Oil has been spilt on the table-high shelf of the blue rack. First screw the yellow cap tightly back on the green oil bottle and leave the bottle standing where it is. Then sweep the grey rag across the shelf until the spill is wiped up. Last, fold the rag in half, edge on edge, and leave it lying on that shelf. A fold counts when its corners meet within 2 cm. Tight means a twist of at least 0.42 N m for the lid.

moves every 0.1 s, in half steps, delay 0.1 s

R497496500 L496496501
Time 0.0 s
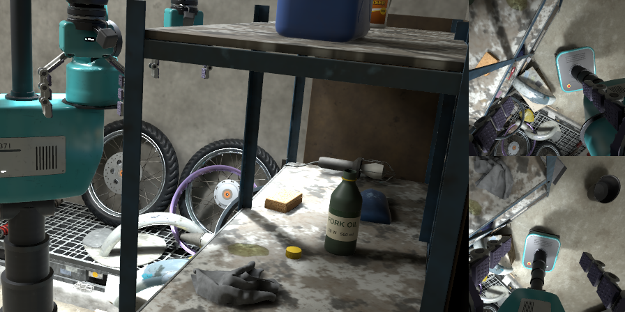C515 R438556500500600500410500457116e363460568 L470550600500600500410500456116e386451653

R497500503 L496500501
R497506503e503510497 L496506501e504508499
R497516503e501522499 L499516501e504518499
R497528500e501534499 L499528501e503532500
R497540500e501546499 L499540501e501544499
R497550500e503554497 L497552503e504550499
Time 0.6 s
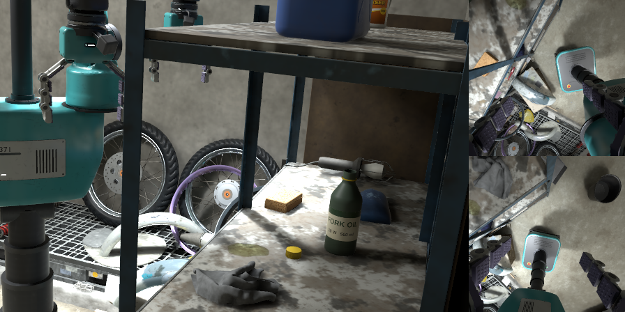C515 R438558500500600500410500457116e363462568 L470553600500600500410500456116e386453653

R499562501e504560496 L496562501e507554496
R497564503e504562496 L496566501e507554496
R497562503e503560497 L497560500e506556497
R496556501e501560499 L499556501e504556499
R497554500e501560499 L499554501e503556500
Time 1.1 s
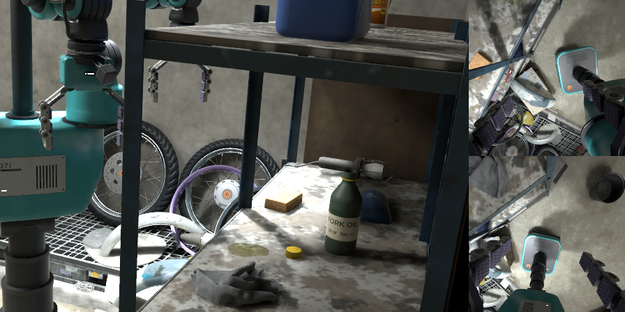C515 R438572500500600500410500457116e364473568 L470566600500600500410500456116e387463652

R497554500e503560497 L497554503e504556499
R499554501e501558499 L496552501e503556500
R499556501e503558497 L497554500e504556499
R497554503e501558499 L497552500e503556500
R496554501e501560499 L499556501e504556499
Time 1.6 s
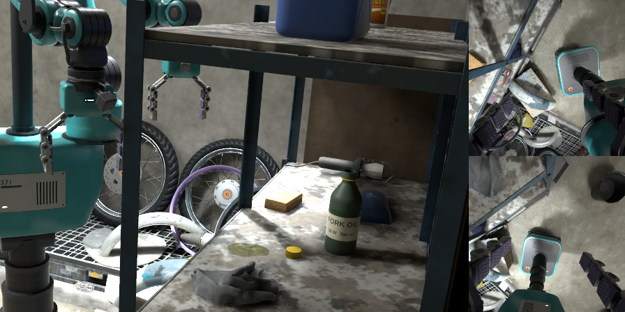C515 R438583500500600500410500457116e364484568 L470577600500600500410500456116e387475652

R496552501e501560499 L499554501e501558499
R497554500e501560499 L497556503e501558499
R499554501e501560499 L496554501e501558499
R499556501e503560497 L496554501e503556500
R499554501e501558499 L497552500e503556500
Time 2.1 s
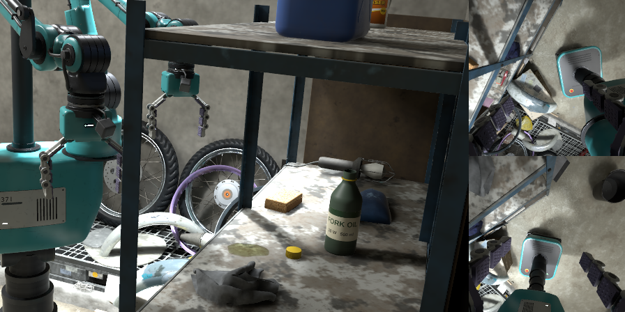C515 R438594500500600500410500457116e364496568 L470589600500600500410500456116e387486652

R497554500e501558499 L499552501e504556499
R497552500e501558499 L499554501e504556499
R496552501e501558499 L499554501e501556499
R497552503e500558500 L499552501e501558499
R497554503e501560499 L497554503e501558499
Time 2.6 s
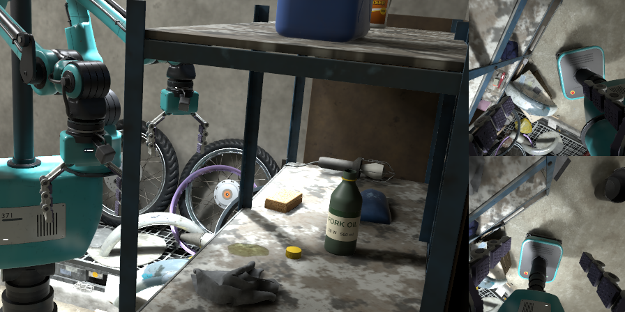C515 R438605500500600500410500457116e364507568 L470600600500600500410500456116e387497652

R499554501e501560499 L496554501e500558500
R499556501e503560497 L496556501e503558500
R497554500e501560499 L497554500e503558500
R497550500e500560500 L499550501e500558500
R497542500e499558501 L499542501e497560503
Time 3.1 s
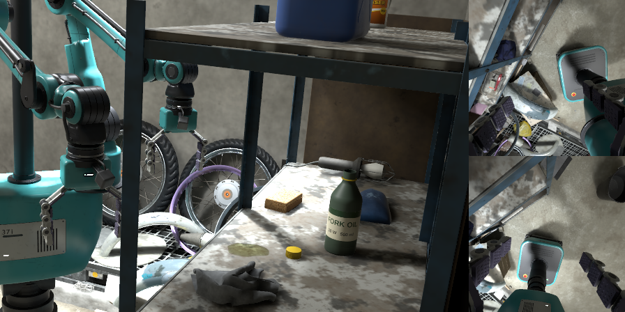C515 R438616500500600500410500457116e364518568 L470611600500600500410500456116e387508652

R499532501e499546501 L499532501e497550503
R499522501e500532500 L497522500e499534501
R499510501
hold
hold
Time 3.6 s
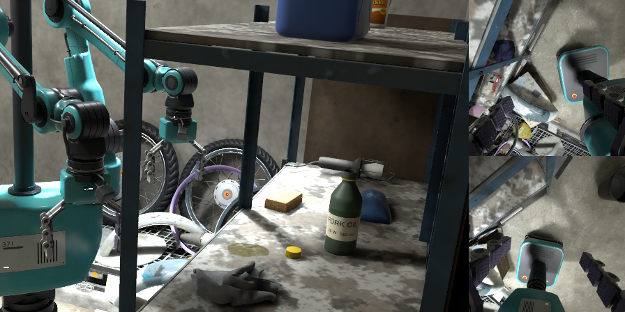C515 R438622500500600500410500457116e363526568 L470616600500600500410500456116e386517653

L497498503
hold
hold
R521502493493486487500 L530512465487494490488
R547506485488472476500 L562524426475488480475
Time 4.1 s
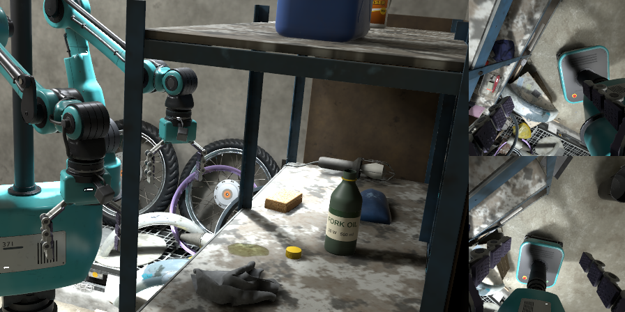C515 R438622500500600500410500456116e363527568 L470617600500600500410500456116e386517653

R571508482482460464500 L593532394465482470500
R584506480481456460500 L608530382460478467462
R588500488478452457500 L614524379457478464500
R589492495477452456500 L617514382454478464482
R589486503475450454500 L617506385455478462500
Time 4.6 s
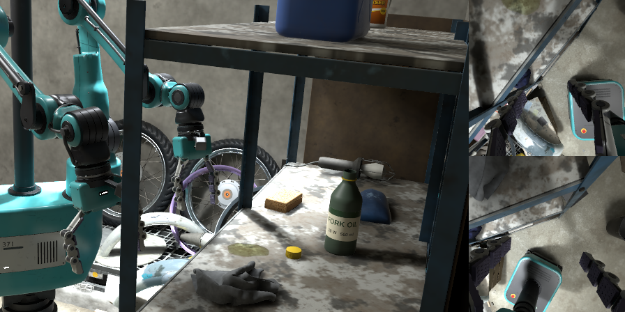C515 R452624497524597492426513433116e363526568 L488623580520596479417505445075e398514646

R589480509477450453500 L617498391455476462494
R586474517477450453500 L615490398455476462500
R582470524478450454500 L612482406455478462500
R577464534478452454500 L605476416457480464500
R571460540480452456500 L599472427460480467500
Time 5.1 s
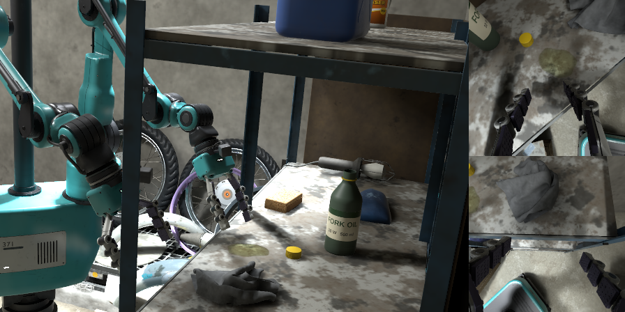C515 R468621499551585491454518413116e363526569 L509623561543581460427506432061e414513635

R563458545480454456500 L589470437462482470500
R556456549480454459500 L580468445465482472500
R547456552481456460500 L570468455469484474500
R540456553482458461500 L559470463472486477500
R531458553484462463500 L539476477
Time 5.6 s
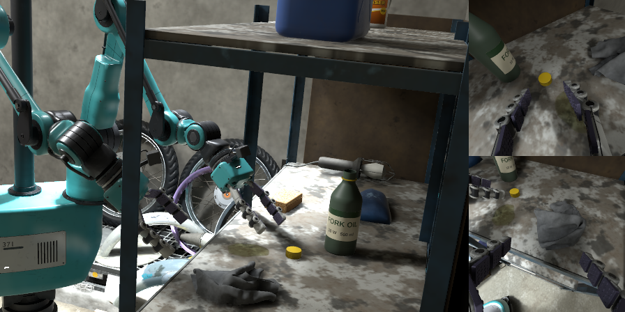C515 R481614507574567501489513402116e363526569 L527618548563559450437502423061e426516626

R526460553485464467500
R519464551486468469500 L504490496496498496500
R512468547489472474500 L500494500
R506476533493480481500
hold
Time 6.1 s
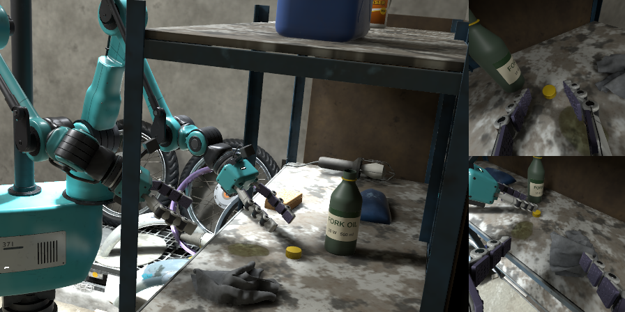C515 R487606518586549514516502401116e363526569 L532616545569550448440500420061e429517623

hold
hold
R499496501499500499500
hold
hold
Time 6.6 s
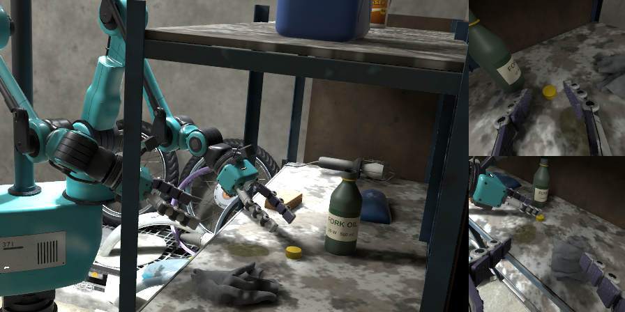C515 R487605519587547517519500402116e363526569 L532616545569550448440500420061e430517623

hold
hold
R496496501 L496494501
R494494503
L496492501
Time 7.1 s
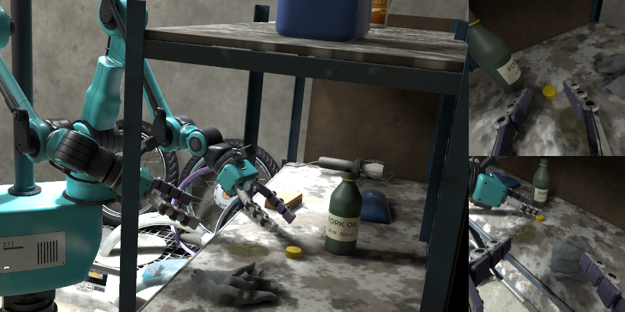C515 R487605519587547517519500402116e363526569 L532616545569550448440500420061e430517623

L496494501
hold
hold
L513512490
L526528481
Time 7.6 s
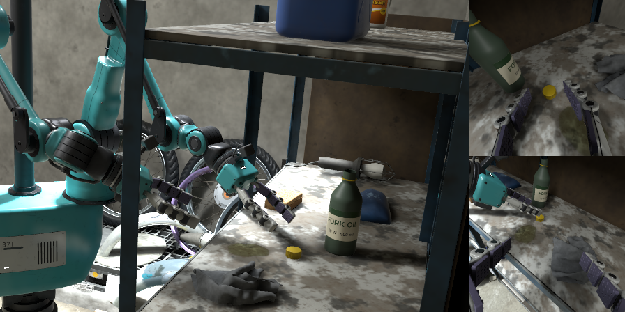C515 R487605520587547517519500402116e363526569 L532616545569550448440500420061e429517623

L536546474
L535554472
L527552479
L519544485
L509528492
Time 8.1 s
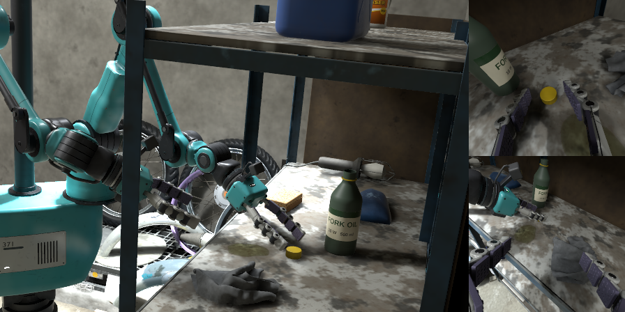C515 R487605519587547517519500402116e363526569 L538625541569550448440500420061e439522616

hold
hold
hold
L499496501500500500460
L499496501500500500460
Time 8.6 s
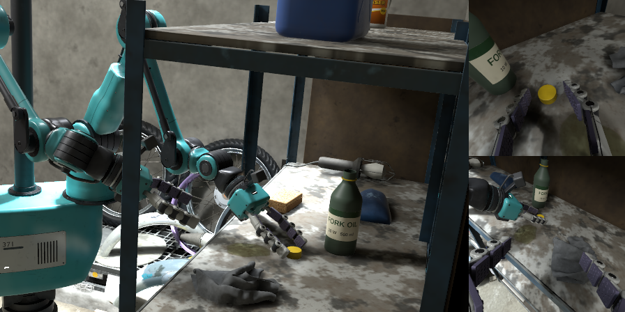C515 R487605520587547517519500402116e363526569 L539628540569550448440500420061e443524613

L499496501500500500460
L497496500500500500460
L497496500500500500460
L497496500500500500490
L499496501500500500490
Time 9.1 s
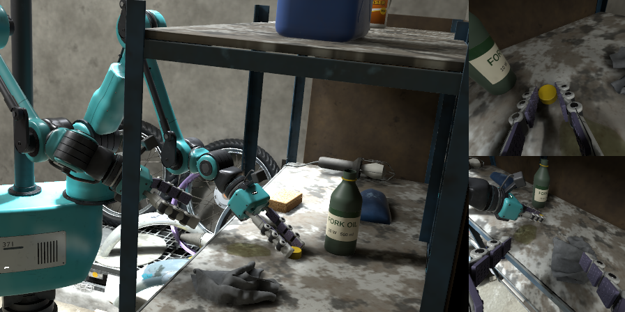C515 R487605520587547517519500402116e363526569 L539628540569550448440500420032e443524613

L499496501500500500490
hold
hold
hold
hold
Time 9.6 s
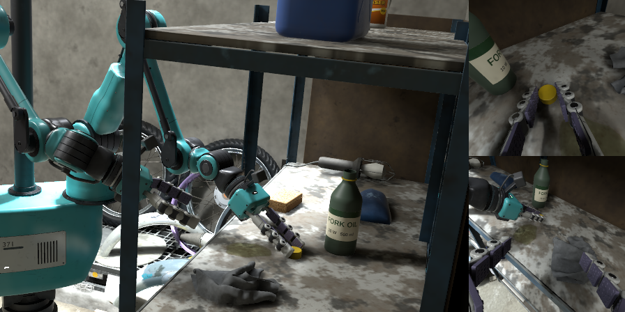C515 R487605520587547517519500402116e363526569 L540628540569550448440500420032e443524613

L499468501
L499442501500496500500
L501420504500478500500
L504410504499460499500
L510404507500444497500
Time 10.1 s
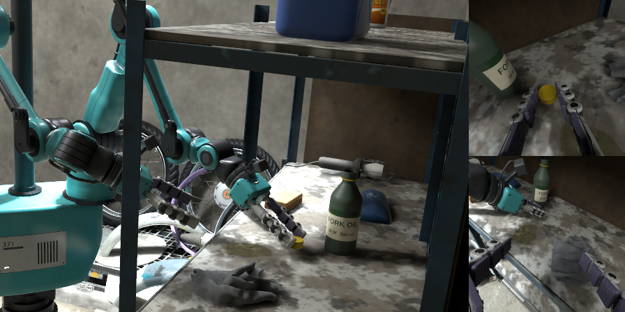C515 R487605520587547517519500402116e363526569 L540620540571551452444500417032e438521616

R503498503 L515400507499436496500
R534498518500504497500 L521396510499432496500
R567500535500508494500 L525396512499430496500
R598500550500512492500 L529396513499430496500
R613502557502514490500 L532400513499430496500
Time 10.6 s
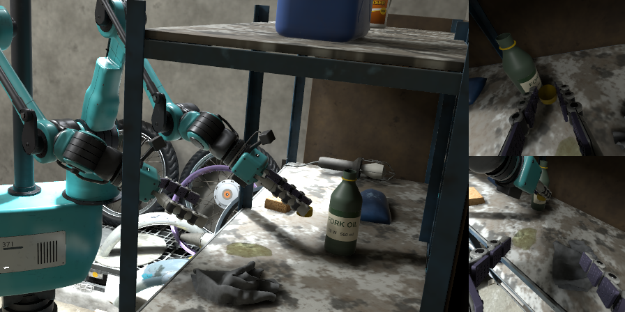C515 R491605521588546515518500402116e365527570 L543604541584551481478500402032e429518617

R619500560500514489500 L536406515500432497500
R620500562500516489500 L539412515500434497500
R619500563500516489500 L544420516501436496500
R619500563500516489500 L549428517501438496500
R616500563500514486500 L552440517501442499500
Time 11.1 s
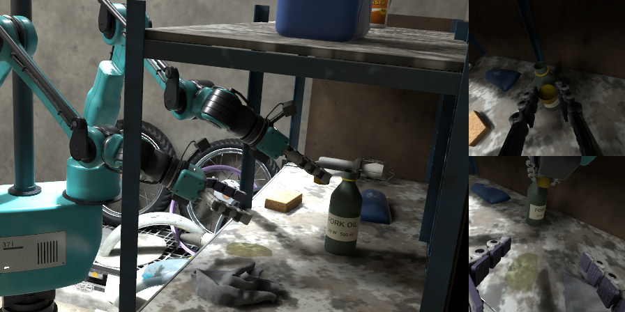C515 R516606534592539506507500400116e376532573 L552585544583551523527500404032e433522609

R613500560500514486500 L555450517501446499500
R608500557500514489500 L553464518501450499500
R601500556500514489500 L552474519501454499500
R594498551500512489500 L546486516501460499500
R585498548499512490500 L541492514501468499500
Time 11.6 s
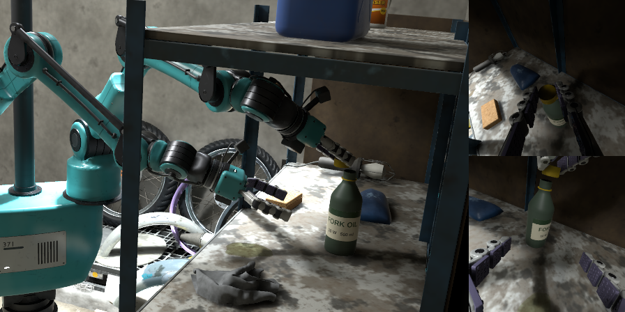C515 R538607545595533498498500400116e388540577 L563578548570550551559500419032e445533596

R574498543500510492500 L527500510501478499500
R563498537500510492500 L513506507
R542496526 L501508504
L496508501
L497504500
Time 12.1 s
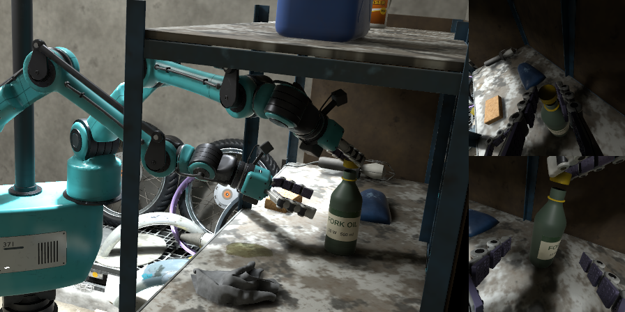C515 R552608552596528492491500400116e397548582 L567579549563549560568501427032e453542590

hold
hold
hold
hold
L497500500
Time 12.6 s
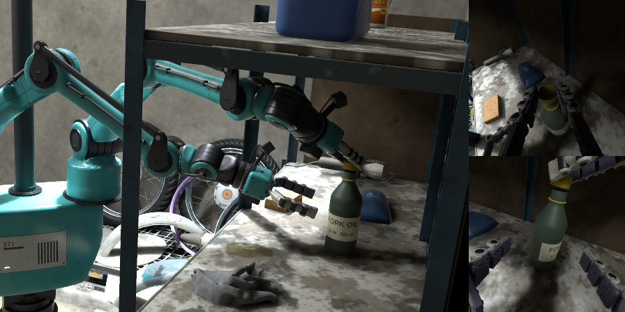C515 R552608552596527491491500400116e398549582 L567580549563550560568501427032e454543590

L496502499
hold
L496500499
hold
hold
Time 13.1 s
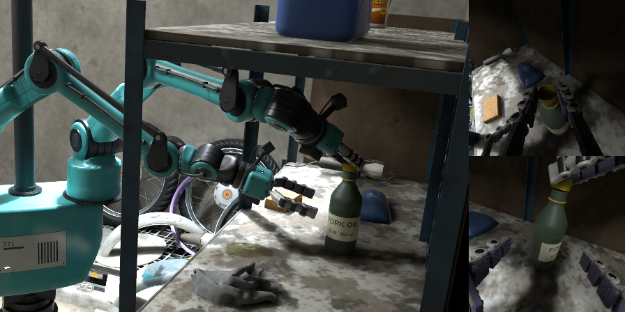C515 R552608552596527491491500400116e398549582 L567580549563550560568501427032e454543590

hold
hold
L496498501
L496502501
L497504500
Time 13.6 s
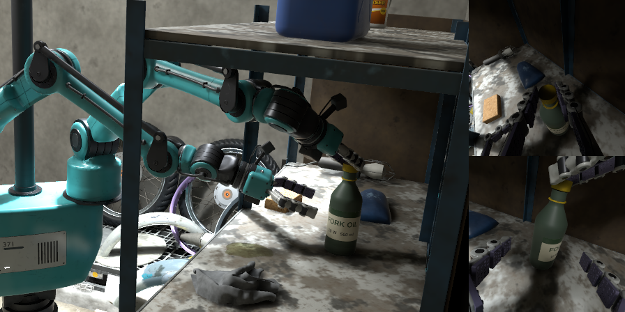C515 R552608552596527491491500400116e398549582 L567581549563550559568501427032e454543590

L497504500
L497504500
hold
L496500501
hold
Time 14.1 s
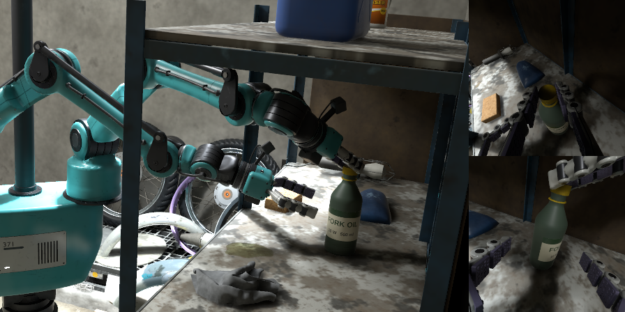C515 R552608552596527491491500400116e398549582 L567582548563549560568501427032e454543589

hold
hold
R526504498500500500491 L499498501
R552512494500500500482 L499500501
R575518492 L499504501
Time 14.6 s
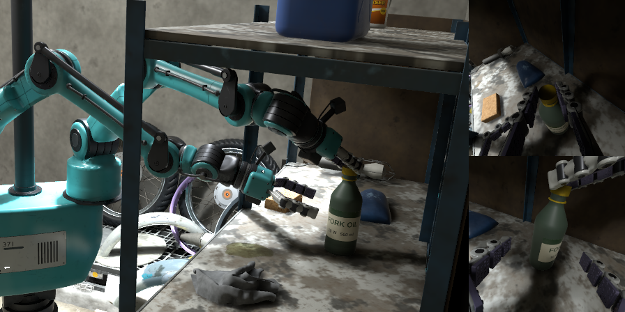C515 R553608552596527491491500400116e398549582 L567582548563550559568501427032e454543589

R582520490500500500477 L499506501
R574518493 L496504501
R559514496 L496502501
R537508498 L497504500
R518502499
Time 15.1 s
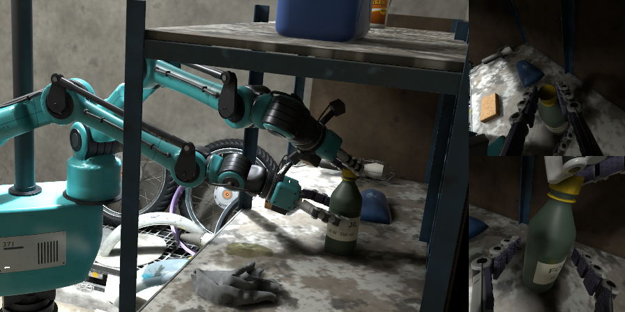C515 R569612550596528492491500400092e407565580 L567583549564549559568500427032e454543590

R506498500 L497504500499500501500
R500498500500500500488
hold
hold
hold
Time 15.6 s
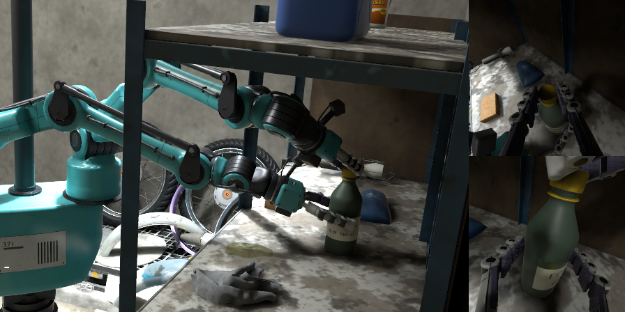C515 R570613550596528492491500400080e409569580 L567583549564549559568500427032e454543589

R499496501500500500475
hold
hold
hold
hold
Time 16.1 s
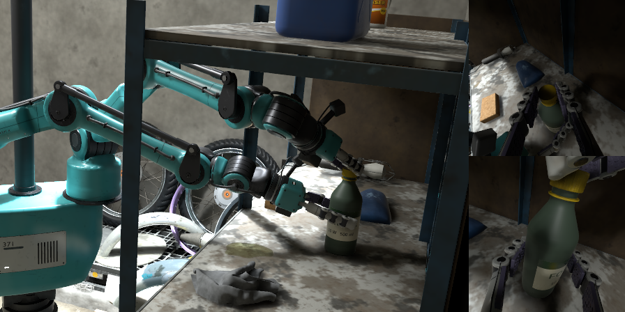C515 R570613550596528492491500400065e409569580 L567583549564549559568500427032e454543589

hold
hold
L496502501499522501500
L496502504499544501500
L494502506499564501500
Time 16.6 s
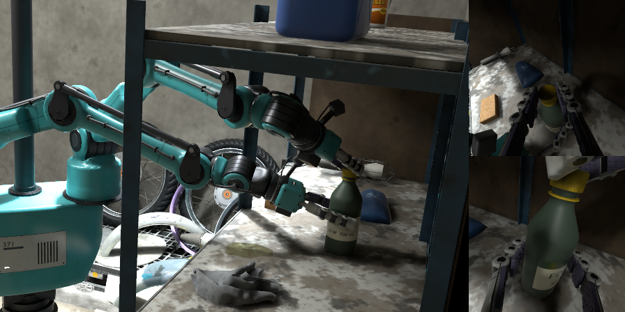C515 R570613550596528492491500400065e409569580 L567583549566549557565501424032e453542590

L494502506499572501500
L494502506499574501500
L496502507499574501500
L497502506499574501500
L497502506499574501500
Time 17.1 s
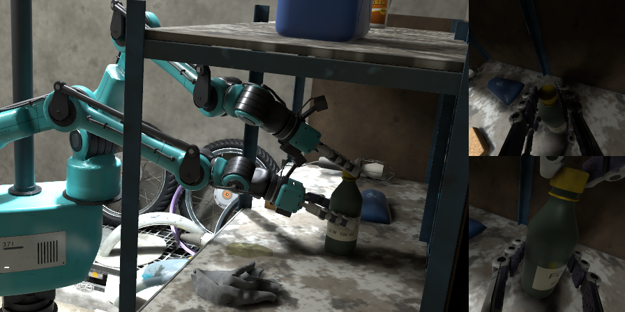C515 R570613550596527491491500400065e409570580 L567583550585549520523500403032e440525607

L497502506500574503500
L497502506500574503500
L499502504500574503500
L499502504499570501514
L500500503499550499500
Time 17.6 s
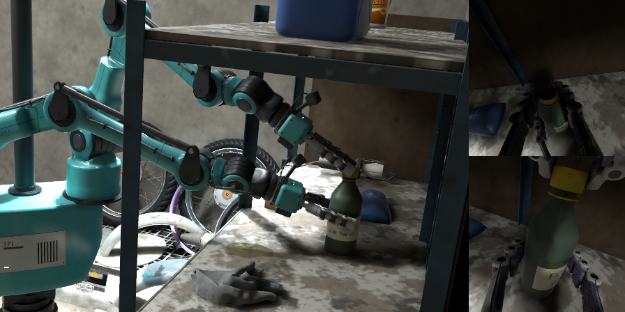C515 R570613550596527492491500400065e409570580 L567584551583550477473500404032e432518622

L499500501499530499500
L499500499500512500500
R497496500500500500500
hold
L497494503500498500500
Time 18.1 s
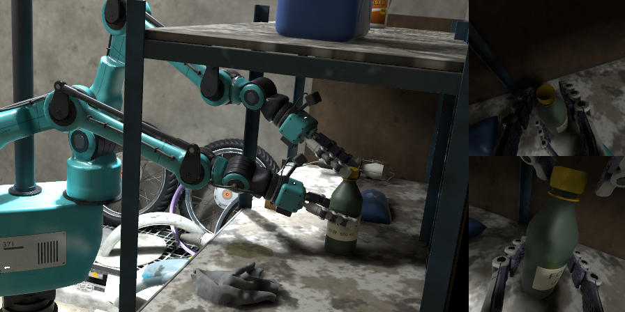C515 R570613550596528492491500400065e409569580 L567584551578550462456500410046e431517626

L496496501500480500500
L496498499501460501500
L494498494500440500500
L496494493500424500500
L497490494500416497500
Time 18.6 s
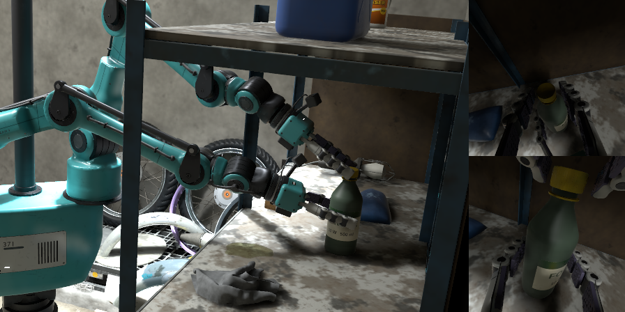C515 R570613550596527492491500400065e409569580 L566585551583551479475500403046e431517623

L499488493500410497500
L499490493500410497500
L499492493500408497500
L497494494500408497500
L497494494501408499500
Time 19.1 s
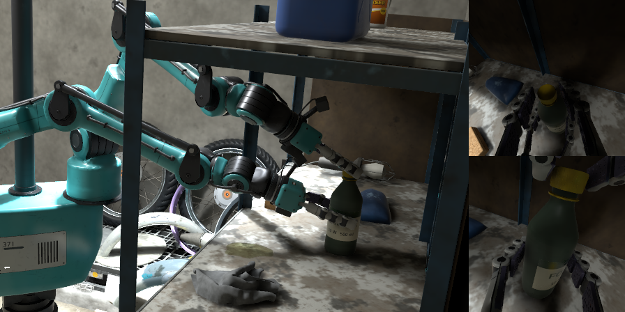C515 R570613550596527492491500400065e409569580 L567584549581551528533500406046e440525607

L496496496501422499460
L496496499501448499460
L494498500501472499460
L496496501501490499467
hold
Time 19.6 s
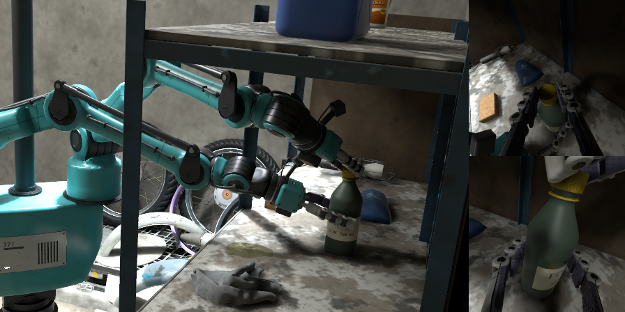C515 R570613550596527492491500400065e409569580 L567584548563550559568500427032e453542590

hold
L496496501500510500500
L496496504500532500500
L494496506500552500500
L494498506500566500500
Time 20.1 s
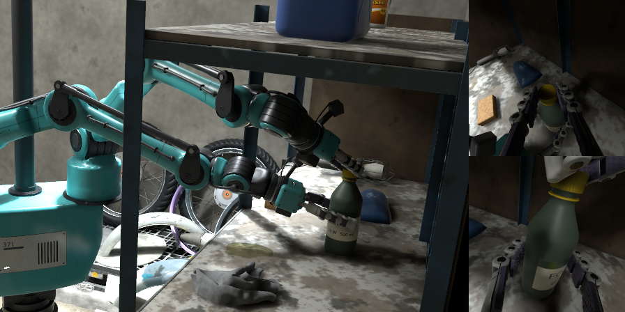C515 R570613550596527492491500400065e409569580 L567584548568550554562500422032e452541591

L494498506500572500500
L494498506500574500500
L496498507500574500500
L496498507500574500500
L496498507500572500500
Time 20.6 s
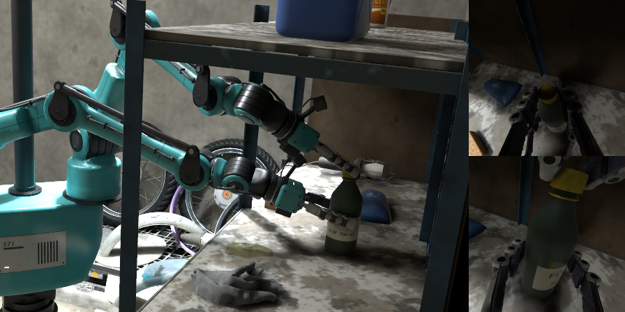C515 R570613550596527492491500400065e409569580 L567584550585550515518500402032e439524609

L497498506500572500500
L497500506500572500500
L499500504500572500500
L499498504500562500514
L500496503501542499500
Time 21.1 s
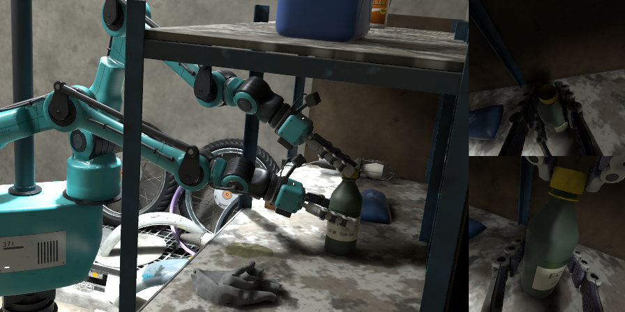C515 R570613550596527492491500400065e409570580 L567584551582550473469500405032e431517623

hold
hold
R497496500 L497496500500494500500
L497498500500472503500
L494498497500452503500
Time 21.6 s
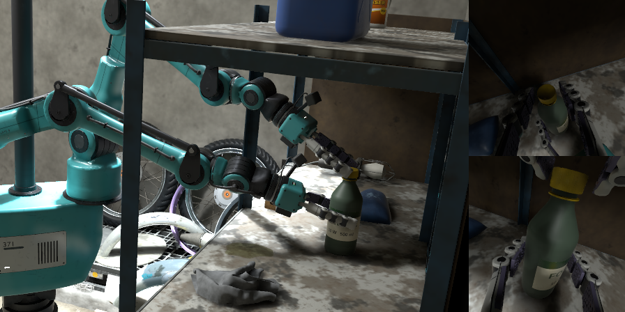C515 R570613550596527491491500400065e409569580 L567584551579550463458500409046e431517626

L494496494500434500500
L497492494500420497500
L500490494500414497500
L500490494500410497500
L500490494500408497500
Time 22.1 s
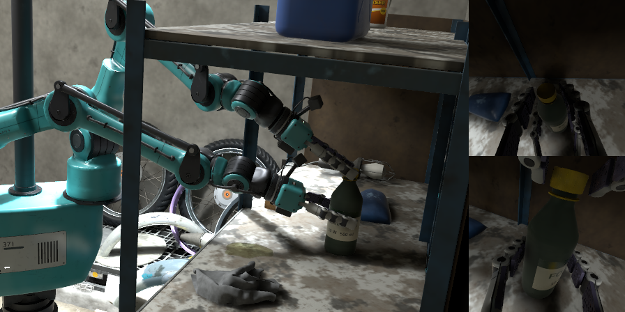C515 R570613550596527491491500400065e409569580 L567585550586551502502500400046e434520617

L497492494500408497500
L497492494500408497500
R499496501 L497494494501410499460
L496496496501430499460
L494498500501456499460
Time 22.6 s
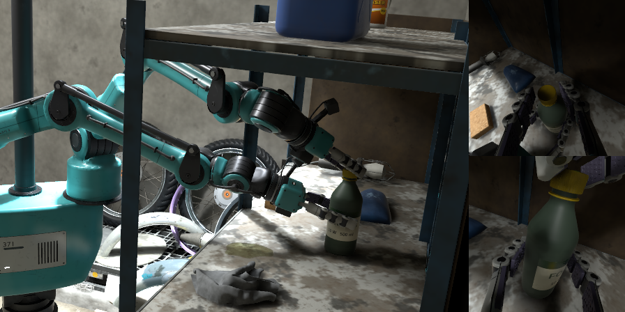C515 R570613550596528492491500400065e409569580 L567584549570551550558500419046e448534597

L493498501501482499460
L494496503501494499490
L496496501500498500490
L496496501500502500490
L496496501501518501500
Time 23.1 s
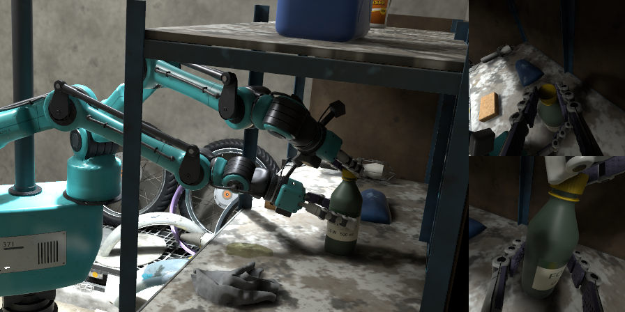C515 R570613550596527492491500400065e409569580 L567584548563550559568500427032e454543590

L496496504501540501500
L494496506500560500500
L493496507500570500500
L493496507500572500500
L494496506500572500500
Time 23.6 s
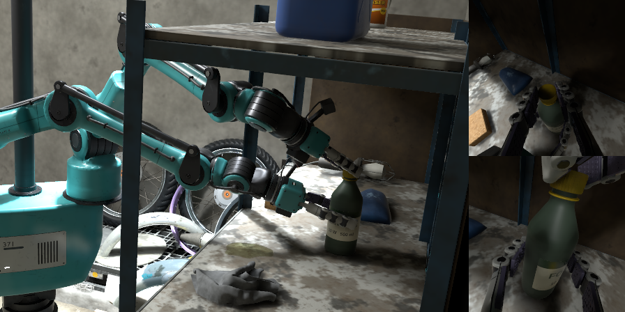C515 R570613550596527492491500400065e409569580 L567584549578550537543500410032e446531599

R497496500 L496498507501572499500
L496498507501574499500
L496498507501574499500
L497498506500574500500
L497498506501572501500
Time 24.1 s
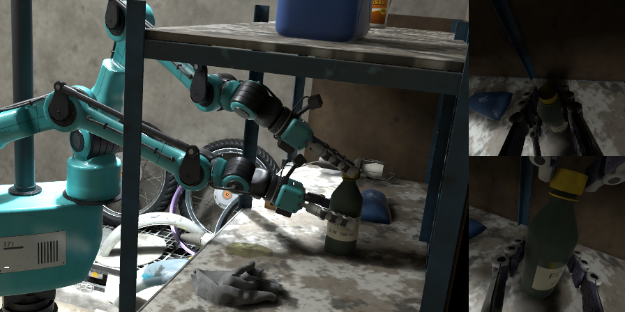C515 R570613550596527492491500400065e409570580 L567584550586550494494500400032e434520617

L499498504500570500514
L499496504501554499500
R499496501
L500494500501514499500
L499494501
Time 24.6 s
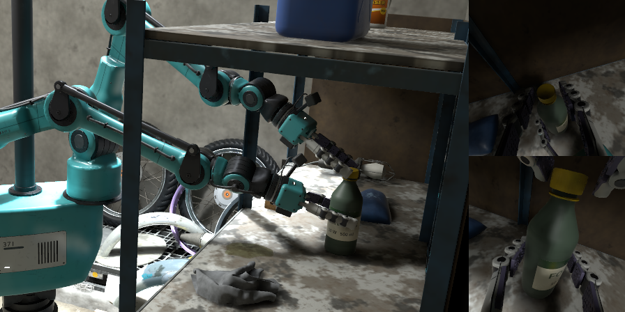C515 R570613550596527491491500400065e409569580 L567584551578550463457500410046e431517625

R497496500 L497496500500486500500
L497498500501464501500
L496498496501444501500
L496494493500428500500
L497492494499416499500
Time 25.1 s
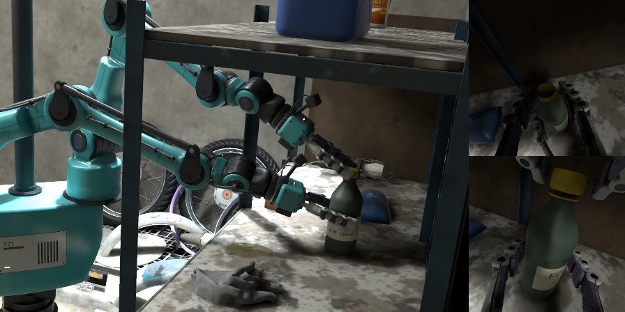C515 R570613550596527491491500400065e409569580 L566585551583551477473501404046e431517623

L499490496499410496500
L499490496499408496500
L499490493501408496500
L499492493500408497500
L499494493501410499500
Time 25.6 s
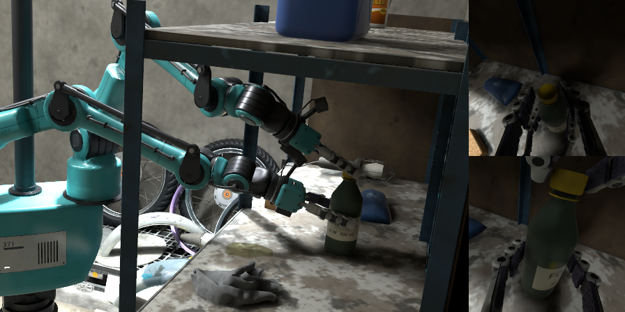C515 R570613550596527492491500400065e409569580 L567584549582551526531500405046e440524608

L497496494501418499460
L494496497501442499460
R499496501 L494496500501468499460
L494496503501486499460
L494496503500496500490
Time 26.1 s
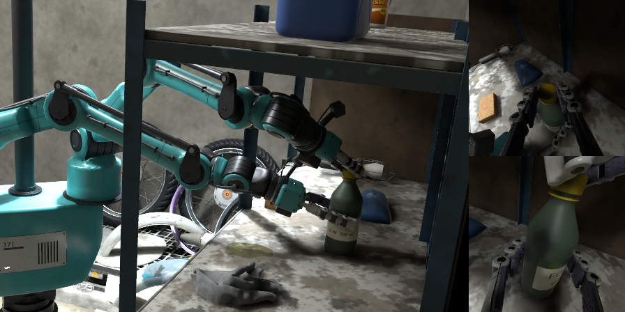C515 R570613550596527492491500400065e409569580 L567584548564550558567500426033e453542590

L494494503500498500490
L496494501500506500490
L496494504500526500500
L494494503500542500500
L493494504500538500500
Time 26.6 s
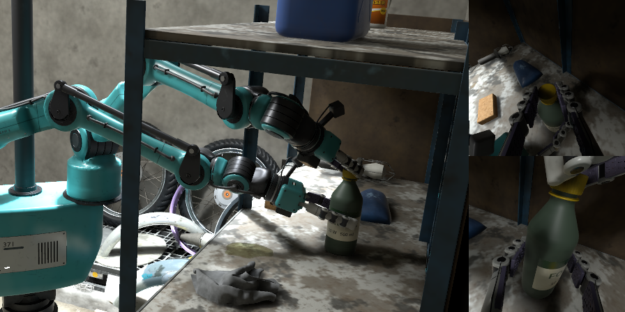C515 R570613550596527491491500400065e409569580 L567584548567550555564500423032e453541591

hold
hold
hold
R497496500
hold
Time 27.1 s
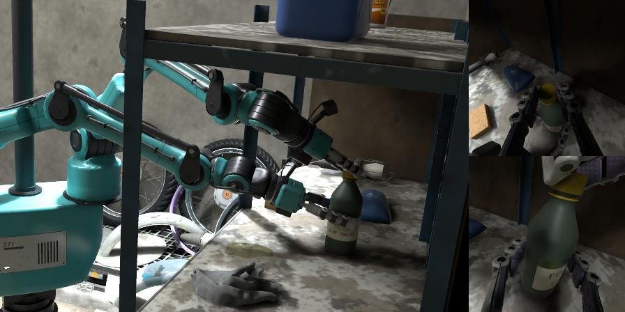C515 R570613550596527491491500400065e409569580 L567584549574550546553500415032e448534597

L496494501500508500500
L496496504500528500500
L494496506500548500500
L494496508500564500500
L496496507500570500500
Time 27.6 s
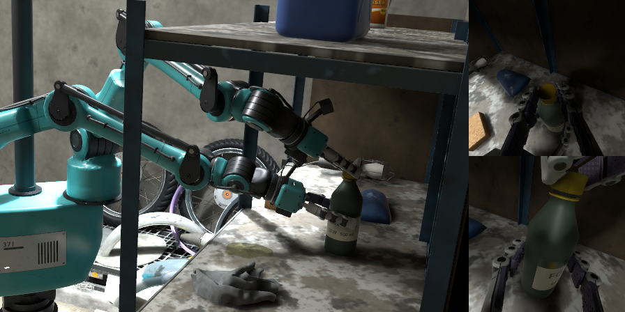C515 R570613550596527492491500400065e409569580 L567584549580550534539500408032e444530601

L496496507501574499500
L497496506501574499500
L496498507501574499500
L497498506501572499500
L497498506501572499500
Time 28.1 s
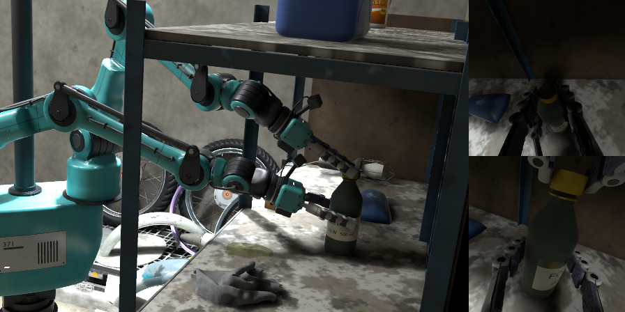C515 R570613550596527492491500400065e409570580 L567585550586550495495500400032e434519618

L500496506501566499500
L500496503501546499500
hold
L499494499
hold
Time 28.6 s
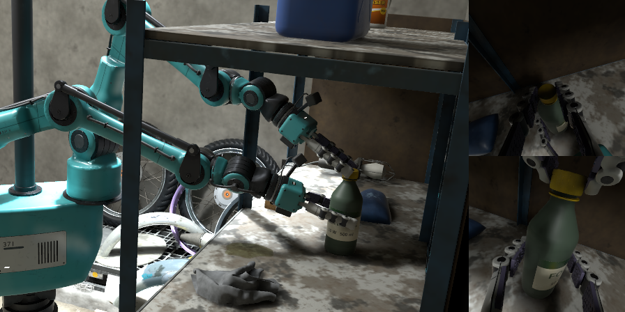C515 R570613550596527490490500401065e409569580 L567585551578550463458500409032e431517625

hold
hold
L496496501499504499514
hold
L496496501
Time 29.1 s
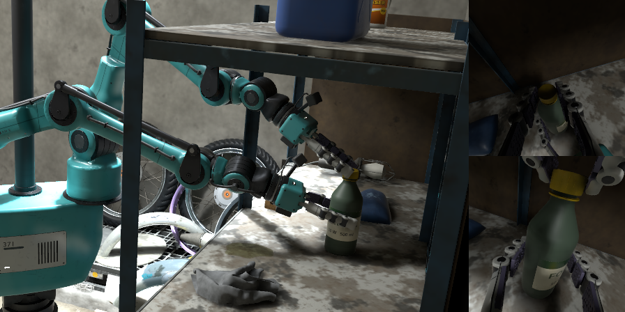C515 R570613550596527491491500400065e409569580 L567584551578550463457500410040e431517625

L499496501501502499500
L497496500501496499500
L496498499501478501500
L494498497501456501500
L494496494500438500500
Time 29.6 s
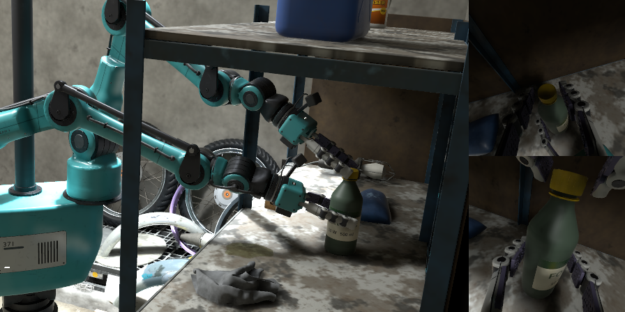C515 R570613550596527491491500400065e409569580 L567585551579551466461500408046e431517625

L497492494500428497500
L499490496500424497500
L499490496500424497460
L497490497500442497460
L496492499500464497460
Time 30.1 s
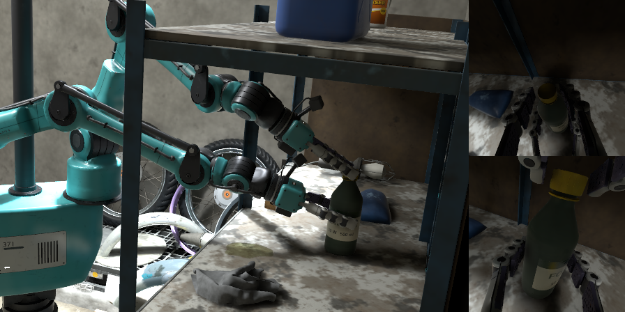C515 R570613550596527491491500400065e409569580 L567585550586551506506500400046e435520616

hold
L496494501499494499468
hold
L497494500500500500500
L497498500500512500500
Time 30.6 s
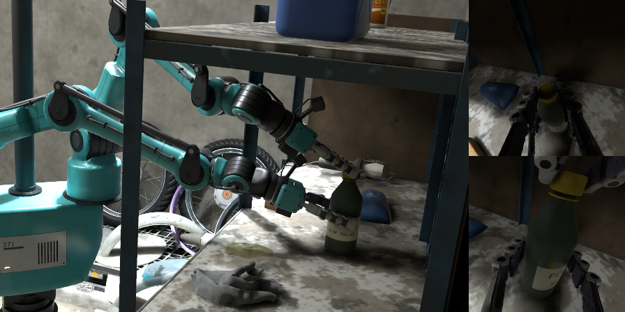C515 R570613550596527492492500400065e409569580 L567585550585550514517500401032e438523611

L497500503500528500500
L497502506499540499500
L497502506500548500500
L499502504500548500500
L499502504500548500500
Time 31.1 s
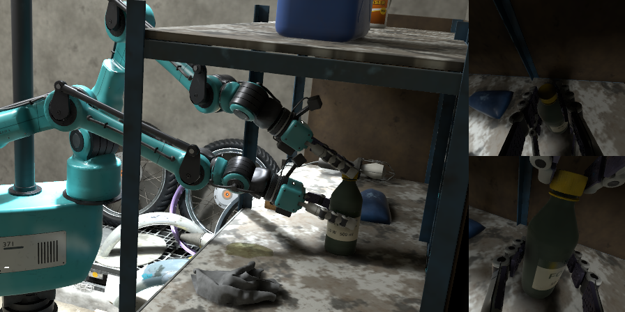C515 R570613550596527490490500401065e409569580 L566585550587550501501500400032e435520616

L500502503500550500500
L500502503500550500500
L500500503501550501500
L500500503503548500500
L499500501500538500500
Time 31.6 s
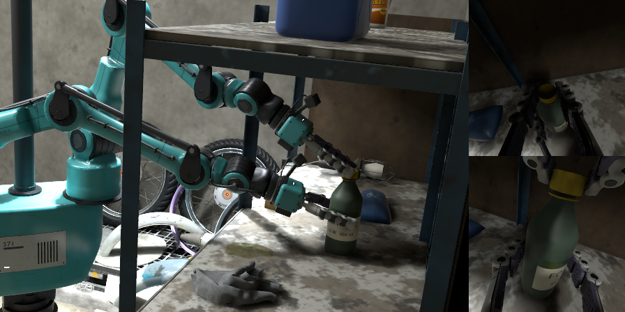C515 R570613550596527490489500401065e409569581 L567585551582550473469500405033e431517623

L499498501
L497498500500512500500
hold
hold
L497498500
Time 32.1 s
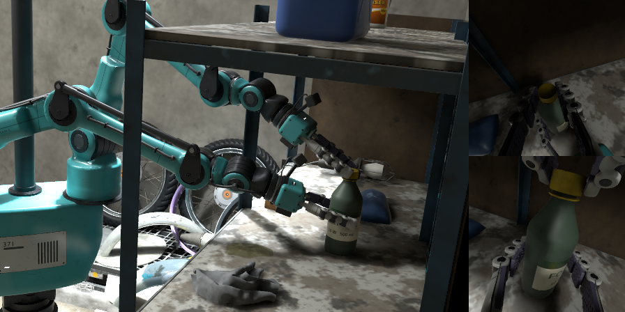C515 R570613550596527490490500401065e409569580 L567585551579550463458500409032e431517625

hold
R499496501500496500535 L497498500500504500524
hold
hold
hold
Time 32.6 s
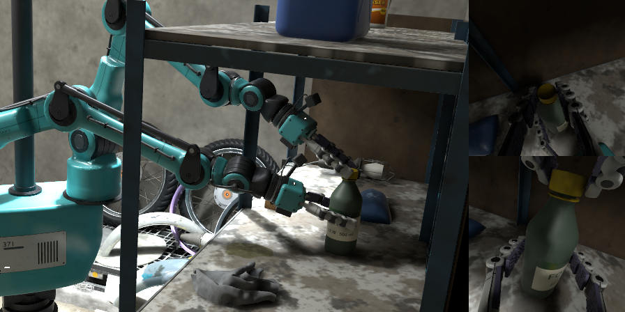C515 R570613550596527491490500400075e409569580 L567585551578550463457501410035e431517625

hold
R496496501500500500500
R491494503 L494492503
R462486503 L479476509
R425474508 L459454520
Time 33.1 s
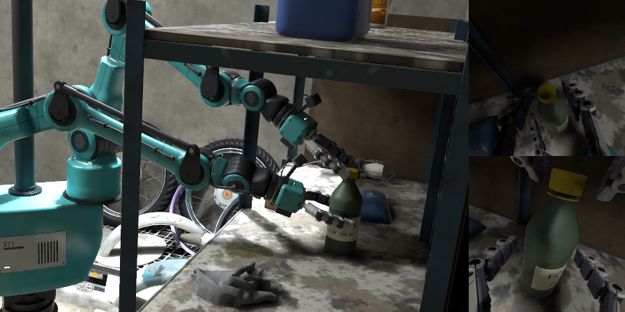C515 R570613550596527492491500400100e409569580 L567585551578550462456500410056e431517626

R389464512 L439434528
R373460509501500501482 L430430528500502500494
R376476483504508510500 L435466493506516503500
R384496448508516523463 L442514448514532509489
R388512419511522531500 L444556410521548513500
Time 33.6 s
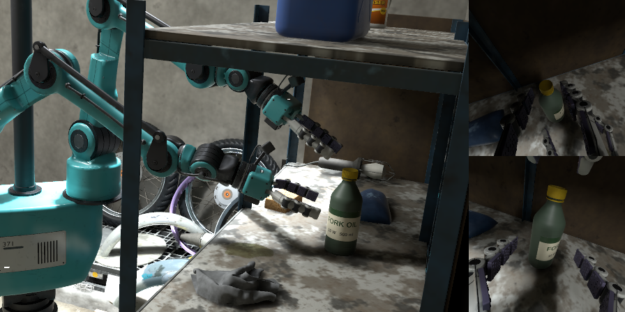C515 R550608550595529490490501401100e398549581 L556576554576551460453501412047e420514632

R386520402512526538460 L440576394524558516495
R376520400513530540500 L431582397524562516500
R369518401513532543500 L423582405525564517496
R362516405513532543460 L418584415525566517500
R358514409515532541468 L417582425525564517500
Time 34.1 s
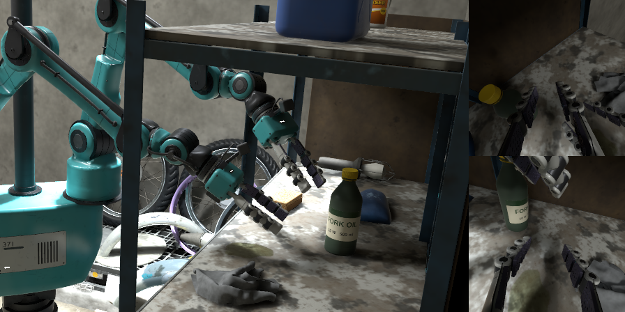C515 R527612533582553478472504404054e386537579 L544591535552566445423507436036e426516627

R357510415513530540500 L418578438525562517500
R357506424513530540500 L418574449522560517500
R363502432513528537500 L423566460522556517500
R370500439511526534500 L428560472521552516500
R382498450509522530500 L437550480518546513500
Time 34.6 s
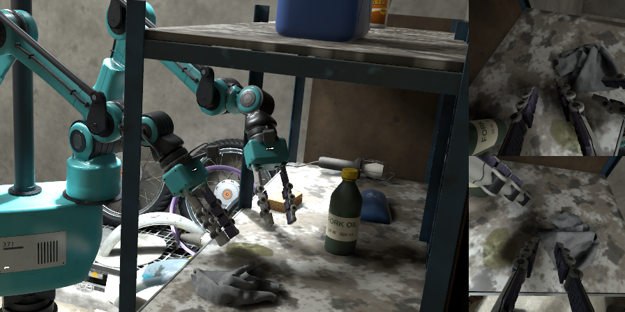C515 R501614517561573471453503412030e374529578 L529607524521579442404505472036e435519620

R396496455509520527500 L446542488517542512500
R426494472507514519500 L462528492511530509500
R455494482
hold
R493496498500502503500
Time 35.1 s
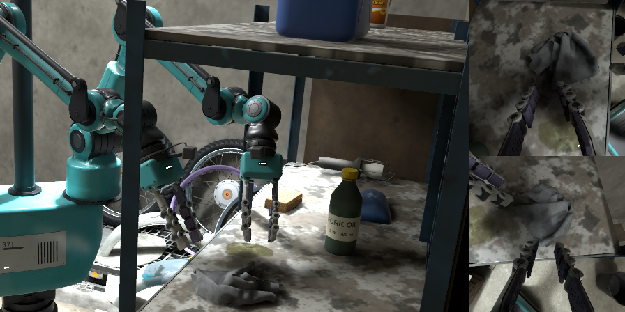C515 R485614511548582469445501417030e368525578 L521614521503584446400500494036e440522615

L497496503
hold
R500498500500500500497 L497498500501500499494
R511514495503500503500 L497514491503506500500
R524534488504500507496 L499532479504516499490
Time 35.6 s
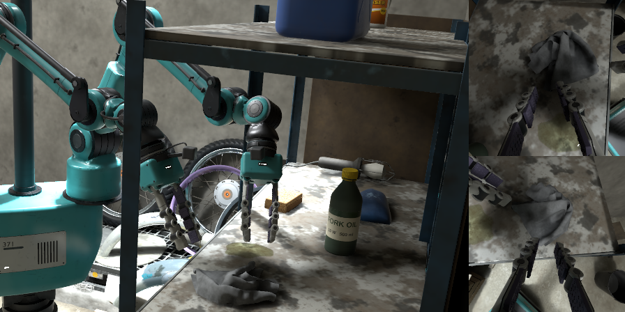C515 R485614510546583469444500417030e368525578 L521614521503585447400500495036e440522615

R533554482505500509500 L501552472506520500500
R536564482505500509500 L502564470506522500500
R526560486504500507500 L500560477503516500500
R516550493 L497548486503512500500
R506532497 L497530494
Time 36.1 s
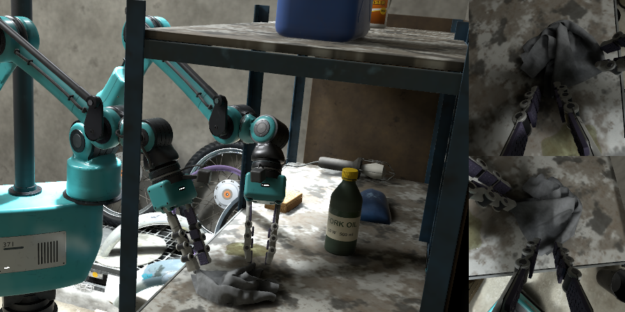C515 R491625507542586471444500417026e377532573 L521625516496586449400500507026e447527609

L496516499
hold
hold
hold
R499500501500500500490 L500498500500500500490
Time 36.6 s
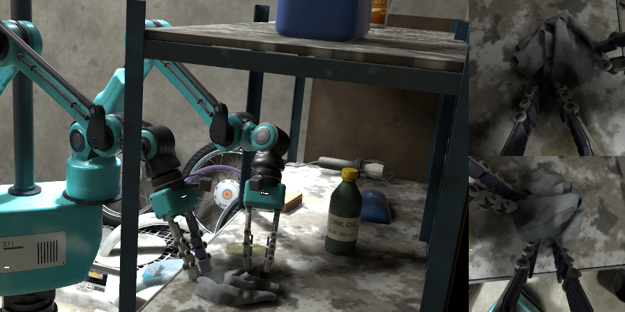C515 R491628507542586472444500417026e379534572 L521628516495586450400500509026e449529607

R499500501500500500490 L500498500500500500490
R499500501500500500490 L500498500500500500490
R497500500500500500490 L500498500500500497492
R499500499500500500492 L499498501500500497492
R499498499500500500495 L497498500500500497495
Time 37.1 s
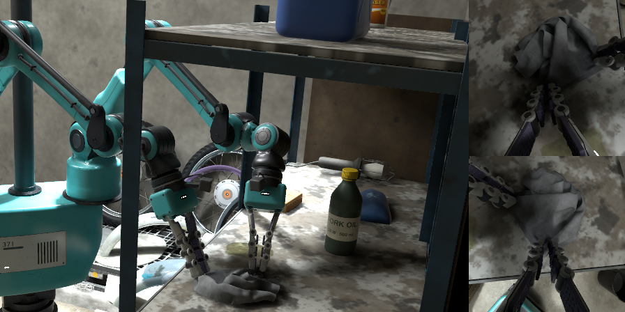C515 R491628507542586472444500417008e379534572 L521628516495586450400500509006e449530607

L497496500500500500500
R497498500
hold
hold
hold
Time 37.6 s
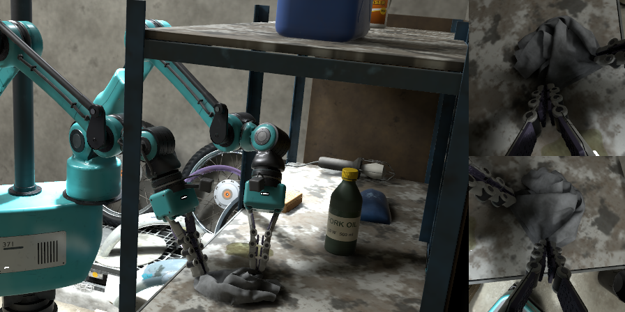C515 R491628507542586472444500417003e379534572 L521628516495587450400500509003e449529607

hold
hold
hold
hold
hold
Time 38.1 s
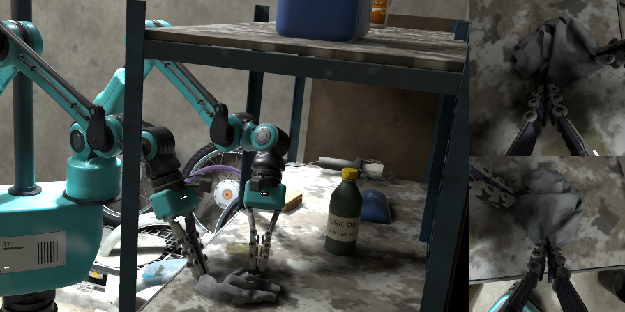C515 R491628507542586472444500417003e379534572 L521628516495586450400500509003e449529607

hold
hold
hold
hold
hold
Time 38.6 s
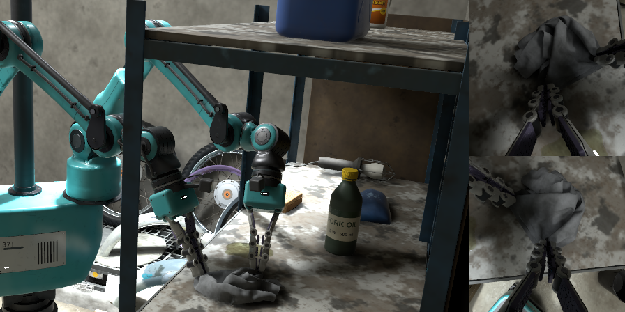C515 R491628507542586472444500417003e379534572 L521628516495586450400500509003e449529607

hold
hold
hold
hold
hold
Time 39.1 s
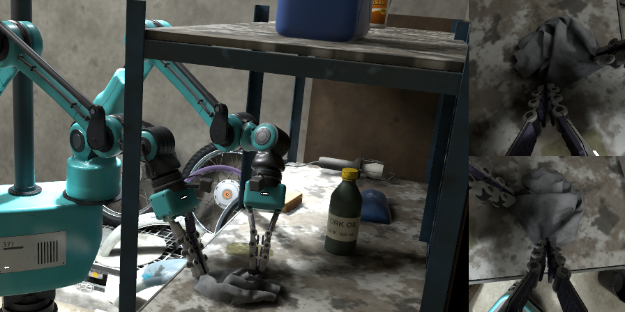C515 R491628507542586472444500417003e379534572 L521628516495586450400500509003e449529607

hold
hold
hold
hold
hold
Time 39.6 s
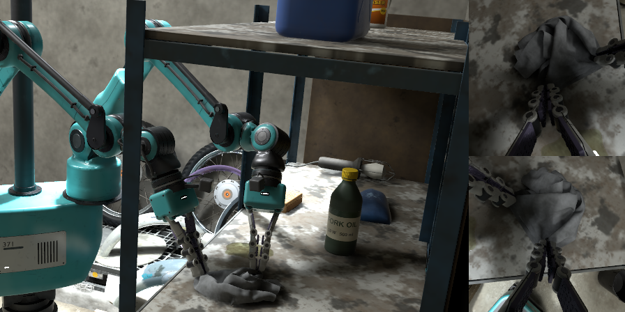C515 R491628507542586472444500417003e379534572 L521628516495586450400500509003e449529607

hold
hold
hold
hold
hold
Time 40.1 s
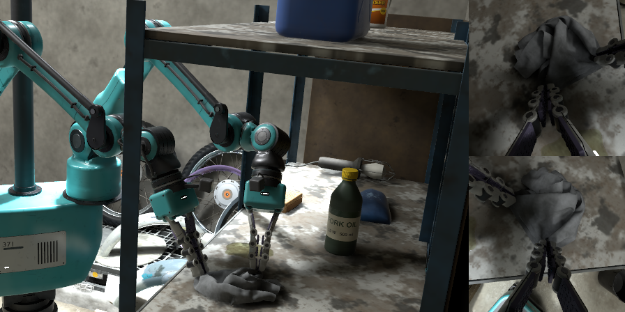C515 R491628507542586472444500417003e379534572 L521628516495586450400500509003e449529607

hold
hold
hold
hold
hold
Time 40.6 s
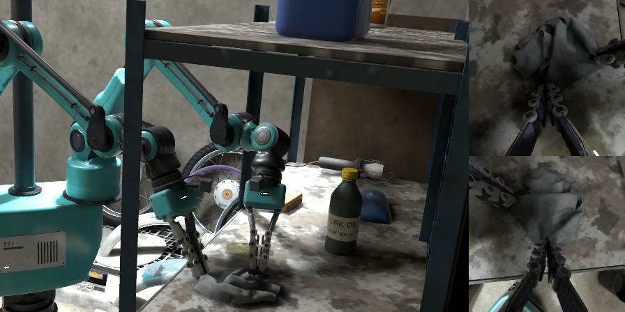C515 R491628507542586472444500417003e379534572 L521628516495586450400500509003e449529607

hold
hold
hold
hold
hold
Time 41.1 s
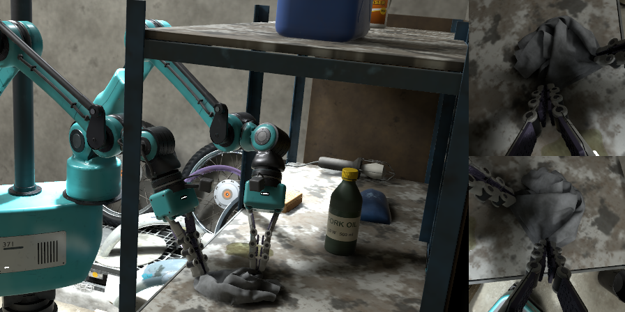C515 R491628507542586472444500417003e379534572 L521628516495586450400500509003e449529607

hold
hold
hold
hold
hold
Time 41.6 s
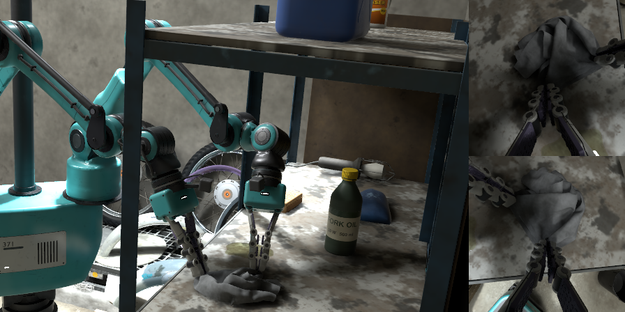C515 R491628507542586472444500417003e379534572 L521628516495586450400500509003e449529607

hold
R491464508497486497500 L495464515496484499500
R487432518496474493500 L491432531492470500500
R481402529493464490500 L482402553487458498500
R475392541493464487500 L473392570484454498500
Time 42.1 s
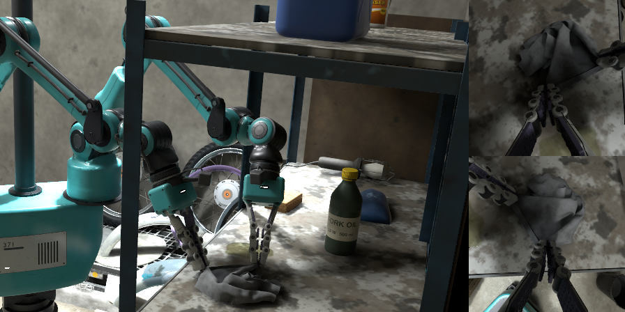C515 R491625508544586473448500414003e377532573 L521625517498586449400500503003e446527609

R475396546495466486500 L466398583486454497500
R474404550496468487500 L463404591486454497500
R472408555496470487500 L457410597486458497500
R471412556496474487500 L450412601487460496500
R471416559496476487500 L447418604487462496500
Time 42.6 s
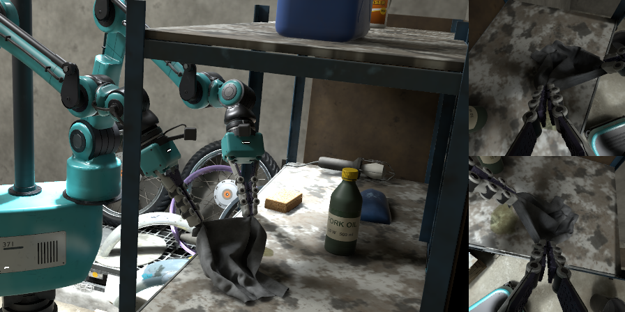C515 R486604518557580483471500404003e364523579 L514604534518580443404500471003e425516626

R471420559496480487500 L444422604490464496500
R471422559497482489500 L441426601490466496500
R471426559497484489500 L441428598492468494500
R471428556499486490500 L442430595492468494500
R472432555499486490500 L440434591492470494500
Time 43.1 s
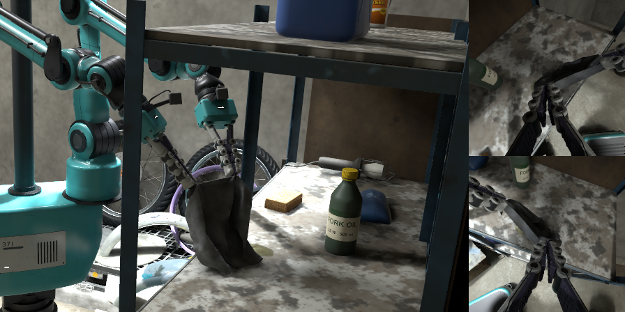C515 R481590529565575489484500401003e351517587 L503589554533575443414500449003e399514645

R472436552499488490500 L440438585492472494500
R474440548500490492500 L442440581494474494500
R474444545499492493500 L445444575494476494500
R475448541499494493500 L446448568496478496500
R478452538 L451454561496482496500
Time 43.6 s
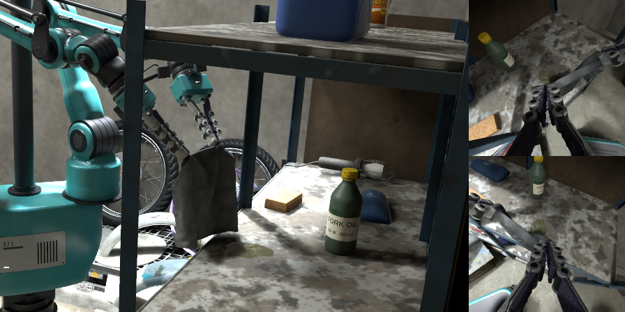C515 R476578539570571494491500400003e341514593 L492578570546571447424500435003e375523660

R481458532500496494500 L457458553497484497500
R485470522 L468470536
L484482521500494497500
hold
L499496504501498499500
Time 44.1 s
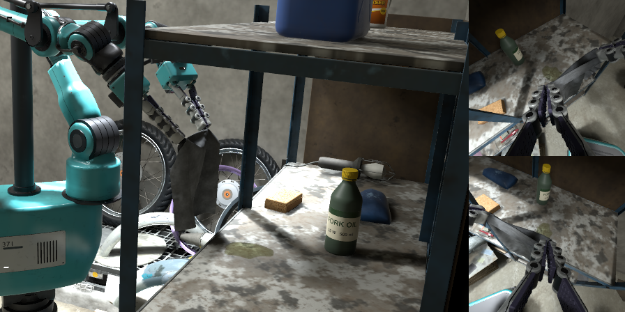C515 R474572544572569495493500400003e335513596 L486572578551569449430499429003e363532668

hold
hold
hold
hold
hold
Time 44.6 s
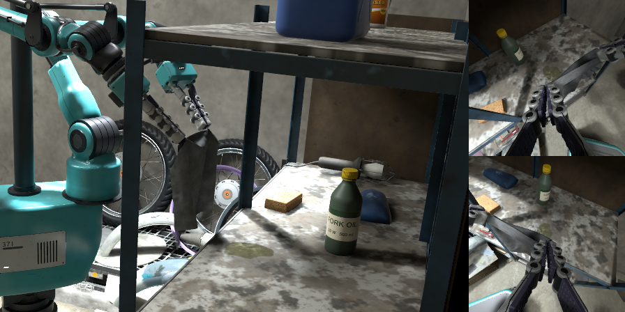C515 R474572544572569496494501400003e334513596 L486572578552569450431500428003e363532668

hold
hold
hold
hold
hold
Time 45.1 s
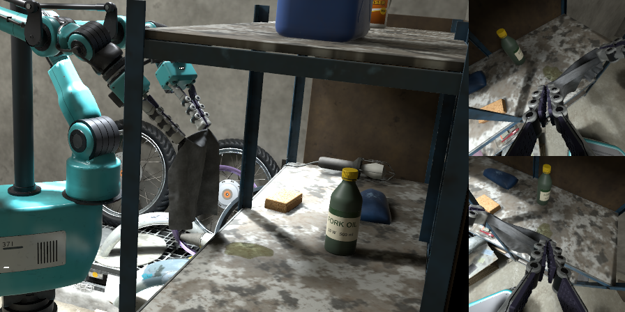C515 R474572544572569496494501400003e334513596 L486572578552569450431500428003e363532668

hold
hold
hold
R494534497499504501500 L496534499503498500500
R493574496499504504500 L493574498
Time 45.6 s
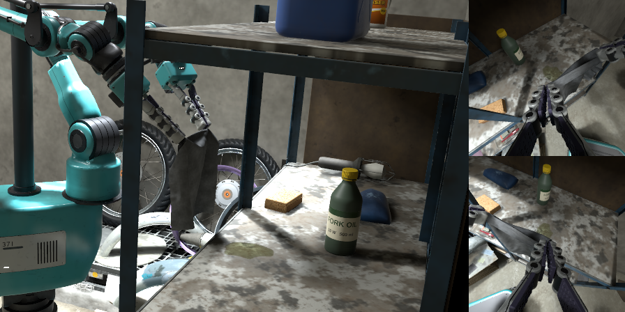C515 R474572544572569496494501400003e334513596 L486572578552569450431500428003e363532668

R492610494499506504500 L493610496503496503500
R493626493500506506500 L494624497504496504500
R499632490500506506500 L500630494506494506500
R506634489500506506500 L507632493
R522632485498504507500 L523632489507496504500
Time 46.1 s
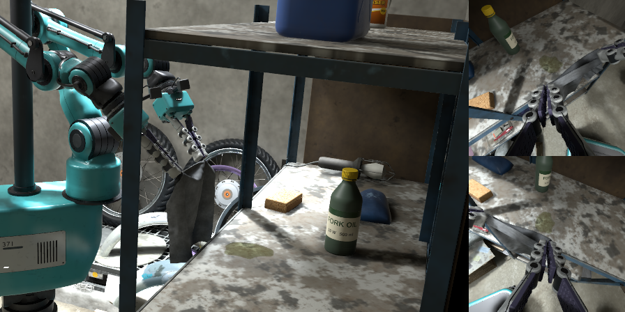C515 R473593543570571494490501400003e339514594 L485593577552571452433500426003e366531669

R537628481498504507500 L538626485506496503500
R560614473500504506500 L560612476504494504500
R580598465500504506500 L581596469504494504500
R597576457 L600574462503492503500
R608556454499502501500 L611556460503492500500
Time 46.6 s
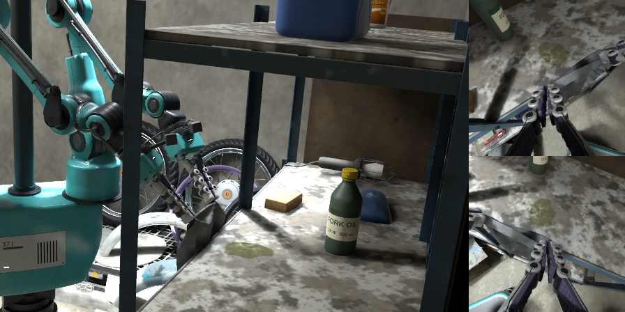C515 R483616539568573492488500401003e357519585 L495616572552572455435499424003e387517654

R614536451499502499500 L615538456501490499500
R614524451499504496500 L615524456499488496500
R613514450499506493500 L614514454497486494500
R610510450497506491500 L613510456496484493500
R604506450496506490500 L608506454496484490500
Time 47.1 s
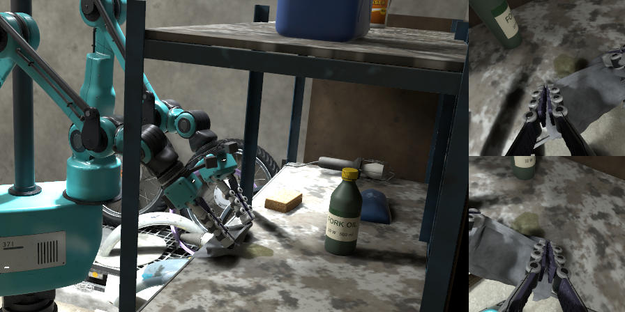C515 R506623530569572491487501401003e376530577 L517622563556571458440499420003e415513635

R599504450497508489500 L603506454496482490500
R593504450496510487500 L597504454495482489500
R586504451497512486500 L590504455495482489500
R579504452496514484500 L582504455493484487500
R569502456496516484531 L570504458493486487531
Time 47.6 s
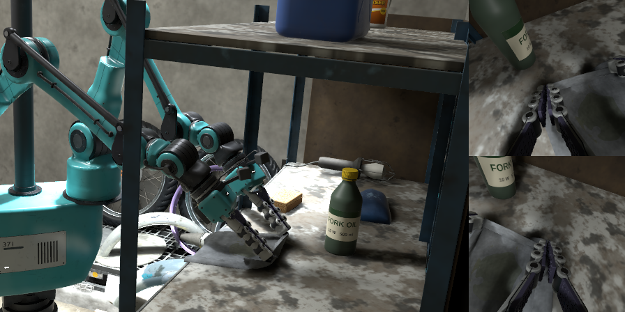C515 R525624521574566487482501402003e388542572 L537624554565566462450500414003e431517623

R546502467 L549502470496490490500
R524498479
hold
hold
hold
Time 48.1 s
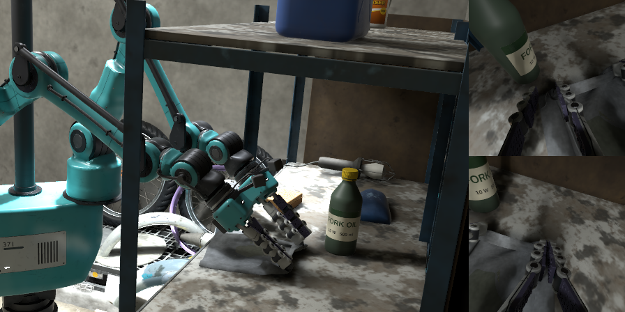C515 R533625516576562481476500403007e394550570 L545625550570562464454500411034e438521618

R499498501
hold
R496492501500500500496 L496492501500500500496
R486464503501502504500 L487464507503498503497
R473434504503502511493 L477434514505496509493
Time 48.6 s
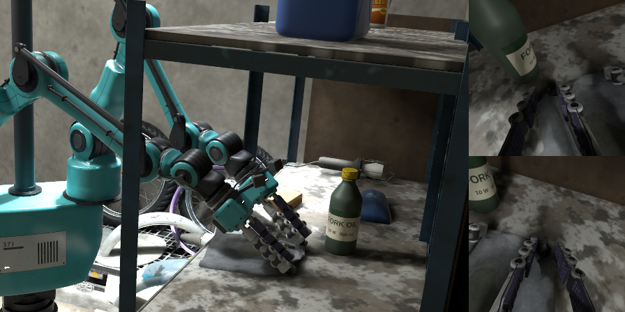C515 R533625516576562481476500403034e394550570 L545624549570562464454500411030e438521617

R450416509505504520500 L457416527510494519500
R428416511508506528497 L437416541512492527493
R411436514509508536500 L424436551515488533500
R402458514511508540500 L417458558516486537500
R401482512511508540500 L417482558516486537500
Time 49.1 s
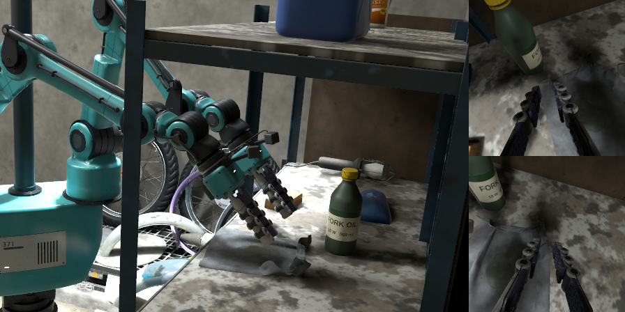C515 R524612517567572482473500404024e387541572 L537612555563572471458500409024e424515627

R405498511512508538500 L420498558515488536500
R415510510511508534500 L427510551512490533500
R426514510509506530500 L438514543511490529500
R449512505507504521500 L458512529508494520500
R470506504 L477506517505496511500
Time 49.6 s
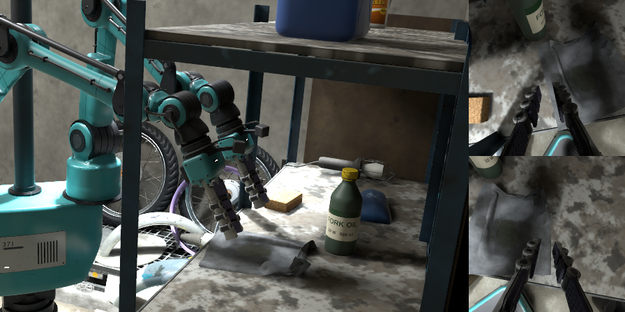C515 R505612520545588485468500405024e382536574 L521612566545588484466500406024e416514633

L490502507
hold
hold
hold
R500508514500494500500 L506512489
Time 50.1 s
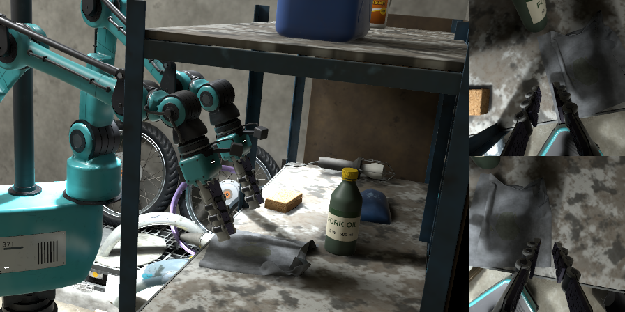C515 R503613520541590486467500405024e382535574 L520613567542590486467500405024e416514633

R502520526500488500500 L516528479499500499500
R505532537500482500500 L523542469
R505538540500478500500 L528550468
R503540541500478500500 L523552472499500499500
R501542538500480500500 L517552478
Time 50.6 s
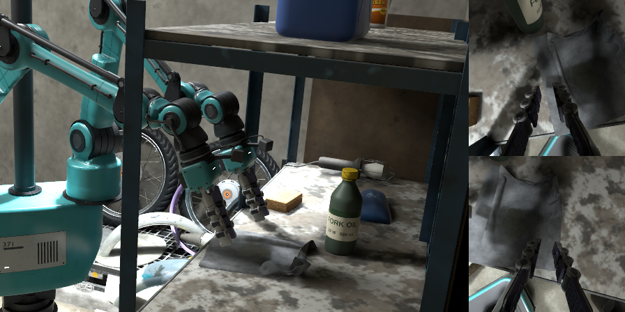C515 R504617524542590489475500403024e382536575 L523618563542589486467500405024e422515629

R501542533500484500500 L510546485500500497500
R499540525500488500500 L506536492
R498534516 L501522496
R497526511
hold
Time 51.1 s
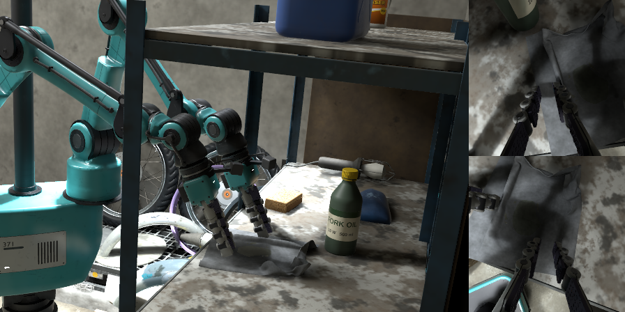C515 R504627530543590493485500401024e384537575 L526628560543589486467501405024e429517623

hold
R499500501
L499498501500500500490
L499498501500500500490
L499498501500500500490
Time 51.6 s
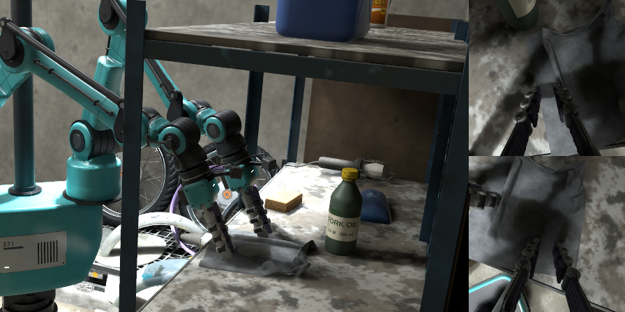C515 R504628531543590494486500401024e385538575 L526628560543589486467501405024e429517623

hold
L497496500500500500493
L497496500500500500493
hold
L499496501500500500495
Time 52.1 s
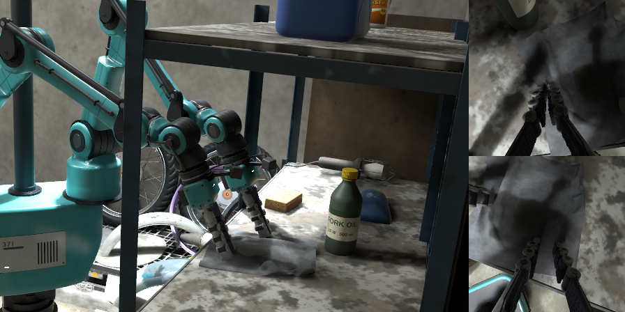C515 R504628531543590494486500401024e385538575 L526628560543589486467500405004e429517623

hold
hold
R496498499
R490498487
R482498473
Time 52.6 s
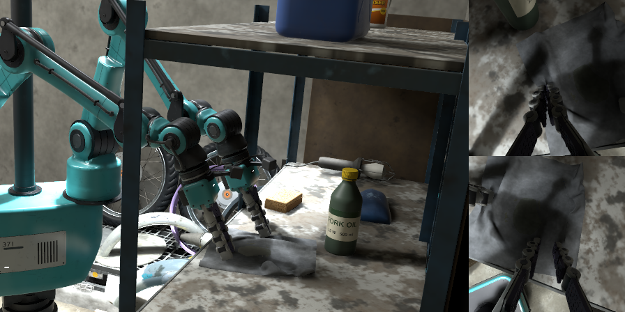C515 R504628531543590494486500401024e385538575 L526628560543589486467500405001e429517623

R475498463
R471498456
R470498454
R471498453
R470498451
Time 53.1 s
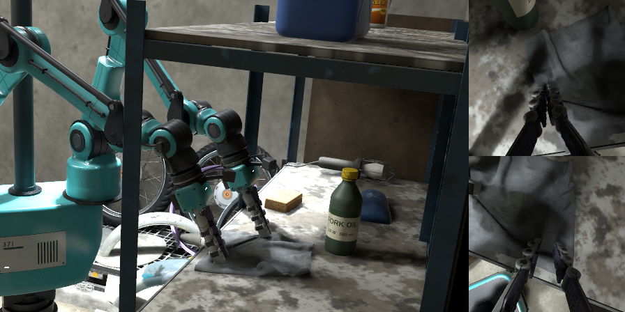C515 R500628524543590494486500401024e383537573 L526628560543589485467500405001e429517623

R470498451
R470498451
R470498451
R470498451
R471494453
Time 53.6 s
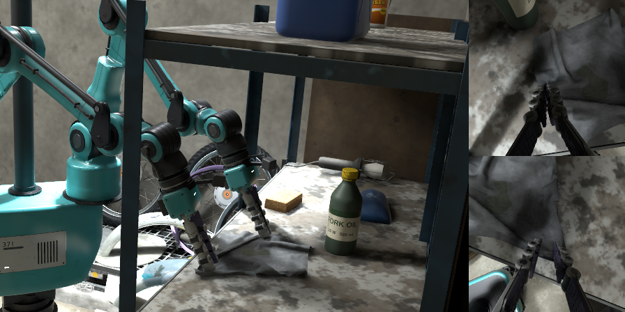C515 R496628516544590494486500401024e381537569 L526628560543589485467500405001e429517623

R484472460500504500500
R498450469500510500500
R521430488500514500500
R537426498497516500500
R545434507497516500500
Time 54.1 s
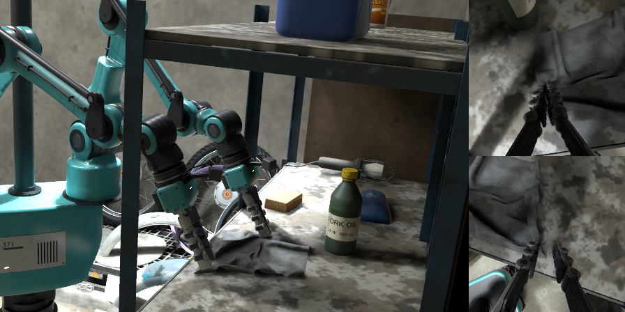C515 R495621508543590492481501402024e380537568 L526628560543589486467501405001e429517623

R545448509499514499500
R532466508
hold
R506490503
hold
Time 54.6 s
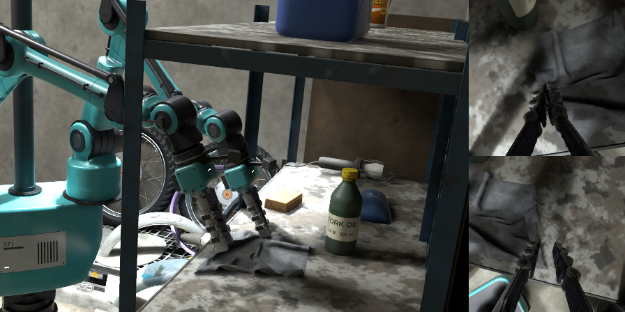C515 R502614510542590489474500403024e383539569 L526628560543589486467500405001e429517623

hold
hold
R481500507500498500500 L497496500500500500524
R464504512500496503500 L496492501
R449506516 L483466502
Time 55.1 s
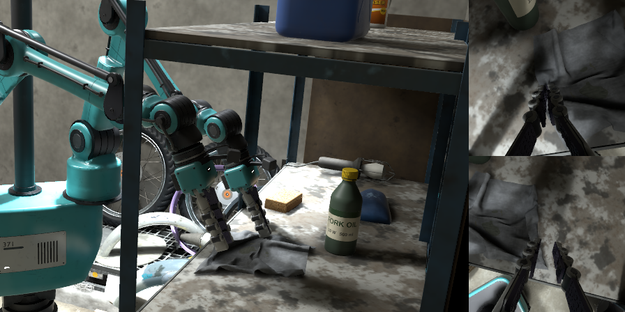C515 R501614510543590489474500403024e383539569 L526628560543589486467500405008e429517623

R444508517500496503500 L467438506500500503507
R447506517501496501500 L445424509
R453506515501496501500 L425424511501498504500
R469502511 L408444511
L402464511500496503500
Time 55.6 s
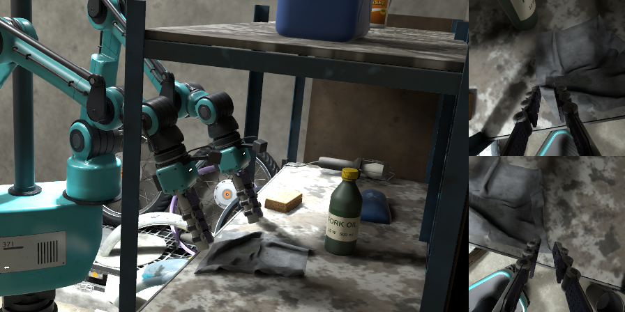C515 R492616513542590490477500403024e377533571 L518618561541590486468500405024e421514629

R491498503 L406484509500496503500
L419498508500494503500
L443502505
L469502502500498500500
hold
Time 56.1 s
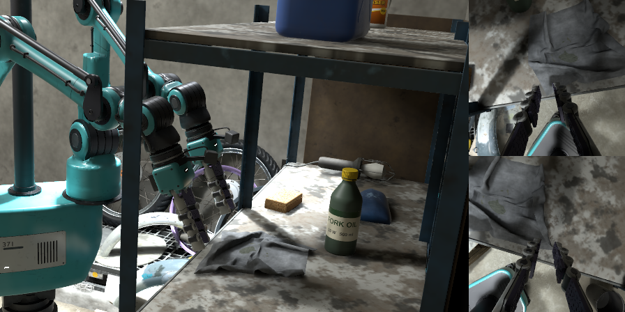C515 R491616513541591491477500403024e376532572 L502615563541590488471500404024e410513637

hold
hold
R501514499500490500500 L501514496500484500500
R506532497500482500500 L507532490500470500500
R509550495500478500500 L513550488500460500500
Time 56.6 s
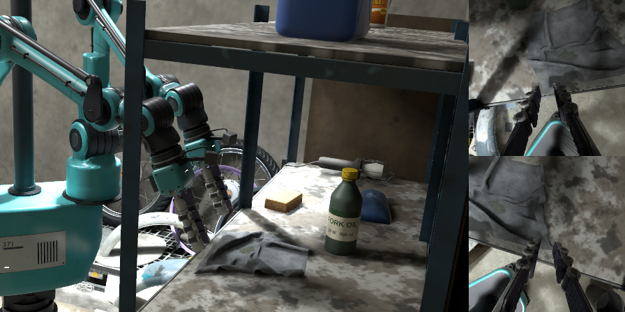C515 R491617513541591491479500402024e376532572 L502617562541590489474500403024e410513637

R509556495500478500500 L513556488500462500500
R504552499 L507552493500472500500
R501542501500490500500 L501540499
R499526501 L499526501500492500500
R499512501500498500476 L499512501500496500476
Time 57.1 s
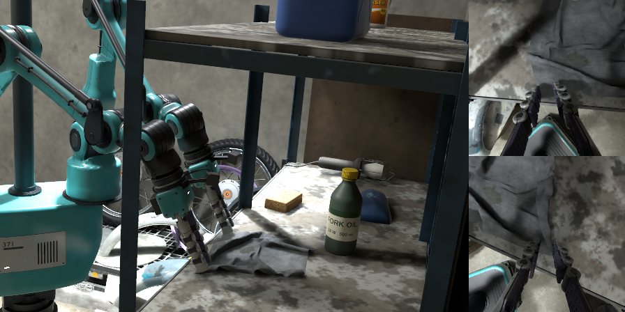C515 R492627513542591496491500400024e380536568 L504627560543590497494500400024e419514627

R499502504 L497502497
R500502506 L497498494500500500500
R500500506 L497498494
hold
hold
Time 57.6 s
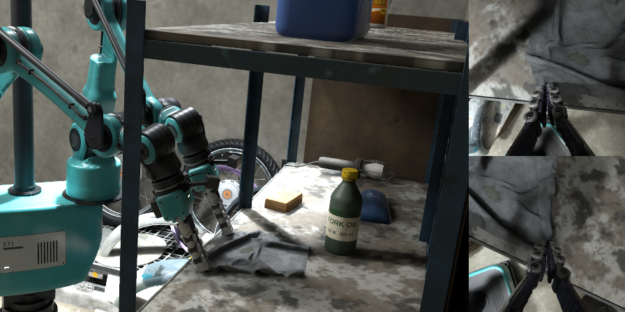C515 R493628513542591496491500400002e380537568 L504628560543590498495500400002e420515626

hold
R487494515500514500500 L497490514500516500500
R472488532499528499500 L494486531500532500500
R449482554499538499500 L478482555500544497500
R429480571499538496500 L456480573499544496500
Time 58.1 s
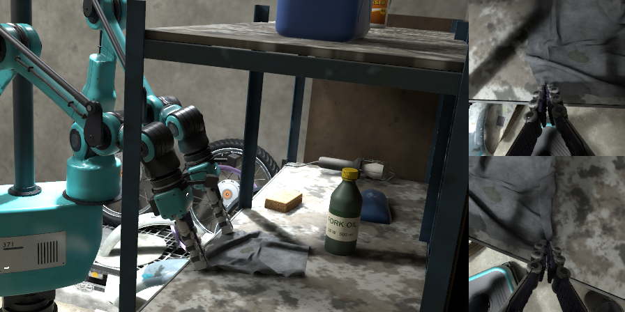C515 R491628515542591493483500401002e379535570 L504628562542591494486500401002e419514628

R405482574499530496500 L425484578499534493500
R390482570499518493500 L402482572499520493500
R391460557499510493500 L400460557497510491500
R406430543499504490500 L409430543497504491500
R426398530496502487500 L429398530496502487500
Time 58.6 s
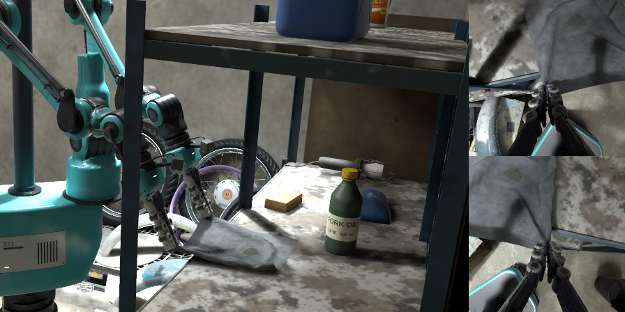C515 R475625528544589485468500405002e364523581 L491624574544589486468500405002e402514646

R444378520495500483500 L444378520495500483500
R463366513492500480500 L464366512493500479500
R479360507492500477500 L479360507492500477500
R494360503491500476500 L494360503491500476500
R504364499491500476500 L503364500491500476500
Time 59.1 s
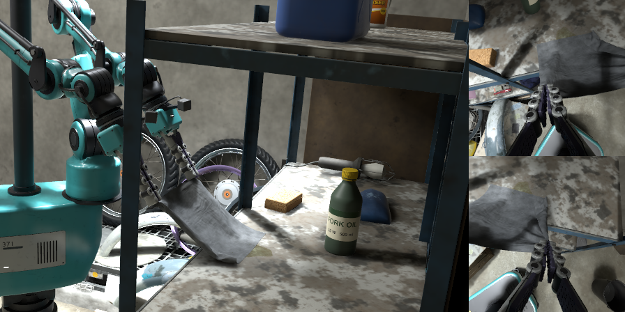C515 R464600532554582481467500406002e344515591 L480600579554582482467501405002e384523671

R513370496491500476500 L510370496491500476500
R516380493492500477500 L516378493492500477500
R519392493493500479500 L519392493493500479500
R516416493493500481500 L519414493493500481500
R513474496496500487500 L513474496
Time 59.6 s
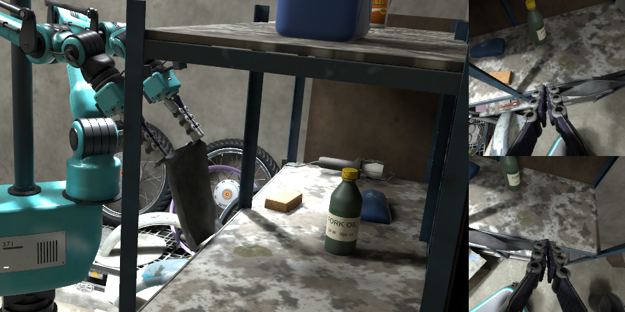C515 R466577531565573477467500406002e334513597 L483577578565573478467501406002e380529679

R507536499497500494500 L507536499497500494500
R504588499500500500500 L504588499500500500500
R501614499501500504500 L501612499501500504500
R501622499503500506500 L501620499503500506500
R504622499504500507500 L503622500501500507500
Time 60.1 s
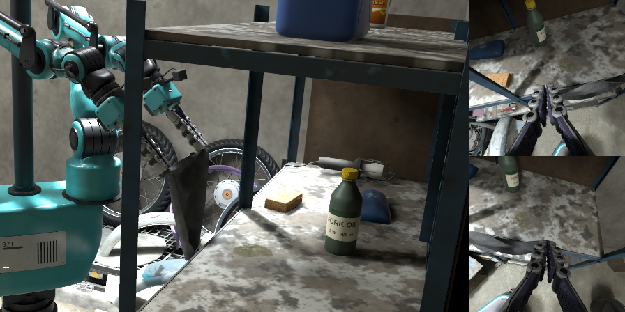C515 R468587530567571477467500406002e336513596 L485587577567571477467500405002e381528679

R504618499503500509500 L504618499503500509500
R507614499503500509500 L507614499503500509500
R509606497503500509500 L509606497503500509500
R510594496503500509500 L509594497503500509500
R507564499 L506564500
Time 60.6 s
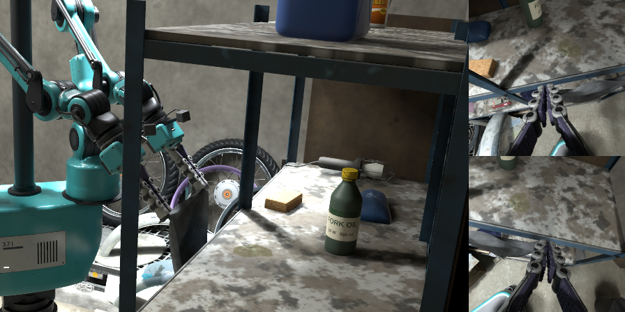C515 R470610530564574478467500405002e347516589 L486610576564574478467500405002e387521668

R503534500
hold
hold
hold
hold
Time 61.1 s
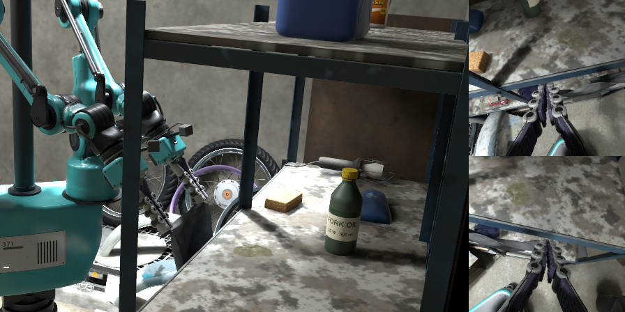C515 R471617530562576478467500405002e353517586 L487616576562575479467500405002e392518660

hold
hold
hold
hold
hold
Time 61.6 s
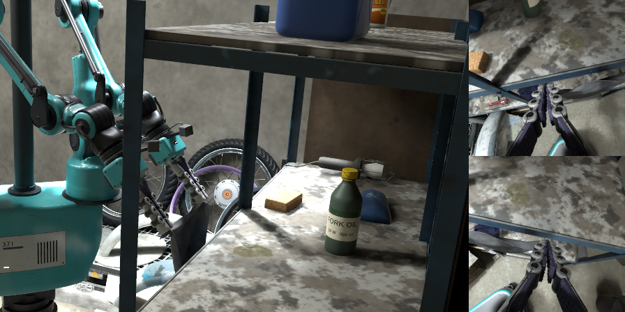C515 R471617530562576478467500405002e353518586 L487616576562575479467500405002e392518660

hold
hold
hold
hold
hold
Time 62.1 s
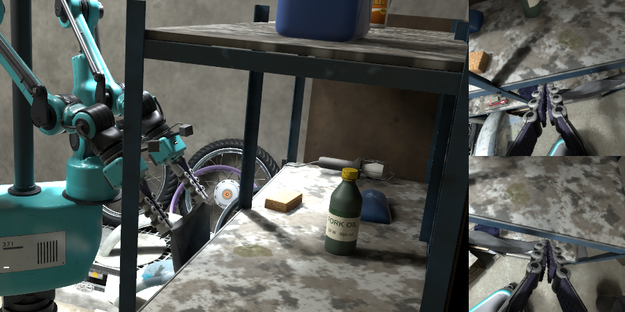C515 R471617529562576478467500405002e353518586 L487616576562575479467500405002e392518660

R530512488500500497500 L533512491499500499500
R564526474 L567526480499500496500
R598534461499500496500 L602534468
R617530454499500496500 L618530461499500496500
R621520456497500494500 L624520461499500496500
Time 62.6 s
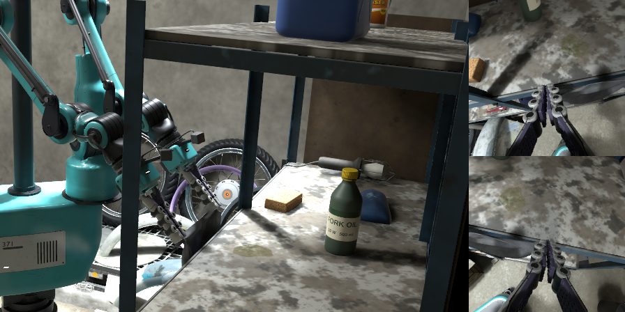C515 R480621525563575478467500405002e360521582 L497620573563574478467500406002e399514650

R621510459497500491500 L622510463499500493500
R621504459496500490500 L622504460497500491500
R623502457496500490500 L622502460497500489500
R623500457496500487500 L621500459497500489500
R618498459496500487500 L617498460496500487500
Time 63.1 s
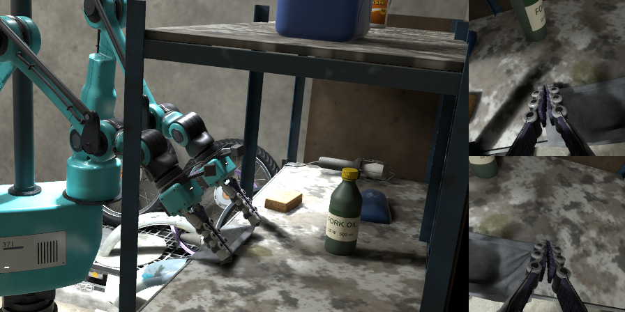C515 R505624517566572477468500405002e377532575 L522623565566571477467500406002e418514631

R613496461496500484500 L613496461495500486500
R607494464495500486500 L607494464495500486500
R598494467493500484500 L600494465495500486500
R588494471495502486500 L590494469495500486500
R561494480496502487500 L563494479
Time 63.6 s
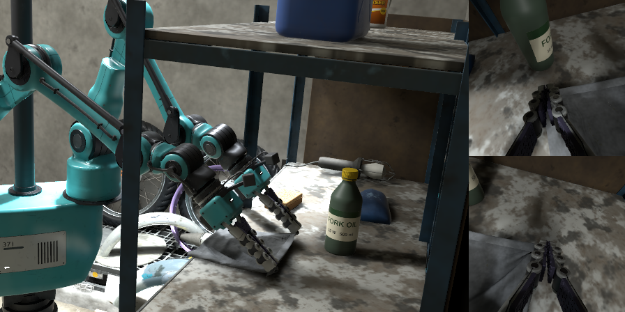C515 R527624509572565475468500405002e390546569 L544623557572565475467500405002e433518620

R533494488
hold
L500494500500500497500
hold
hold
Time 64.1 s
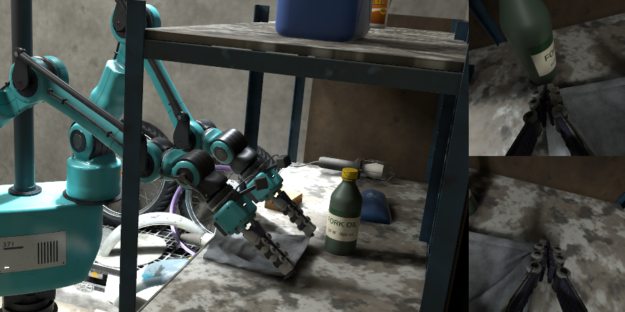C515 R533624507574562474467500406002e395552568 L550623555574562474467500405002e438521617

hold
hold
hold
R499494501
hold
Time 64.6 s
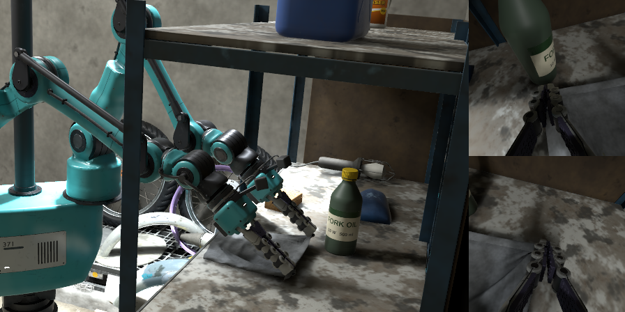C515 R533624507574562474467500406002e395552568 L550623555575561474467500405002e439521617

hold
hold
hold
R497458500499500496500 L497458500499500496500
R497420500497500491500 L499420501497500491500
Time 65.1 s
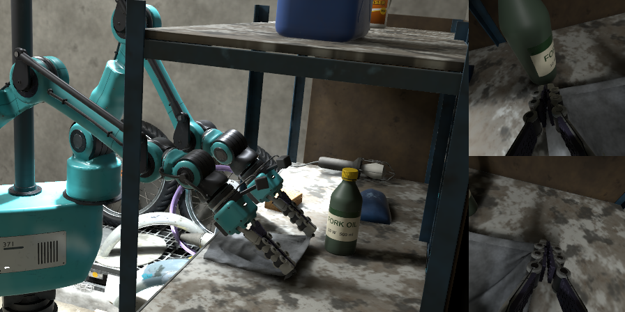C515 R533623507574562474467500406002e395552568 L550623555575561474467500405002e439521617

R497386500495500489500 L496386501495500489500
R496370501496500487500 L496370501495500486500
R499366501495500486500 L496368501495500486500
R499366501496500487500 L500366500495500486500
R497368500496500487500 L499368501496500487500
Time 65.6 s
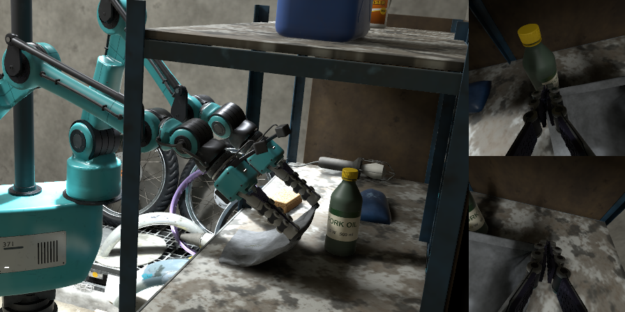C515 R533602507578556473467500406002e390545570 L550602555579556473467500405002e428516624

R496372501496500487500 L497370503496500487500
R496376501496500487500 L496376501496500487500
R496384501496500490500 L496382501
R496392501497500491500 L496390501496500490500
R496406501497500491500 L496404501497500491500
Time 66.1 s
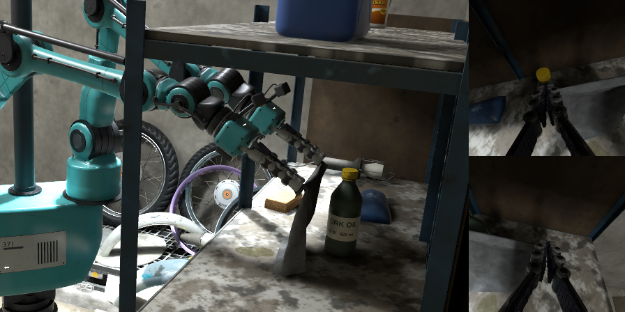C515 R533581507582550472467500406002e385539572 L550581555582550472468500405002e417514632

R496434501 L496432501
hold
R499482501 L497482500
hold
hold
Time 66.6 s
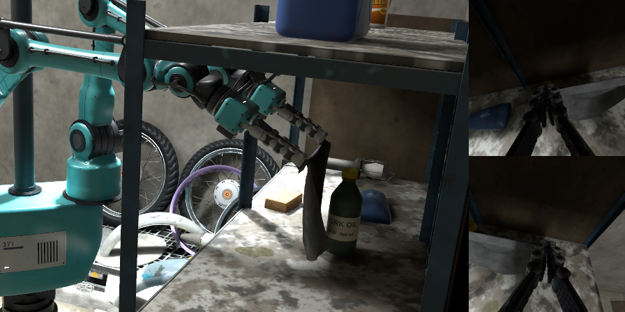C515 R533569507584547471467500405002e383537573 L550569555584547472468500405002e413513635

R496496501
hold
hold
hold
R496498501
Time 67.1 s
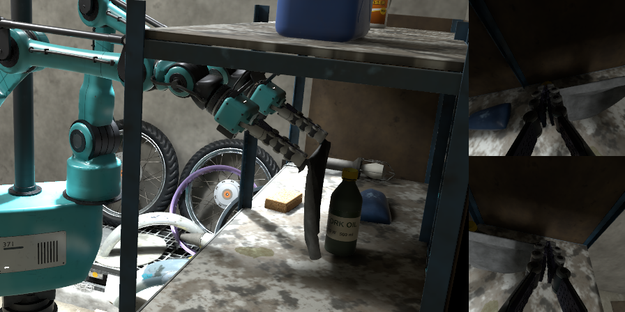C515 R533569507584547471467500405002e383537573 L550569555584547472468500405002e413513635

hold
hold
hold
hold
hold
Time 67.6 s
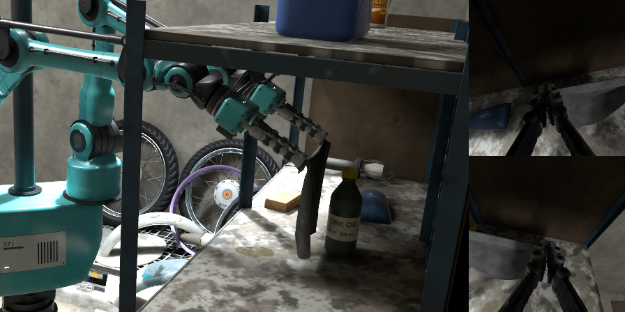C515 R533569507584547471467500405002e383537573 L550569555584547472468500405002e413513635

hold
hold
R497496500
hold
hold
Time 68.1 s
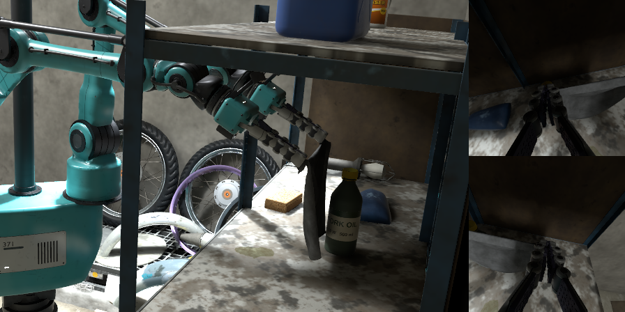C515 R533569507584547471467500405002e383537573 L550569555584547472468500405002e413513635

hold
hold
hold
R471528511503500509500 L470528509503500509500
R444560520505500517500 L446560519505500517500
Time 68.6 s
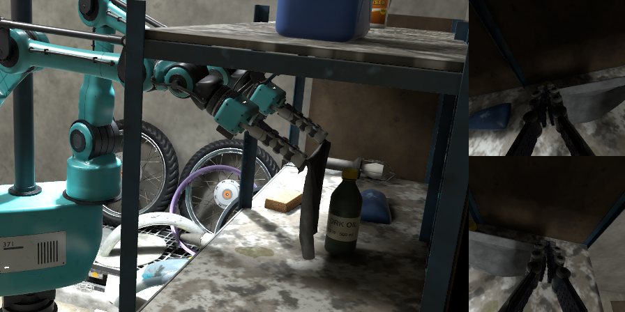C515 R533569507584547471467500405002e383537573 L550569555584547472468500405002e413513635

R420588527508500526500 L420588527508500523500
R410600531509500530500 L412600529511500529500
R410604531511500531500 L410606531511500531500
R410608531512500533500 L410608531511500534500
R410608531512500536500 L410608531512500536500
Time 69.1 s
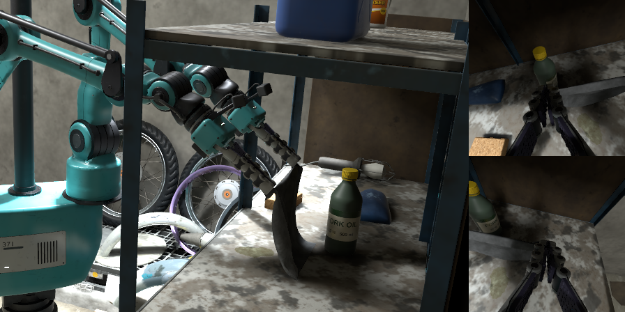C515 R519587512575561474467500405002e377531575 L536587560575561475468500405002e410513638

R409606532512500536500 L407604531512500536500
R409602532513500537500 L409602532512500536500
R410600531512500536500 L409600532512500536500
R410596531512500536500 L410596531511502534500
R410592531512500533500 L410590531512500533500
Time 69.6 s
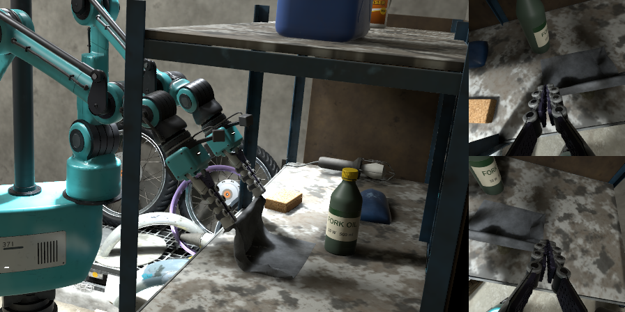C515 R502608518560578480468500405002e373528577 L519608566560578480468500405002e408513639

R410586531511500531500 L412584529511500531500
R416576528511500529500 L417574529511500529500
R439552520507500521500 L440552521
R463528511 L464526512
hold
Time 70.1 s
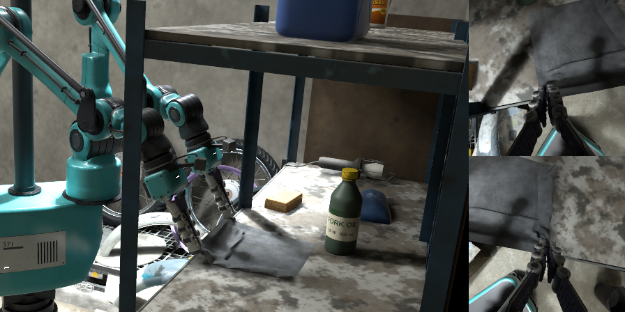C515 R487623523545588485468500405002e372527577 L504623571545588485468500405002e409513638

hold
hold
R499496501
hold
hold
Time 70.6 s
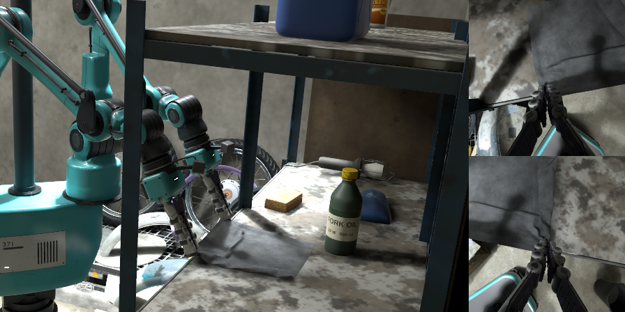C515 R486624523543589485468500405002e372528577 L503624571543589485468500405002e409513638

hold
R500496503
hold
hold
hold
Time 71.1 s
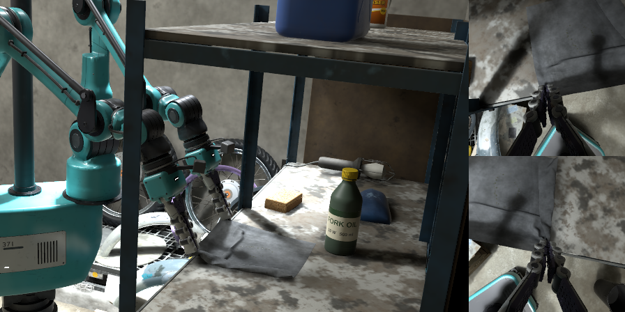C515 R486624523543589485468500405002e372528577 L503624571544589485468500405002e409513638

hold
hold
R456488512 L457488513
R417476524500502497500 L416474525499500499500
R388450533499504493500 L388446533497500494500
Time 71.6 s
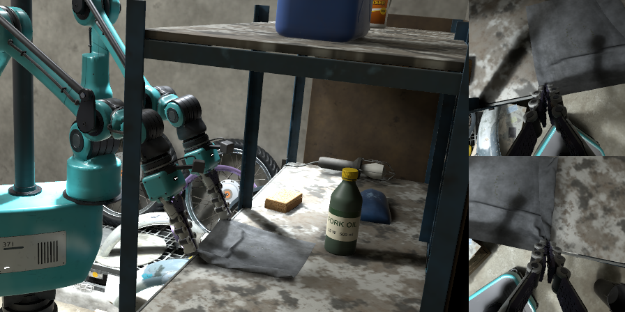C515 R484624524543589485468500405002e371527578 L501623572543589486468500405002e408513639

R385424536496506487500 L383416534495500489500
R405404531495508486500 L406388529495502486500
R430394525493510484500 L429370521493502481500
R453386517492512483500 L452358513493502481500
R470384512492514480500 L469350508493500479500
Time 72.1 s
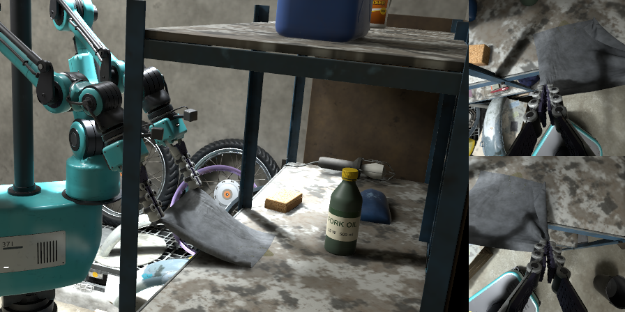C515 R465608530549585481463500407002e350517588 L482605578550585483467500405002e387520664

R486384508491514479500 L483348502492500477500
R497388506491514479500 L496350499492500477500
R507394502489514480500 L504356496492500477500
R513398499489514480500 L510362493492500480500
R517406498490514481500 L514372492492500480500
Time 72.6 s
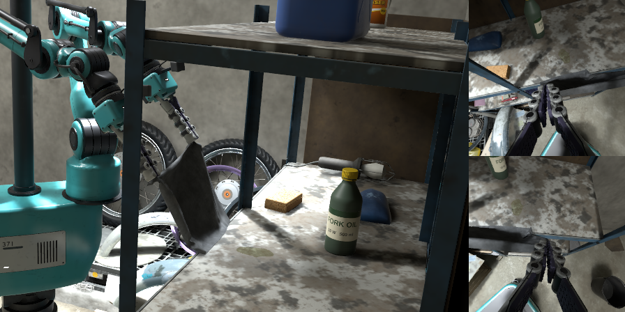C515 R463587531557576471455500411002e335513596 L479577578561576479467500405002e381528680

R520422498492514483500 L517392492493500481500
R516484499495512489500 L516462493
R508552500497508494500 L511538495497500494500
R503606500500506500500 L513602493500502500500
R500628500501504504500 L514632495501502504500
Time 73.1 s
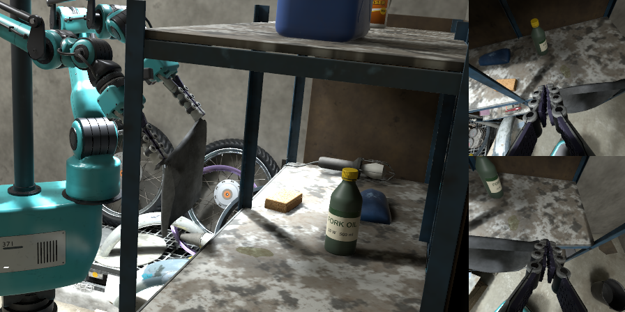C515 R466582531561570463448500415002e333513598 L482568576568570477468500405002e382529681

R500630500503504506500 L520642495503504506500
R504626499503502506500 L527644493503504506500
R513616496503502506500 L538640488503508506500
R523606492504502504500 L550636485501510504500
R537592487504502504500 L567626480501512504500
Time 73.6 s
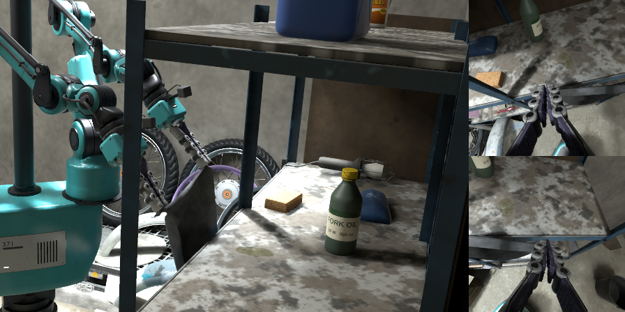C515 R468607530559572462446500416002e344515592 L488596574565572476465500406002e383524673

R551580481 L580616476501512504500
R570562475 L597598471500514503500
R587546469 L610582464501514501500
R603530465499500499500 L621562461499512499500
R615518461497500497500 L627546459499510496500
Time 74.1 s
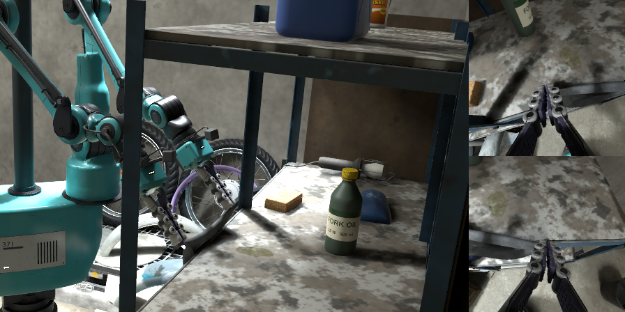C515 R480622525557574463446500416002e362521585 L506618568561573470456500410002e401514646

R623510457496498493500 L630530459497506494500
R627504456495498491500 L631518457497504491500
R628500454493498490500 L630508459496502490500
R628496457492496489500 L627502459495500489500
R628494457492496486500 L622498460493498487500
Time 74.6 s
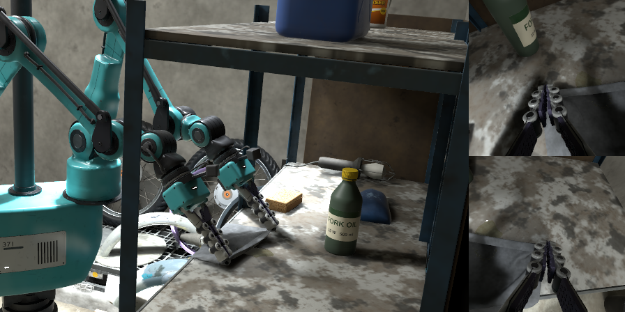C515 R505624517560571462446500416002e379532578 L532624560563570467453500412002e425515627

R620492460492496486500 L611496463492496486500
R585494471493496487500 L580496473
hold
hold
R500492500
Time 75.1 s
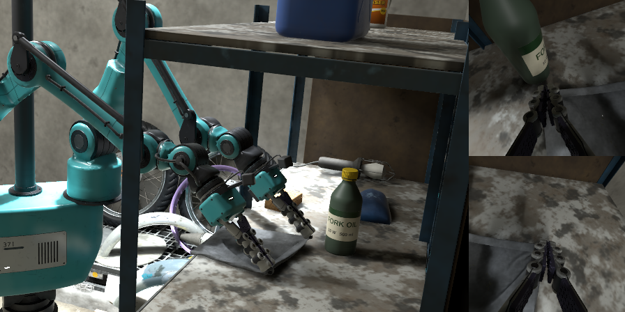C515 R524624510565565461448500414002e391544574 L549624554568565465455500411002e438520619

hold
hold
hold
hold
hold
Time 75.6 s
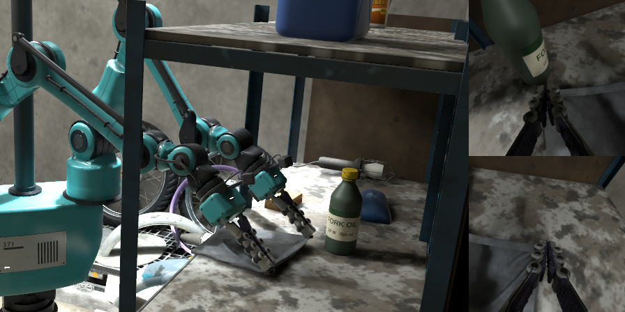C515 R524624510566564461449500414002e391545573 L549624554568564465455500411002e439521619

R497494500
hold
hold
R501464499499498496500 L499458501497498494500
R509434497495498491500 L500422503496496490500
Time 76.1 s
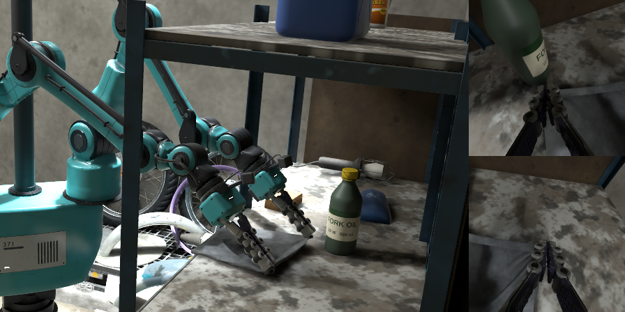C515 R524624510566564461449500414002e391545573 L549624554568564465455500411002e439521619

R514404497493496487500 L501388504495494486500
R517390498492494486500 L500374506493492484500
R520386498490492484500 L499370504492490483500
R520384495492492486500 L499368504492490483500
R518384496492492486500 L497370503493490484500
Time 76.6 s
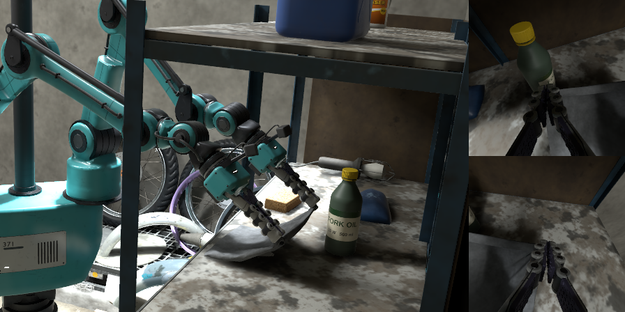C515 R527606509572557460452500412002e388541575 L550603555575557466459500409002e428516625

R517386495493492484500 L496372504493490484500
R516390496493492484500 L494378503495492486500
R514396495495492486500 L494384503495492486500
R511404495495492489500 L493394501496492487500
R509416495496492490500 L494406503496492487500
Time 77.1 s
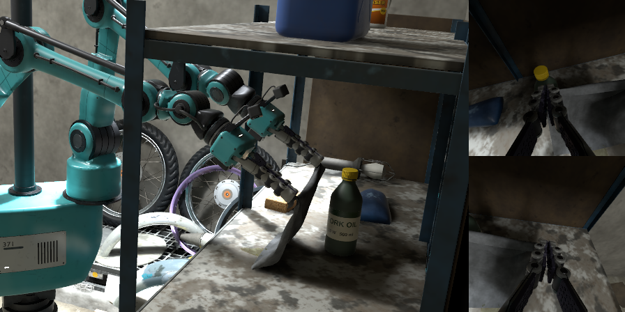C515 R531585508578549462456500410002e384537575 L549580555581550469465500407002e417514633

R506440497496494493500 L494434503
R501464499 L496460501
hold
hold
hold
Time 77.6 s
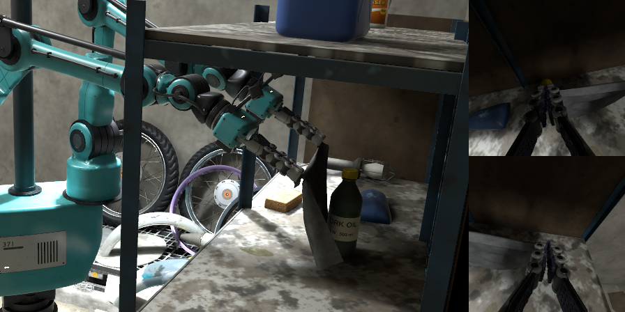C515 R532576508581546464459500409002e383536575 L549570555584545471467500405002e413513635

hold
hold
hold
hold
hold
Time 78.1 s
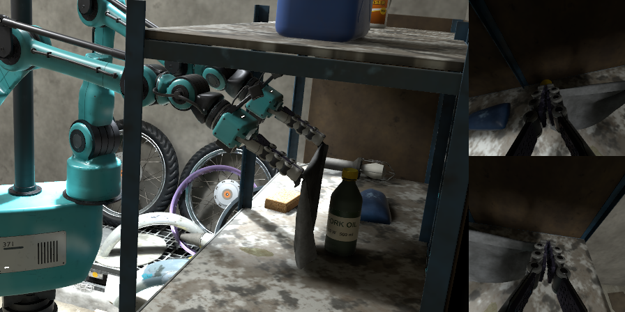C515 R532576508581546464459500409002e383536575 L549570555584545471467500405002e413513635

hold
hold
hold
hold
hold
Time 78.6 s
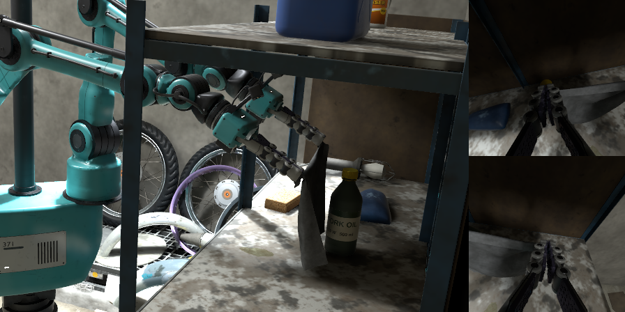C515 R532576508581546464459500409002e383536575 L549570555584545471467500405002e413513635

R495510480504494507500 L495524480503500509500
R487524463507488516500 L487554463505500517500
R465550461509486524500 L467584463508500526500
R442570478512488530500 L442600478511500531500
R421584504512492533500 L419602503511500534500
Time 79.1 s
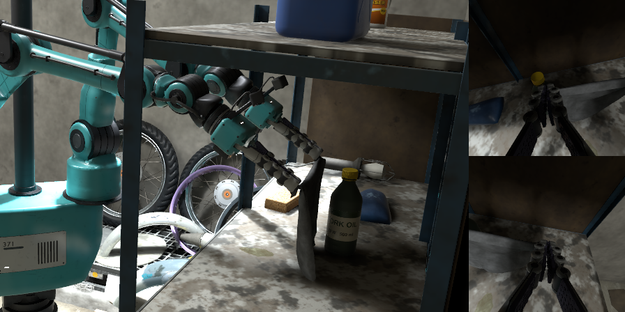C515 R530582503579553470464500407002e384539572 L547579550580553473468500405002e416514632

R406590521512494536500 L406602521512500536500
R402594528513496537500 L402602528512500536500
R402598528513498537500 L402602528513500537500
R403598529512500536500 L403600529513500537500
R405594531512500536500 L405594531512500536500
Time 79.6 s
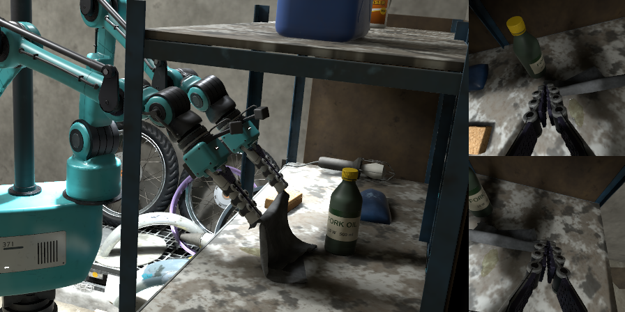C515 R513600506566572477467500405002e379535572 L530600554566571478468500405002e415514633

R407590531512500533500 L407590531512500533500
R412586529511500531500 L410586531511500531500
R417582527511500529500 L417582529511500529500
R422576525508500526500 L423576527508500526500
R430568523508500523500 L432568524507500521500
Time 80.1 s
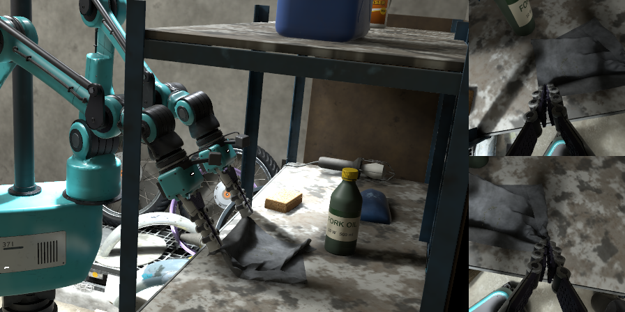C515 R496618512550585483467500405002e376532573 L513618560550585483468500405002e415513633

R440560519505500517516 L442558520505500517500
R457540510 L460538513
R473522501503500506526 L477520508
R486506494
R492500489
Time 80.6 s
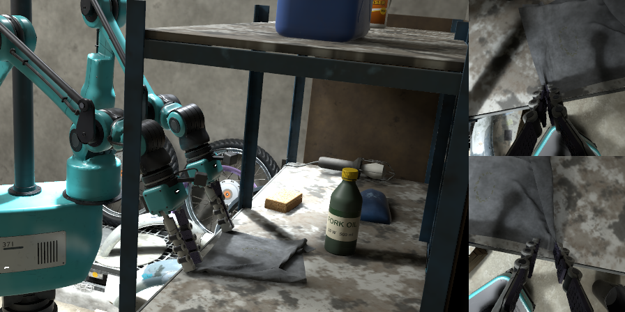C515 R487628514542589486467500405028e375531573 L504628563542590486468500405002e416514631

hold
R497492494500500500494
R506466497499500496500
R514438497497500491490
R535422496495500486500
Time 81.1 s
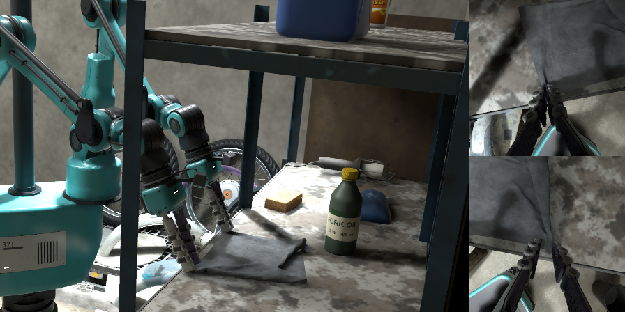C515 R487627513542590486468500405022e375532572 L504628563542590486468500405002e416514631

R557422495493500481496
R578438494492500477500
R589456495491500476500
R593474496491500476500
R589486498491500476500
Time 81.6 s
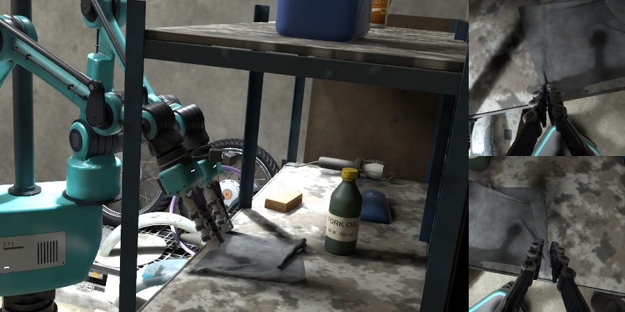C515 R500614512553583482468500405014e376532573 L504628563542590486468500405002e416514631

R579496499493500479500
R568502501493500481500
R545502501496500487500
hold
R507498502
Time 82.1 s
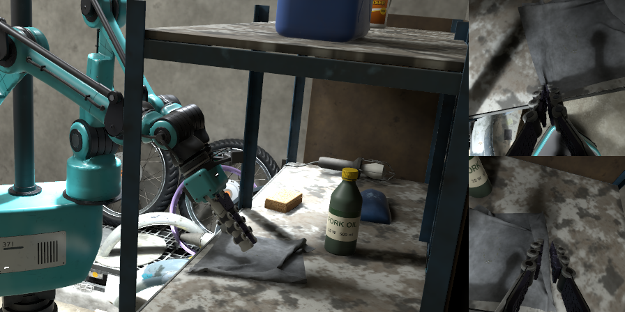C515 R514614511562575479468500405014e383537572 L504628563542590486468500405002e416514631

hold
hold
hold
hold
hold
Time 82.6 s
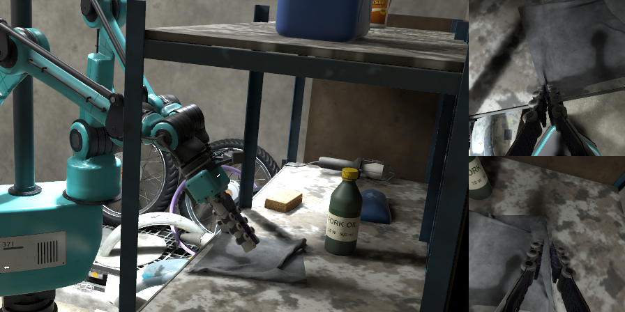C515 R515614511563574478468500405014e383538572 L504628563542590486468500405002e416514631

R511508495500490503510
R526520492501478507520
R538536485504470510500
R541544485503466511500
R536548488503470509500
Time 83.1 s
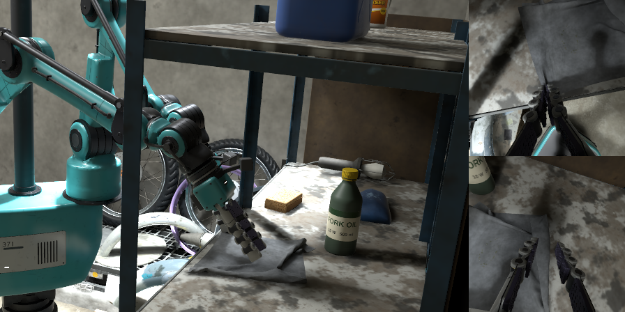C515 R519618510562577486478500403034e387542569 L504628563542590486468500405002e416514631

R528548492501476507500
R517542495
R509534497500492503500
R503522500
R499510499500498500500
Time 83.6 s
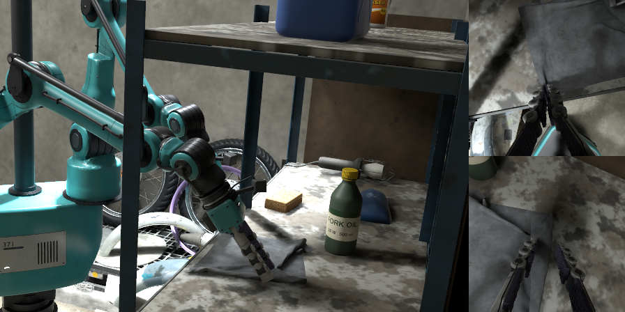C515 R524627508560580494490500400034e394554563 L504628563542590486468500405002e416514631

R492502489
R484500474
R477500464500502500500
R474500458
R473500457
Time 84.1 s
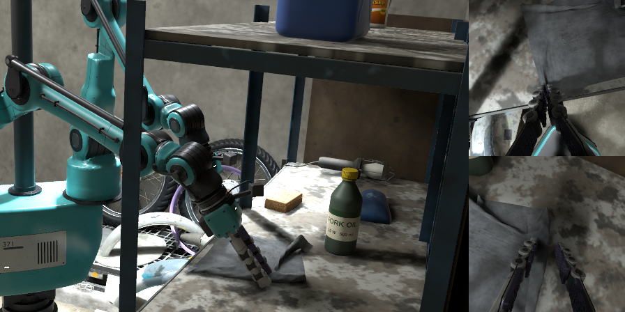C515 R522628505560580495491501400034e394555561 L504628563542590486468500405002e416514631

R473500457
R471500456499502501500
R473498457
R470488457499506501500
R467476460499508504500
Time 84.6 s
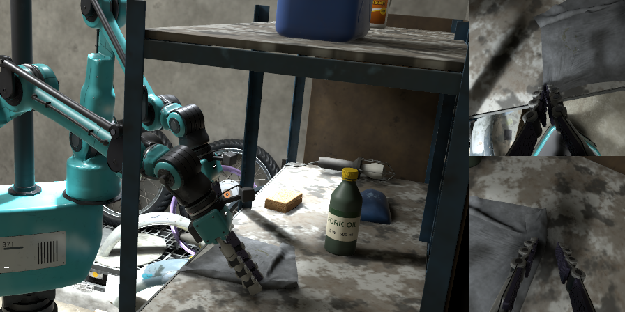C515 R517628497560580495490501401034e392555558 L504628563542590486468500405002e416514631

R462462472498510507500
R461450488500510508500
R459446503501512510500
R459448515501512510500
R459454523501512510500
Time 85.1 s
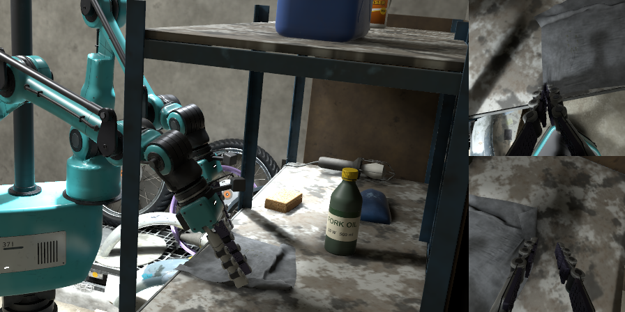C515 R510621493556583491483500401034e389551558 L504628563542590486468500405002e416514631

R460458527501510510500
R461464529501510510500
R464468526503508509500
R473478521
R484486512501504504500
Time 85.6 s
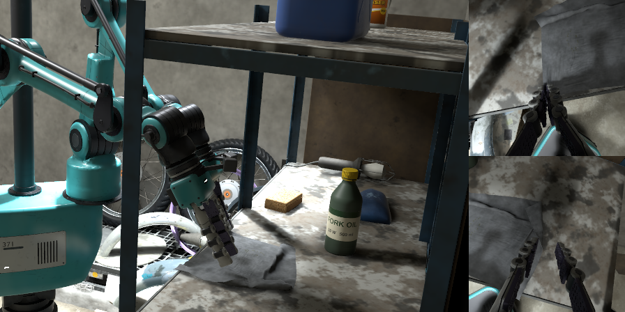C515 R503614498550586488477500403034e384543563 L504628563542590486468500405002e416514631

hold
hold
hold
hold
R524500502497502489503
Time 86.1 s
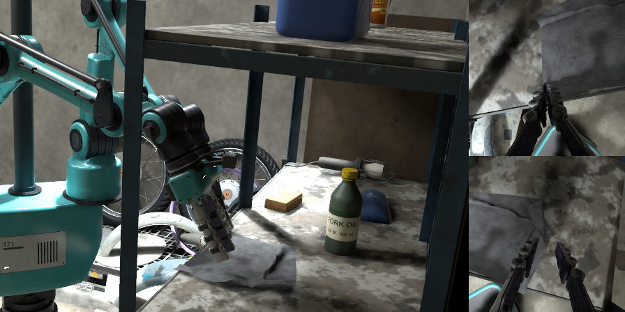C515 R502613499548587488475500403034e383541564 L504628563542590486468500405002e416514631

R551506504495506480500
R576514504492508472500
R588520505491510467500
R589528506491510467500
R586534506491508470500
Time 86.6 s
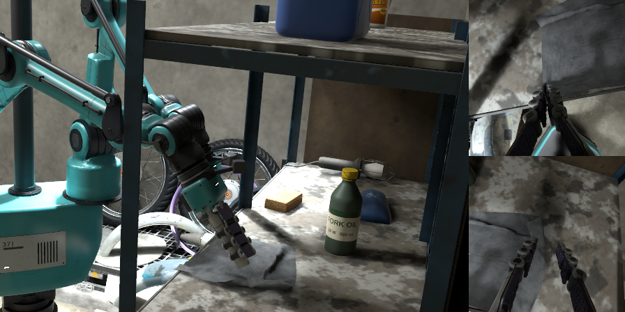C515 R514616499559579483472500404037e386544565 L504628563542590486468500405002e416514631

R572544506491508476500
R557550504493506481500
R535550502
R520542500
R507528502
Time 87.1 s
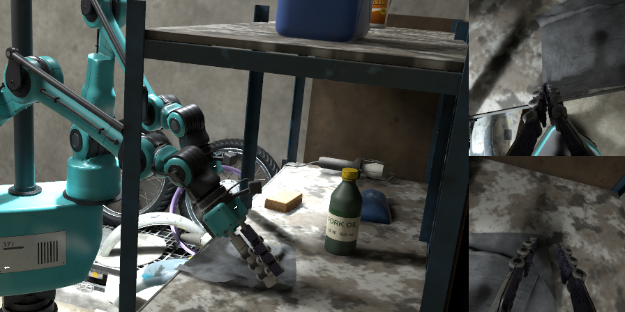C515 R527626500568569476467500406037e393552564 L504628563542590486468500405002e416514631

R503514500499500499500
R504502490500500497500
R510500476499502496500
R515500464
R516500459499504496500
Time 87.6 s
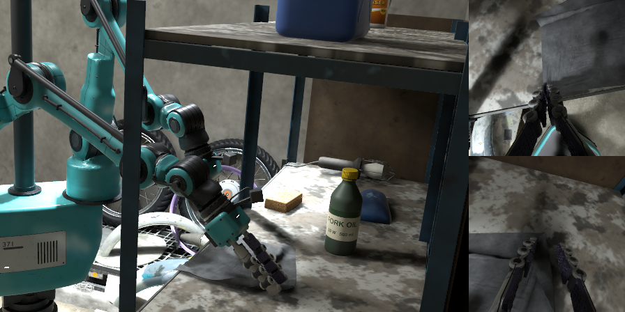C515 R528628498570567476467501406037e395555563 L504628563542590486468500405002e416514631

R516500456496504496500
R518500458497504494500
R519500457496504496500
R519500457497504494500
R519500457496506496500
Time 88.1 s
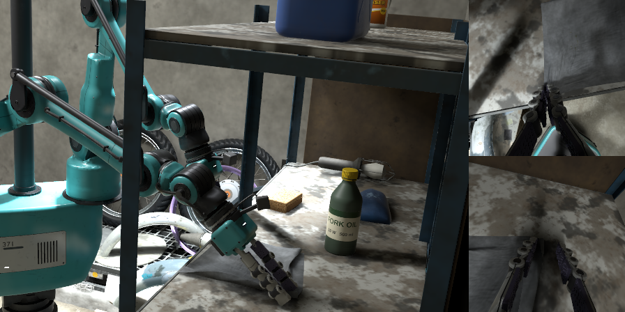C515 R532628490571565474465501406037e397562560 L504628563542590486468500405002e416514631

R516498456496506496500
R515490458496506496500
R512482461496506496500
R509468469
R500456483499502499497
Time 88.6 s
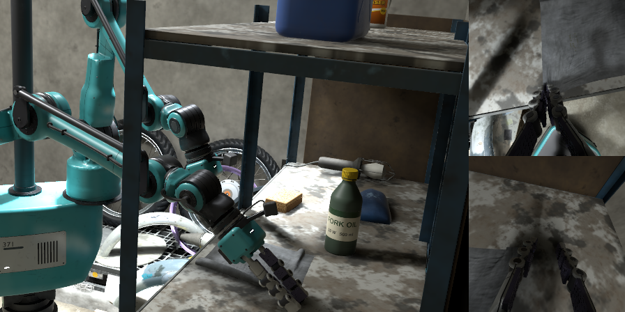C515 R536628483572563471462500407037e399570557 L504628563542590486468500405002e416514631

R476442507503500506497
R449434527505498511500
R420436546508496520497
R403444560509494524494
R393458567511494529500
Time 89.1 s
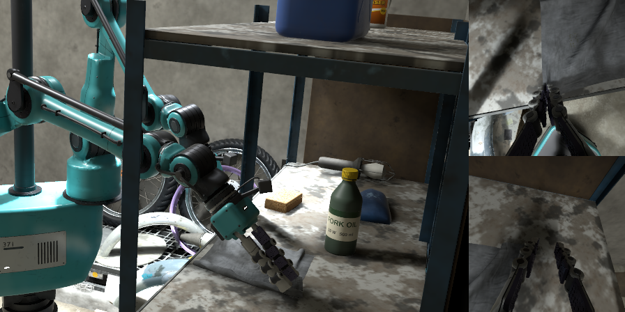C515 R529617485568567472462500407029e396562558 L504628563542590486468500405002e416514631

R387470570511494529497
R385482571511494529500
R385490571511494529500
R388496571511496529500
R394500569511498526500
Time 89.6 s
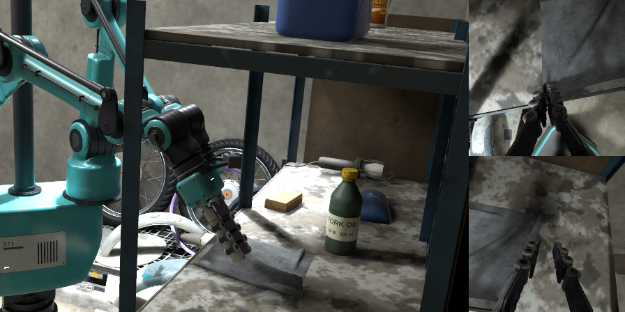C515 R508613498556580480466500406025e384541566 L504628563542590486468500405002e416514631

R400504563509498524500
R408508558508498523500
R417508552508498520500
R428508544505498517500
R450506529505500511500
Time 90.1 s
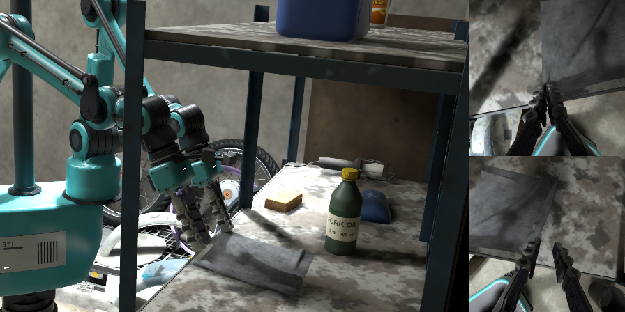C515 R490614510544589485467500406025e374531572 L504628563542590486468500405002e416514631

R471502516
hold
hold
hold
R507498504499480501500
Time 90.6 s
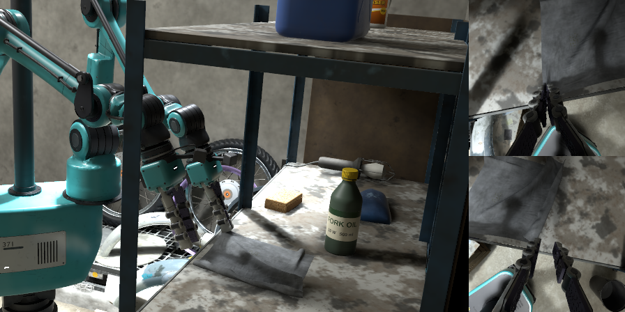C515 R485615513540591486467500406025e372529574 L504628563542590486468500405002e416514631

R518500507500460503500
R527504510500442503500
R531506512501434504500
R532506513500430503500
R532508516500428503500
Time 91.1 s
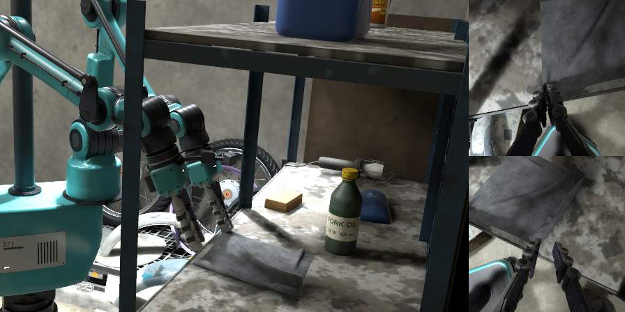C515 R489616514540591496491500400025e375532571 L504628563542590486468500405002e416514631

R531510515500428503500
R529514516500428503500
R528518515500430503500
R525520515500434500500
R521528513500440500500
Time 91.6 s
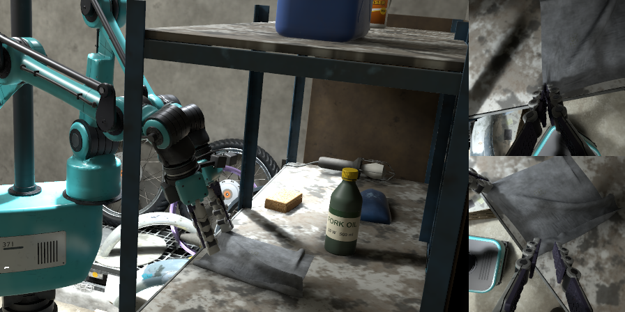C515 R496620517534593516543500410025e384542564 L504628563542590486468500405002e416514631

R517534512500446500500
R511538509500460500500
R508538506500472500500
R504526504
R499514501
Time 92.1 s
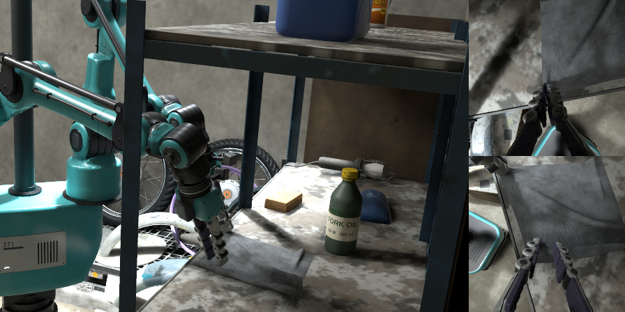C515 R499627519527593526568500427025e392554559 L504628563542590486468500405002e416514631

R495504489
R491498476500504500500
R488498464500506500500
R485498459500508500500
R484498457
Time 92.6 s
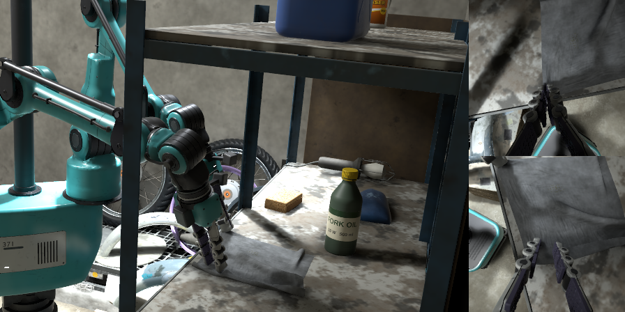C515 R498628515527593526568501427024e392556558 L504628563542590486468500405002e416514631

R484498457499508499500
R485498456
R485498456499508501500
R485498456499508501500
R485496459499510501500
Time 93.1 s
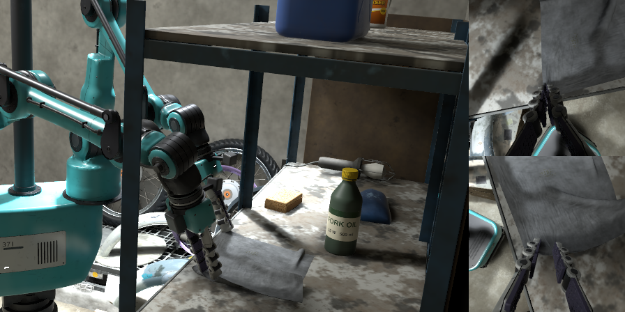C515 R496628507528593525565500424024e391558554 L504628563542590486468500405002e416514631

R481478468500524500500
R478460480499540499500
R475448497499556499500
R474448511499564499500
R476456521500566497500
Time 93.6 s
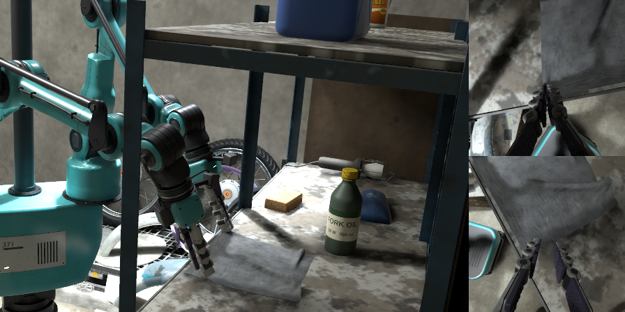C515 R493623502533593518547500412025e388553555 L504628563542590486468500405002e416514631

R475462526500568497500
R475468529500566497500
R475472532501566496500
R478480535501562496500
R480484534500558494500
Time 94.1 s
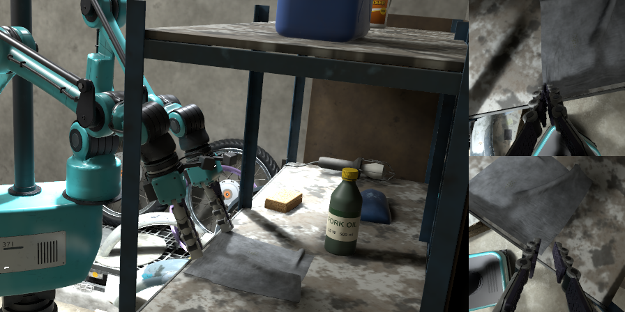C515 R489617507539592503508500400025e378537565 L504628563542590486468500405002e416514631

R480490534499552496500
R482492531499546496500
R487496524500532497500
R491496514500518497500
hold
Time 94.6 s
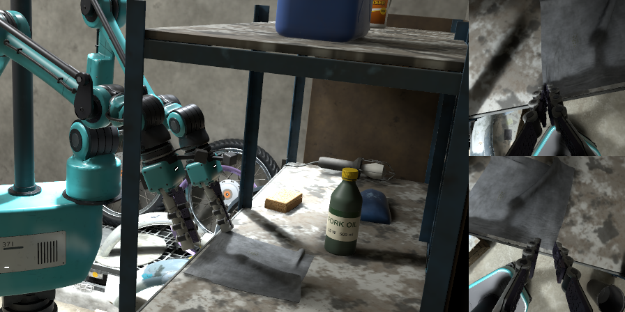C515 R485616513541591488472500404025e372529573 L504628563542590486468500405002e416514631

hold
hold
R499496501
hold
hold
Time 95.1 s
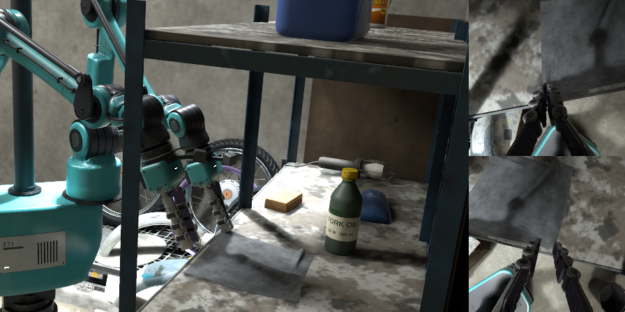C515 R485616514541591488471500404025e372529574 L504628563542590486468500405002e416514631

hold
R499498501
hold
hold
R503514494500504500500
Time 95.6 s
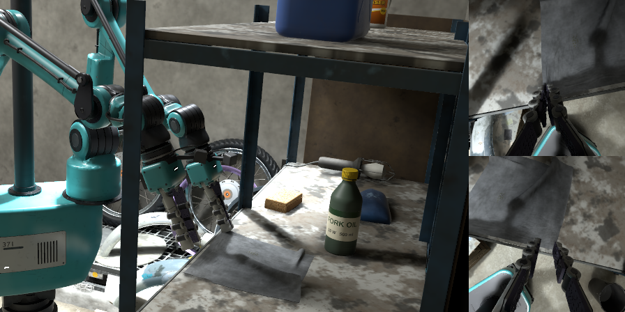C515 R485616514541591488471500404025e372529574 L504628563542590486468500405002e416514631

R509532489
R513550488500506500500
R513556488500506500500
R507552493
R501542496
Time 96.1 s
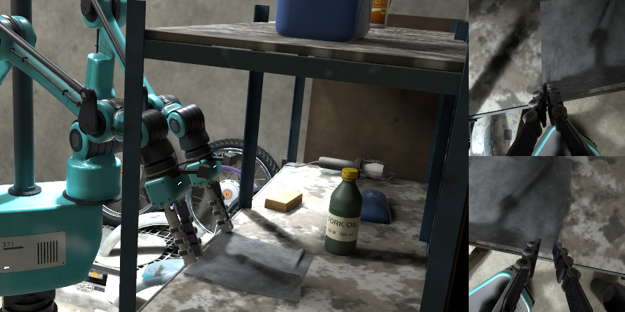C515 R488624512540591487468500405025e375532572 L504628563542590486468500405002e416514631

R499526499
R499512501500500500476
R501502507
R504502513
R504500513
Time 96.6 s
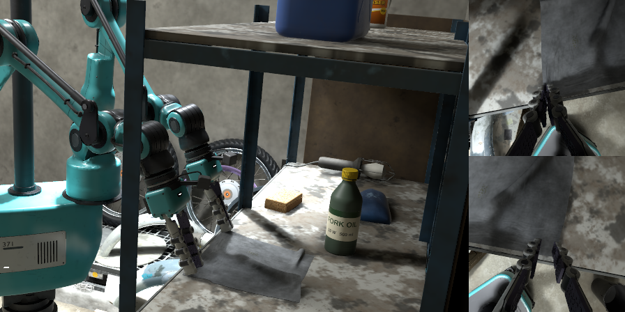C515 R488628512540591486467500405015e377534571 L504628563542590486468500405002e416514631

R501498510
hold
R499498504
hold
hold
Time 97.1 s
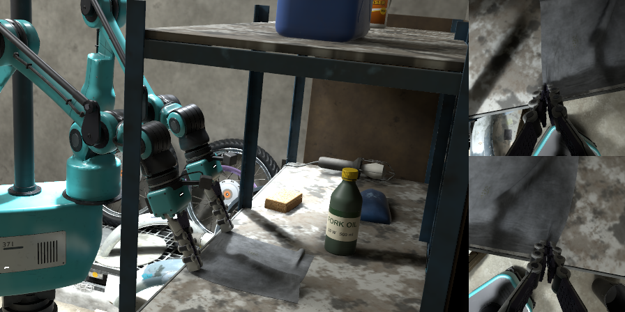C515 R489629513540591486467500405002e378534571 L504628563542590486468500405002e416514631

R460486513499500499500 L464486509
R422472525497500494500 L430474520499500499500
R388450536497500491500 L399454531497500494500
R376430541496500487500 L386434537496500490500
R389410537495500486500 L396414536496500487500
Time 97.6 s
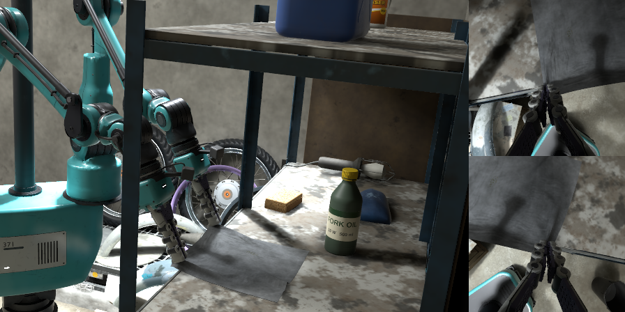C515 R480626516542589485467500405002e370527575 L496625565543589486468500405002e410513638

R407394531493500484500 L413396531495500483500
R432378524493500481500 L433378523493500481500
R450366517493500479500 L452366516492500477500
R470362509492500477500 L471362511492502477500
R487362504492500474500 L487362504491502476500
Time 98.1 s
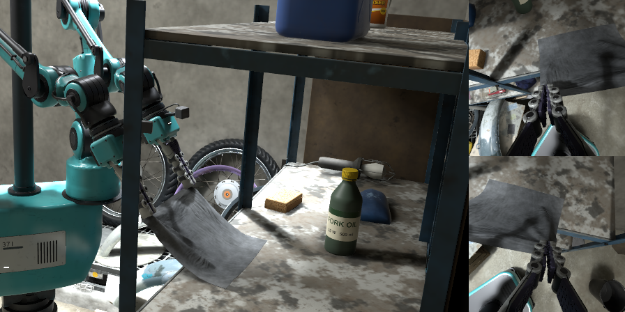C515 R462603522553583482467500405002e348516587 L479603571553583482468500405002e391519665

R501366499491500476500 L503366500491500476500
R511370497492500477500 L511370497491500476500
R517378495492500477500 L519378493492500477500
R519400493495500480500 L520398492493500479500
R514468495 L516466493
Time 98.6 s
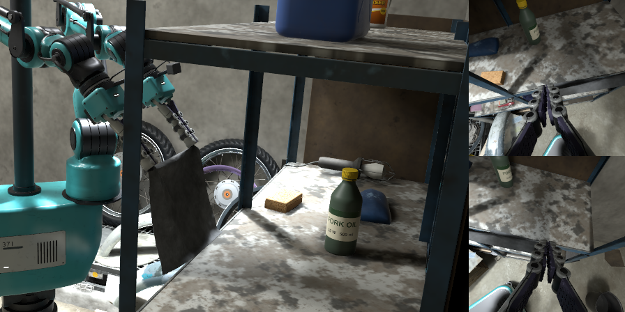C515 R463578522564573478467500405002e336514595 L480578570564573478467500405002e387525678

R510544496497500494500 L509542497499500493500
R506606497500500500500 L504606499500500500500
R506634497501500504500 L504634499501500504500
R507642499 L509642497501500507500
R513642496501500507500 L514642495503500509500
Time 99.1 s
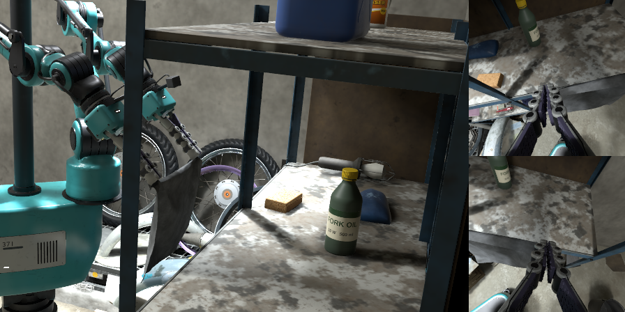C515 R465590521567571477467500405002e338514593 L482590569567570477468500405002e388524676

R530638491501500507500 L530636491
R548630484 L547628485503500506500
R574612476 L573610477
R595590469 L595590469
R614564463500500500500 L614564463500500500500
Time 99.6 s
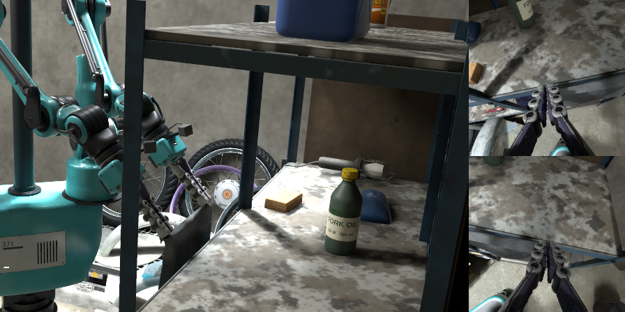C515 R474616518565573478467500405002e355519582 L491616566565573478467500405002e398515654

R625542457499500496500 L624544459499500496500
R631526455499500493500 L631526457499500493500
R634514455496500490500 L632514456497500491500
R634506455496500487500 L635504453496500487500
R635500453495500486500 L635500453495500486500
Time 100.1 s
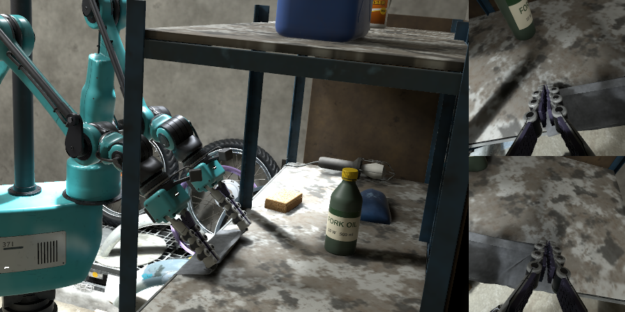C515 R499624509566571477468500405002e375531572 L516624558567571477467500406002e418514629

R635498453493500481500 L635498453495500483500
R635496453492500480500 L635496453493500481500
R634494455492500477500 L635496453493500479500
R627488456492500477500 L627488456492500477500
R593456466493502479500 L594456468493500479500
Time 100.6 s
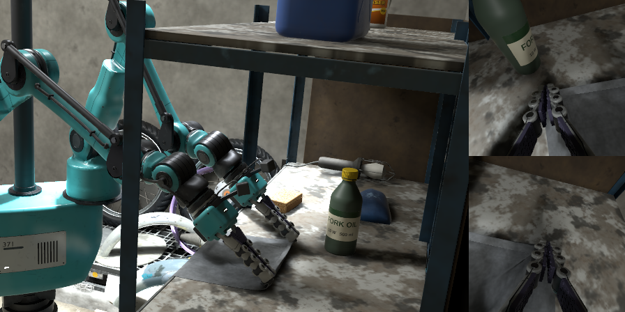C515 R526625500574563475468500405002e390548565 L543625548574563475467500405002e435520616

R556418480493502481500 L556418480493500481500
R520382492495502483500 L521382493493500484500
R504364499495500486500 L503366500495500486500
R500362500496500487500 L500362500496500487500
R500366500496500490500 L499366499497500489500
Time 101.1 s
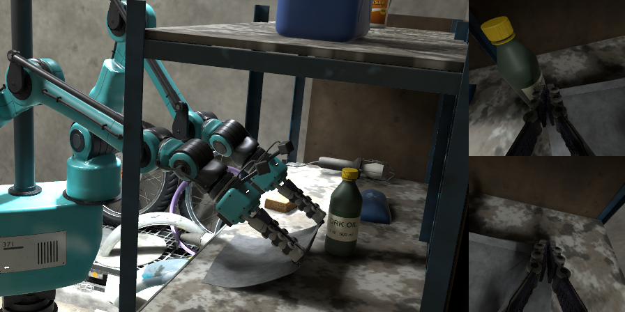C515 R536609496580554472467500406002e394553564 L553609545580553472467500405002e436520617

R497370500496500490500 L497370500496500490500
R496376501496500490500 L493374501496500490500
R493386501497500491500 L493384501
R496400501497500491500 L493398501497500491500
R496430501 L494428500
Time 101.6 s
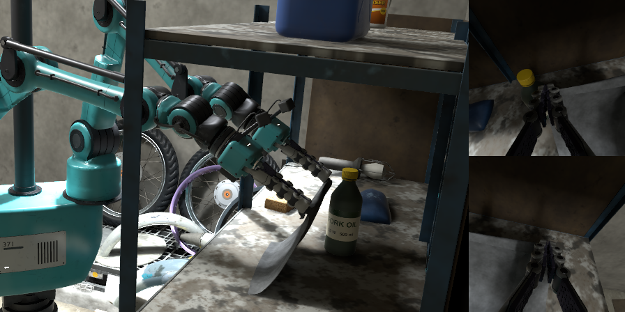C515 R536587496582549472467500405002e389547566 L553587545582549472467500405002e425516625

R496460501 L494456500
hold
hold
hold
hold
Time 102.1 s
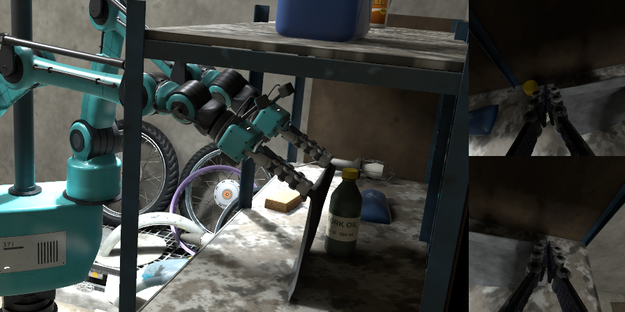C515 R535579496584547471467500405002e388545567 L553579545584547471467500405002e422515628

hold
hold
L496496501
R496494501
hold
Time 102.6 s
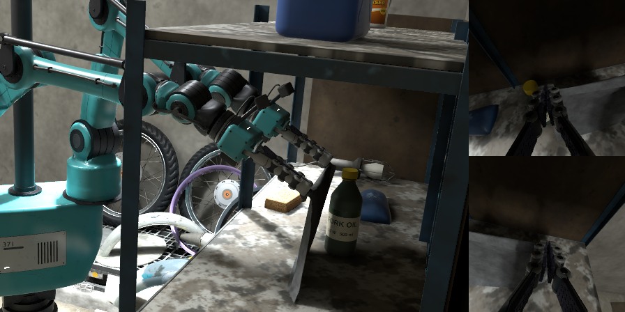C515 R535579496584547471467500405002e388545567 L552579545584547471467500405002e422515628

hold
hold
hold
hold
hold
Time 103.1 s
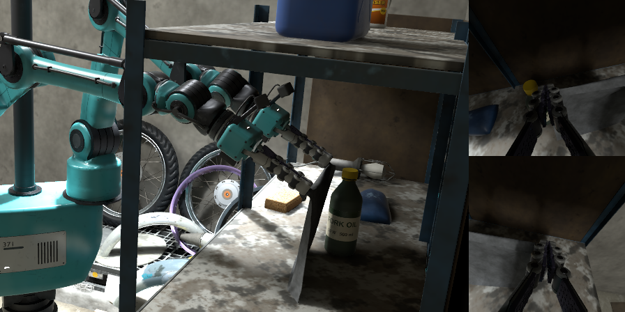C515 R535579496584547471467500405002e388545567 L552579545584547471467500405002e422515628

hold
hold
hold
hold
R457472508500500503500 L459472509501500501500
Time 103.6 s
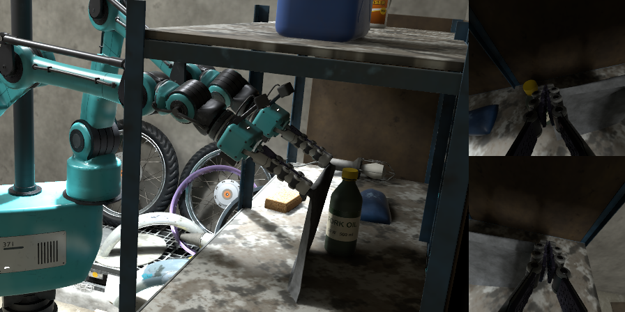C515 R535579496584547471467500405002e388545567 L552579545584547471467500405002e422515628

R418452515501500504500 L418450518501500504500
R375442529503500509500 L374440530503500509500
R352446539505500511500 L351446541504500510500
R345464546505500514500 L345466546505500514500
R345480549505500517500 L345480549507500516500
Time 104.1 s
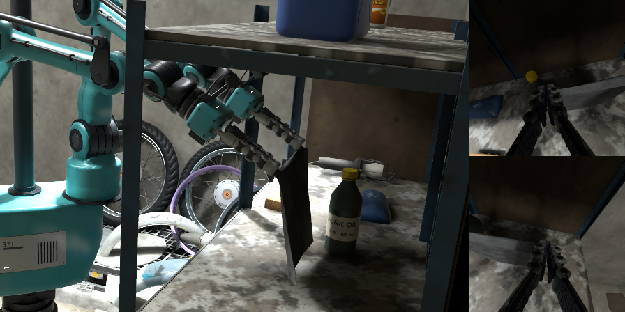C515 R517571501582550472467500406002e376532572 L534571549582551472467500405002e410513637

R342488552505500517500 L345488549505500517500
R342492552507500519500 L343492551505500517500
R345496552507500519500 L348496552505500517500
R353500549507500519500 L355500551505500517500
R362502547507500519500 L365502547507500516500
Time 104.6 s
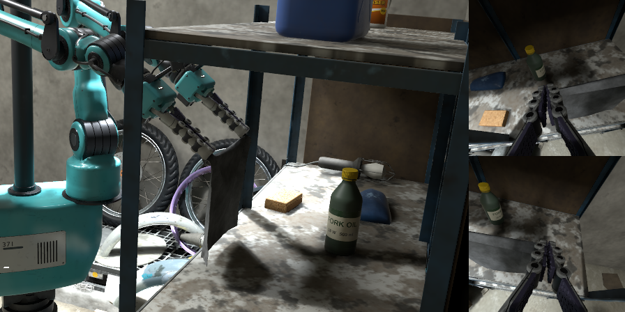C515 R488569510576560474467500406002e353518584 L504569559575560474467500405002e393517658

R373502544505500517500 L373502544507500516500
R387502539504500516500 L387502539505500514500
R403510532504500513500 L403510535504500513500
R433544523504500510500 L434544524503500511500
R464586512503500509500 L464586512503500509500
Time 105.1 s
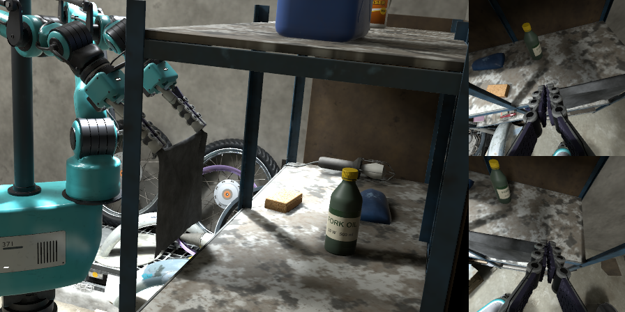C515 R466570517570567476467500406002e336514594 L483570566570567476467500405002e389524676

R490620504503500509500 L489620503503500509500
R501638499 L501638499
R509644497503500509500 L509644497504500507500
R514644497 L514644497503500506500
R530640491503500506500 L530640491503500506500
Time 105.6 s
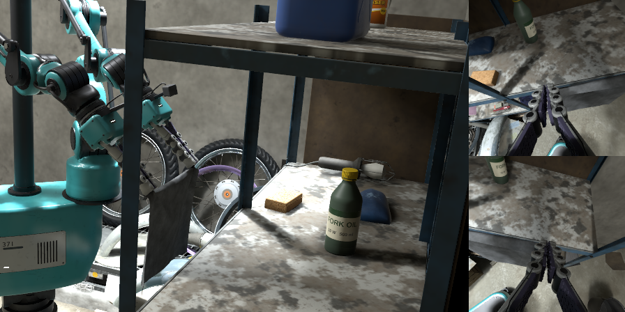C515 R463595518566571477467500406002e339514592 L480595567567571477467500405002e391523674

R548634484503500506500 L548634484501500507500
R575616475 L575614475
R598594467 L597592468
R618566461500500500500 L617564463500500500500
R628542457499500496500 L627542459499500496500
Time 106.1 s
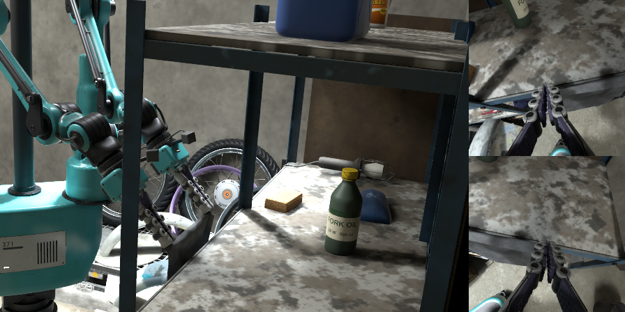C515 R474617515564573478467500406002e358521580 L491617563565573478467500406002e402514648

R632524456496500493500 L631524457499500493500
R632512456496500490500 L632512456497500491500
R630504456495500489500 L632504456497500489500
R628500457496500487500 L630500456496500487500
R624496459495500486500 L625498457495500486500
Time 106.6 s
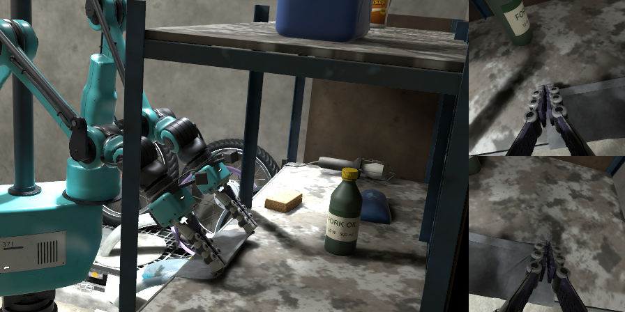C515 R502624505567570477467500405002e377534570 L519624554567570477467500406002e421515626

R620494457495500483500 L618496459495500486500
R614494460495500483500 L614494460495500483500
R610492461493500481500 L610494461495500483500
R604492464493500481500 L604494464495500483500
R593486469493500484500 L593490469495500486500
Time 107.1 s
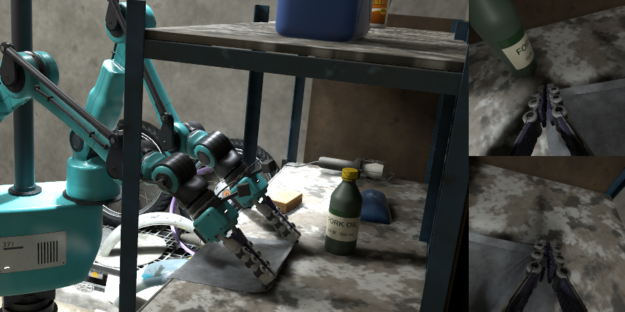C515 R525625497573563475467500405002e390549564 L543624546574563475467500406002e435521615

R556460480497500491500 L556462483499500493500
R514428495500500503500 L513430496501500501500
R470406509504500510500 L470408509504500510500
R440398519505500517500 L442400520505500517500
R422410525507500521500 L422412525507500521500
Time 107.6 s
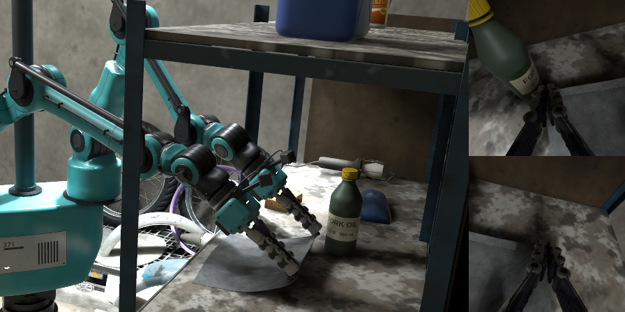C515 R533615495574562475468500405002e395556562 L550615543574562475467501406002e437521615

R410426531508500523500 L410428531508500523500
R399448536508500526500 L397450535508500526500
R392468537509500527500 L393468539508500526500
R392492537509500527500 L390492539509500527500
R396512536509500527500 L396514536509500527500
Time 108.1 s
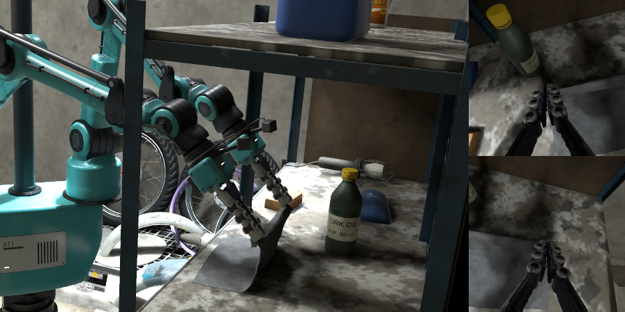C515 R515604501563574478468500405002e384541567 L532604550563575478467500405002e421515627

R406532532509500527500 L406534532511500526500
R415546529511500526500 L417548529509500524500
R430556525509500524500 L432556524508500523500
R443562519507500521500 L443560519507500521500
R457560513505500517500 L456558515505500517500
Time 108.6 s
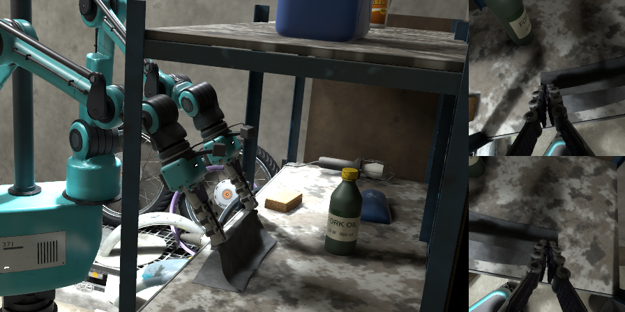C515 R499610506551584483468500405002e377533571 L516610555551584483467500405002e415514632

R469552511505500514500 L469552511505500514500
R479534507 L479534507
hold
R494506503 L494504503
hold
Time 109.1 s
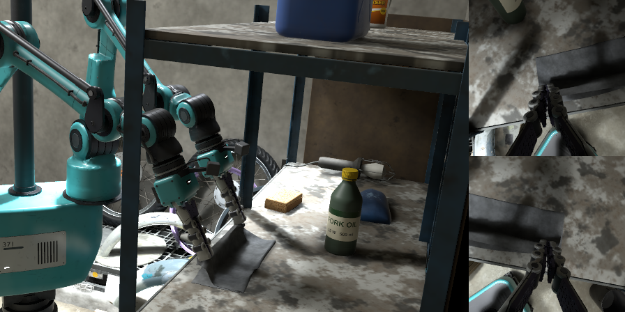C515 R493620508544589486468500405002e378534570 L510620557544589485467501406002e417514630

R499498501
hold
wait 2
R496504493500496500500 L487504496500496500500
R495514486500492500500 L480514491500492500500
R495526483500490500500 L478526488500490500500
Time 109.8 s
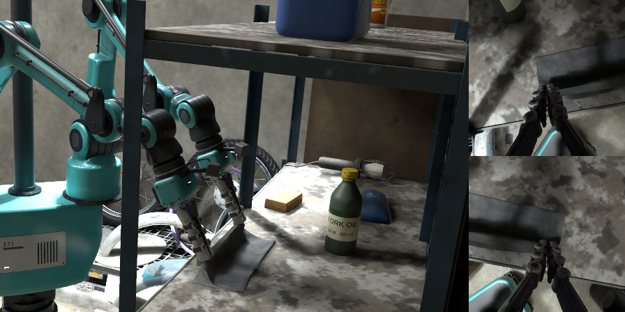C515 R493621508543589486468500405002e378534570 L510620557543589486468500405002e417514630

R495532486500492500500 L480532488500490500500
R497532494 L486532491
R499528501 L490528496
hold
R497508503500500500518 L494508500500500500518
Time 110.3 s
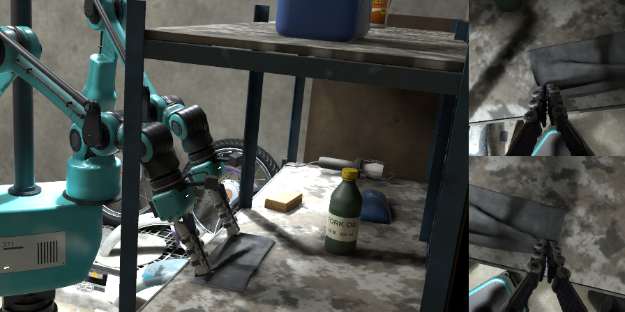C515 R493627506544589488472500404002e380537567 L507627555544589488473500404002e420515626

R494500497 L497500506
R493498490500500500530 L500496511500500500530
R493496484 L503496514
R495498483 L504496516
R496498487 L503498514
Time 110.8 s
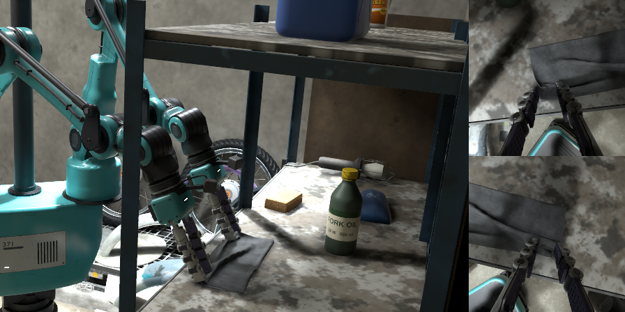C515 R493628505544589488472500404032e380537567 L507628556544589488473500404032e421515626

R496498493
hold
R496492499 L496490501
R490464501499500499500 L491462503
R482432504497500497500 L483430505500500497500
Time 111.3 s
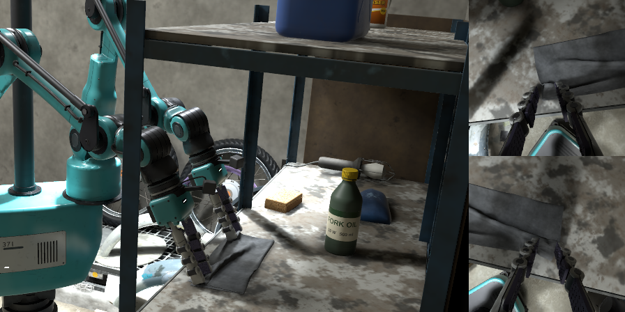C515 R492628503544589488472500404032e380538566 L508628558544589488473500404032e420515627

R467406512497500494500 L467406512499500493500
R452398519496500490500 L452398519497500489500
R443406521496500487500 L442408520496500487500
R442422520496500487500 L442424520496500487500
R456448515499500490500 L457448513496500490500
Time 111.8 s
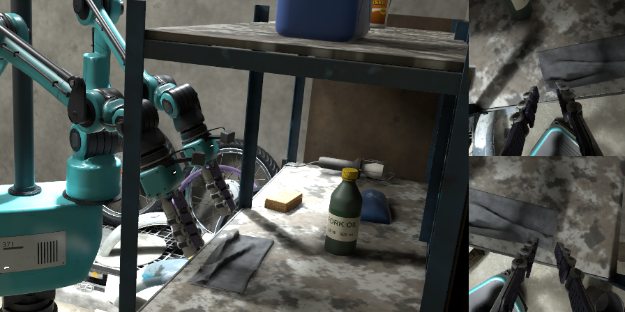C515 R486613505547587486472500404032e371529571 L502613560547587487473501404032e409513639

hold
hold
hold
hold
L496496501
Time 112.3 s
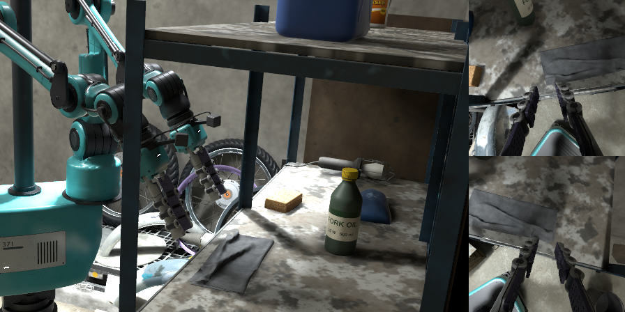C515 R481607507551585486472500404032e365525575 L497607561551585486473500404032e403514646

hold
hold
hold
hold
hold
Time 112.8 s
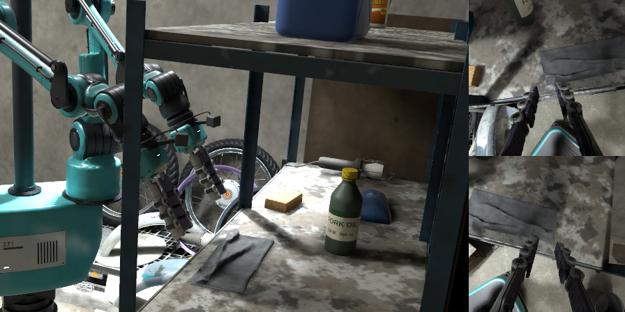C515 R481607507551585486472500404032e365525575 L497607561551585486473500404032e403514646

hold
hold
hold
hold
hold
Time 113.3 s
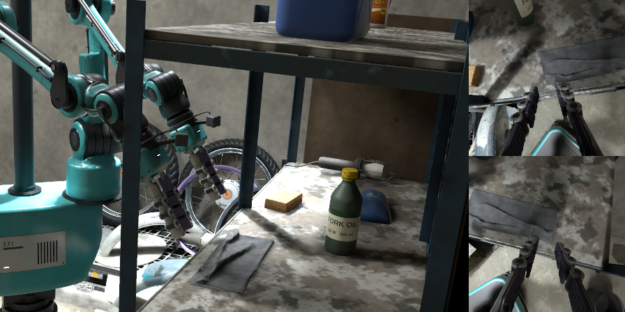C515 R481607507551585486472500404032e365525575 L497607561551585486473500404032e403514646

done
